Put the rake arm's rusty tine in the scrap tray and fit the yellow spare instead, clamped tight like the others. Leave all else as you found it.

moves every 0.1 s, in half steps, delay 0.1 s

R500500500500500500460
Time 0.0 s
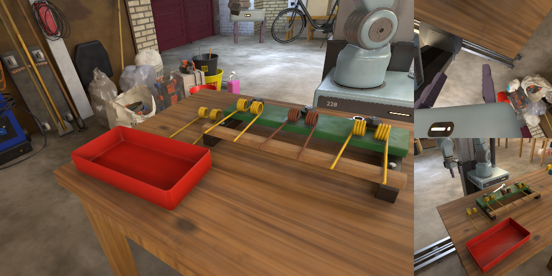C531 R523540467493599488400493498072e590439463

R500502486500504500460
R501502462501508498460
R502504432504514498462
R503508408504522498500
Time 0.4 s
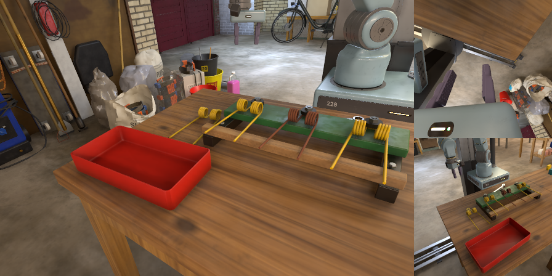C531 R523541462494599489400494502045e590439461

R507510390504526498500
R511508385504528498500
R524508387504528498500
R539510389503528495500
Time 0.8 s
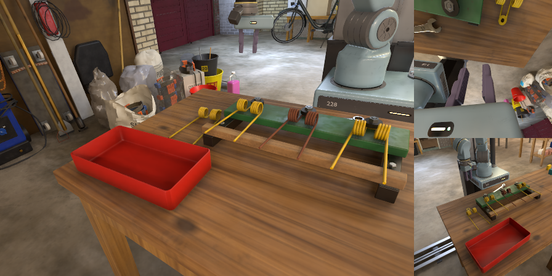C531 R526543438494600494402495522026e591439452

R555510397503528495500
R568508403502528497500
R576508413502526497500
R578508424501524496500
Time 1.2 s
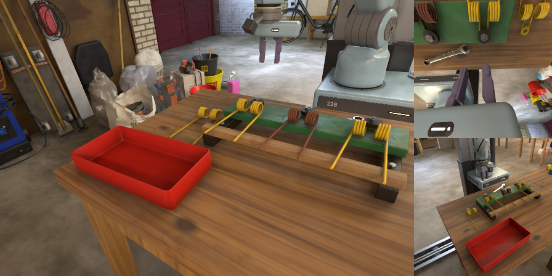C531 R539545416496600498409497541026e595439443

R573510433501520496500
R565514445501518496500
R551528455502514497500
R539548466501510498500
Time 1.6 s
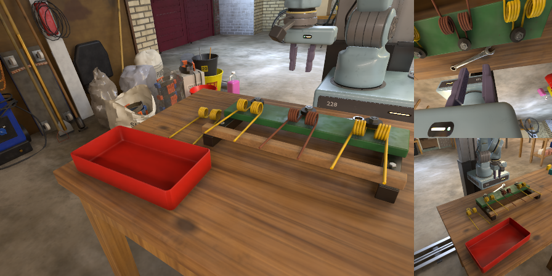C531 R554548403499600500416499554026e601439438

R524556478499506497500e474516466
R510552492e470516473
R500536500e478512483
hold
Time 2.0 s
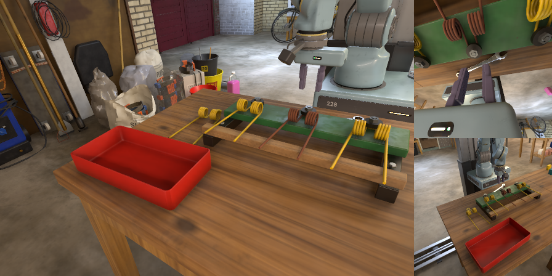C531 R558559399500600500418500557026e597442431

hold
hold
hold
R502516494
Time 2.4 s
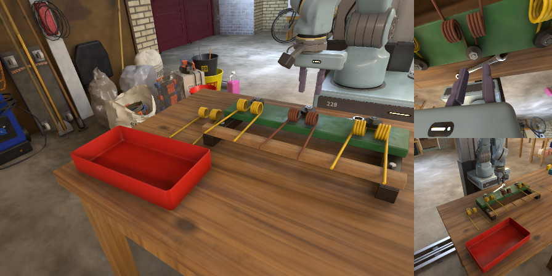C531 R558560399500600500418500557026e596443430

R500534488
R500542488
R503538492499502502500
R504528493
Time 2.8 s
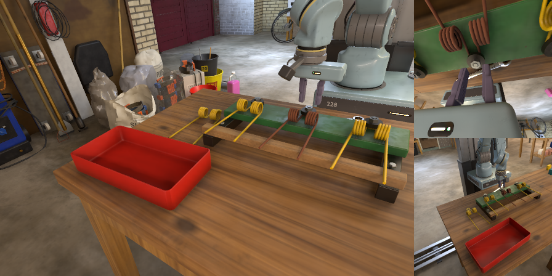C531 R558566397500600500418500557026e592445426

R503518495e500508478
R504506498e505504484
Re503500495
R500500500
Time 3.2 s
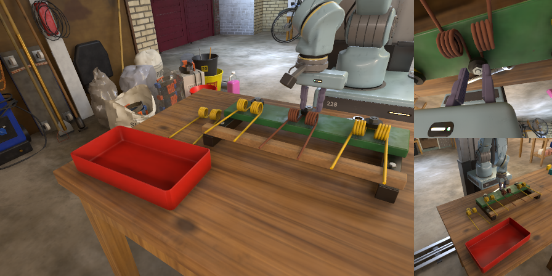C531 R559570396500600500418500558026e592447421

R500500500500500500480
hold
hold
hold
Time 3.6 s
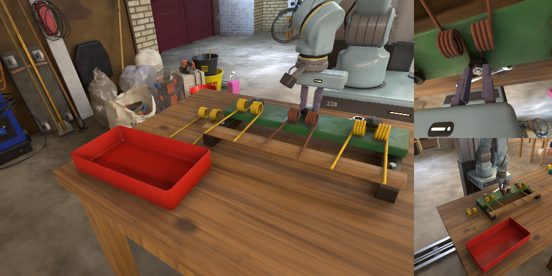C531 R559570396500600500418500558016e592447421

hold
hold
hold
hold
R498500499502492501500
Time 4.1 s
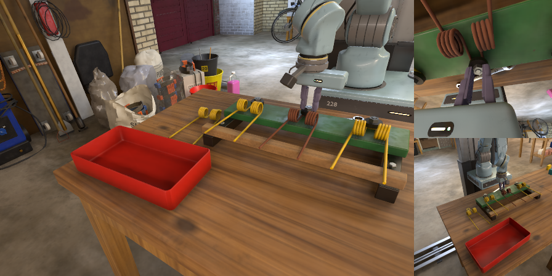C531 R559570396500600500418500558016e592447421

R498500499502482501500
R498500499500472500500
R498500499500466500500
R498500499500470500500
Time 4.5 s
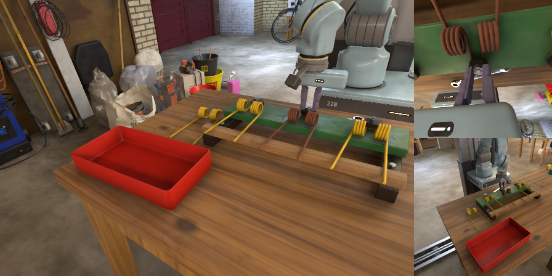C531 R559570396499600500411500545016e591447421

R498500499500478500500
hold
R500500500500496500500
hold
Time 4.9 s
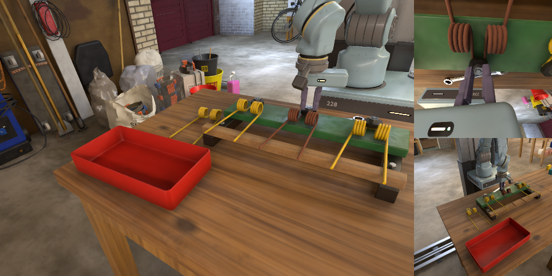C531 R559570396499600500406500533016e590447422

hold
R498500499500478500500
R498500496500450500500
R499500494503422499500
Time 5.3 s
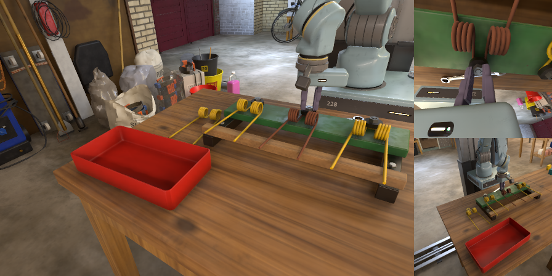C531 R559570395500600500402500521016e590447423

R500500493503402499500e477502521
R500500493500392500500
R503500492500388500500
R504500493500388500500
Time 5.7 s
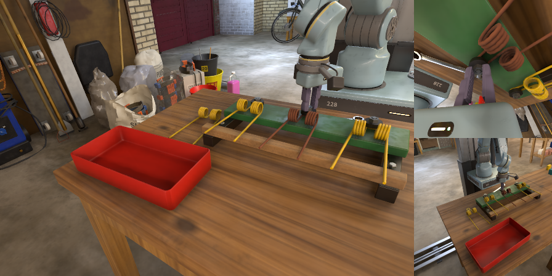C531 R559570394500600500412500452016e585448427

R504500493502388501500
R505500496502388501500
R505500496503388499500e472506525
R506502499501390498500
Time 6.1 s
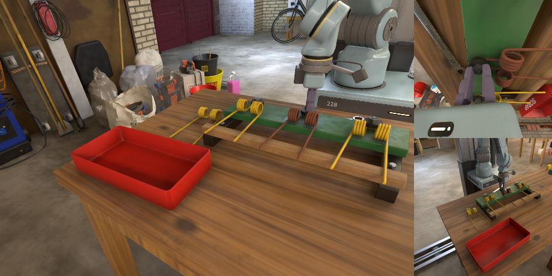C531 R561570393499600500477500403016e581448431

R506502499500388500500
R506502502500388500500
R506502502500388500500
R505502503500386500500
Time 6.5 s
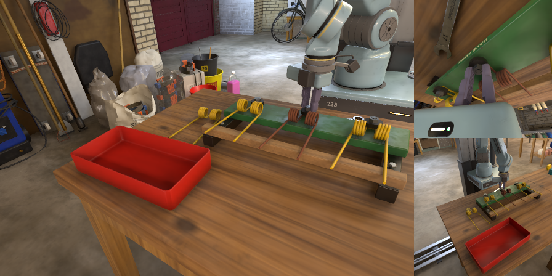C531 R562569394500600500556500417016e576450436

R502502504500390500500e471510526
R502502504500390500500
R501502506500390500500
R499502504500390500500
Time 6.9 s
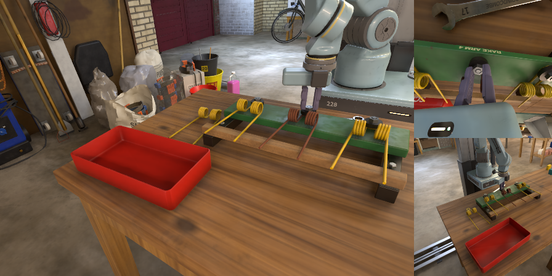C531 R563569395500600500599500484016e570451441

R499502504500388500500e467516529
R498502503500390500500
R496502502501394498500
R496502502501394498500
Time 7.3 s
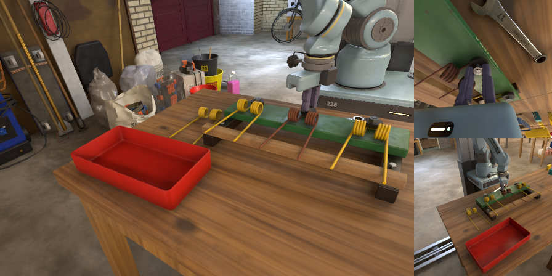C531 R562569397499600500579500562016e565454447

R494502501500396500500
R496502499500410500500e471520522
R497502498501432498500
R498502499499460497500
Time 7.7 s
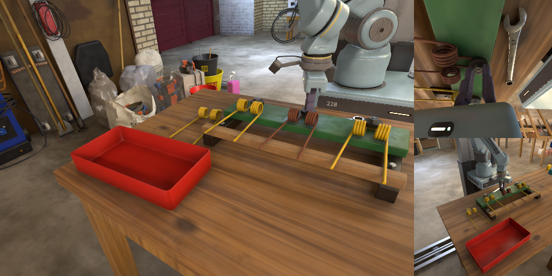C531 R561569397499600500521500598016e559457452

hold
hold
R501502498500500500511
hold
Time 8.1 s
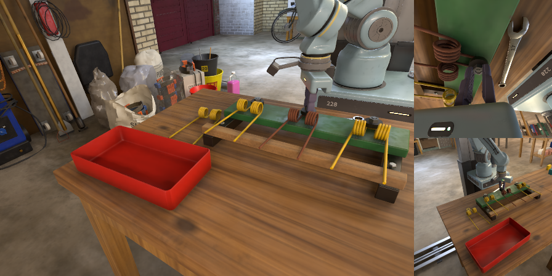C531 R561569397500600500509500600016e557459454

hold
hold
hold
R503502502500520500500
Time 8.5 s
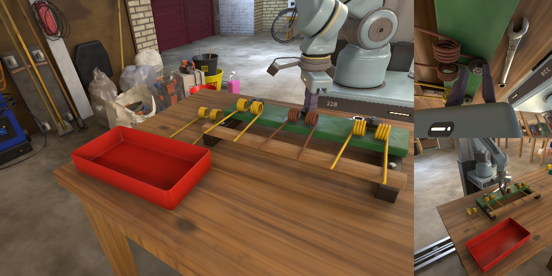C531 R561569397500600500509500600027e557459453

R506500506500544500500
R508498505500574500500e546468470
R510498499497598501500e562460452
R511498490499608502500e553470456
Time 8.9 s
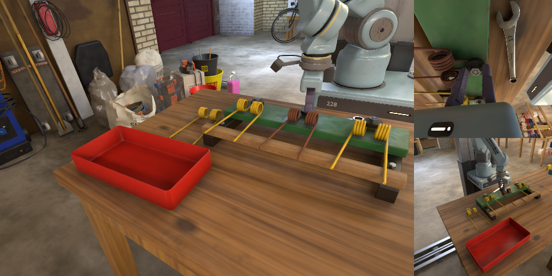C531 R562569398500600501548500588027e562455451

R508498491500610500500
R505500489500614500500
R503500488499614502500
R502500487499616502500
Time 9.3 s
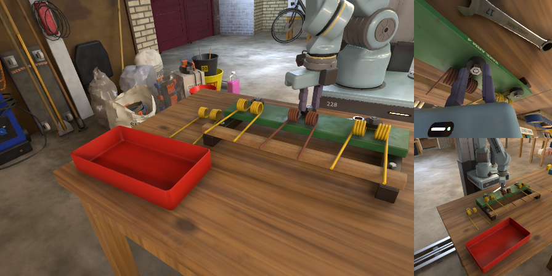C531 R564569396500600500597500523027e571450442

R499498487499616502500
R494500487498616499500
R493500488498616499500
R491500492500616500500e518498476
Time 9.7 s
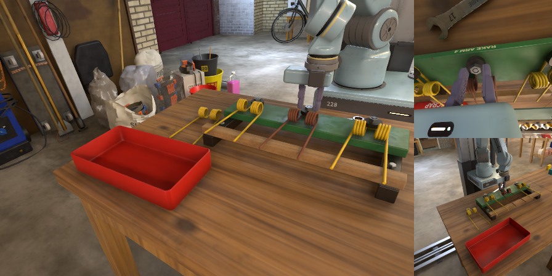C531 R563569393500600500580500440027e578449435

R488500492500616500500e515498477
R486500496500616500500e518498476
R488500497500614500500e520498477
R487500501499616502500e519500479
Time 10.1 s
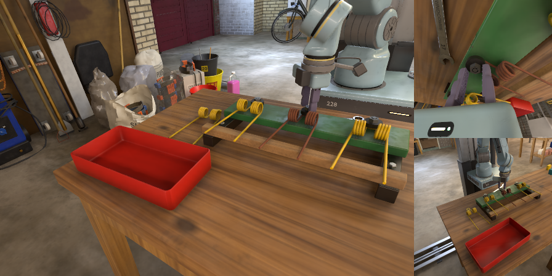C531 R561569392500600500506500400027e582448430

R488500504499616502500
R490500508498616499500
R492500509498616499500
R492500512500616500500
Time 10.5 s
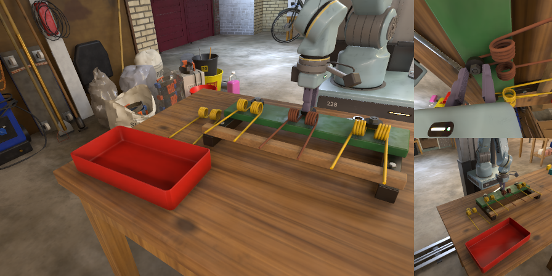C531 R559569393500600500427500432027e586448425

R495500511500614500500
R498502513499614502500
R500502514499616502486
R505500510500602500500e520500484
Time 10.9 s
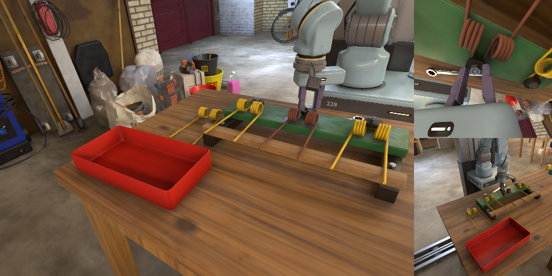C531 R558569395499600500401499511027e591448420

R509500504498576499500
R507500500499546502500
R500500500499520502500
R500500500500504500494
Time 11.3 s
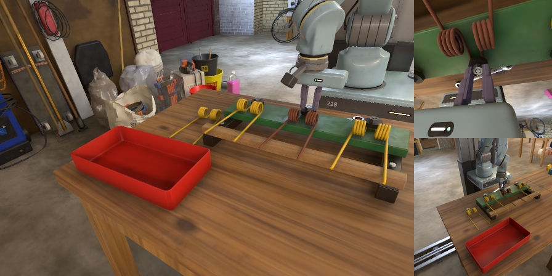C531 R559569396500600500418500557016e595448418

hold
hold
R498500499500484500500
R497500498500460500500
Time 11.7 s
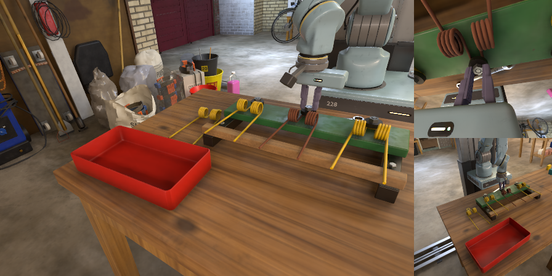C531 R559569396500600500418500557016e596448417

R496500495500430500500
R497500493502404501500
R498500492502388501500
R498500492500382500500
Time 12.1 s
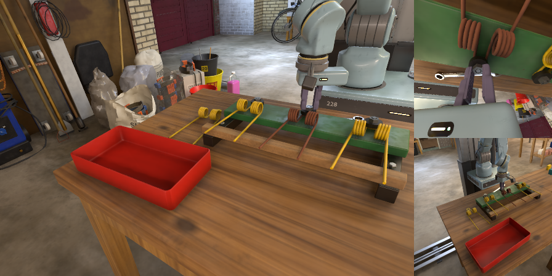C531 R559569395499600500400499503016e593448420

R501500491501382498500
R503500492503382499500e472500525
R504500493502384501500
R505500496500382500500
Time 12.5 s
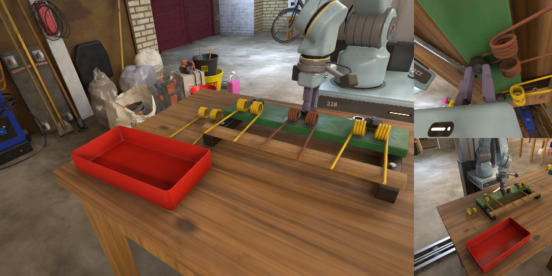C531 R560569394500600501434500425016e587448425

R505500496500382500500
R506500499500382500500
R506500499500382500500
R506500502502382501500
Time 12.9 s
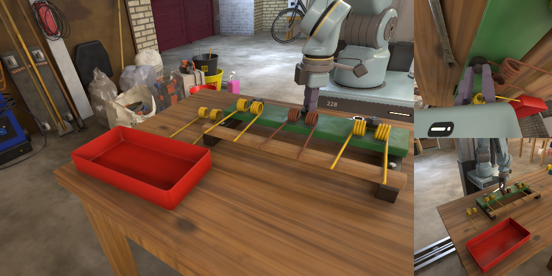C531 R561569393500600500515500401016e583448430

R505500503502382501500
R504500505500384500500e471506529
R501500506500384500500
R500500507500384500500
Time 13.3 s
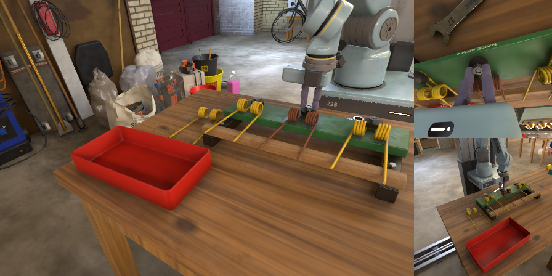C531 R563569394500600500585500447016e577449435

R500500507500380500500
R497500508500380500500
R496500507500382500500e468514534
R494500506500388500500e466516533
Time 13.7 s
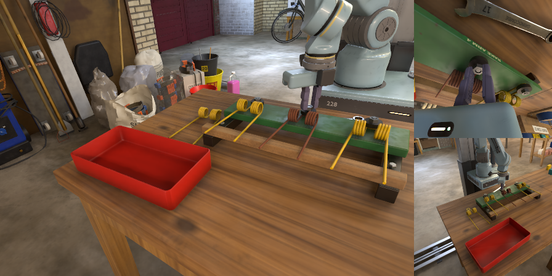C531 R563569396500600500595500532016e572450441

R492500504500390500500e469516530
R492500504500392500500e470516528
R492500502500400500500e471516526
R492500502500422500500
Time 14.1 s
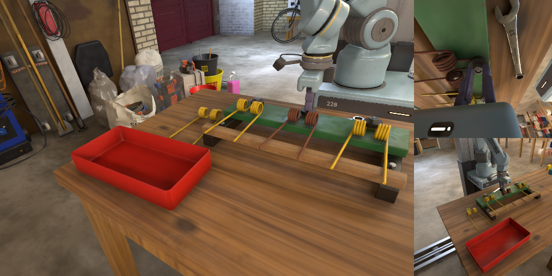C531 R562569397500600500542500591016e565453448

R494500501500444500511
R496500499500472500500
hold
hold
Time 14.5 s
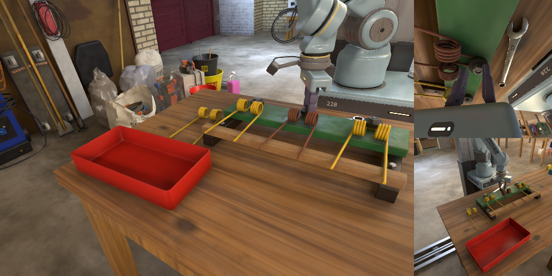C531 R561569397500600500509500600027e562455451

R502500501500510500500
R504500505500532500500
R508500505500558500500
R511500502499584502500
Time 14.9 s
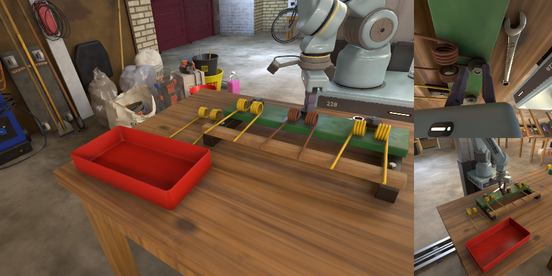C531 R561569398500600500525500597027e563455450

R510500495499598502500e528484475
R510498492500608500500e526486474
R508498491500612500500e527488470
R506500487500614500500
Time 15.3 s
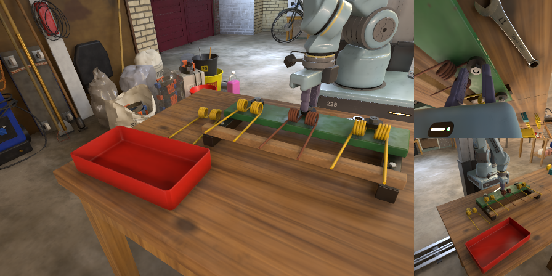C531 R563569397500600500584500554027e569451445

R503500485499614502500
R499500487499616502500
R497498486499618502500
R493500488498618499500
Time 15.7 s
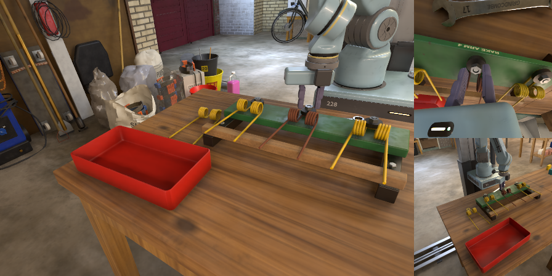C531 R564569394499600500596501472027e575449438

R492500490498616499500
R491500492500616500500
R488500492500616500500
R486500496500616500500e515500481
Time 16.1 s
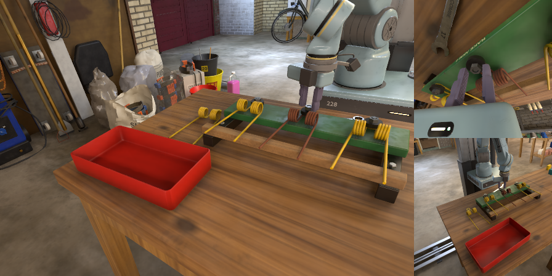C531 R562569392500600500540500408027e580448432

R486500500499616502500
R488500504499614502500
R490500505498616499500
R490500508498616499500
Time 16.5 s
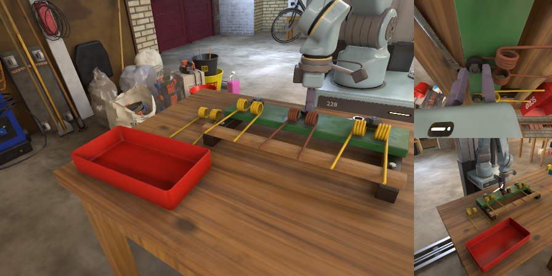C531 R559569392499600500455500411027e585448427

R491500511500614500500
R495500511500614500500
R497500512499614502500e517500485
R498502513499616502500e519500486
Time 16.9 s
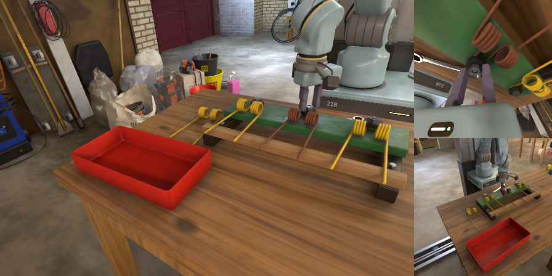C531 R558569394500600500403500477027e589448423

R501502513497612501486
R507500507498592499500
R511500502500566500500
R504500501500536500500
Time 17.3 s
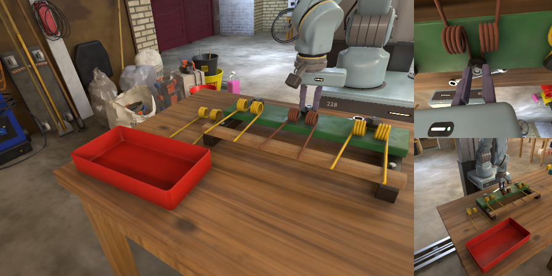C531 R559569396500600500413500549017e594448419

R500500500500510500494
hold
hold
R498500499500476500500
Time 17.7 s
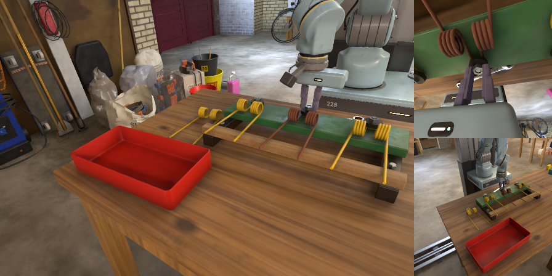C531 R559569396500600500418500558016e595448418

R497500498500448500500
R496500495500416500500
R497500493502394501500
R498500492502386501500
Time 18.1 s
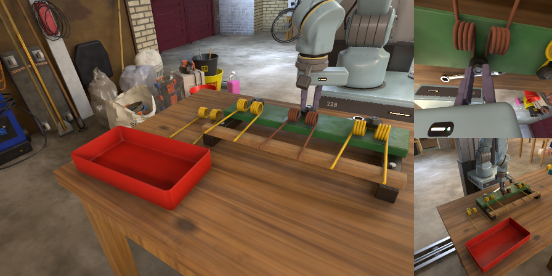C531 R559569395500600500401500515016e593448420

R500500493502384501500e472500525
R500500493500384500500
R502500494500382500500
R503500495502382501500
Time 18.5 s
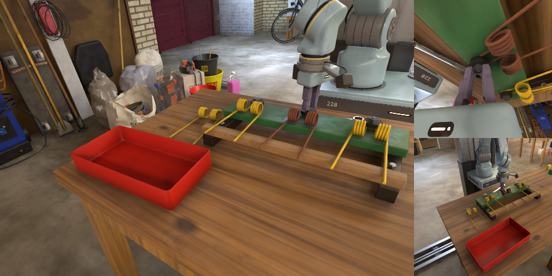C531 R560569394500600500424500435016e588447425

R505500496502382501500
R504500498502382501500
R503500499502382501500
R504500501500384500500
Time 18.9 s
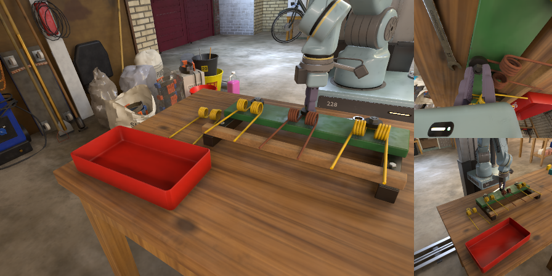C531 R561569393500600500502500400016e583448429

R503500502500384500500e472504527
R502500504502384501500
R501500506502382501500
R501500506500380500500
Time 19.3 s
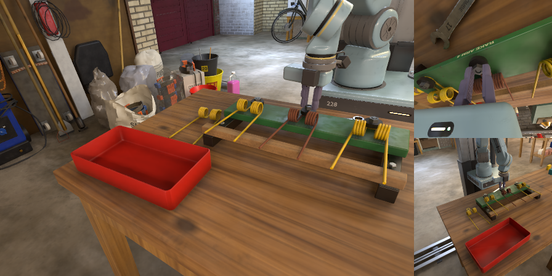C531 R563569394500600501577500437016e578448435

R498500506500382500500
R498500506500382500500e469510532
R496500507500382500500
R494500506500386500500
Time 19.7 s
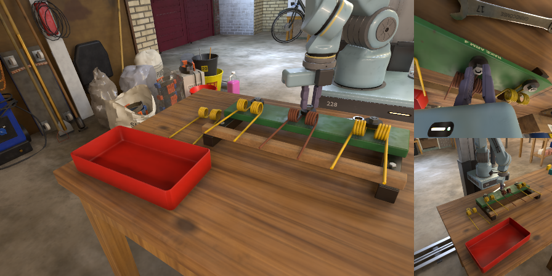C531 R563569396500600501598500519016e572450441

R494500506500388500500
R492500504500388500500
R492500502500394500500e466518530
R492500502500408500500
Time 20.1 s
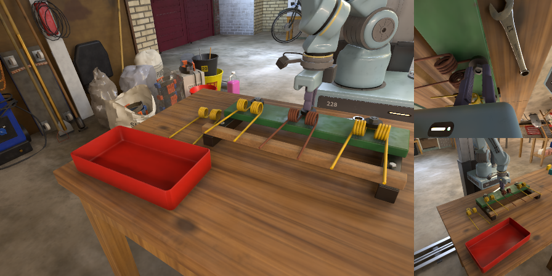C531 R562569397499600500552500586016e567453447

R493500500500428500511
R496500499500456500500
R498500499500482500500
hold
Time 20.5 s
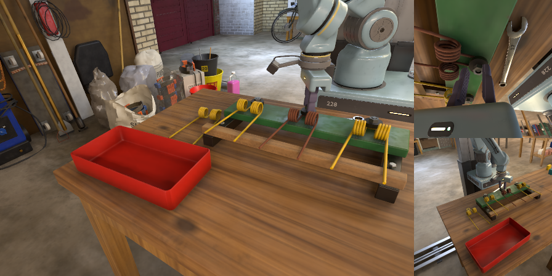C531 R561568397499600500510500600027e562455451

hold
R503500502500518500500
R506500506498542499500
R508500505498568499500
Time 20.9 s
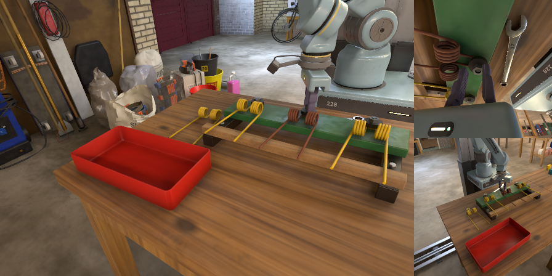C531 R561568398499600500518500598027e562455451

R510500499500592500500
R510500492500604500500e528486473
R508498491500608500500e526486474
R507498490500610500500e529488471
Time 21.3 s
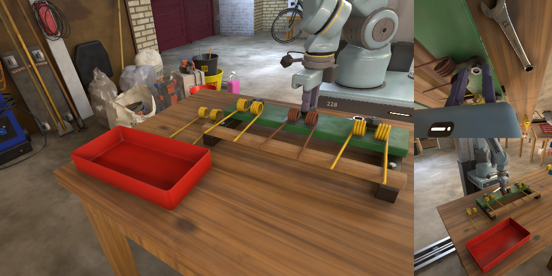C531 R563568397500600500577500564027e568452447

R504498486499614502500e531488468
R502500487499616502500
R499500487500614500500
R497500486500616500500
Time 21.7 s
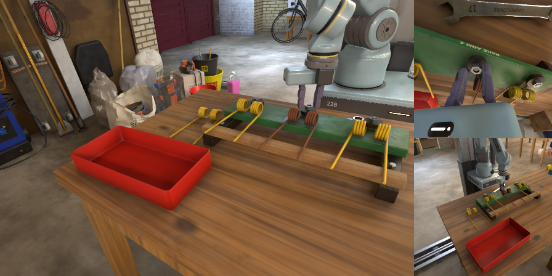C531 R564568395500600500599500485027e574449440

R493500488500618500500
R491500492499618502500
R488500492499616502500
R489500495500616500500e516498479
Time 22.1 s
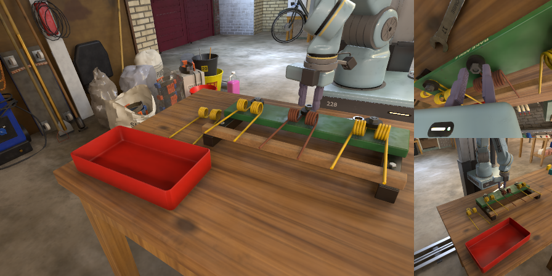C531 R562568392499600500551501414027e580448433

R487500498498616499500
R486500500497616501500
R486500503499614502500
R488500507500616500500
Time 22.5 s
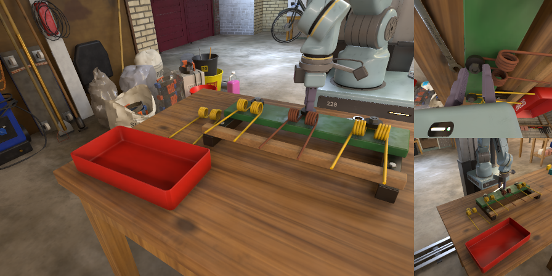C531 R560568392499600500467500406027e584448429

R492500509498616499500
R493500510498618499500
R494500513500614500500e517500485
R497500512500614500500e519500486
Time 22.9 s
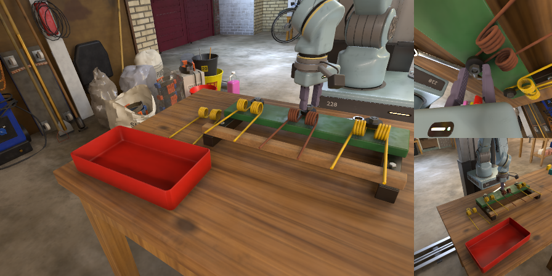C531 R558568394500600500406500465027e588448424

R500500514499616502500e521500483
R505502510499604502486e524498482
R508502505498580499500
R509500501498554499500
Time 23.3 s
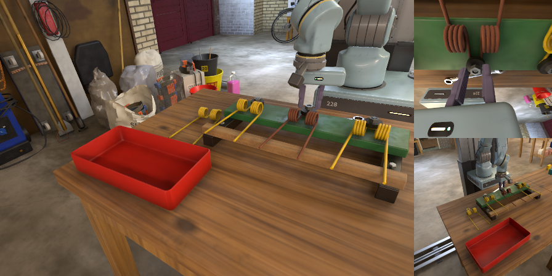C531 R558569396499600500410499543023e593447420

R504500501500524500500
R500500500502504501494
hold
hold
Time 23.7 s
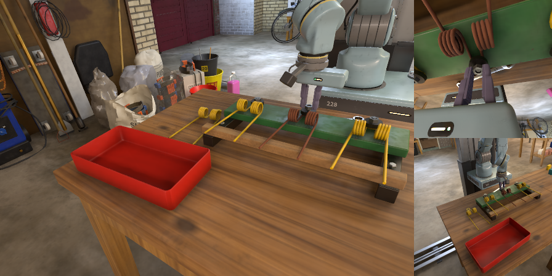C531 R559569396500600500418500558016e595448419

hold
hold
R498500499500476500500
R497500498500448500500
R496500495500418500500
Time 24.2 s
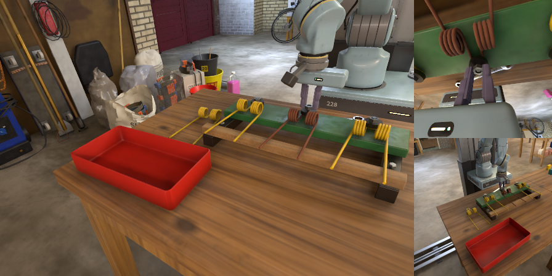C531 R559569396500600500414500552016e595448419

R497500493500396500500
R498500492500384500500
R500500493502384501500
R500500493502382501500
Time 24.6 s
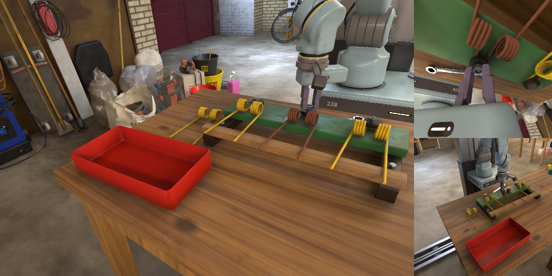C531 R559569395500600500401500483016e590447423

R502500494502382501500e472500525
R503500495502384501500
R502500497501382498500
R504498498502384501500
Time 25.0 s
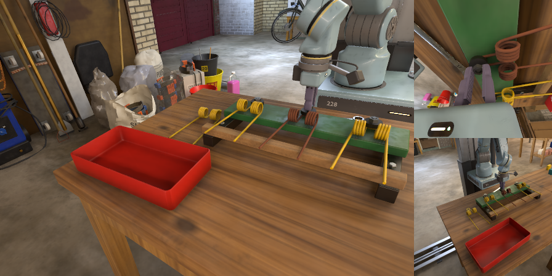C531 R560569393500600500450500414016e585447428

R503498499502382501500
R504498501502382501500
R503500502500382500500
R502500504500380500500e473506530
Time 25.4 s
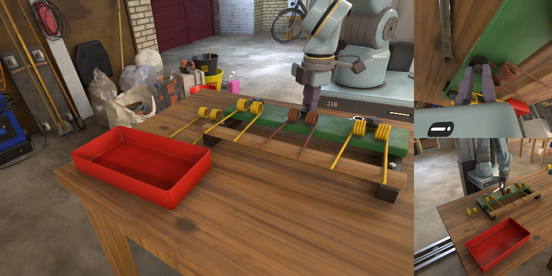C531 R562568393500600501533501406016e581448432

R501500506500380500500
R501500506500382500500
R498500506499384502500
R498500506500384500500
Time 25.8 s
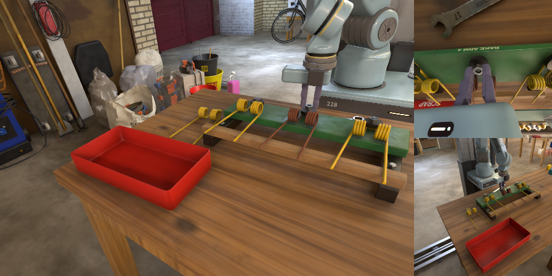C531 R563568395500600501594500466016e575449438

R496500507500382500500e466512533
R494500506500384500500e465514535
R494500506500386500500e468514531
R492500504500388500500e469514530
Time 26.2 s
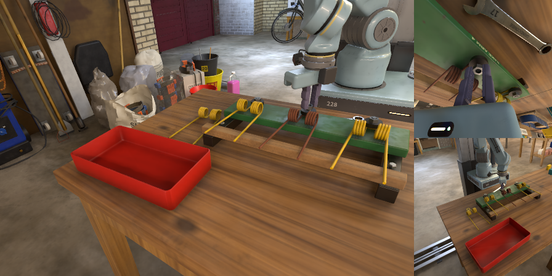C531 R563568396500600501587500549016e569451445

R493500503500392500500e470516528
R492500502500408500500
R494500501500428500511
R496500499500456500500
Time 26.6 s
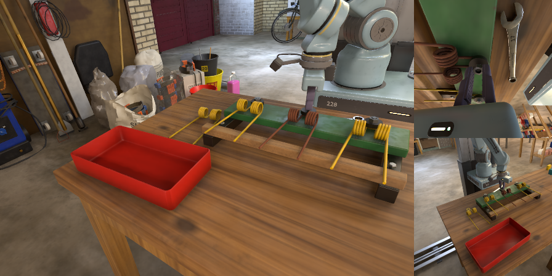C531 R561568397500600500528500596016e563455450

hold
hold
hold
R503500502500518500500
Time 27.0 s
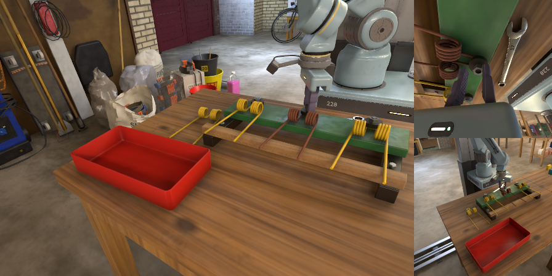C531 R561568397499600500509500600027e562456452

R506500506500542500500
R509500504500570500500e534478477
R510498499500594500500e544474466
R512498493499608502500e539478466
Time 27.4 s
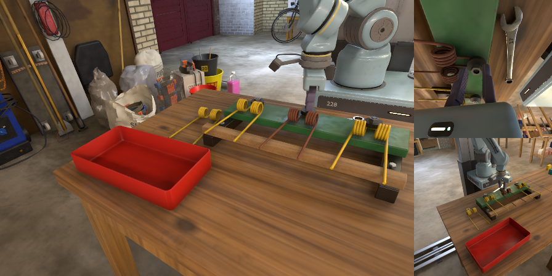C531 R562568398500600500537500593027e565453449

R508498491499610502500e532484469
R505500489497614501500
R504500486497616501500
R502498487500616500500
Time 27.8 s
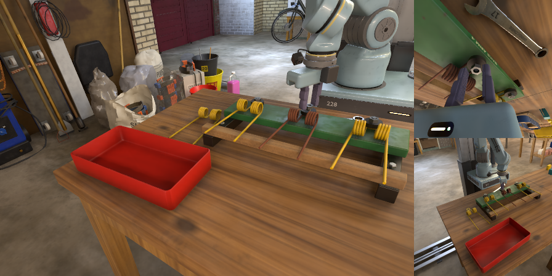C531 R564568396500600500594500535027e573449442

R499498487500616500500
R496500488500616500500
R493500488500616500500
R490500489500616500500
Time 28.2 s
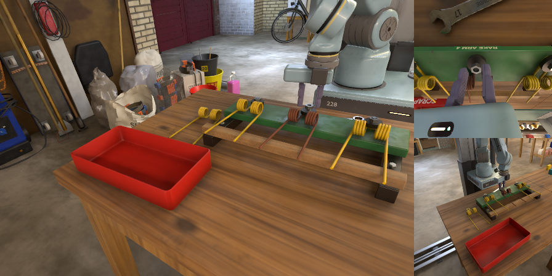C531 R564568394500600500587500452027e579448435

R488500492499614502500
R488500497499616502500e516500479
R487500498498616499500
R486500500498616499500
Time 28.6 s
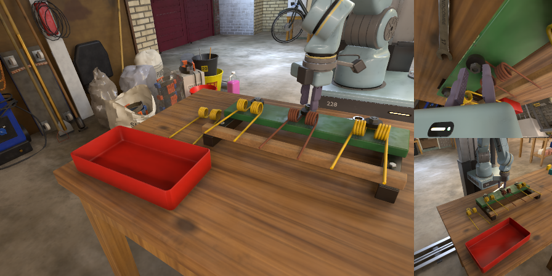C531 R561568392499600500519501402027e584447430

R489500502500614500500
R488500507500616500500
R489500510499614502500
R492502512499614502500
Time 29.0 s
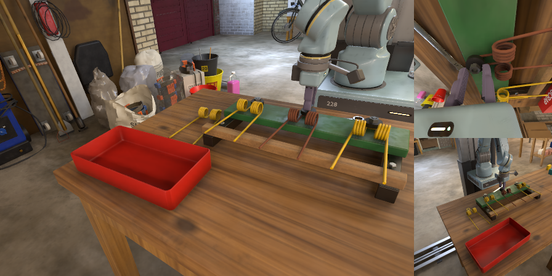C531 R559568393500600500437500423027e588447425

R497500512498614499500
R498500513498616499500e519500486
R501502513500616500500e520500484
R505502510499604502486
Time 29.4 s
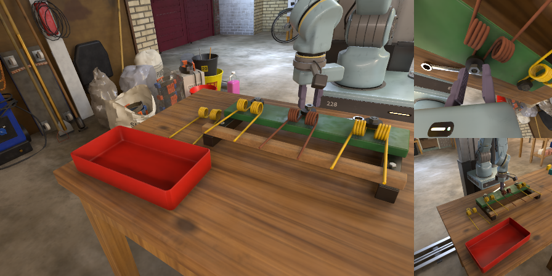C531 R557568395500600500400500498027e592447421

R509500504499578502500
R509500501500550500500
R503500499500522500500
R499500502500504500494
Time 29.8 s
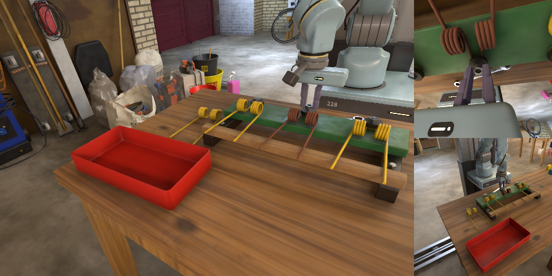C531 R559568396500600500417500556017e597448417

hold
hold
hold
hold
R498500499500476500500
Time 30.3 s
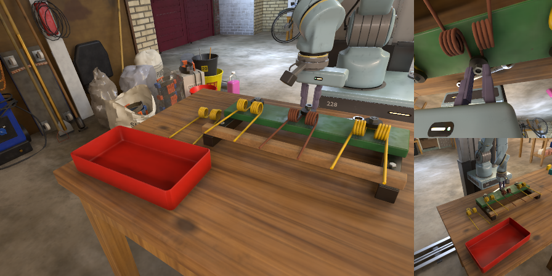C531 R559568396500600500418500558016e597448417

R497500498500446500500
R496500495500416500500
R497500493502396501500
R497500493502386501500
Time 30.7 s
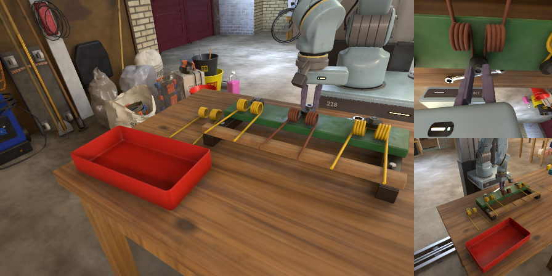C531 R559568395500600500403500525016e595447419

R500500493502382501500
R500500493502380501500
R502500494503382499500e471500526
R503500495503382499500
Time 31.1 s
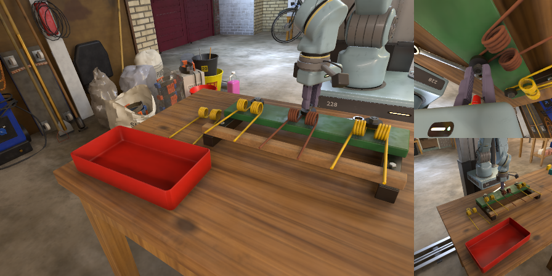C531 R560568394500600500418500443016e590447424

R502500497500382500500
R504500498500380500500
R503500499502382501500
R504500501502382501500
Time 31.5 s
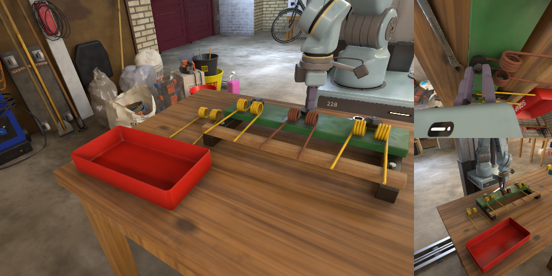C531 R561568393500600500490500400016e585447429

R503500502500382500500
R502500504500382500500
R501500506499380502500
R499500504499380502500e470506531
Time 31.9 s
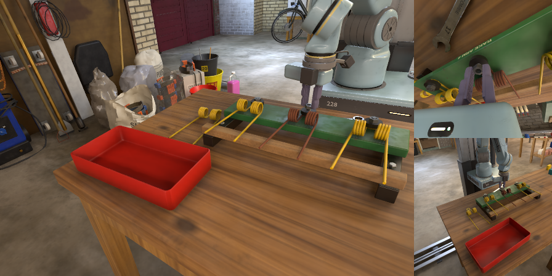C531 R563568394500600501570500428016e580448434

R498500506500384500500
R496500507500382500500
R496500507500382500500
R494500506500382500500
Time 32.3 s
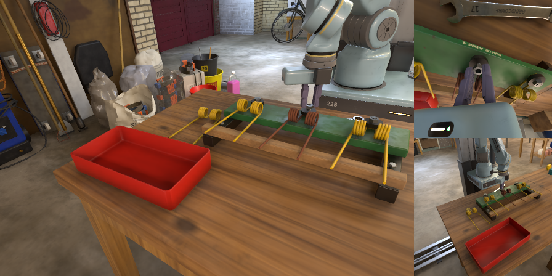C531 R563568396500600500600500507016e574449440

R494502506500384500500
R492502504500386500500
R491502503500388500500e465518532
R492502502500406500500e468518527
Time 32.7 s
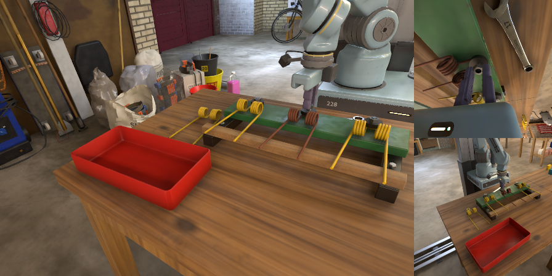C531 R562568397500600500560500580016e568451446

R494502501500428500511
R496502499500456500500
hold
hold
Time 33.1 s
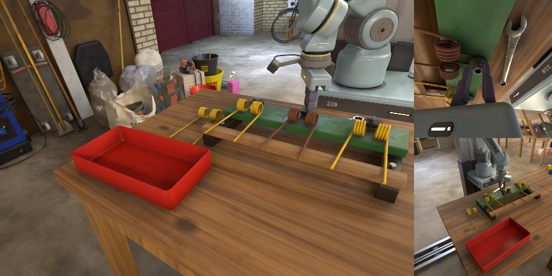C531 R561568398500600500510500599026e563454450

hold
R503500502500520500500
R506500506500544500500
R509498504499570502500
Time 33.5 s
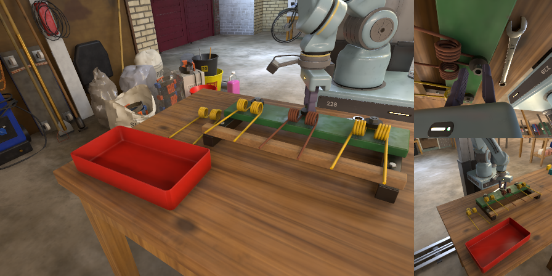C531 R561568398500600500515500599027e564454450

R511498498499592502500
R510498492500606500500
R508500491498610499500e525488473
R505500489499610502500e525490473
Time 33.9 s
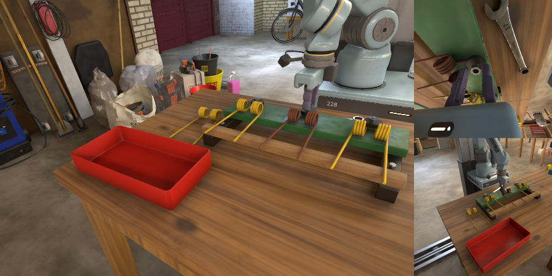C531 R563568397500600500571500570027e570450445

R503500488499614502500
R502498487500616500500
R499498487500616500500
R496500488500616500500
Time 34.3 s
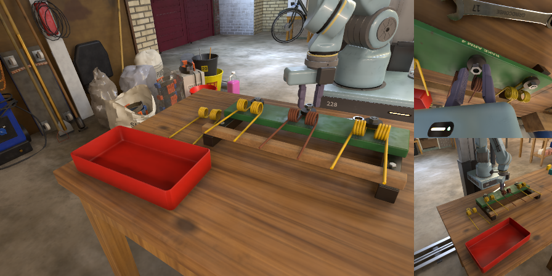C531 R564568395500600500600500493027e576449439

R493500488499614502500
R489500491499616502500
R488500492498618499500
R487500494498616499500
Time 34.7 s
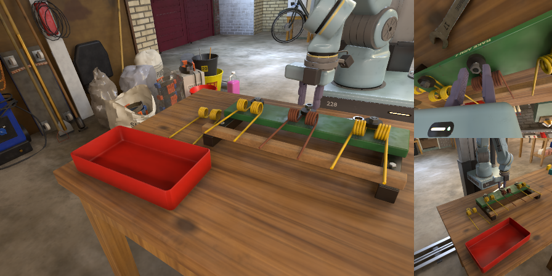C531 R563568393499600500559501419027e581447432

R487500498500614500500e516500479
R488500500500616500500e516500482
R488500504499616502500e518500480
R488500507499616502500
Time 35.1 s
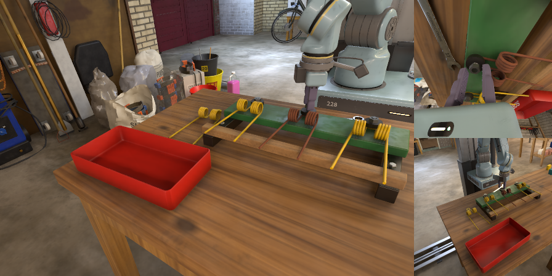C531 R560568392500600500475500403027e585448428

R489500510500618500500
R492500512498616499500
R497500512498616499500
R498500513500614500500
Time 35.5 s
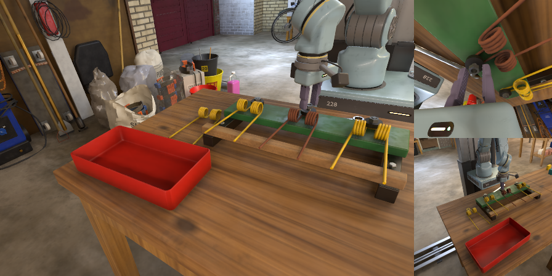C531 R558568394500600500410500457027e590447423

R501502513500616500500
R503502509499602502482e522500485
R508500505499578502500
R509500501500550500500
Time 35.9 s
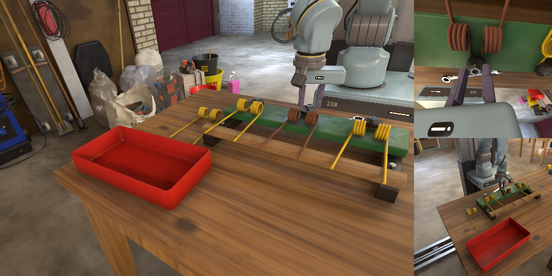C531 R558568396500600500407500537026e595448419

R503500499500522500500
hold
hold
hold
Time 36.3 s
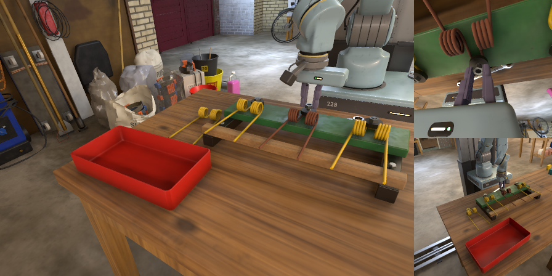C531 R559568396500600500419500558016e597448418

hold
R497500498500474500500
R497500498500448500500
R496500495500420500500
R497500493502396501500
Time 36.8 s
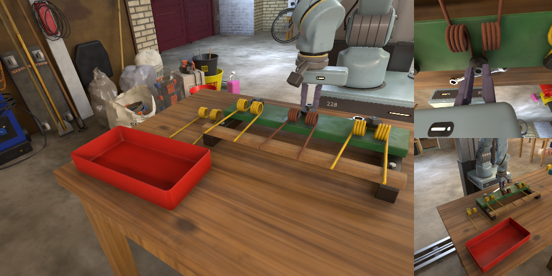C531 R559568396500600500407500537016e596447419

R497500493502386501500
R498500492500386500500
R500500493500386500500e471498526
R502500494502384501500
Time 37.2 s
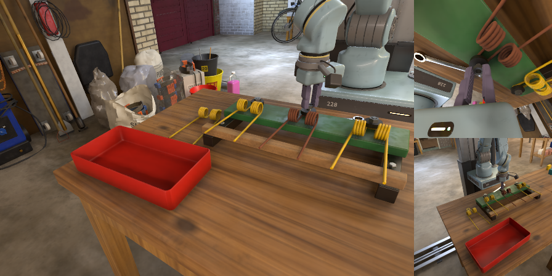C531 R559568394500600500410500456016e591447423

R502500494502386501500
R502500497502384501500
R502500497500384500500
R503500499500386500500
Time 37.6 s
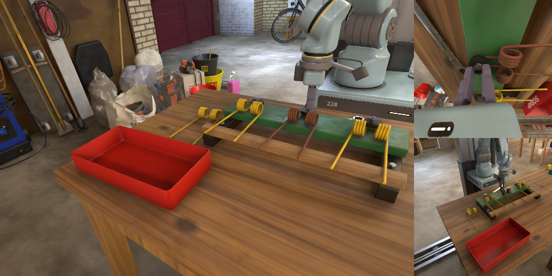C531 R561568393500600500473500404016e586447427

R503500499502386501500
R502500501502384501500
R503500502502384501500e472504527
R502500504499382502500
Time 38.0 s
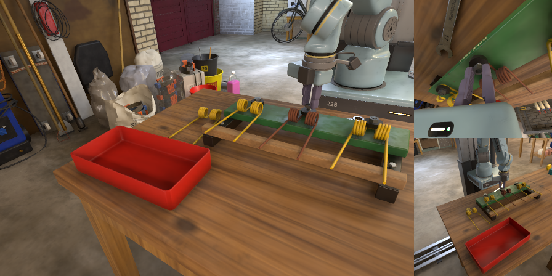C531 R562568394500600501553500415016e582447432

R499500504500384500500
R499500504500384500500
R498500506500384500500
R497500505499384502500
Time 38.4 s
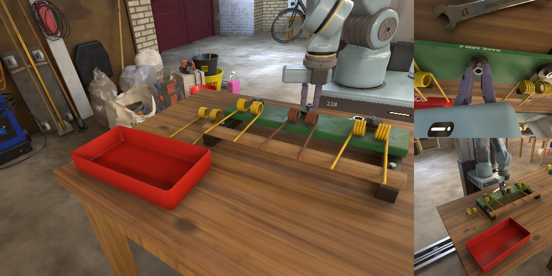C531 R563568395500600501599500484016e576448438

R496500507500386500500
R494500506500386500500
R492502504500384500500e466516533
R492502504500384500500e463518535
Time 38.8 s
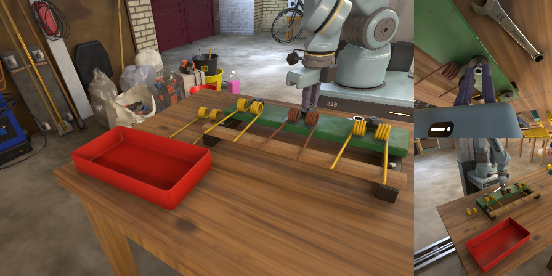C531 R562568397500600501578500563016e571450444

R492502502500388500500
R492502502500392500500
R493502500500408500500
R494500501500432500500
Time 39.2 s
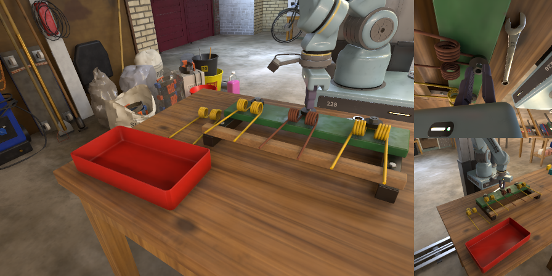C531 R561568397499600500508500600016e564454450

R496498499500462500500
R498494499
R500494500500496500500
hold
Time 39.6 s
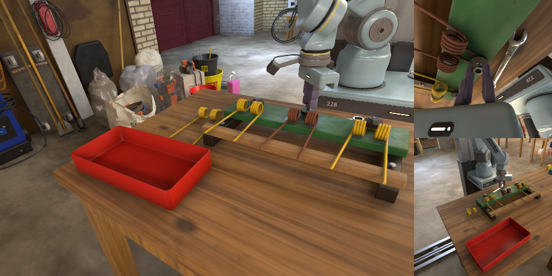C531 R560567397499600500485500599016e562455452

hold
R495494504500504500500
R489488510500512500500
R474492521500526500500
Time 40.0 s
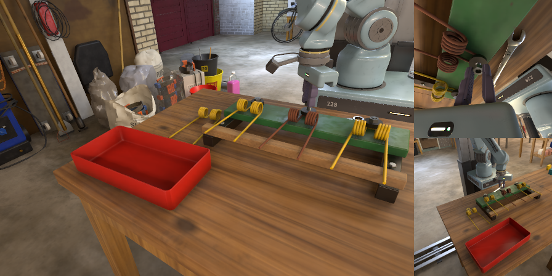C531 R560566398499600500487500599016e563455453

R459500530500538500500
R453504536500544500500
R454506537500544500500e492504526
R467520529500532500500
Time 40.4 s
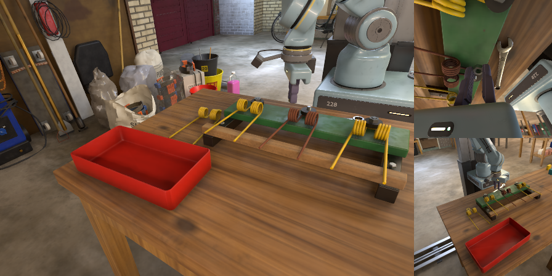C531 R551566404499600500515500599016e563454458

R479534517500518500500
R491534506500508500500
R499526502
R500514500
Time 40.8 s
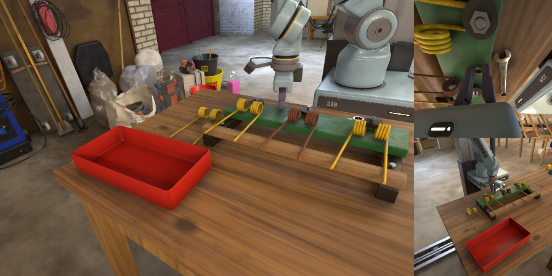C531 R547572408500600500528500596016e559457459

hold
hold
R500502500500500500510
R500502500500500500508
hold
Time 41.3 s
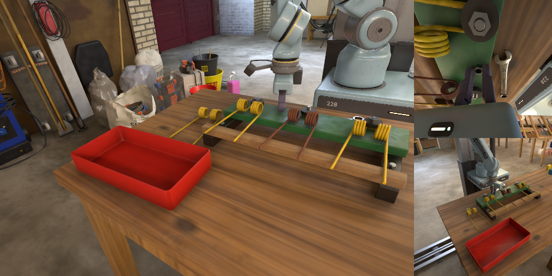C531 R547573408500600500528500596017e558458458

hold
R502496501
R502490504
R503478507
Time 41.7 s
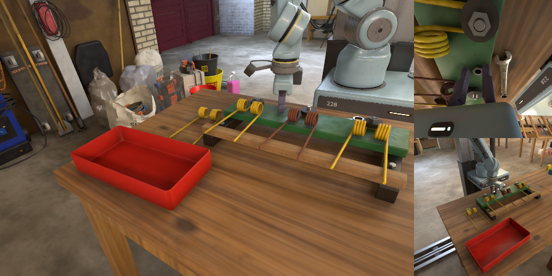C531 R547573408500600500528500596024e558458458

R501462503
R500456500
R500462500
R500476500
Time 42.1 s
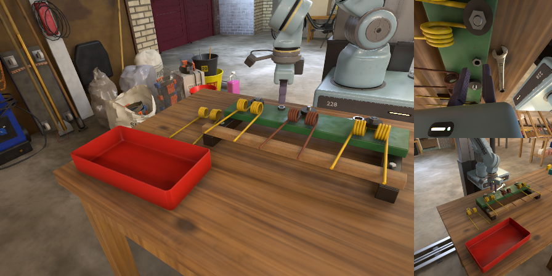C531 R548566409500600500528500596024e563454461

hold
R498498499
hold
R500500500
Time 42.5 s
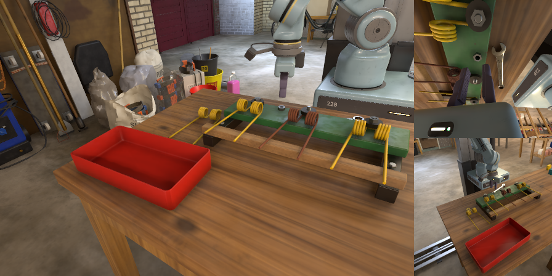C531 R547563408500600500528500596024e565452462

B500498500
B500492500
B500483500
B499474500
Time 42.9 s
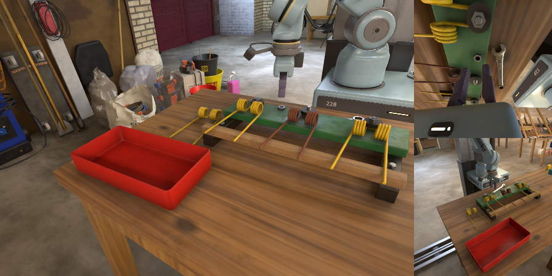C531 R547563409500600500528500596024e564452463

B499465501
B499457501
B498450501
B498445501
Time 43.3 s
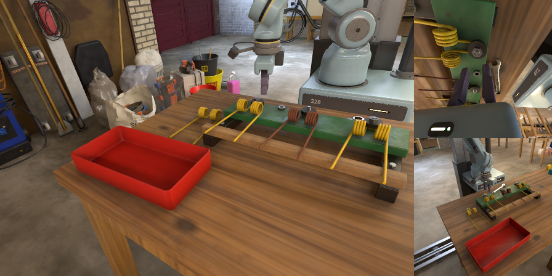C531 R535563417500600500528500596024e552452471

B499440501
B499436501
B498434501
B497434500
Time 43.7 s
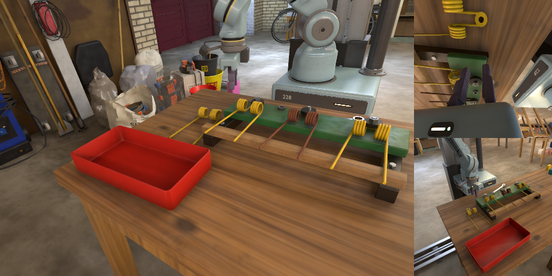C531 R514563432500600500527500596024e531452486

B498432501
B499434501
B498436501
B497439501
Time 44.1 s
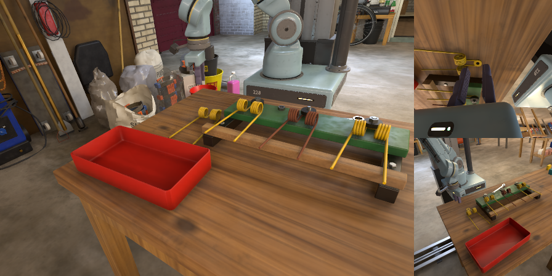C531 R490563448500600500527500596024e507452502

B498445501
B499450501
B499456500
B498464500
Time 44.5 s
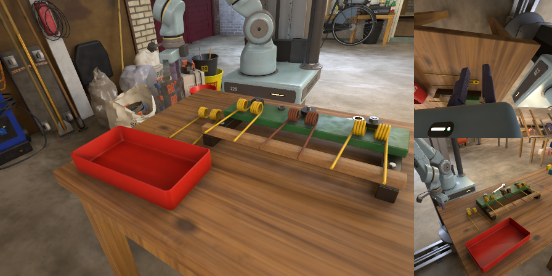C531 R470563462500600500527500596024e487452516

B498472500
B500482500
B500490500
hold
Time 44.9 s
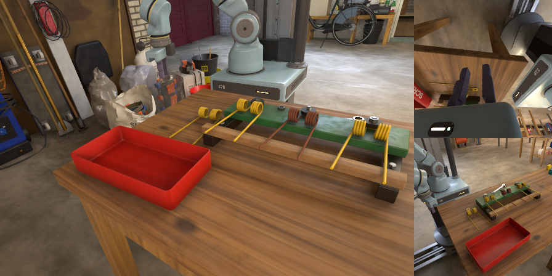C531 R459563469500600500527500596024e477452523

hold
hold
hold
hold
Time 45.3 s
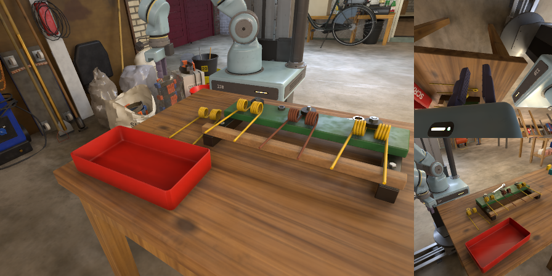C531 R459563470500600500527500596024e476452524

hold
R512500482501494503522
R528500458502486508500
R543500432503476514500
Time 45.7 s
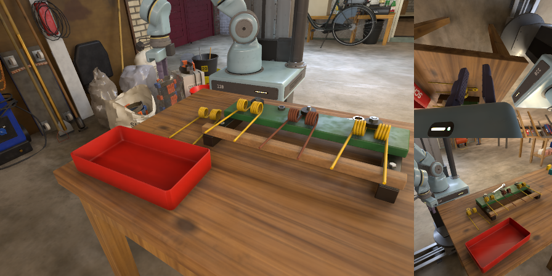C531 R461563467498600500524500597031e476452522

R554500416503468517500
R561500406502466518500
R562500400499464519500
R564498401498464518500e521508418
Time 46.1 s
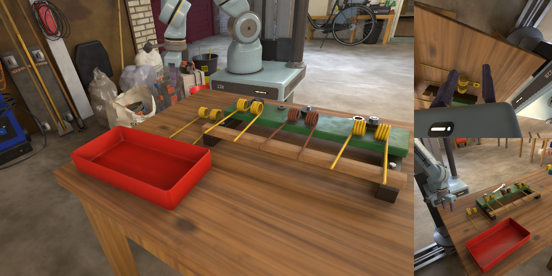C531 R473563449485599500501500600046e481451506

R566498402498464518500e525512420
R568500406497464519500e533512421
R574500408496462521500e541512421
R582498413493460522500e545510426
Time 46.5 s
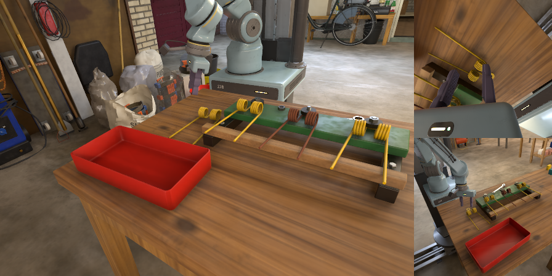C531 R488563428472596493473500596046e487453488

R587498416491458521500
R593498425489458519500
R599498434487456520500
R607498444485454519500e559510451
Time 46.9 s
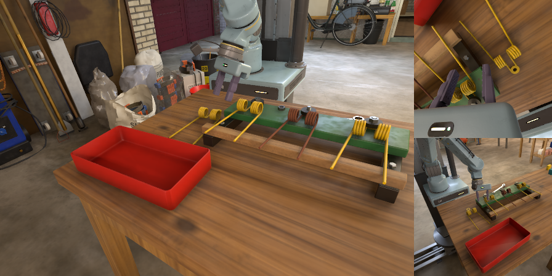C531 R507562411463590476445500584046e498455472

R612498452483454518500e556510456
R612498462483456515500e558510460
R618498468481456514500e562510462
R615498471479458513500e558514464
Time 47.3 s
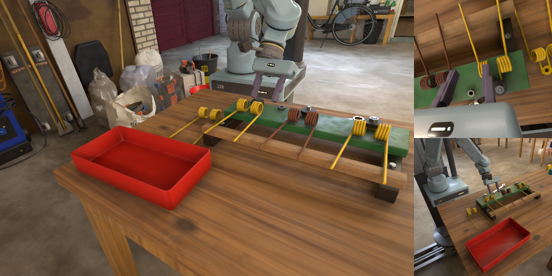C531 R532562401464580453420500560046e511457462

R610498472481458511500
R587498479484466509500
R557498487489478505500
R528500495494490501500
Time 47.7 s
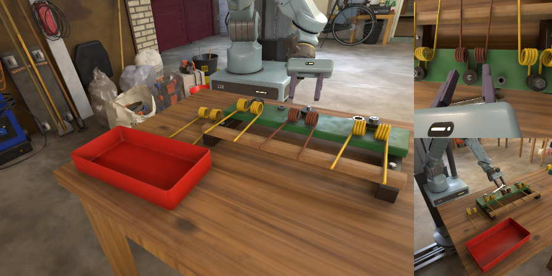C531 R553561396474571434407500537046e522460456

hold
hold
hold
R502518504
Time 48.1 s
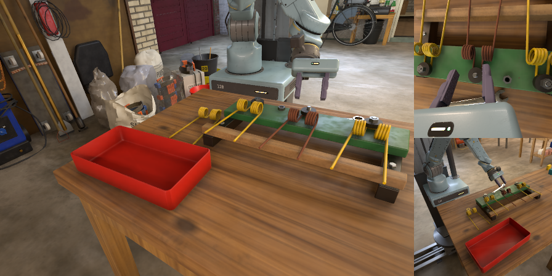C531 R555561396475569432406500534046e524461455

R504534505
R502540504
R503534502
R506524499
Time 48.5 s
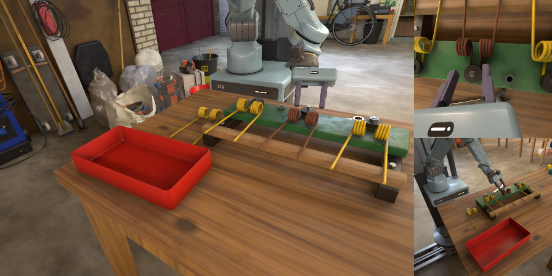C531 R555568396475569432406500534046e525465451

R508514496
hold
hold
R502500501500498500482
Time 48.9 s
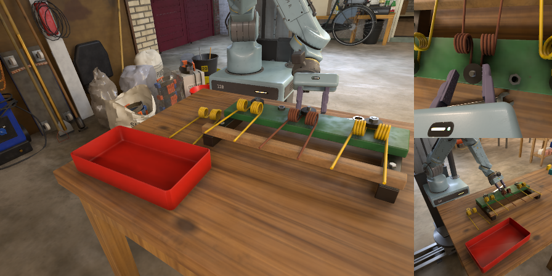C531 R557571396475569432406500534046e526468448

hold
hold
hold
hold
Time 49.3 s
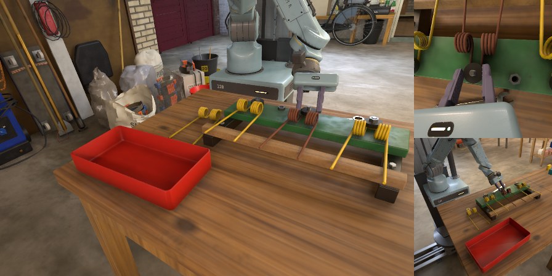C531 R557571396476569432406500534035e526467448

hold
hold
R500500500500500500490
hold
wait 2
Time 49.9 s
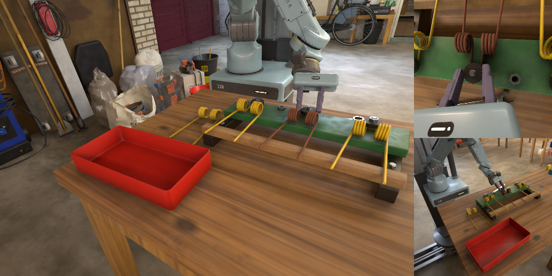C531 R557571396476569432406500534035e526467448

hold
R500482500
R501466498
R508464496e496478521
R515472488
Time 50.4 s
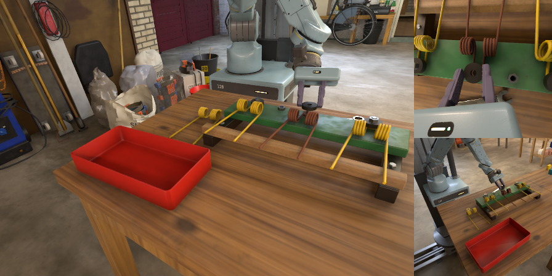C531 R557566396476569432406500534035e526465451

R533486476
R548498467
R552508465
R548510467
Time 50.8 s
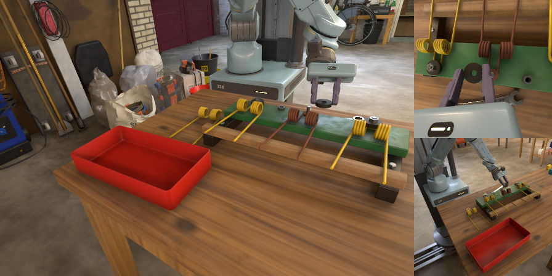C531 R565564390476570432406500534035e529465450

R534522477
R518536488
R507534497e504528476
R503524499
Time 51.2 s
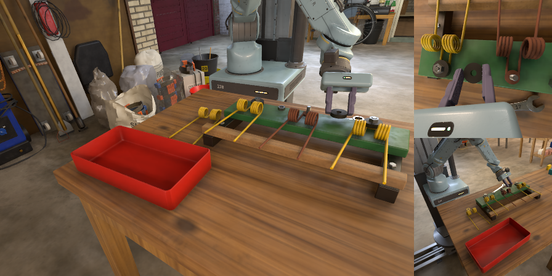C531 R571570386475570432406500534035e535471444

R500512500
hold
hold
hold
R500500500500500500511
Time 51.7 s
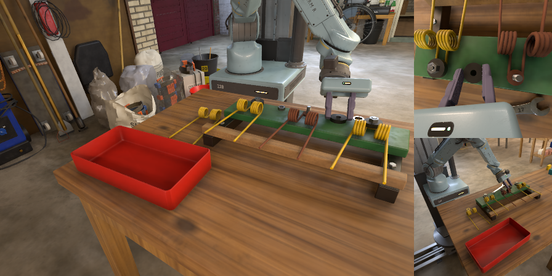C531 R571572386476570432406500534035e535474442

hold
hold
hold
R499494502
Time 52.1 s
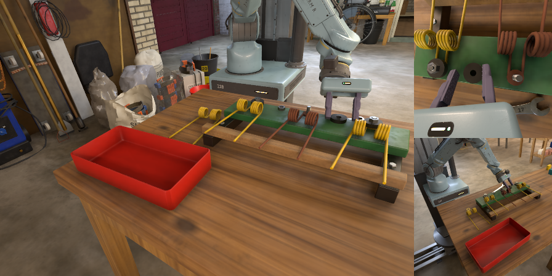C531 R571572386476569432406500534046e535474442

R493486503
R493470503
R496452499
R494450498501490498500
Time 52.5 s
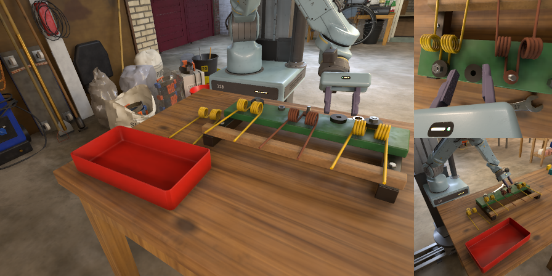C531 R570567387476570432406500534046e534471444

R485468497503474499500
R473486494504458501497e434484523
R465496491506444499497
R460500492506434499500
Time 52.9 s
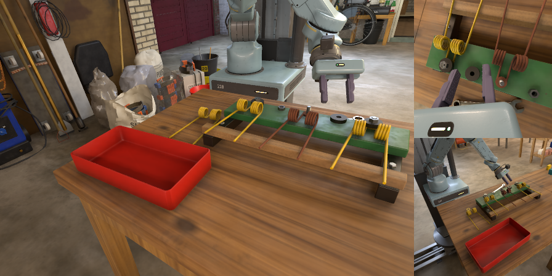C531 R567561386492571430401500511043e526465451

R457502495507428500500
R459502497506428502500
R457502495506432502500e418514522
R460502495506436502500e438512517
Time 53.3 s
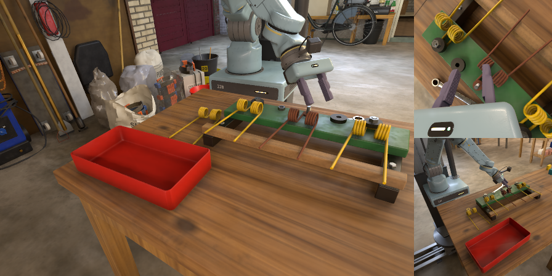C531 R558561384526574438408499460043e506464457

R463500497504440501500
R466498497503444499500
R472500498503454502500
R477502499503466502500
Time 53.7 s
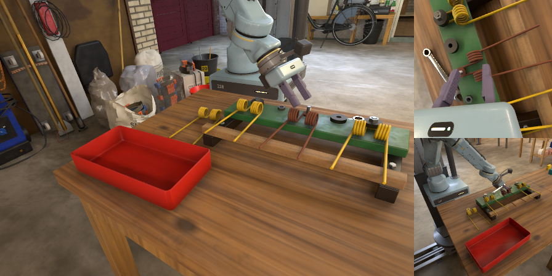C531 R550561384548576456433500426043e499465459

R487500501502480501500
hold
hold
hold
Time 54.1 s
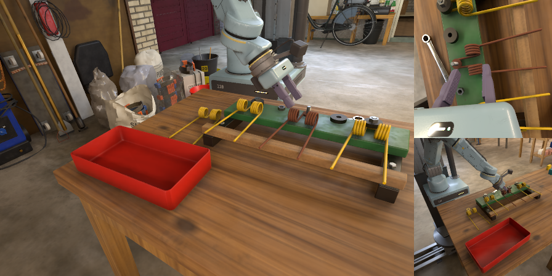C531 R547561384553577463443500418043e500465458

hold
hold
R501516498
R501532496
R501538496
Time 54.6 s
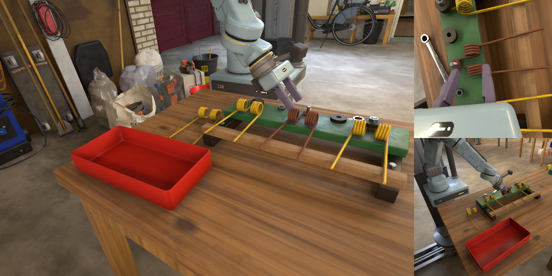C531 R548563383553577463443500418043e499466458

R501534498
R504524505
R504514508
hold
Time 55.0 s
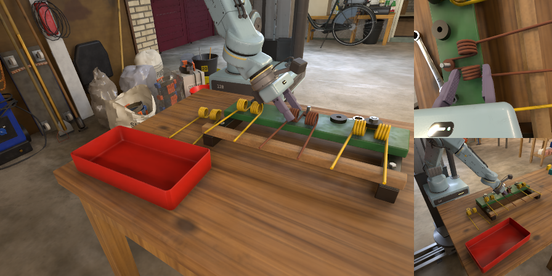C531 R548570384553577463443500418043e497471454

hold
R500500500
R500500500500500500481
hold
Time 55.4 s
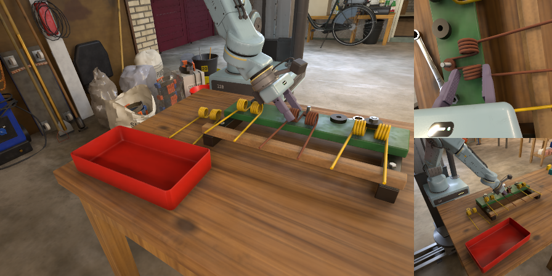C531 R548570384553577463443500418043e496472454

hold
hold
R500500500
hold
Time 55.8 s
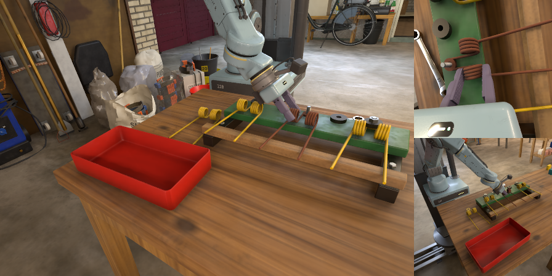C531 R548570384553577463443500418033e496472454

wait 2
R500486500
R500468500e509480516
R500452500
R498446499
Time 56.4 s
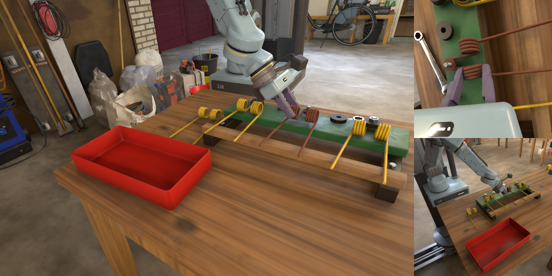C531 R548567384553577463443500418033e497469456

R500450500
R500464500
R500480500
hold
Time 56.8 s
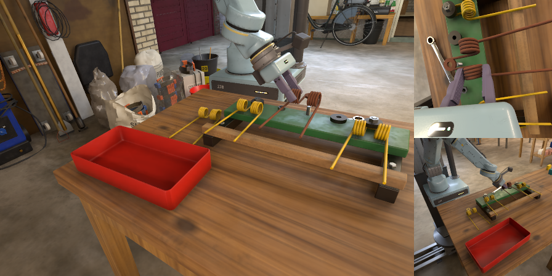C531 R548557384553577463443500418033e501463461

hold
hold
B500497500
B500486500
B499471500
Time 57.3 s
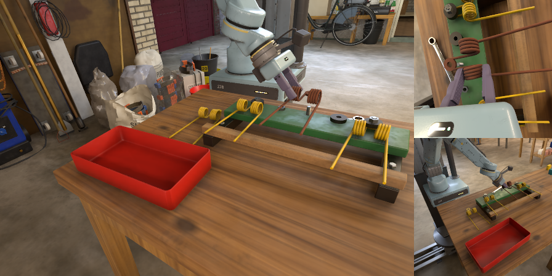C531 R548556384553577463443500418033e501462461

B498457500
B498448501
B498444501
B498445501
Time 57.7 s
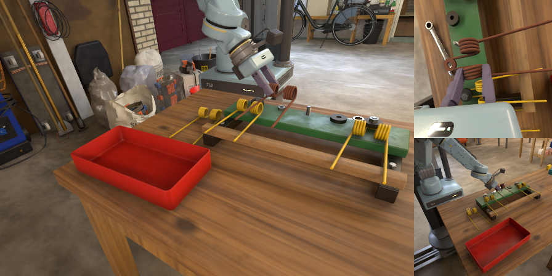C531 R535556394553577463443500418033e488462471

R500498500 B499452500
B499463500
B499477500
hold
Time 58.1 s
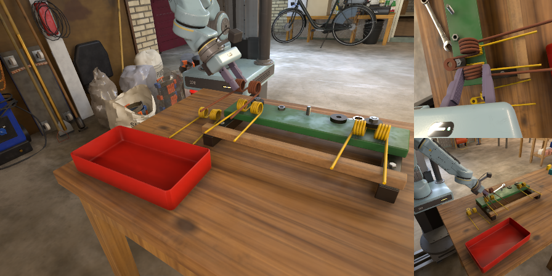C531 R517556406553577463443500418033e470462483

hold
hold
hold
hold
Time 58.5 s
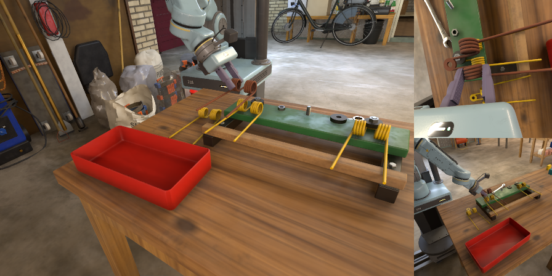C531 R516556407553577464443500418033e469462484

hold
R484500484500514500500
R466498468500532500500
R445498449500550500500
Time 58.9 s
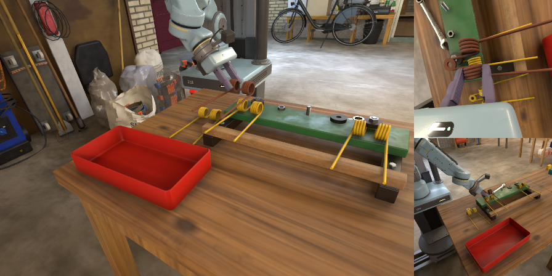C531 R513556404550577460437500422033e469462484

R430498436500564500500
R418498428499572502500
R420498429499572502500
R430498439497564501500
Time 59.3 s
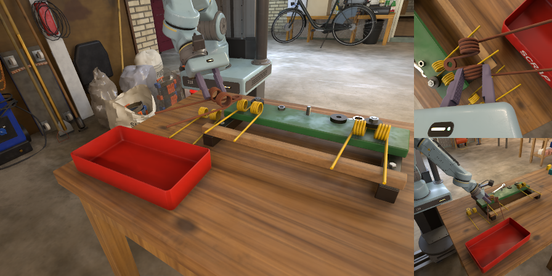C531 R498556391526577442409500460033e474462482

R441498451499554502500
R446498459500548500500
R451498458500546500500
R449500458500546500500e587528464
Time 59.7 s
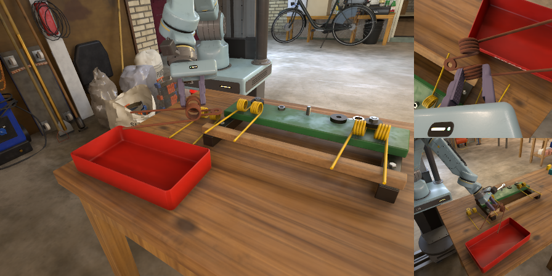C531 R485556380501577436400501498033e489463476

R452496460499544502500e582536464
R450498464499542502500e583546462
R456500465499540502500e583556459
R459504468499538502500e570564460
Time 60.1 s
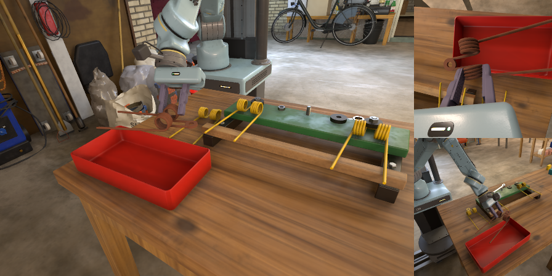C531 R475556372481577439405501530033e508471468

R462508470499536502500
R474522478502526501500
R488532489
R495528497499504502500
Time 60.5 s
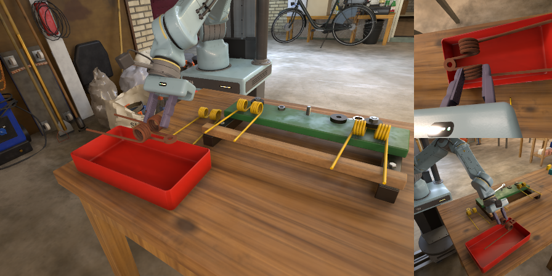C531 R468559366468577445413500550033e520484460

R497512501
R502502501
hold
hold
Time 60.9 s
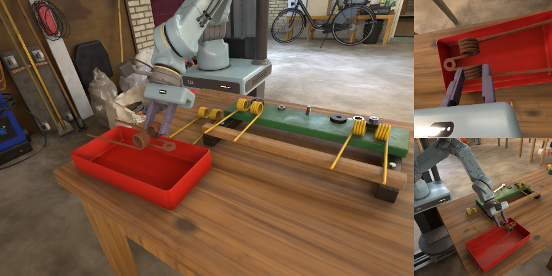C531 R468562366467576445414500551033e520487458

R502514501
R503534502500498500500
R505556503
R503566502
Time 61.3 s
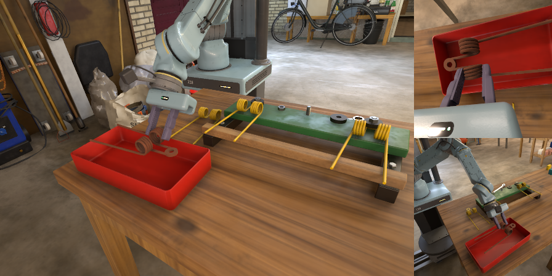C531 R469567366468577444413500550033e520488458

R502566501
R500558500
R502542501
R500528500
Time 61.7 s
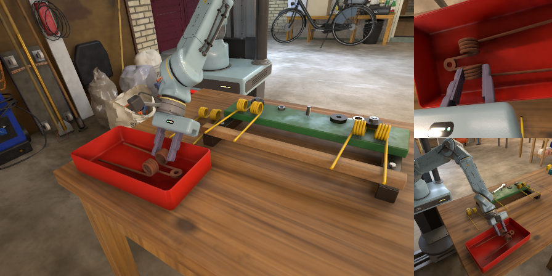C531 R469580366467577445414500550033e517494454

R500516500
R502508501501500498500
hold
hold
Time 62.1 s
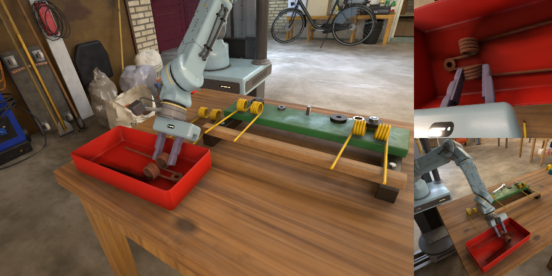C531 R469582366467576444414500550033e516495454

R500500500500500500500
hold
hold
hold
R500500500500500500511
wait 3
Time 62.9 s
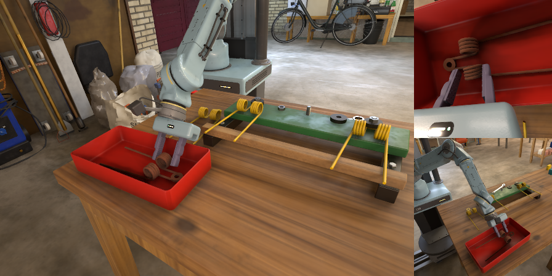C531 R469582366467576444414500550044e516495454

hold
R497498501
R495490504501500498500
R495464504
R496438502
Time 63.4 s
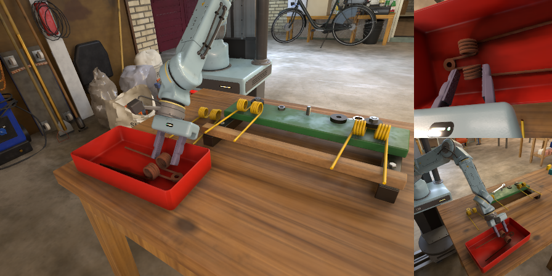C531 R468580367468577444414500550044e516494454

R501420503
R503416507
R508422524
R515436546
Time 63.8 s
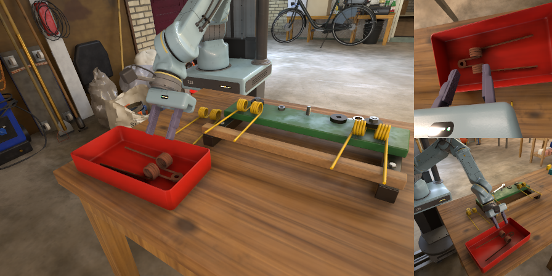C531 R468563368468577444413501550044e519487458

R522458571500498500500
R529482589500498500528
R534496603
R537498607
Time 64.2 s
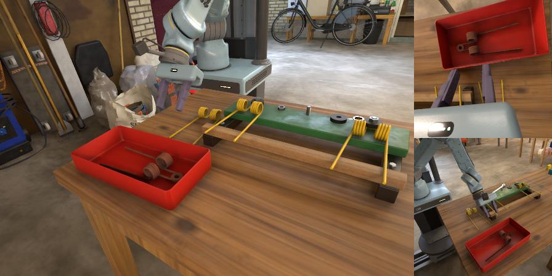C531 R474556384469576444413501549047e521471470

R536500608502498501500
R534500607
R533502604e469446564
R532504596501498498500e478458555
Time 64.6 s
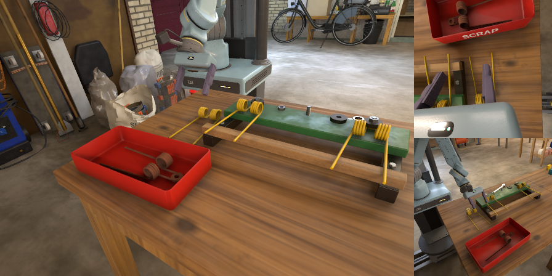C531 R481555408469576444412500548072e516455485

R528516584
R522530571
R516554547
R509572526500500500500
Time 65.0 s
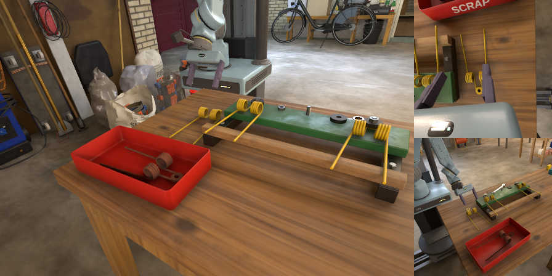C531 R487559425470577443412500547072e510449494

R503568509
R501548503
R500526500
hold
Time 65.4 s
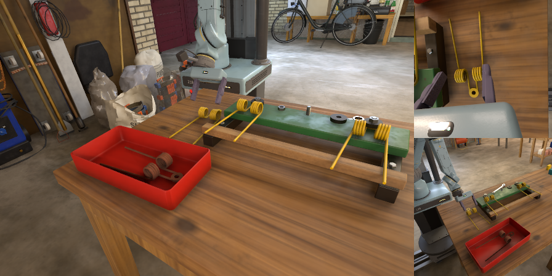C531 R487572427470577444412500548072e506455484

hold
hold
R507514504500504500500
R513528509500508500500
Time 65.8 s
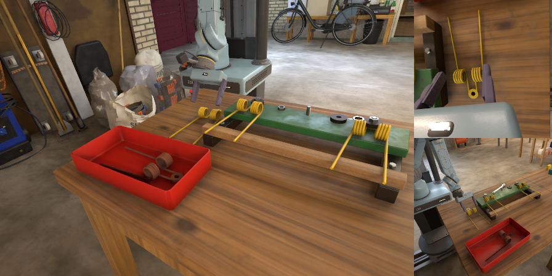C531 R487573427469577444412500548072e506456483

R513536506500508500500
R506534502e515528471
R501528498e510524475
R503522499e503518481
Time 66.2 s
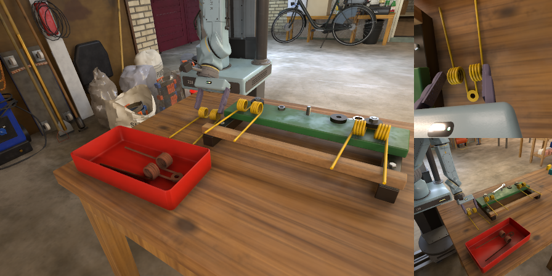C531 R489580428467577445414500552072e509461477

R503512499e501510488
Re499504497
hold
R500500500500500500486
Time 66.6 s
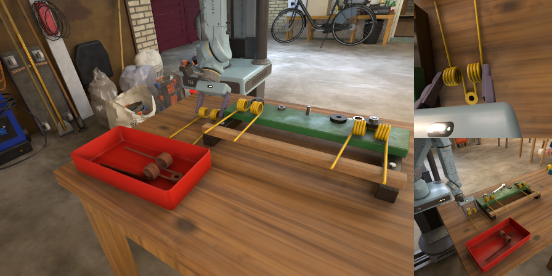C531 R490582428467577445414500552072e509463474

hold
hold
hold
hold
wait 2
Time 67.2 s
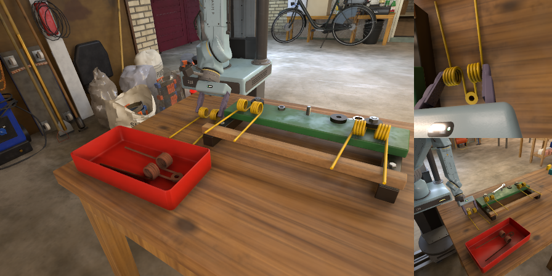C531 R490582428467577445414500552068e509463475

hold
hold
hold
R500480500
R500458500
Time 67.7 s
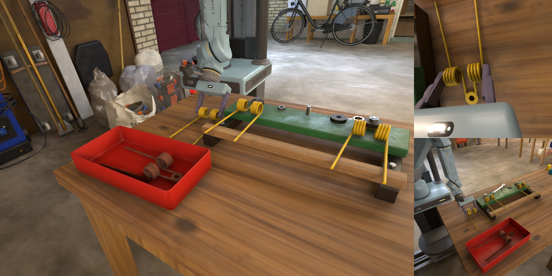C531 R490582428467577445414500552067e509463475

R500430500
R500412500
R503406499
R509418494
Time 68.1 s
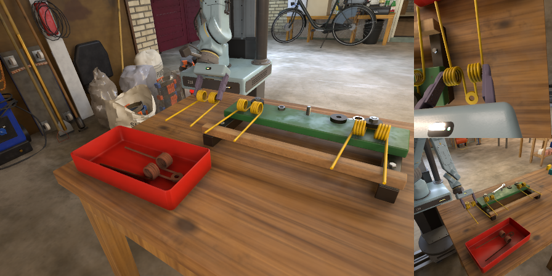C531 R490566428467577445414500551067e511453486

R526442479500502500500
R545466465
R559486455499502502500e580518499
R566496453e572524490
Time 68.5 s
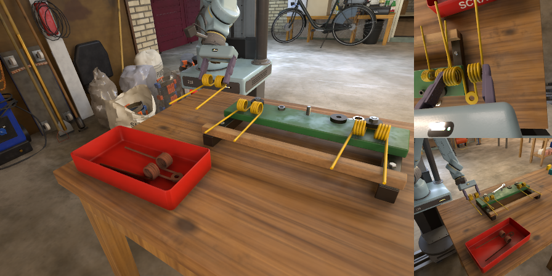C531 R497555423467577445415500552067e519448497

R572498450499504502500e536520483
R581498441e513522473
R590500435500504500500
R595500434
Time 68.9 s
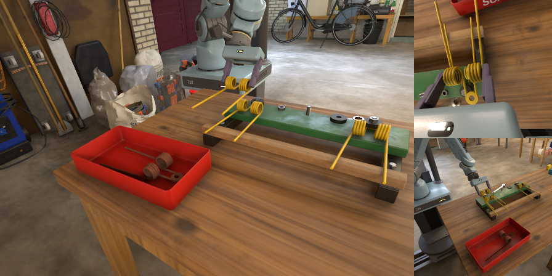C531 R514555411465576446416499554067e529453493

R591500436498502499500
R583498440498504499500
R573502448
R556508460500502500500
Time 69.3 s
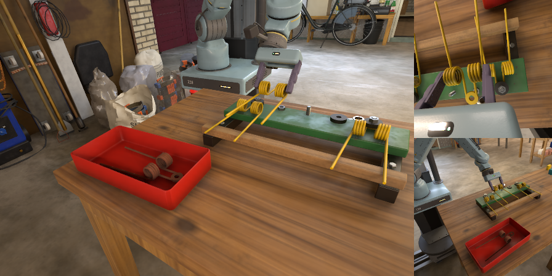C531 R533555398463577447418500557067e534460485

R540518474
R519528486
R505530496
R500518500
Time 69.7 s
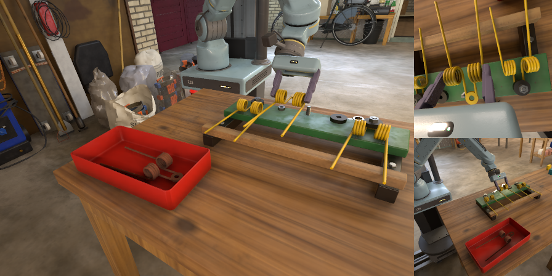C531 R540560393463577448418499557067e538467480

hold
hold
hold
R517502490
R535504480
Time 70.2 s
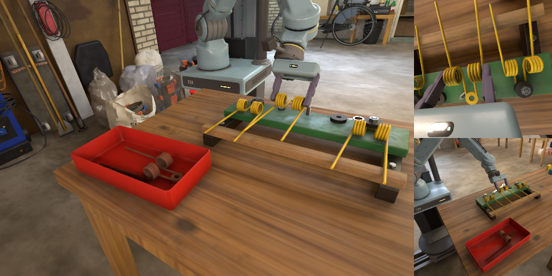C531 R540561393463577447418500557067e539468479

R535508480500498500500
R523506487
R512504493
hold
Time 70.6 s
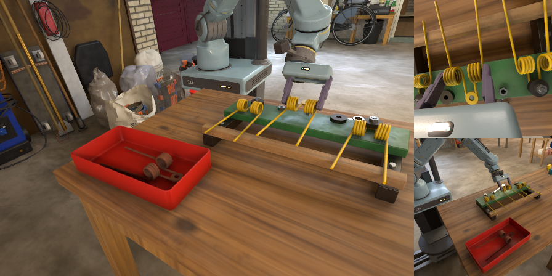C531 R546563390463577447418500557067e541472476

hold
hold
R500500500
R500504500
R500506500
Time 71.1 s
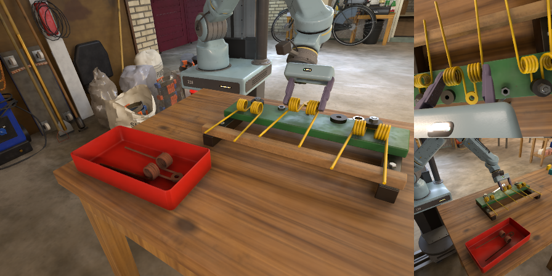C531 R547563390463577447418500557067e542473476

R500508500
R501510503
R501510503
R498510499
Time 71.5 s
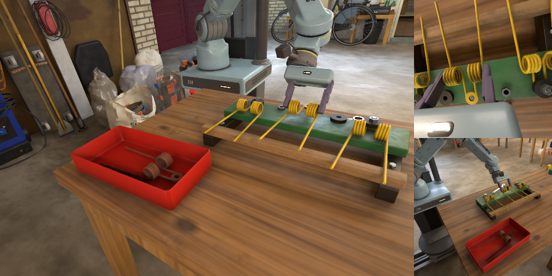C531 R547565390464577447417500556067e542474476

R498512499
R500512500
R500510500
R500510500
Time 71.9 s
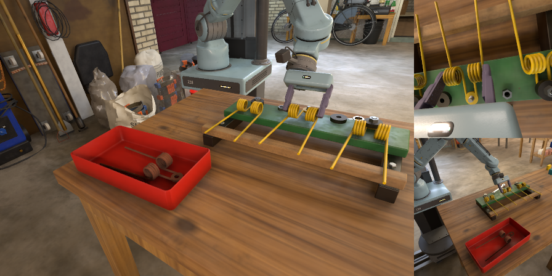C531 R547568390463577447418500557067e543475475

R500510500
R500508500
hold
hold
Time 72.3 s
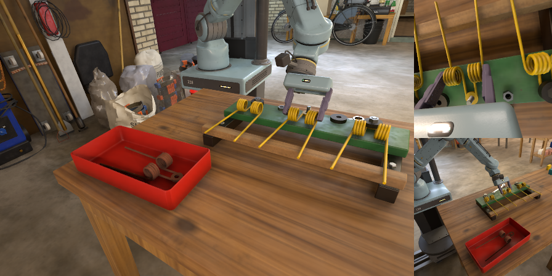C531 R547570390463577447418500557067e544476474

hold
R498500499500500500510
hold
R500500500
hold
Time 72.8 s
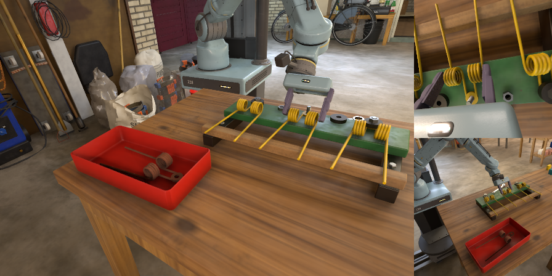C531 R546570390463577447418500557072e543476474

R499492502
R496478502
R499460502
R502444501
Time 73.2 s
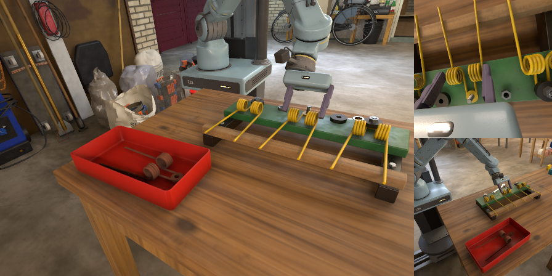C531 R546566390463577447418500557072e543475475

R517452500497496501500
R539476495496488502500
R570498492494478506474
R590510488489472505500
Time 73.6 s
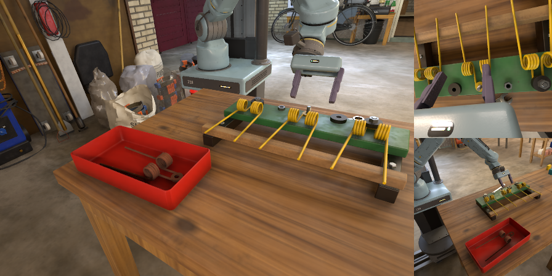C531 R552559389466575443414500551072e542471478

R592512489489472505500
R570510492492480504500
R544506496494486501500
R518502498
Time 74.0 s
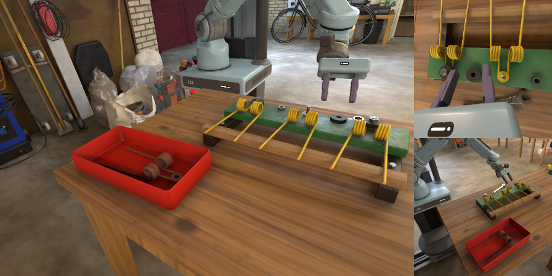C531 R569561387474570433407500535046e551476479

hold
hold
R500522500
R502542501
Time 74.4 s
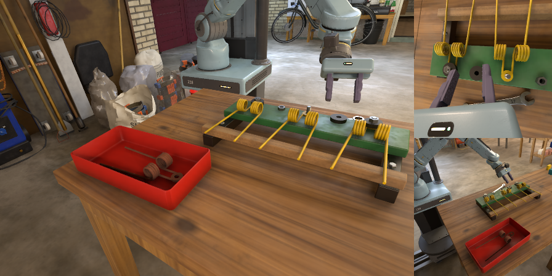C531 R570561387476570432406501534046e552476480

R503550499
R501542498499500502500
R504530498
R508516498
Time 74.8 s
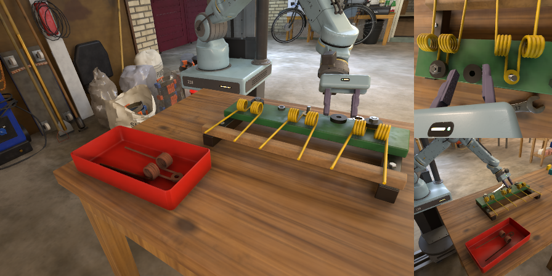C531 R571571387475569432406500534046e555482478

R506506499
hold
hold
R500498500500500500482
hold
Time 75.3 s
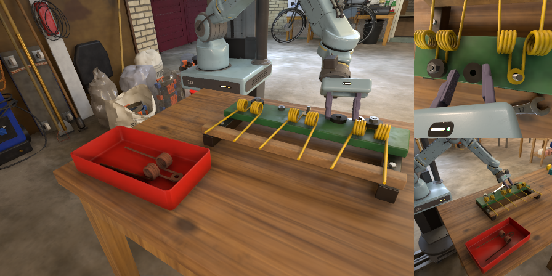C531 R572572387475569432406500534046e556484477

R500500500
hold
hold
hold
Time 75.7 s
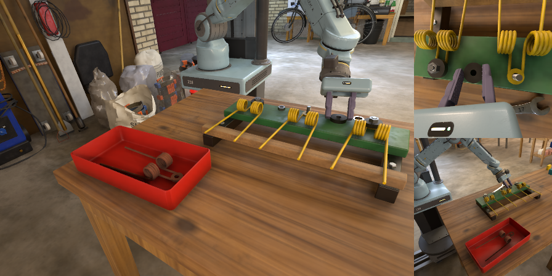C531 R572572387475569432406500534035e556484477

R500500500500500500490
hold
hold
hold
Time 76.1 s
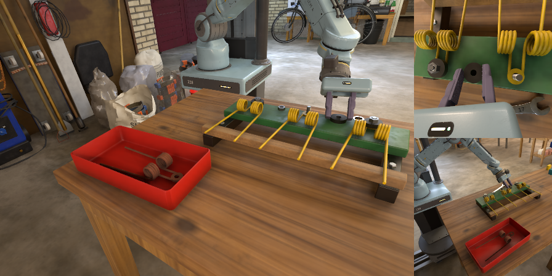C531 R572572387475569432406500534035e556484477

hold
R500482500
R499464502
R495458511
R488468525
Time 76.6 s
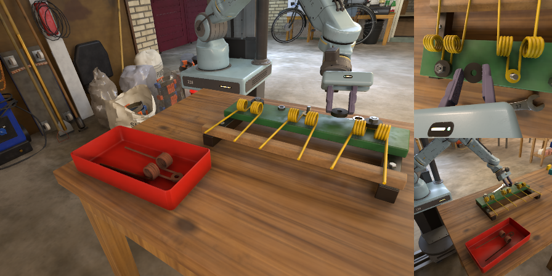C531 R572567387475569432406500534035e555481478

R477480542
R470492555
R471500550
R480500537
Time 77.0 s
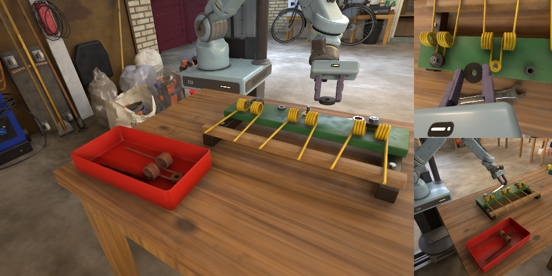C531 R567564397476569432406500534035e554473485

R488502521
hold
hold
hold
hold
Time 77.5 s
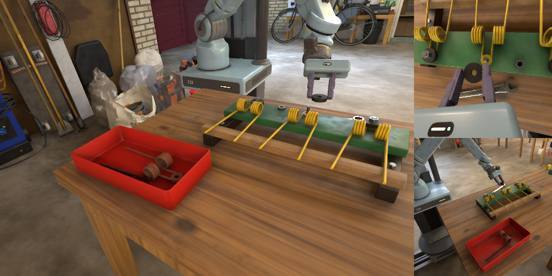C531 R564564400475569432406500534035e554470488

R481502489
R465504481e492502490
R463506483e492504490
R478506490e496504492
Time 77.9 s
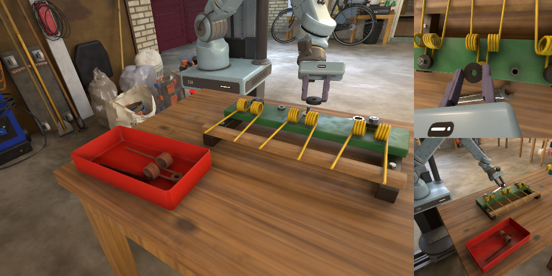C531 R559565398475569432406500534035e553470487

R487504494e496502495
R495502497e499500497
hold
hold
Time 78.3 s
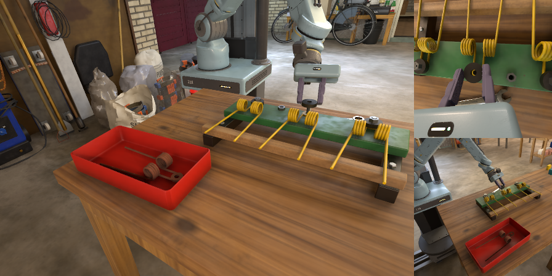C531 R557565397475569432406500534035e553471485

hold
R500502500
R502506501
R502508501
R500510500
R500510500
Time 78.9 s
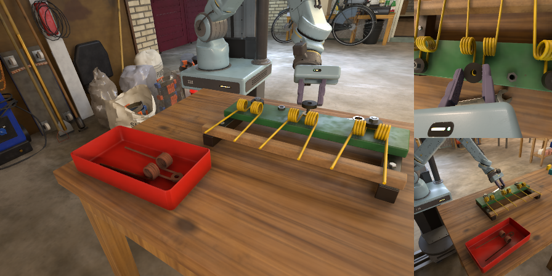C531 R557567397475569432406500534035e553472485

R500510500
R500510500
R500510500
R500512500
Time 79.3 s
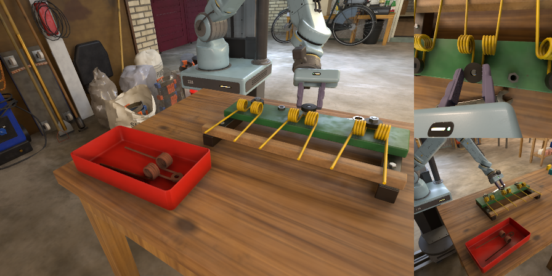C531 R557569397475569432406500534035e554473484

R500510500
R500506500
hold
hold
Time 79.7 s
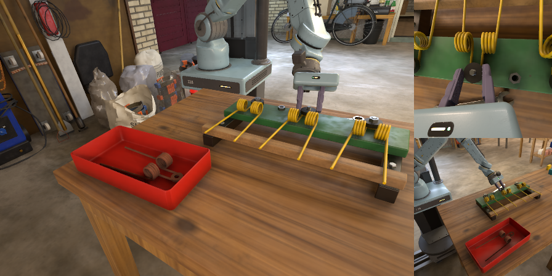C531 R557571397475569432406500534035e555474484

R500500500501500498510
R500500500501500498509
hold
hold
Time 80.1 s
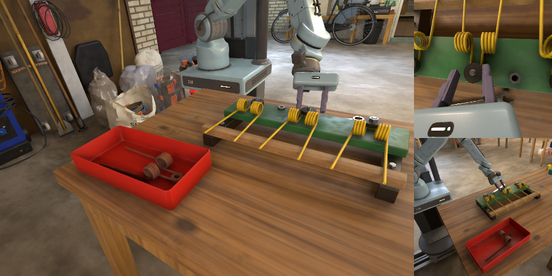C531 R557571397476569432406500534044e555474484

R497496501
R494488501
R493474503
R496458502502500501500
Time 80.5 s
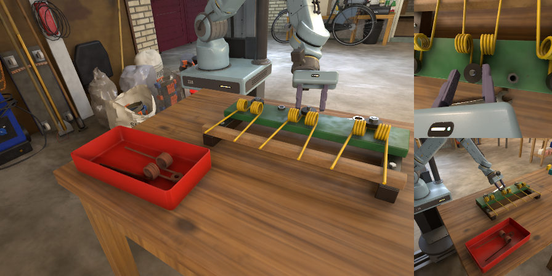C531 R557569397476569432406500534044e554473484

R495456504506504499500
R490470508516510494500
R483490515528518487483
R475502522539526481500
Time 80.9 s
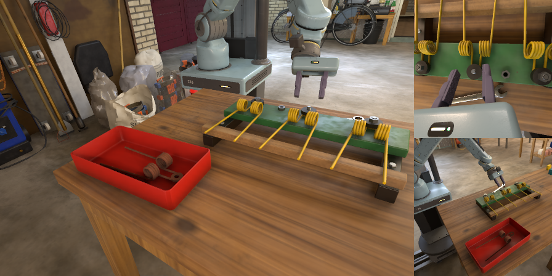C531 R555562398475576440408500539044e547467485

R472506527546530475500
R473506530549530470500
R474504531548532467500
R475504529545532465500
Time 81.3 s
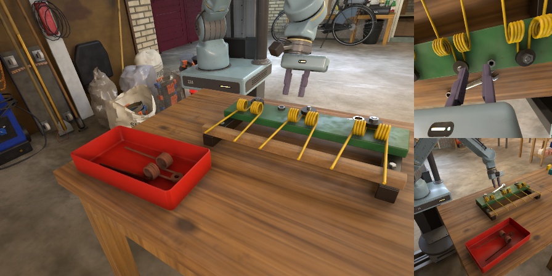C531 R549562405482595474419500558027e528466477

R482504524536526469500
R486504517525518478500
R492504512515512488500
R497502505506506494500
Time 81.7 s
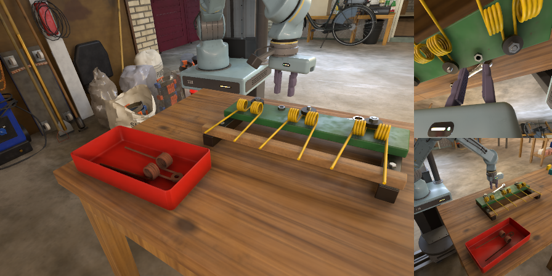C531 R546563409499600499429500571027e514468471

hold
hold
hold
R498518499
R499534497
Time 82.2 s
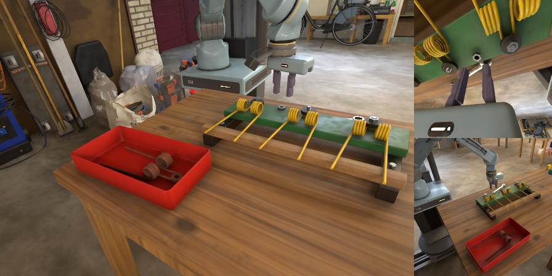C531 R546563409500600500431500572027e512468470

R501542498
R501540498
R501530498
R503516495
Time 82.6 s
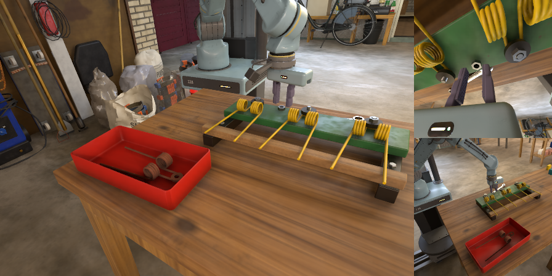C531 R546571409500600500431500572027e513472467

R504506498
hold
R500500500
R500500500500500500486
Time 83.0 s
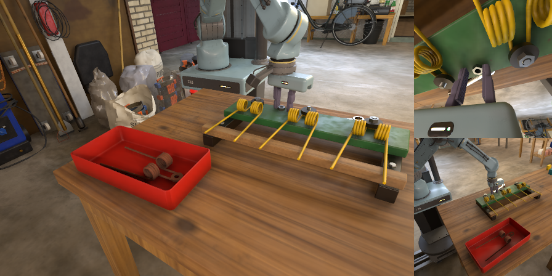C531 R546573409500600500431500572027e514473466

hold
R500500500
hold
R500500500500500500494
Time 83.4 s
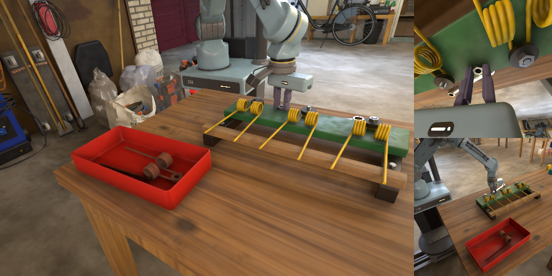C531 R546573409500600500431500572016e514473466

hold
hold
R500482500
R501464498500498500500
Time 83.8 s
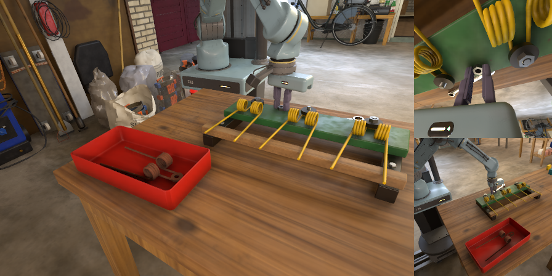C531 R546573409500600500431500572016e514473466

R511458495500494500500
R523466487502488501500
R542480477502480501500
R552494472500476500500
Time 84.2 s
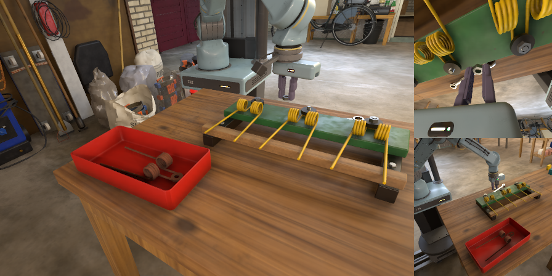C531 R550565407500600501426499567016e514471468

R548500475500476500500
R538500480500482500500
R519498489500490500500
R507500497
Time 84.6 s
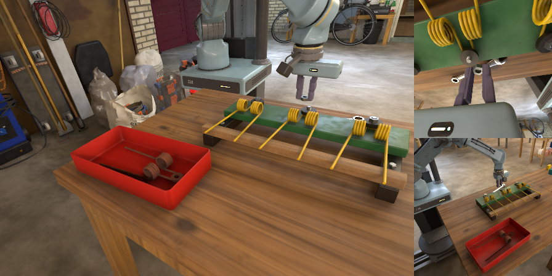C531 R559565402500600501417499555016e519477464

hold
R500500500
R499500497
R501504488498500499500
R503508481
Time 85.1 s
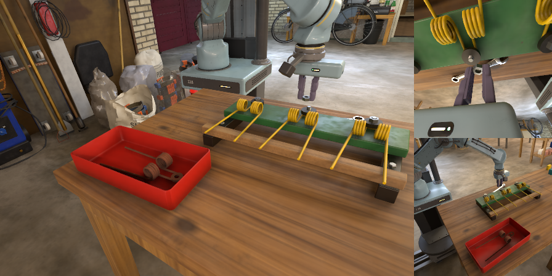C531 R559565402500600501416499555016e520478464

R505512482
R504510486499502502500
R503506492
hold
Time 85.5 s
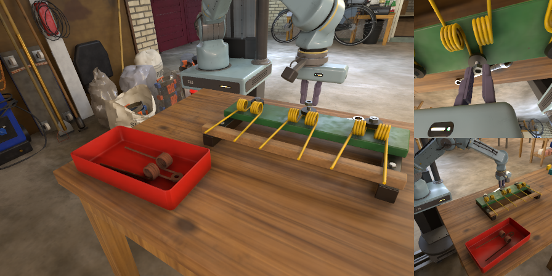C531 R560567398500600500417500555016e521482462

hold
hold
R499502502501500498500
R499504502
R500506500
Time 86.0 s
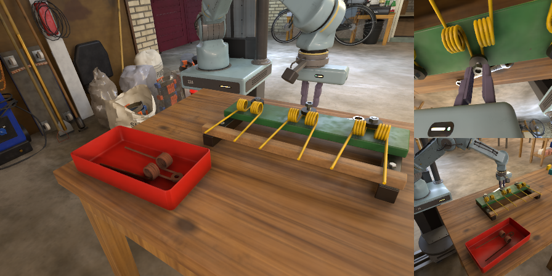C531 R560567398500600500417500555016e521482461

R502506501
hold
hold
R501500503500524500500
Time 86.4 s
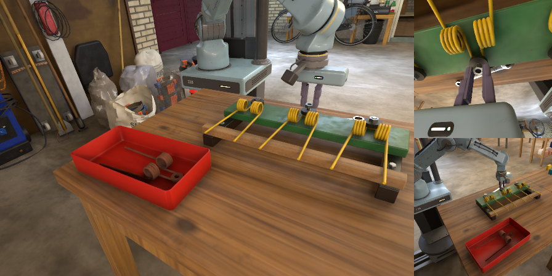C531 R560568398500600500417500556016e521482461

R502500504500550500500
R504500505498578499500
R505500503498600499500
R507498504500610500500e536494515
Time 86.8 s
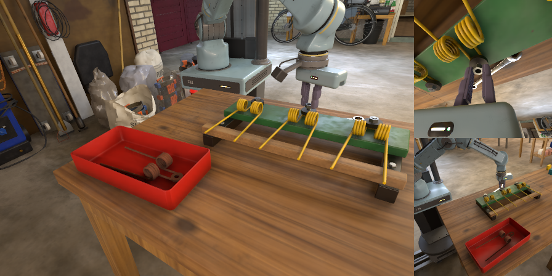C531 R561568398501600500448501586016e523481462

R506498502500612500500e540496515
R507498500500614500500
R507498497500616500500
R505498496498616499500
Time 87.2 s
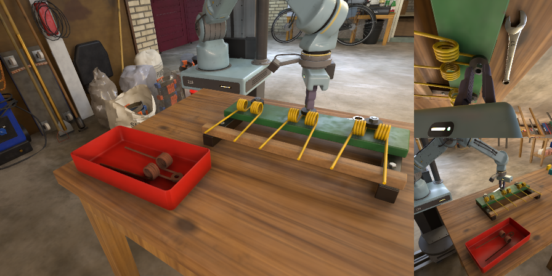C531 R563568399500600500529500596016e531481465

R506498494498618499500
R503498492500616500500
R503498492500616500500
R498498492500616500500
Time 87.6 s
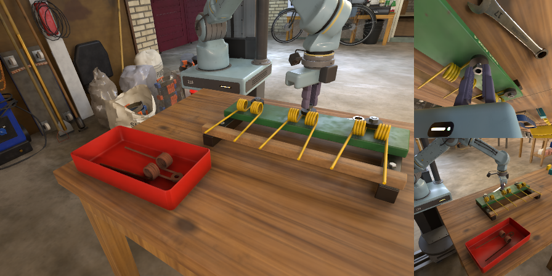C531 R564568398501600500592499538016e538482467

R498498492500614500500
R496498492500616500500
R494498491500618500500e535516509
R493498493500616500500e535518509
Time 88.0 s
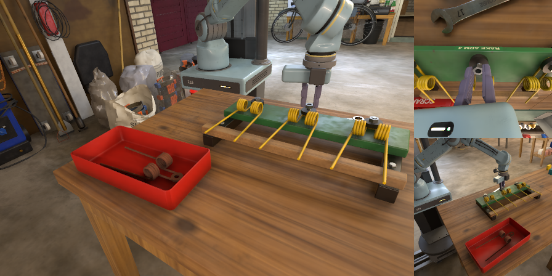C531 R564568396501600500589500454016e545485469

R490498493500616500500
R489498495500616500500
R488498497500616500500
R488498499499616502500
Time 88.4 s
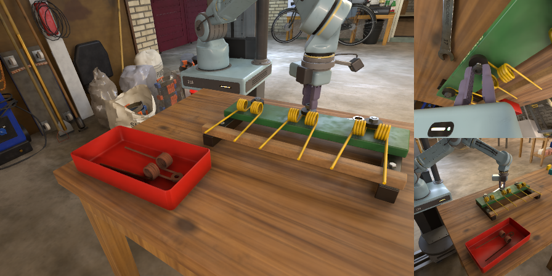C531 R563568395501600500522500402016e552489470

R487498501499618502500
R488498504500618500500
R489498505498616499500
R491498506500596500500
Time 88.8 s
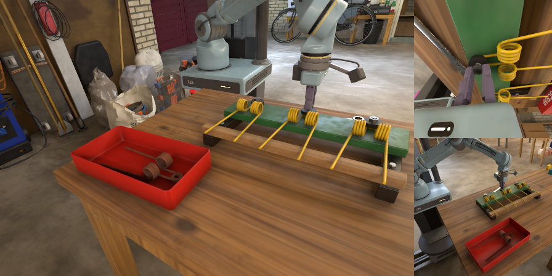C531 R561568395501600500439501421016e557492472

R492498504500570500500
R495498504500540500500
R496498502500516500500
hold
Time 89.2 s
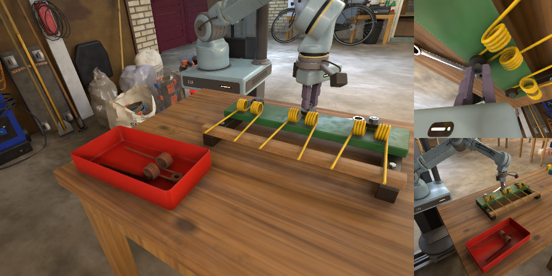C531 R560569396501600500411501455016e562495474

hold
R500500500500500500500
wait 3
R500500500500500500511
hold
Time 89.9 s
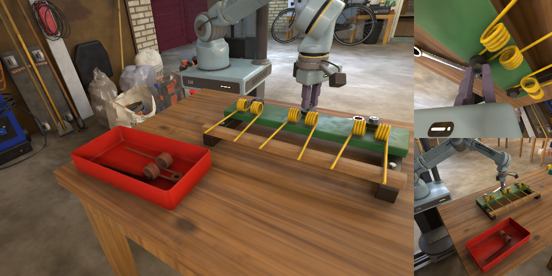C531 R560569396501600500410501456016e562495474

hold
hold
R500500500500492500500
R496500495500470500500
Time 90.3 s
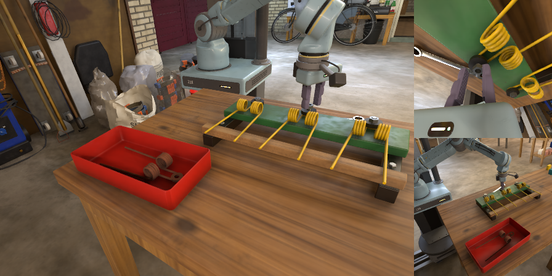C531 R560568396501600500410501456027e562495474

R496498492500446500500
R499498490502418501500
R508498491501394503500
R510500492499384502500
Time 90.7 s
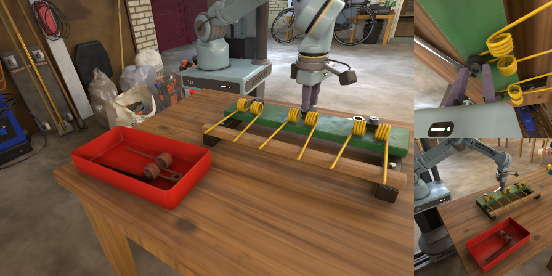C531 R560568394501600500433501426027e558493472

R512498496500382500500
R512500501502384501500
R513500502502384501500
R514500504500384500500
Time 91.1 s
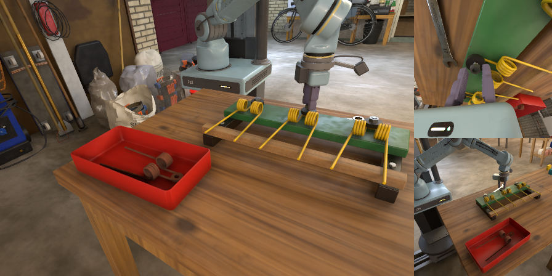C531 R562568393500600500514500401027e551489470

R512500508500384500500e481486497
R509498511500384500500
R507500512502384501500
R502500511502382501500
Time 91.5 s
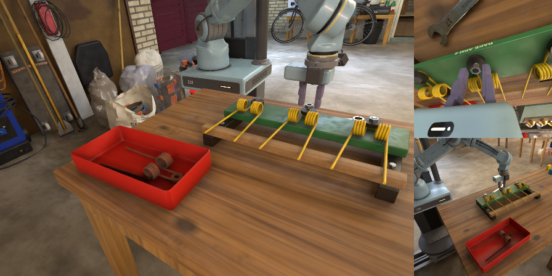C531 R565568395501600500584499446027e546486469

R501500513500382500500
R498500513500382500500
R496500514499386502500
R492500512499386502500
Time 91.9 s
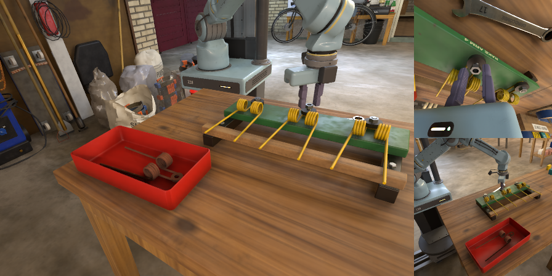C531 R565568398501600500595499532027e539483467

R491500510500384500500
R488500507500382500500
R488500504500384500500
R489500502502388501500e470498492
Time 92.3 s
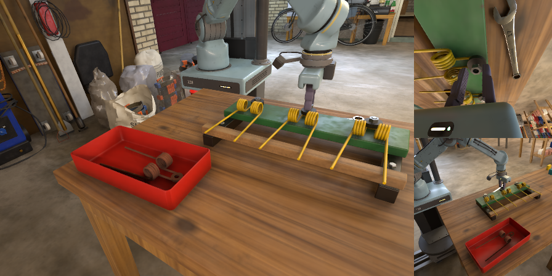C531 R563568400501600500537500593027e531480466

R486502500502388501500e472500491
R488502497500390500500e468502490
R489502495500394500486
R496500492500412500500
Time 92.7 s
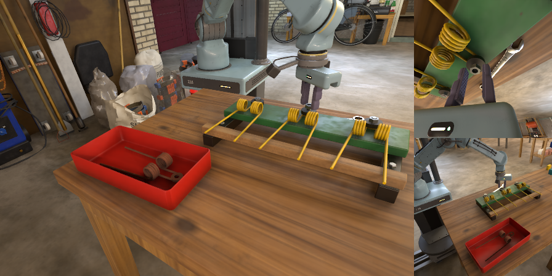C531 R560568400501600500456500590027e524480464

R502500489500430500500
R503500492500458500500
R498502499500484500494
hold
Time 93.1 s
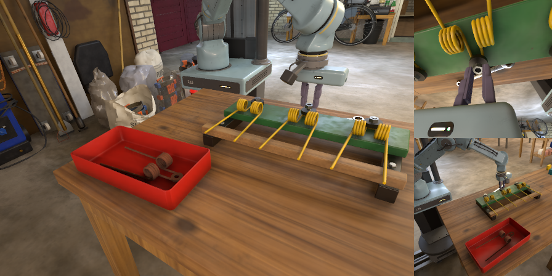C531 R560568398501600500417501556016e521482461

hold
hold
hold
R501500503500526500500
R502500504500552500500
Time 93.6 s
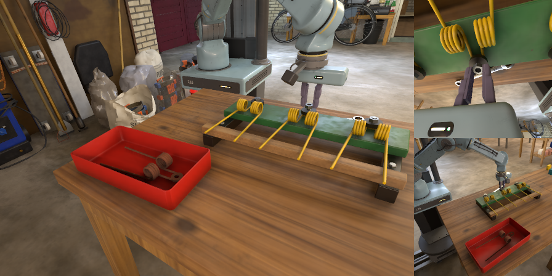C531 R560568398501600500416501555016e521482461

R504500505500580500500
R505500503500600500500
R507500504500610500500
R506500502500612500500
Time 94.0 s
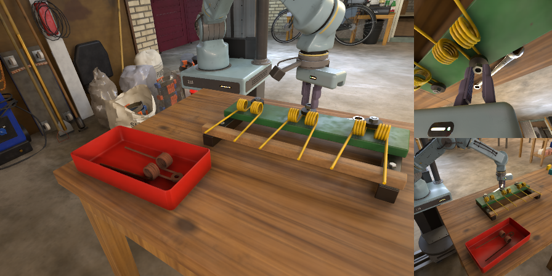C531 R561568399501600500457501590016e525481463

R507500500500614500500
R507500500500618500500
R507500497500618500500
R505500496501618498500
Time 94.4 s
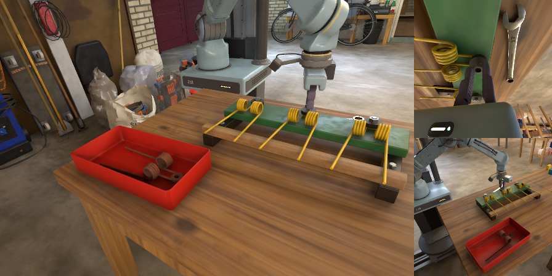C531 R563568398500600500539500592016e532481465

R503500495500618500500
R502500494500618500500
R502500494500616500500e539512510
R500500493500618500500
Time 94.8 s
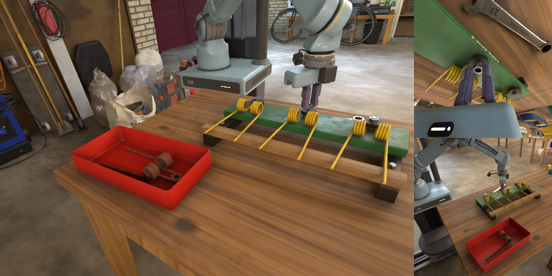C531 R564568397501600500596500529016e539482467

R497500493500618500500
R496500495501616498500
R493500496500618500500
R493500496500618500500
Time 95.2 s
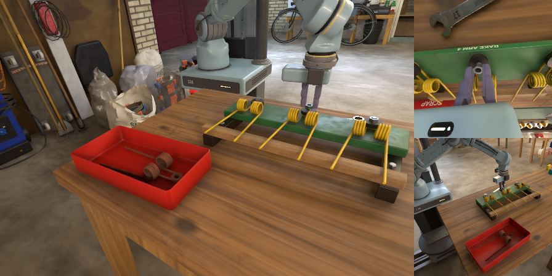C531 R564568395500600500584500445016e546485469

R492500497500618500500
R493500500498614499500
R492500502498614499500e533516512
R493500503501618498500
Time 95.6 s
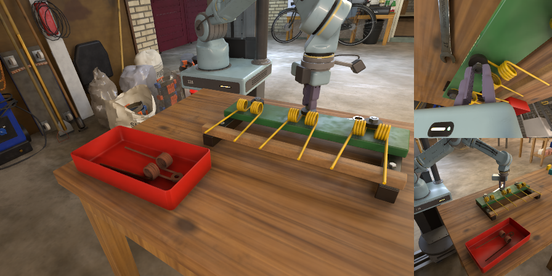C531 R562568395500600500512500401016e552488470

R492500504500618500500
R494500506498614499500
R497500505498596499500
R497500505500572500511
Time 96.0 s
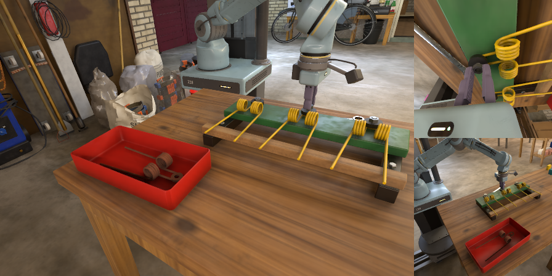C531 R561568395500600500431500427016e559493473

R498500503500542500500
hold
R500500500500502500500
R500500500500498500500
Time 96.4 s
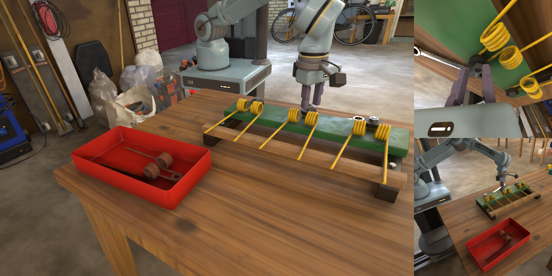C531 R560568396500600500411500455027e561494474

R498500496500480500500
R496500492500456500500
R499500490500424500500
R507500490500398500500
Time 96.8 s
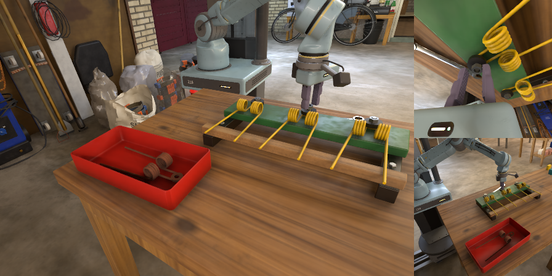C531 R560569395500600500418500442027e560494473

R510498492500388500500e476490486
R511498495502386501500
R514500500502384501500
R513500502500384500500
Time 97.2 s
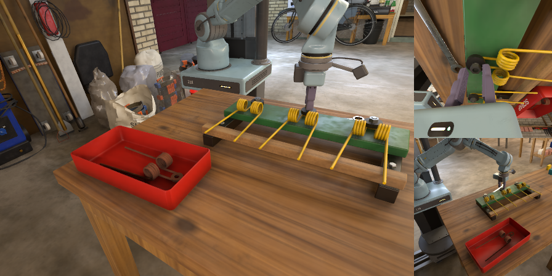C531 R562568394501600500485500401027e554491470

R514498504500384500500
R513500506499382502500
R509500508499384502500
R507500512502384501500
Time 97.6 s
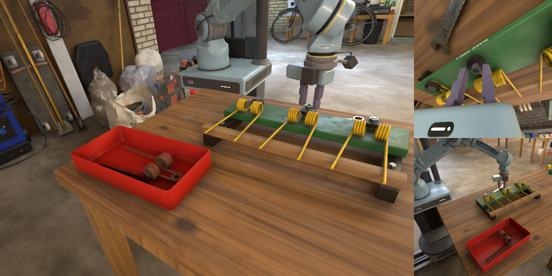C531 R564568394501600500567499426027e548487469

R504500512502382501500
R501500513500384500500
R500500514500384500500
R497500512501384503500
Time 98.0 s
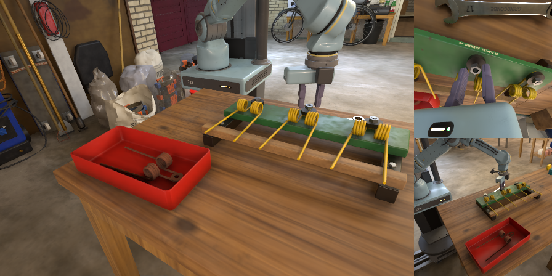C531 R565568397501600500600499503027e541483468

R495500511499384502500
R491500510500386500500e469488496
R487500508502386501500e470490494
R488500507502384501500
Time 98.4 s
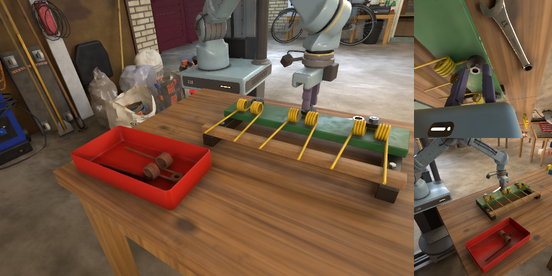C531 R564568399501600500562500579027e534480467

R489500502500386500500
R486500500500388500500
R488500497500388500500
R489502495500392500500
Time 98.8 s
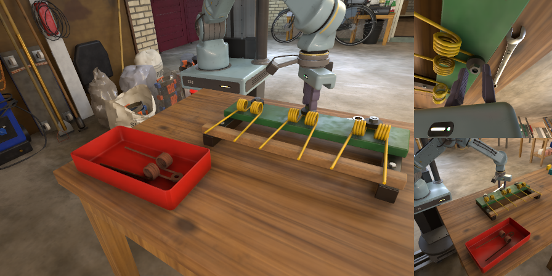C531 R561568400500600500481500598027e527480464

R493502493500406500486
R499500490500424500500
R504500491500450500500
hold
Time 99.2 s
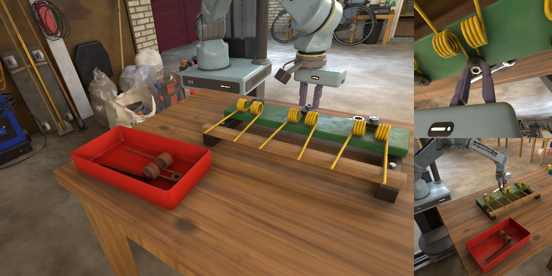C531 R560568398501600500422501563018e521482462

R500500500500496500494
hold
hold
hold
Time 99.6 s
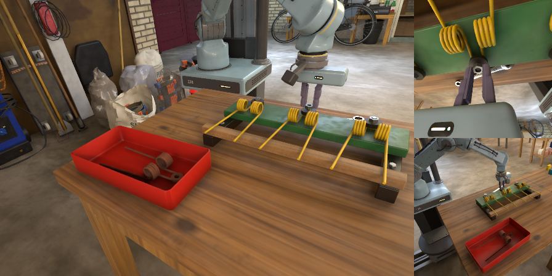C531 R560568398501600500416501555016e520482461

hold
R501500503500524500500
R502500504500552500500
R504500505500580500500
R507500504500600500500
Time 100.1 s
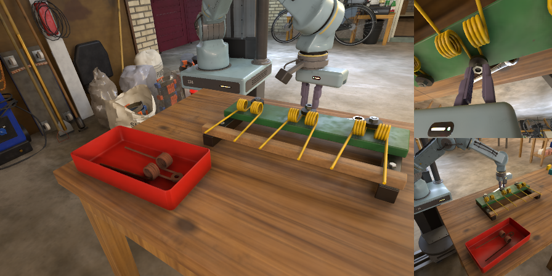C531 R561568398501600500433501575016e522482462

R507500504501610498500
R508500503501612498500
R507500500500614500500
R507500500500618500500e543502515
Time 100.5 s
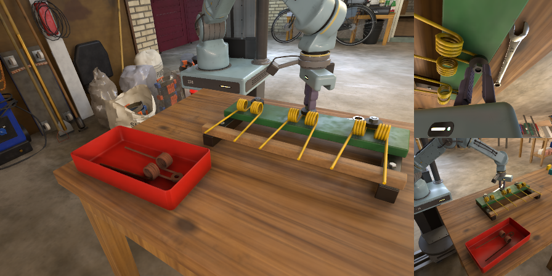C531 R562568399501600500508500600016e527481464

R507500497500616500500
R505500496500616500500
R503500495500616500500
R503500495500616500500
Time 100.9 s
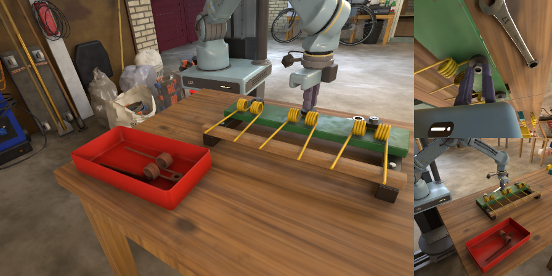C531 R564568398501600499581500558016e536481467

R502500494501618498500
R499502494501618498500
R497502493500616500500
R496502495500616500500
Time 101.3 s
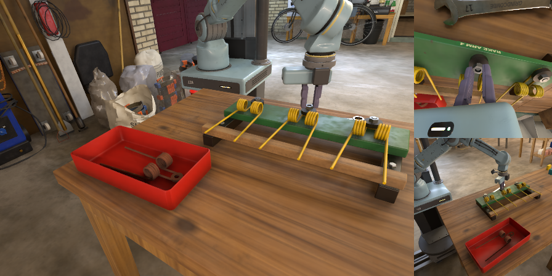C531 R564568396501600499597499474016e542484468

R495502497501616498500
R493502496501618498500
R494502498501616498500e535518509
R493502500500616500500
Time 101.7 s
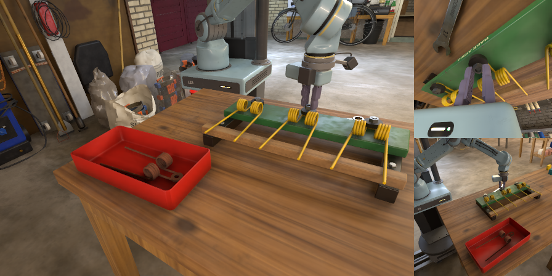C531 R563569395501600500543500410016e549487469

R492502502500618500500
R493502503500616500500
R492502504500616500500
R494502506498614499500
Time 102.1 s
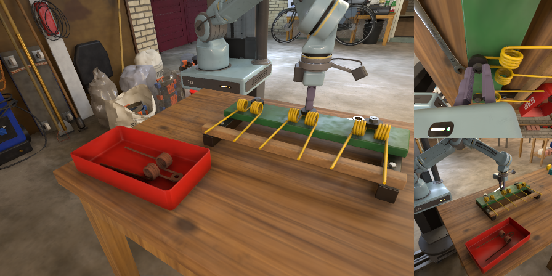C531 R561569395500600500459500409016e556491472

R497502505498598499500
R497502505498572499511
R499502502500540500500
R500502500500514500500
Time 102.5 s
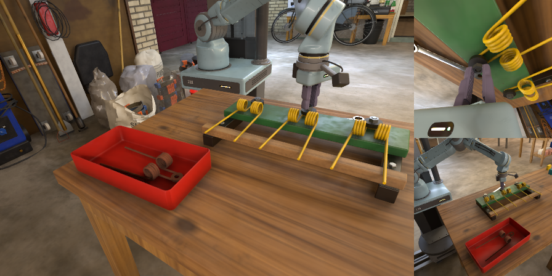C531 R560569396500600500412500453019e561494474

hold
hold
R499500497500480500500
R496500492500456500500
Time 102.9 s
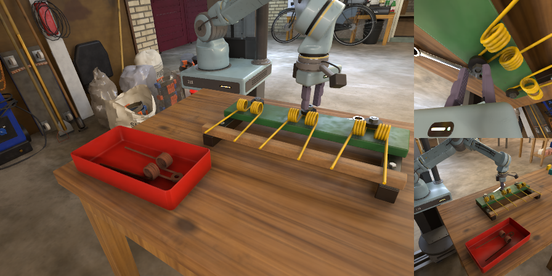C531 R560569396500600500411500454027e561495474

R497498491500426500500
R504498491502400501500
R512498493502386501500e475490488
R513500495500384500500
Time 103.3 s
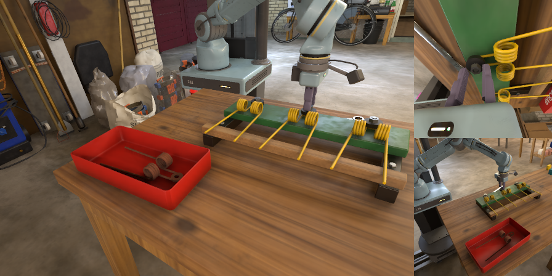C531 R561569394500600500454500411027e556492471

R513500499500384500500
R512500501502384501500
R512498503502386501500
R513500506500382500500
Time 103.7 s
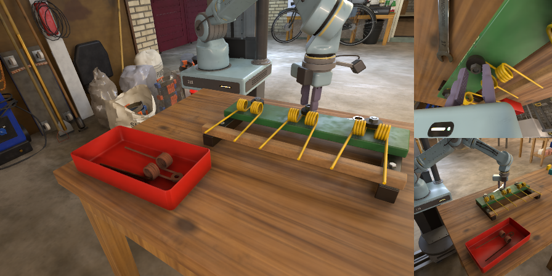C531 R563569394500600500538500408027e551489469

R509500508500382500500
R507498512500384500500
R505500513500382500500
R503500514499382502500
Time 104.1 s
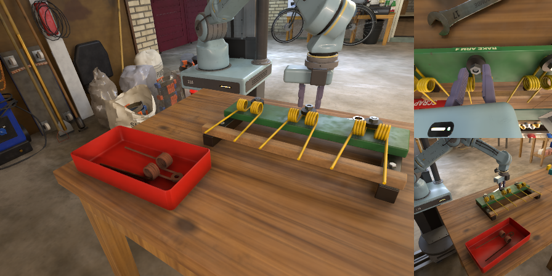C531 R565568396501600500596499471027e545486468

R500500514501386503500
R496500514502384501500e475486498
R492500512500384500500
R491500510500384500500
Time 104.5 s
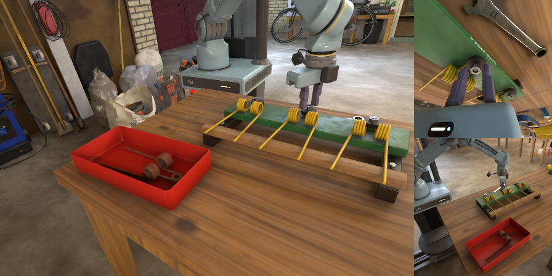C531 R565568399500600500584499555027e539482467

R490498508500386500500
R489500505500386500500
R488500504499386502500
R486502500499386502500
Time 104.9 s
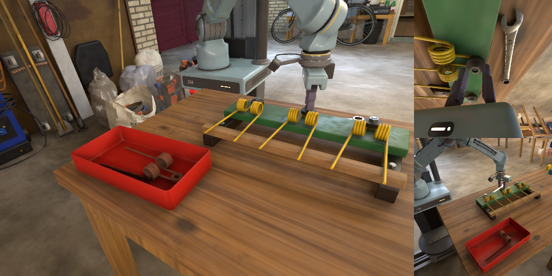C531 R563568400501600500513500599027e530480466

R488500497500390500500
R489502495502394501500
R493500493500406500486
R499500490500424500500
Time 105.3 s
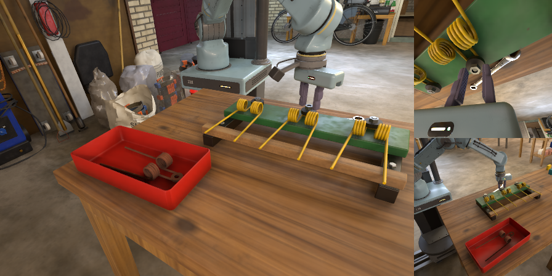C531 R560568399500600500437500578027e523480463

R502500489500448500500
hold
R500502500500496500494
hold
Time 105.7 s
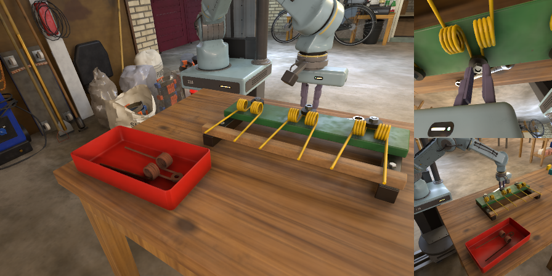C531 R560568398501600500416501555016e520482461

hold
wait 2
R501500503502524501500
R502500504500552500500
R504500505500580500500
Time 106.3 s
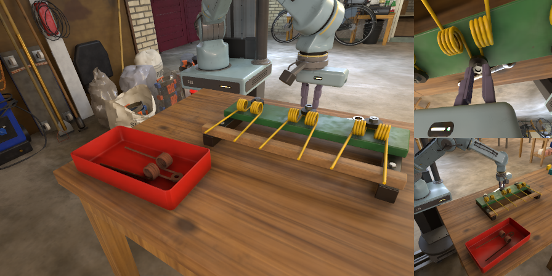C531 R561568398500600500424500565016e521482461

R506500506501600498500
R507500504500610500500
R508500503500614500500
R506500502500616500500e540498515
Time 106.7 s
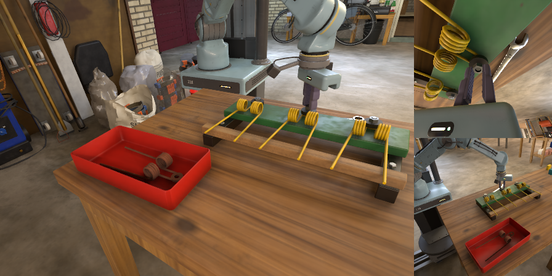C531 R562568399501600500486500599016e526481463

R507502500500618500500
R506502499500618500500
R505502496501618498500
R503502495501618498500
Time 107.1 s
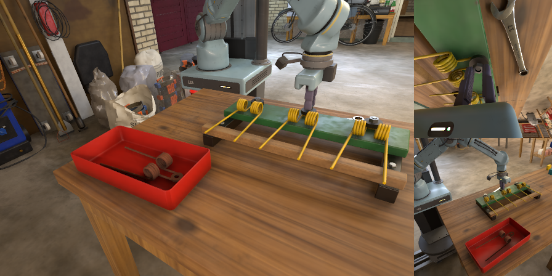C531 R564568398501600499566500575016e534481466

R503502495502620501500
R502502494502618501500
R499502494500618500500
R497502493500618500500
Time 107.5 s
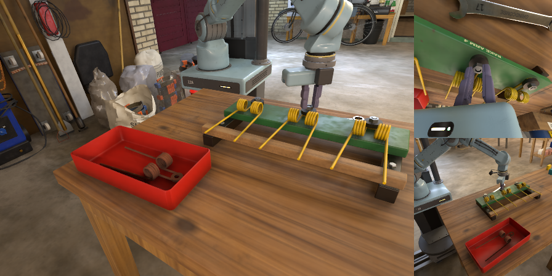C531 R564569396500600500600500496016e541483468

R496502495501616498500
R495502497501618498500e535516509
R493502496500620500500
R492502497500618500500
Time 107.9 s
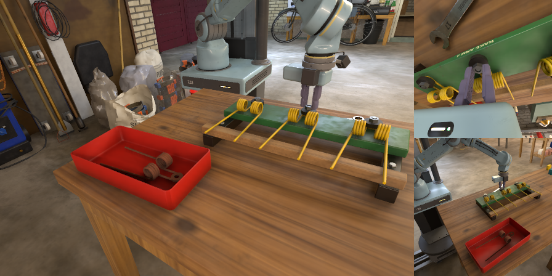C531 R563569395500600500561500421016e547486469

R493502500500616500500
R492502502500618500500
R492502502498618499500
R492502504498618499500
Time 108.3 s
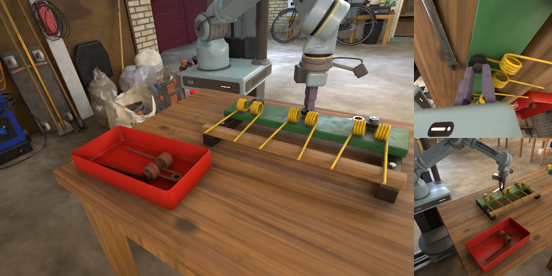C531 R562569395500600500479500402016e554490471

R494502506498614499500
R496502507500598500500
R497502505500572500511
R498502503500542500500
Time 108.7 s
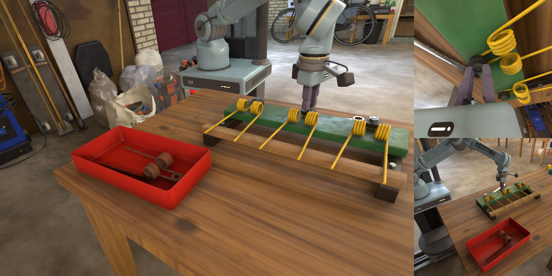C531 R561569396500600500417500445016e560493473

R499502502500516500500
hold
R501500498500498500500
R498500496500478500500
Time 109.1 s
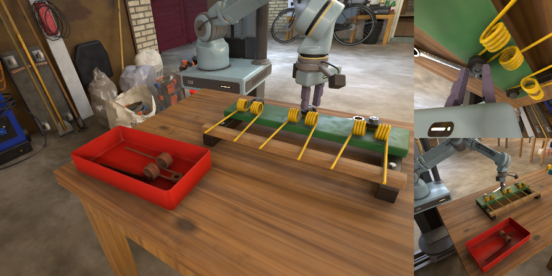C531 R560569396500600500410500456027e561494474

R496500492500454500500e488496492
R499498490500426500500e481492489
R507500490500400500500e473488487
R510498492500388500500
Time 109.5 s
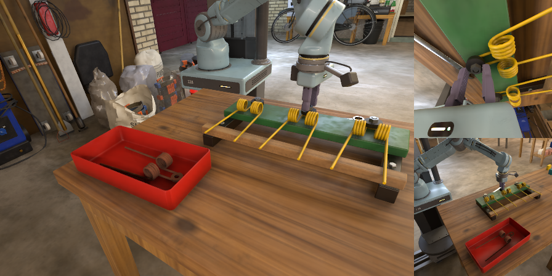C531 R560569394500600500436500423027e559493472

R512498496502382501500
R513498499502382501500
R513500502500384500500
R512498503500384500500
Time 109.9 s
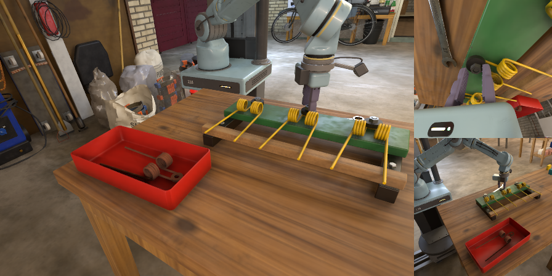C531 R563569394500600500518500402027e552490470

R512498508500384500500
R509500508500384500500
R508500510499384502500
R505500513501386503500
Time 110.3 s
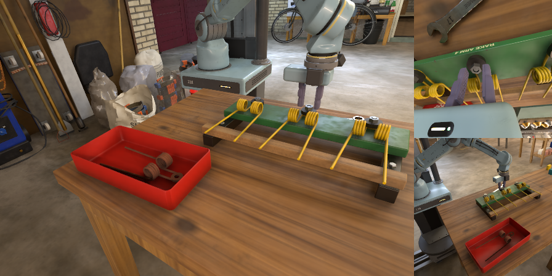C531 R565569395501600500587499450027e546486468

R503500514502382501500e477484499
R498500513500382500500
R497500512500386500500
R494498513500384500500
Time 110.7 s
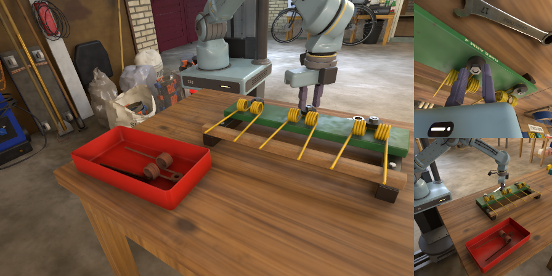C531 R565569398501600500594499535027e540483468

R492500512500384500500
R490500508499386502500
R487500505499382502500
R486500503500384500500
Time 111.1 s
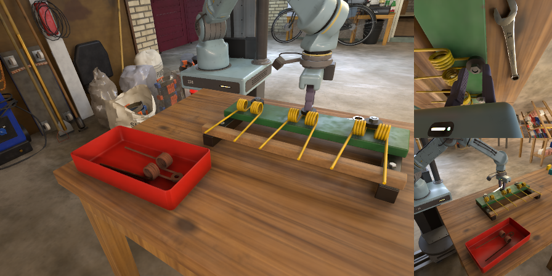C531 R563568400500600500534500594027e532480466

R486500500502386501500
R488502497502390501500
R491502496500394500500
R493500493500406500486
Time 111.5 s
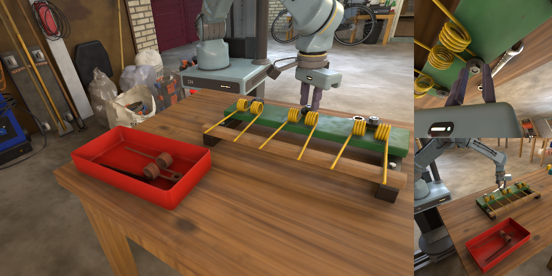C531 R560569400500600500452500588027e524480463

R499500490500424500500
R504502491500452500500
R502502497500478500500
hold
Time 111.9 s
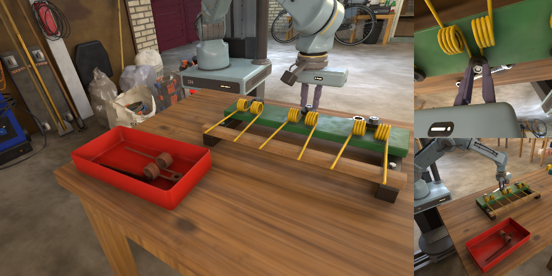C531 R560568398500600500417501555016e520482461

R499500502500500500494
hold
hold
hold
R501500503502526501500
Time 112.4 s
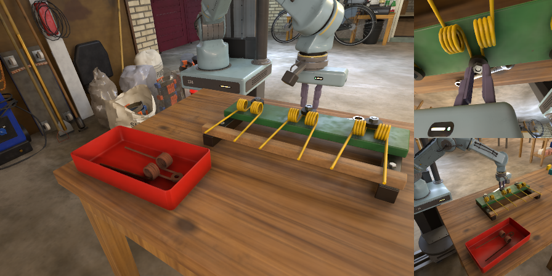C531 R560568398501600499416501555016e520482461

R502500504500554500500
R504500505500582500500
R504500505500600500500e533492515
R505500503501610498500
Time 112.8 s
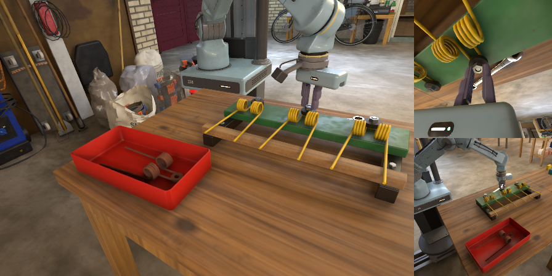C531 R561569399501600500448501586016e522482462

R505500503501614498500
R506500502500616500500
R507502500502618501500
R506502499502618501500
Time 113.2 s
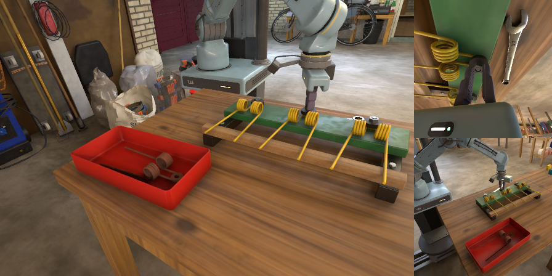C531 R563569399501600499529500596016e529481465

R504502498500620500500
R502502497500620500500
R502502497503618499500
R501502496503620499500
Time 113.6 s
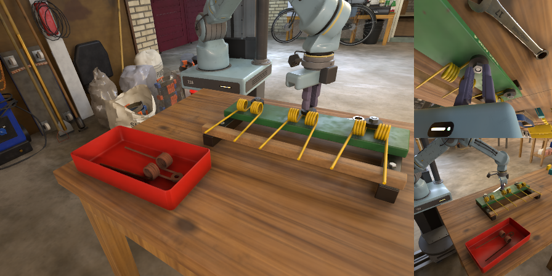C531 R564569397501600499592500539016e537482467

R499502494500618500500e539514510
R498502496500618500500
R496502495501618498500
R495502497501620498500
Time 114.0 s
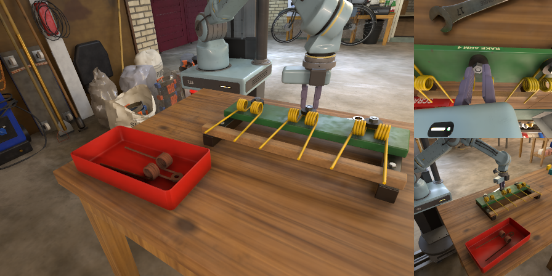C531 R564569396500600499590499455016e544485469

R494502498501620498500
R494504498501620498500
R493504500501620498500
R492504502500618500500
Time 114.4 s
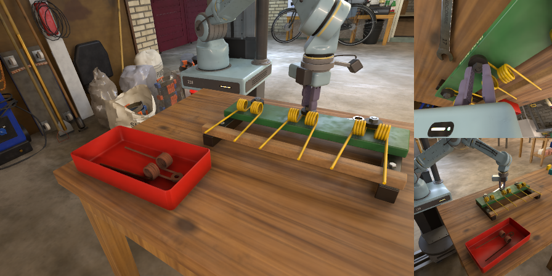C531 R563569395501600500522499403016e550488470

R493504503500618500500e537522513
R494504506500618500500
R494504506500616500500
R497504505500598500500
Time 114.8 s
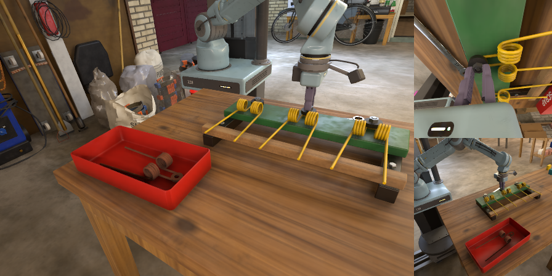C531 R561569395500600500440500420016e557492472

R497504505498574499511
R499504502498544499500
hold
R502500501500504500500
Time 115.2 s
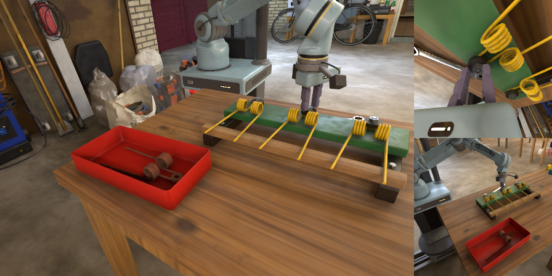C531 R560570396501600500411501455027e561495474

R502498501500500500500
R499498497500480500500
R496498492500456500500
R498500489500426500500
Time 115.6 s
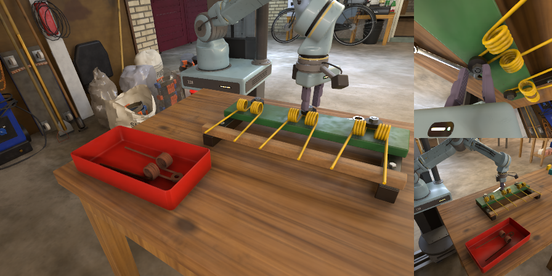C531 R560570395501600500416500446027e561494474

R504500491500398500500
R512498493502386501500
R512498496501382503500
R514500497500382500500e480490491
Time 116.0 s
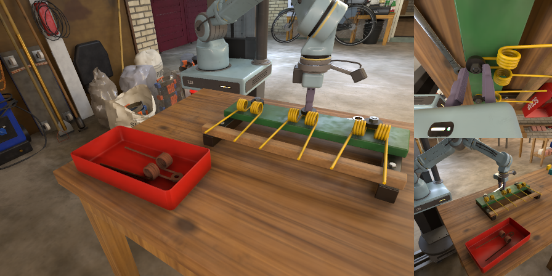C531 R561569394500600500475500403027e555491471

R513498502500384500500
R512498503500386500500
R512500508502384501500
R509500508502384501500
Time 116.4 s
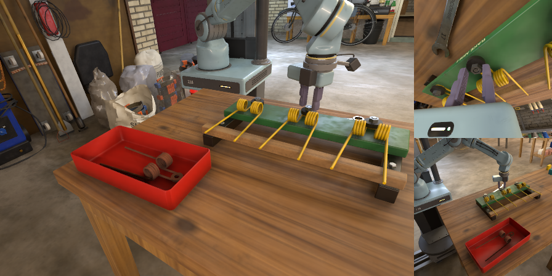C531 R564569394501600500558500418027e550489469

R509500511500382500500
R504500512500386500500
R502500516499384502500
R500498514499384502500
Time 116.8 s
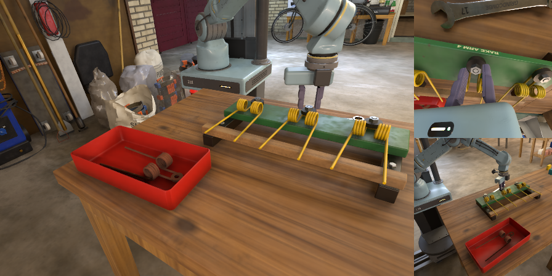C531 R565569397501600500600499492027e543485468

R497500512500384500500
R492500512502384501500
R491500510502384501500
R490500508500384500500
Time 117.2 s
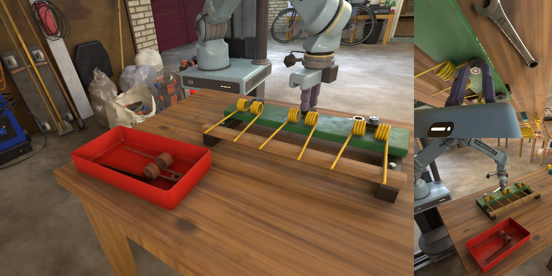C531 R564569399500600500570500571027e536481467

R488500504500384500500e467492495
R486500503500384500500
R487500501500386500500
R487500498500390500500
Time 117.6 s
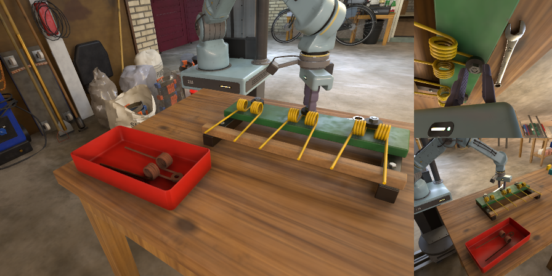C531 R562569400500600500492500600027e529480465

R489500495500392500500
R494502491500406500479
R499500490500424500500
R503500492500450500500
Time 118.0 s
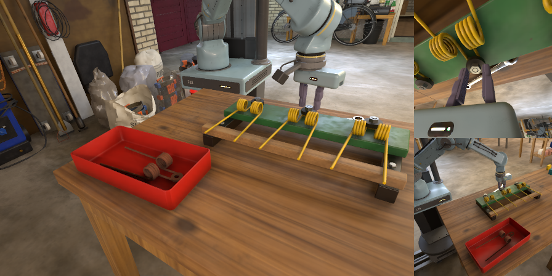C531 R560569399501600500426501568022e521481462

R501500498500478500500
hold
hold
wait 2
R499500502502524501500
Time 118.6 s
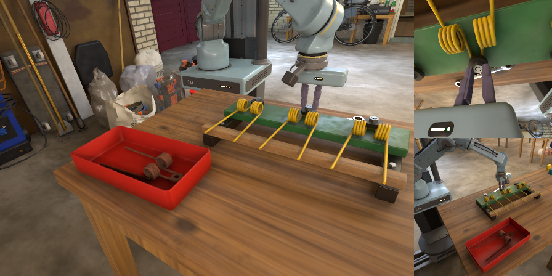C531 R560569398501600500416501555016e520483461

R501500503502552501500
R502500504500578500500
R504500505500598500500
R505500503500610500500
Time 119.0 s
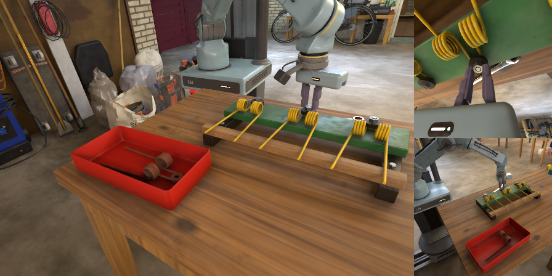C531 R561569398501600500439500579016e523482462

R505502503500614500500
R506502502500614500500
R504502501500614500500
R504502501502614501500
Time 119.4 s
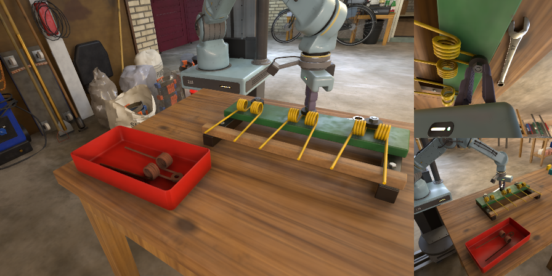C531 R563569399501600500515500599016e529481464

R504502498502614501500e543506512
R504502498502616501500
R502502497500614500500
R499502497501614498500
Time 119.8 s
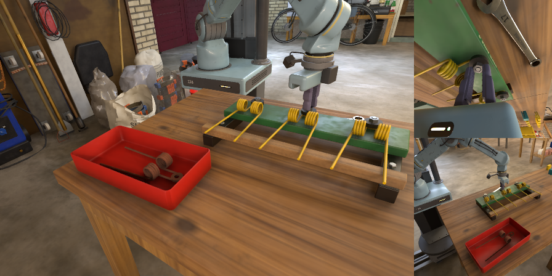C531 R564569397501600499584500554016e537482466

R499502497501616498500
R498502496503616499500
R498502496503614499500
R497502498501616498500
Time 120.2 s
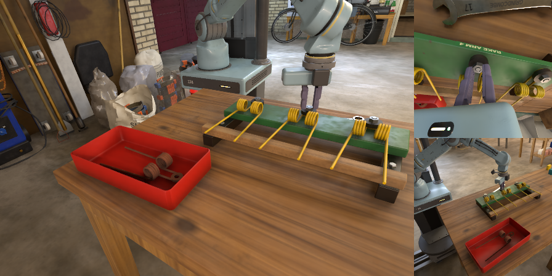C531 R564569396501600499597499475016e543484468

R497504498500614500500
R494504498501614498500
R493504500501616498500e535520509
R494504501501612498500
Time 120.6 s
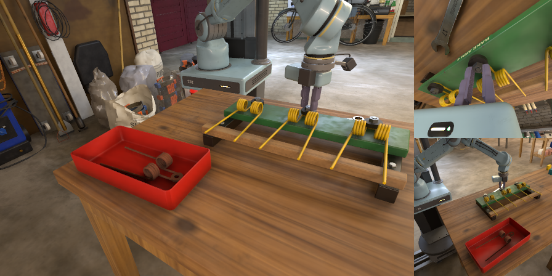C531 R563569395500600500545499411016e549487469

R494504501500614500500
R493504503500616500500
R495504504500612500500
R497504505498592499500
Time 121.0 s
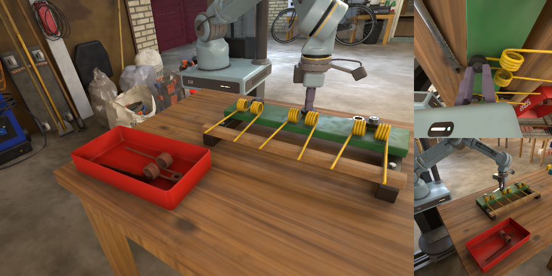C531 R561569395500600500464500407016e556491471

R498504503498568499500
R499504502500540500500
R500504500500516500500
hold
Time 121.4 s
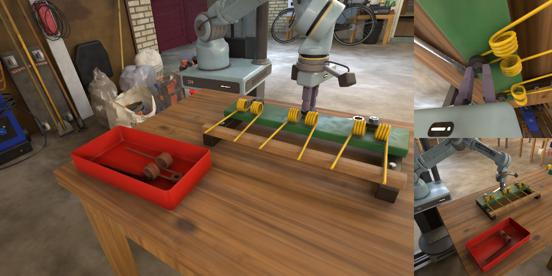C531 R561569396501600500423501436016e559493473

hold
R503504502500506500500
R504504505500508500500
R506504506500512500500
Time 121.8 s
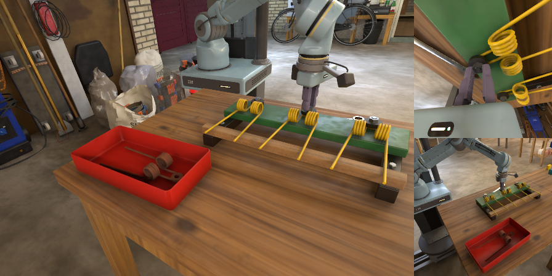C531 R561569396501600500422501438016e560493473

R509504508500514500500
hold
hold
R513504513503510499500
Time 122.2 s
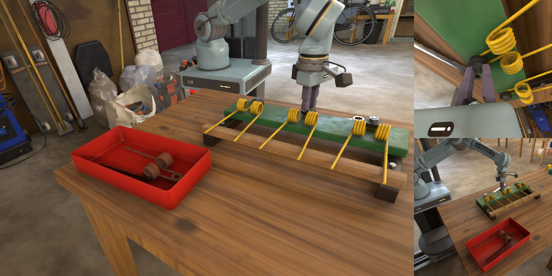C531 R560569396500600499419500442016e560493474

R517504518503516499500
R518504519501518498500
R518504519504520498500
R518504519505520496500
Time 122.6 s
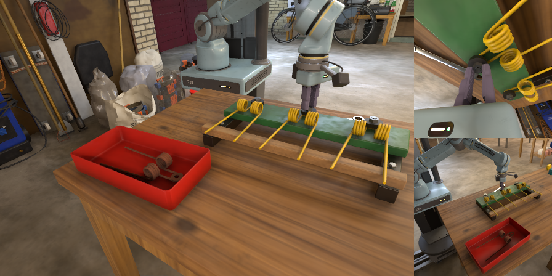C531 R560569396499600497413498450016e562493475

R518504519505518496500
R518504519505516496500
R521504519505516496500
R521504519
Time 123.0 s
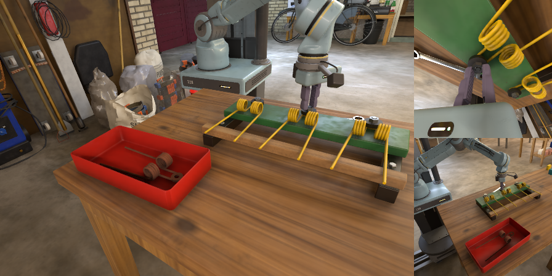C531 R560569396499600498408498460016e563494476

hold
hold
R522504517505508496500
R522504517505514496500
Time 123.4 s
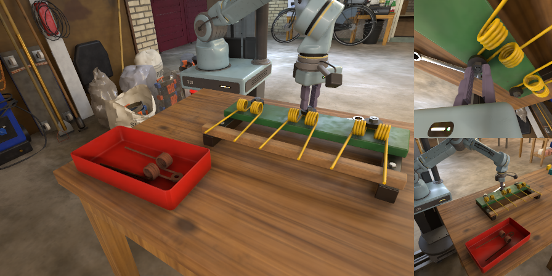C531 R560569396499600498407498463017e563494476

R522504517505514496500
R523504516505514496500
R523504516503514495500
R524504514503514495500
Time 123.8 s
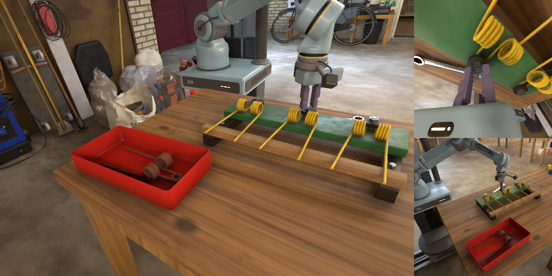C531 R560569397498600498404498472017e564495476

hold
hold
R520504506503498495500
R513504502503494495500
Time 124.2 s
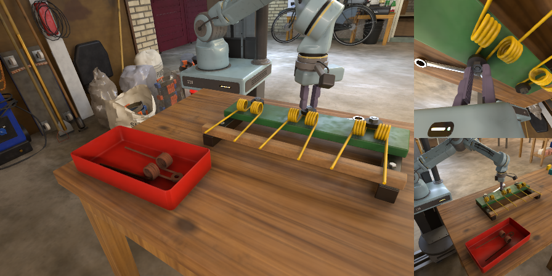C531 R560569397498600498403498476017e564495476

R509504497503490495500
R504504493502490497510
R503504495499494497500
R505504496498498499500
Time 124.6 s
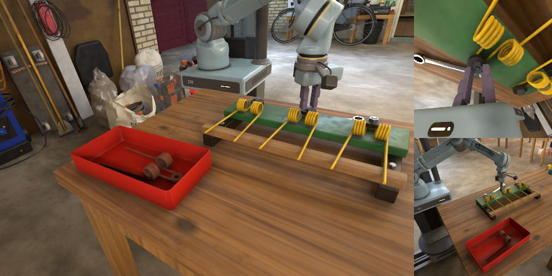C531 R560570396500600500405500470021e563495474

hold
R504500501
R510498507500508500500
R514496512500514500500
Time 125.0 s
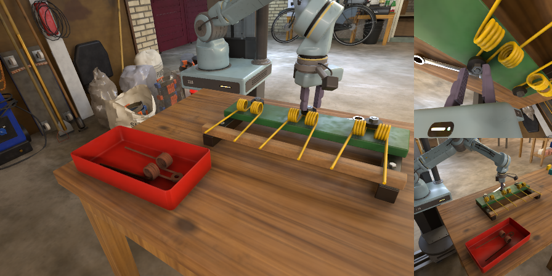C531 R560570396500600500405500470027e563495474

R517488514499512497500
R518478512
R517458511495504497500
R513444509489504495500
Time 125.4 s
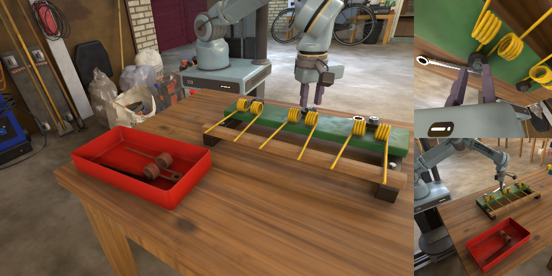C531 R562567398500600499403500477027e564494476

R496452509473508494500e519454551
R492464512460514492517e533452573
R493466517448516491500
R489464517443516491500
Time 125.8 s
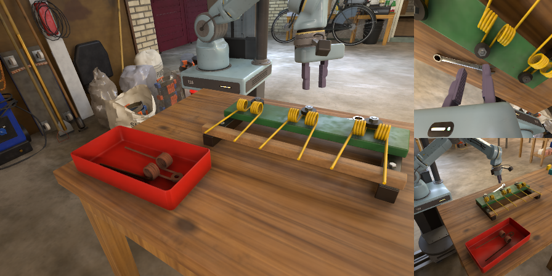C531 R562557400504597476401500484035e568485487

R488466518448516494500
R489470517453514498500
R489472512460512499500
R491476510464512500500
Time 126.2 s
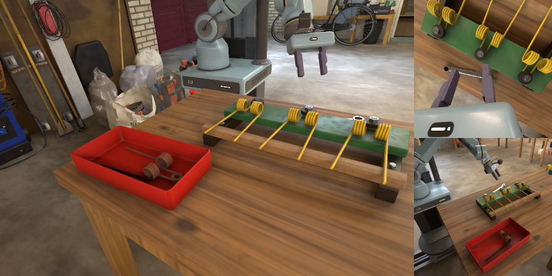C531 R559550404504581442400501495044e572474504

R492480512470510502500e510490536
R494486508477508502500e525510531
Re520514516
hold
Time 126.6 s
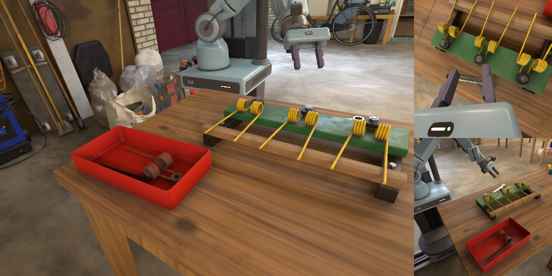C531 R557546406499568427400500501044e574471512

hold
hold
R500500500
hold
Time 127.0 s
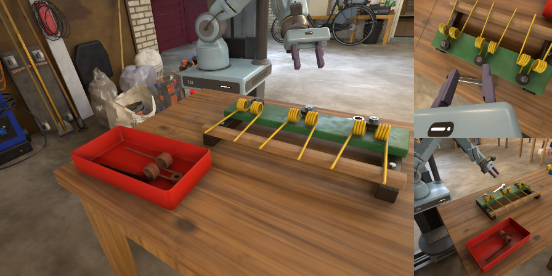C531 R557546406499568427400500501044e575472512

hold
hold
hold
hold
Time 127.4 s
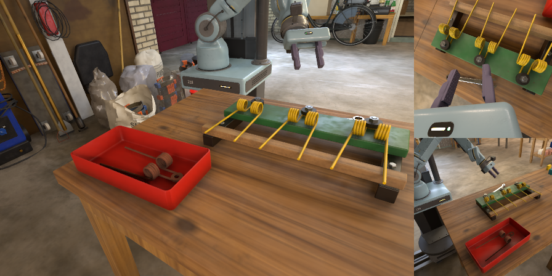C531 R557546406499568427400500501044e575472512

done
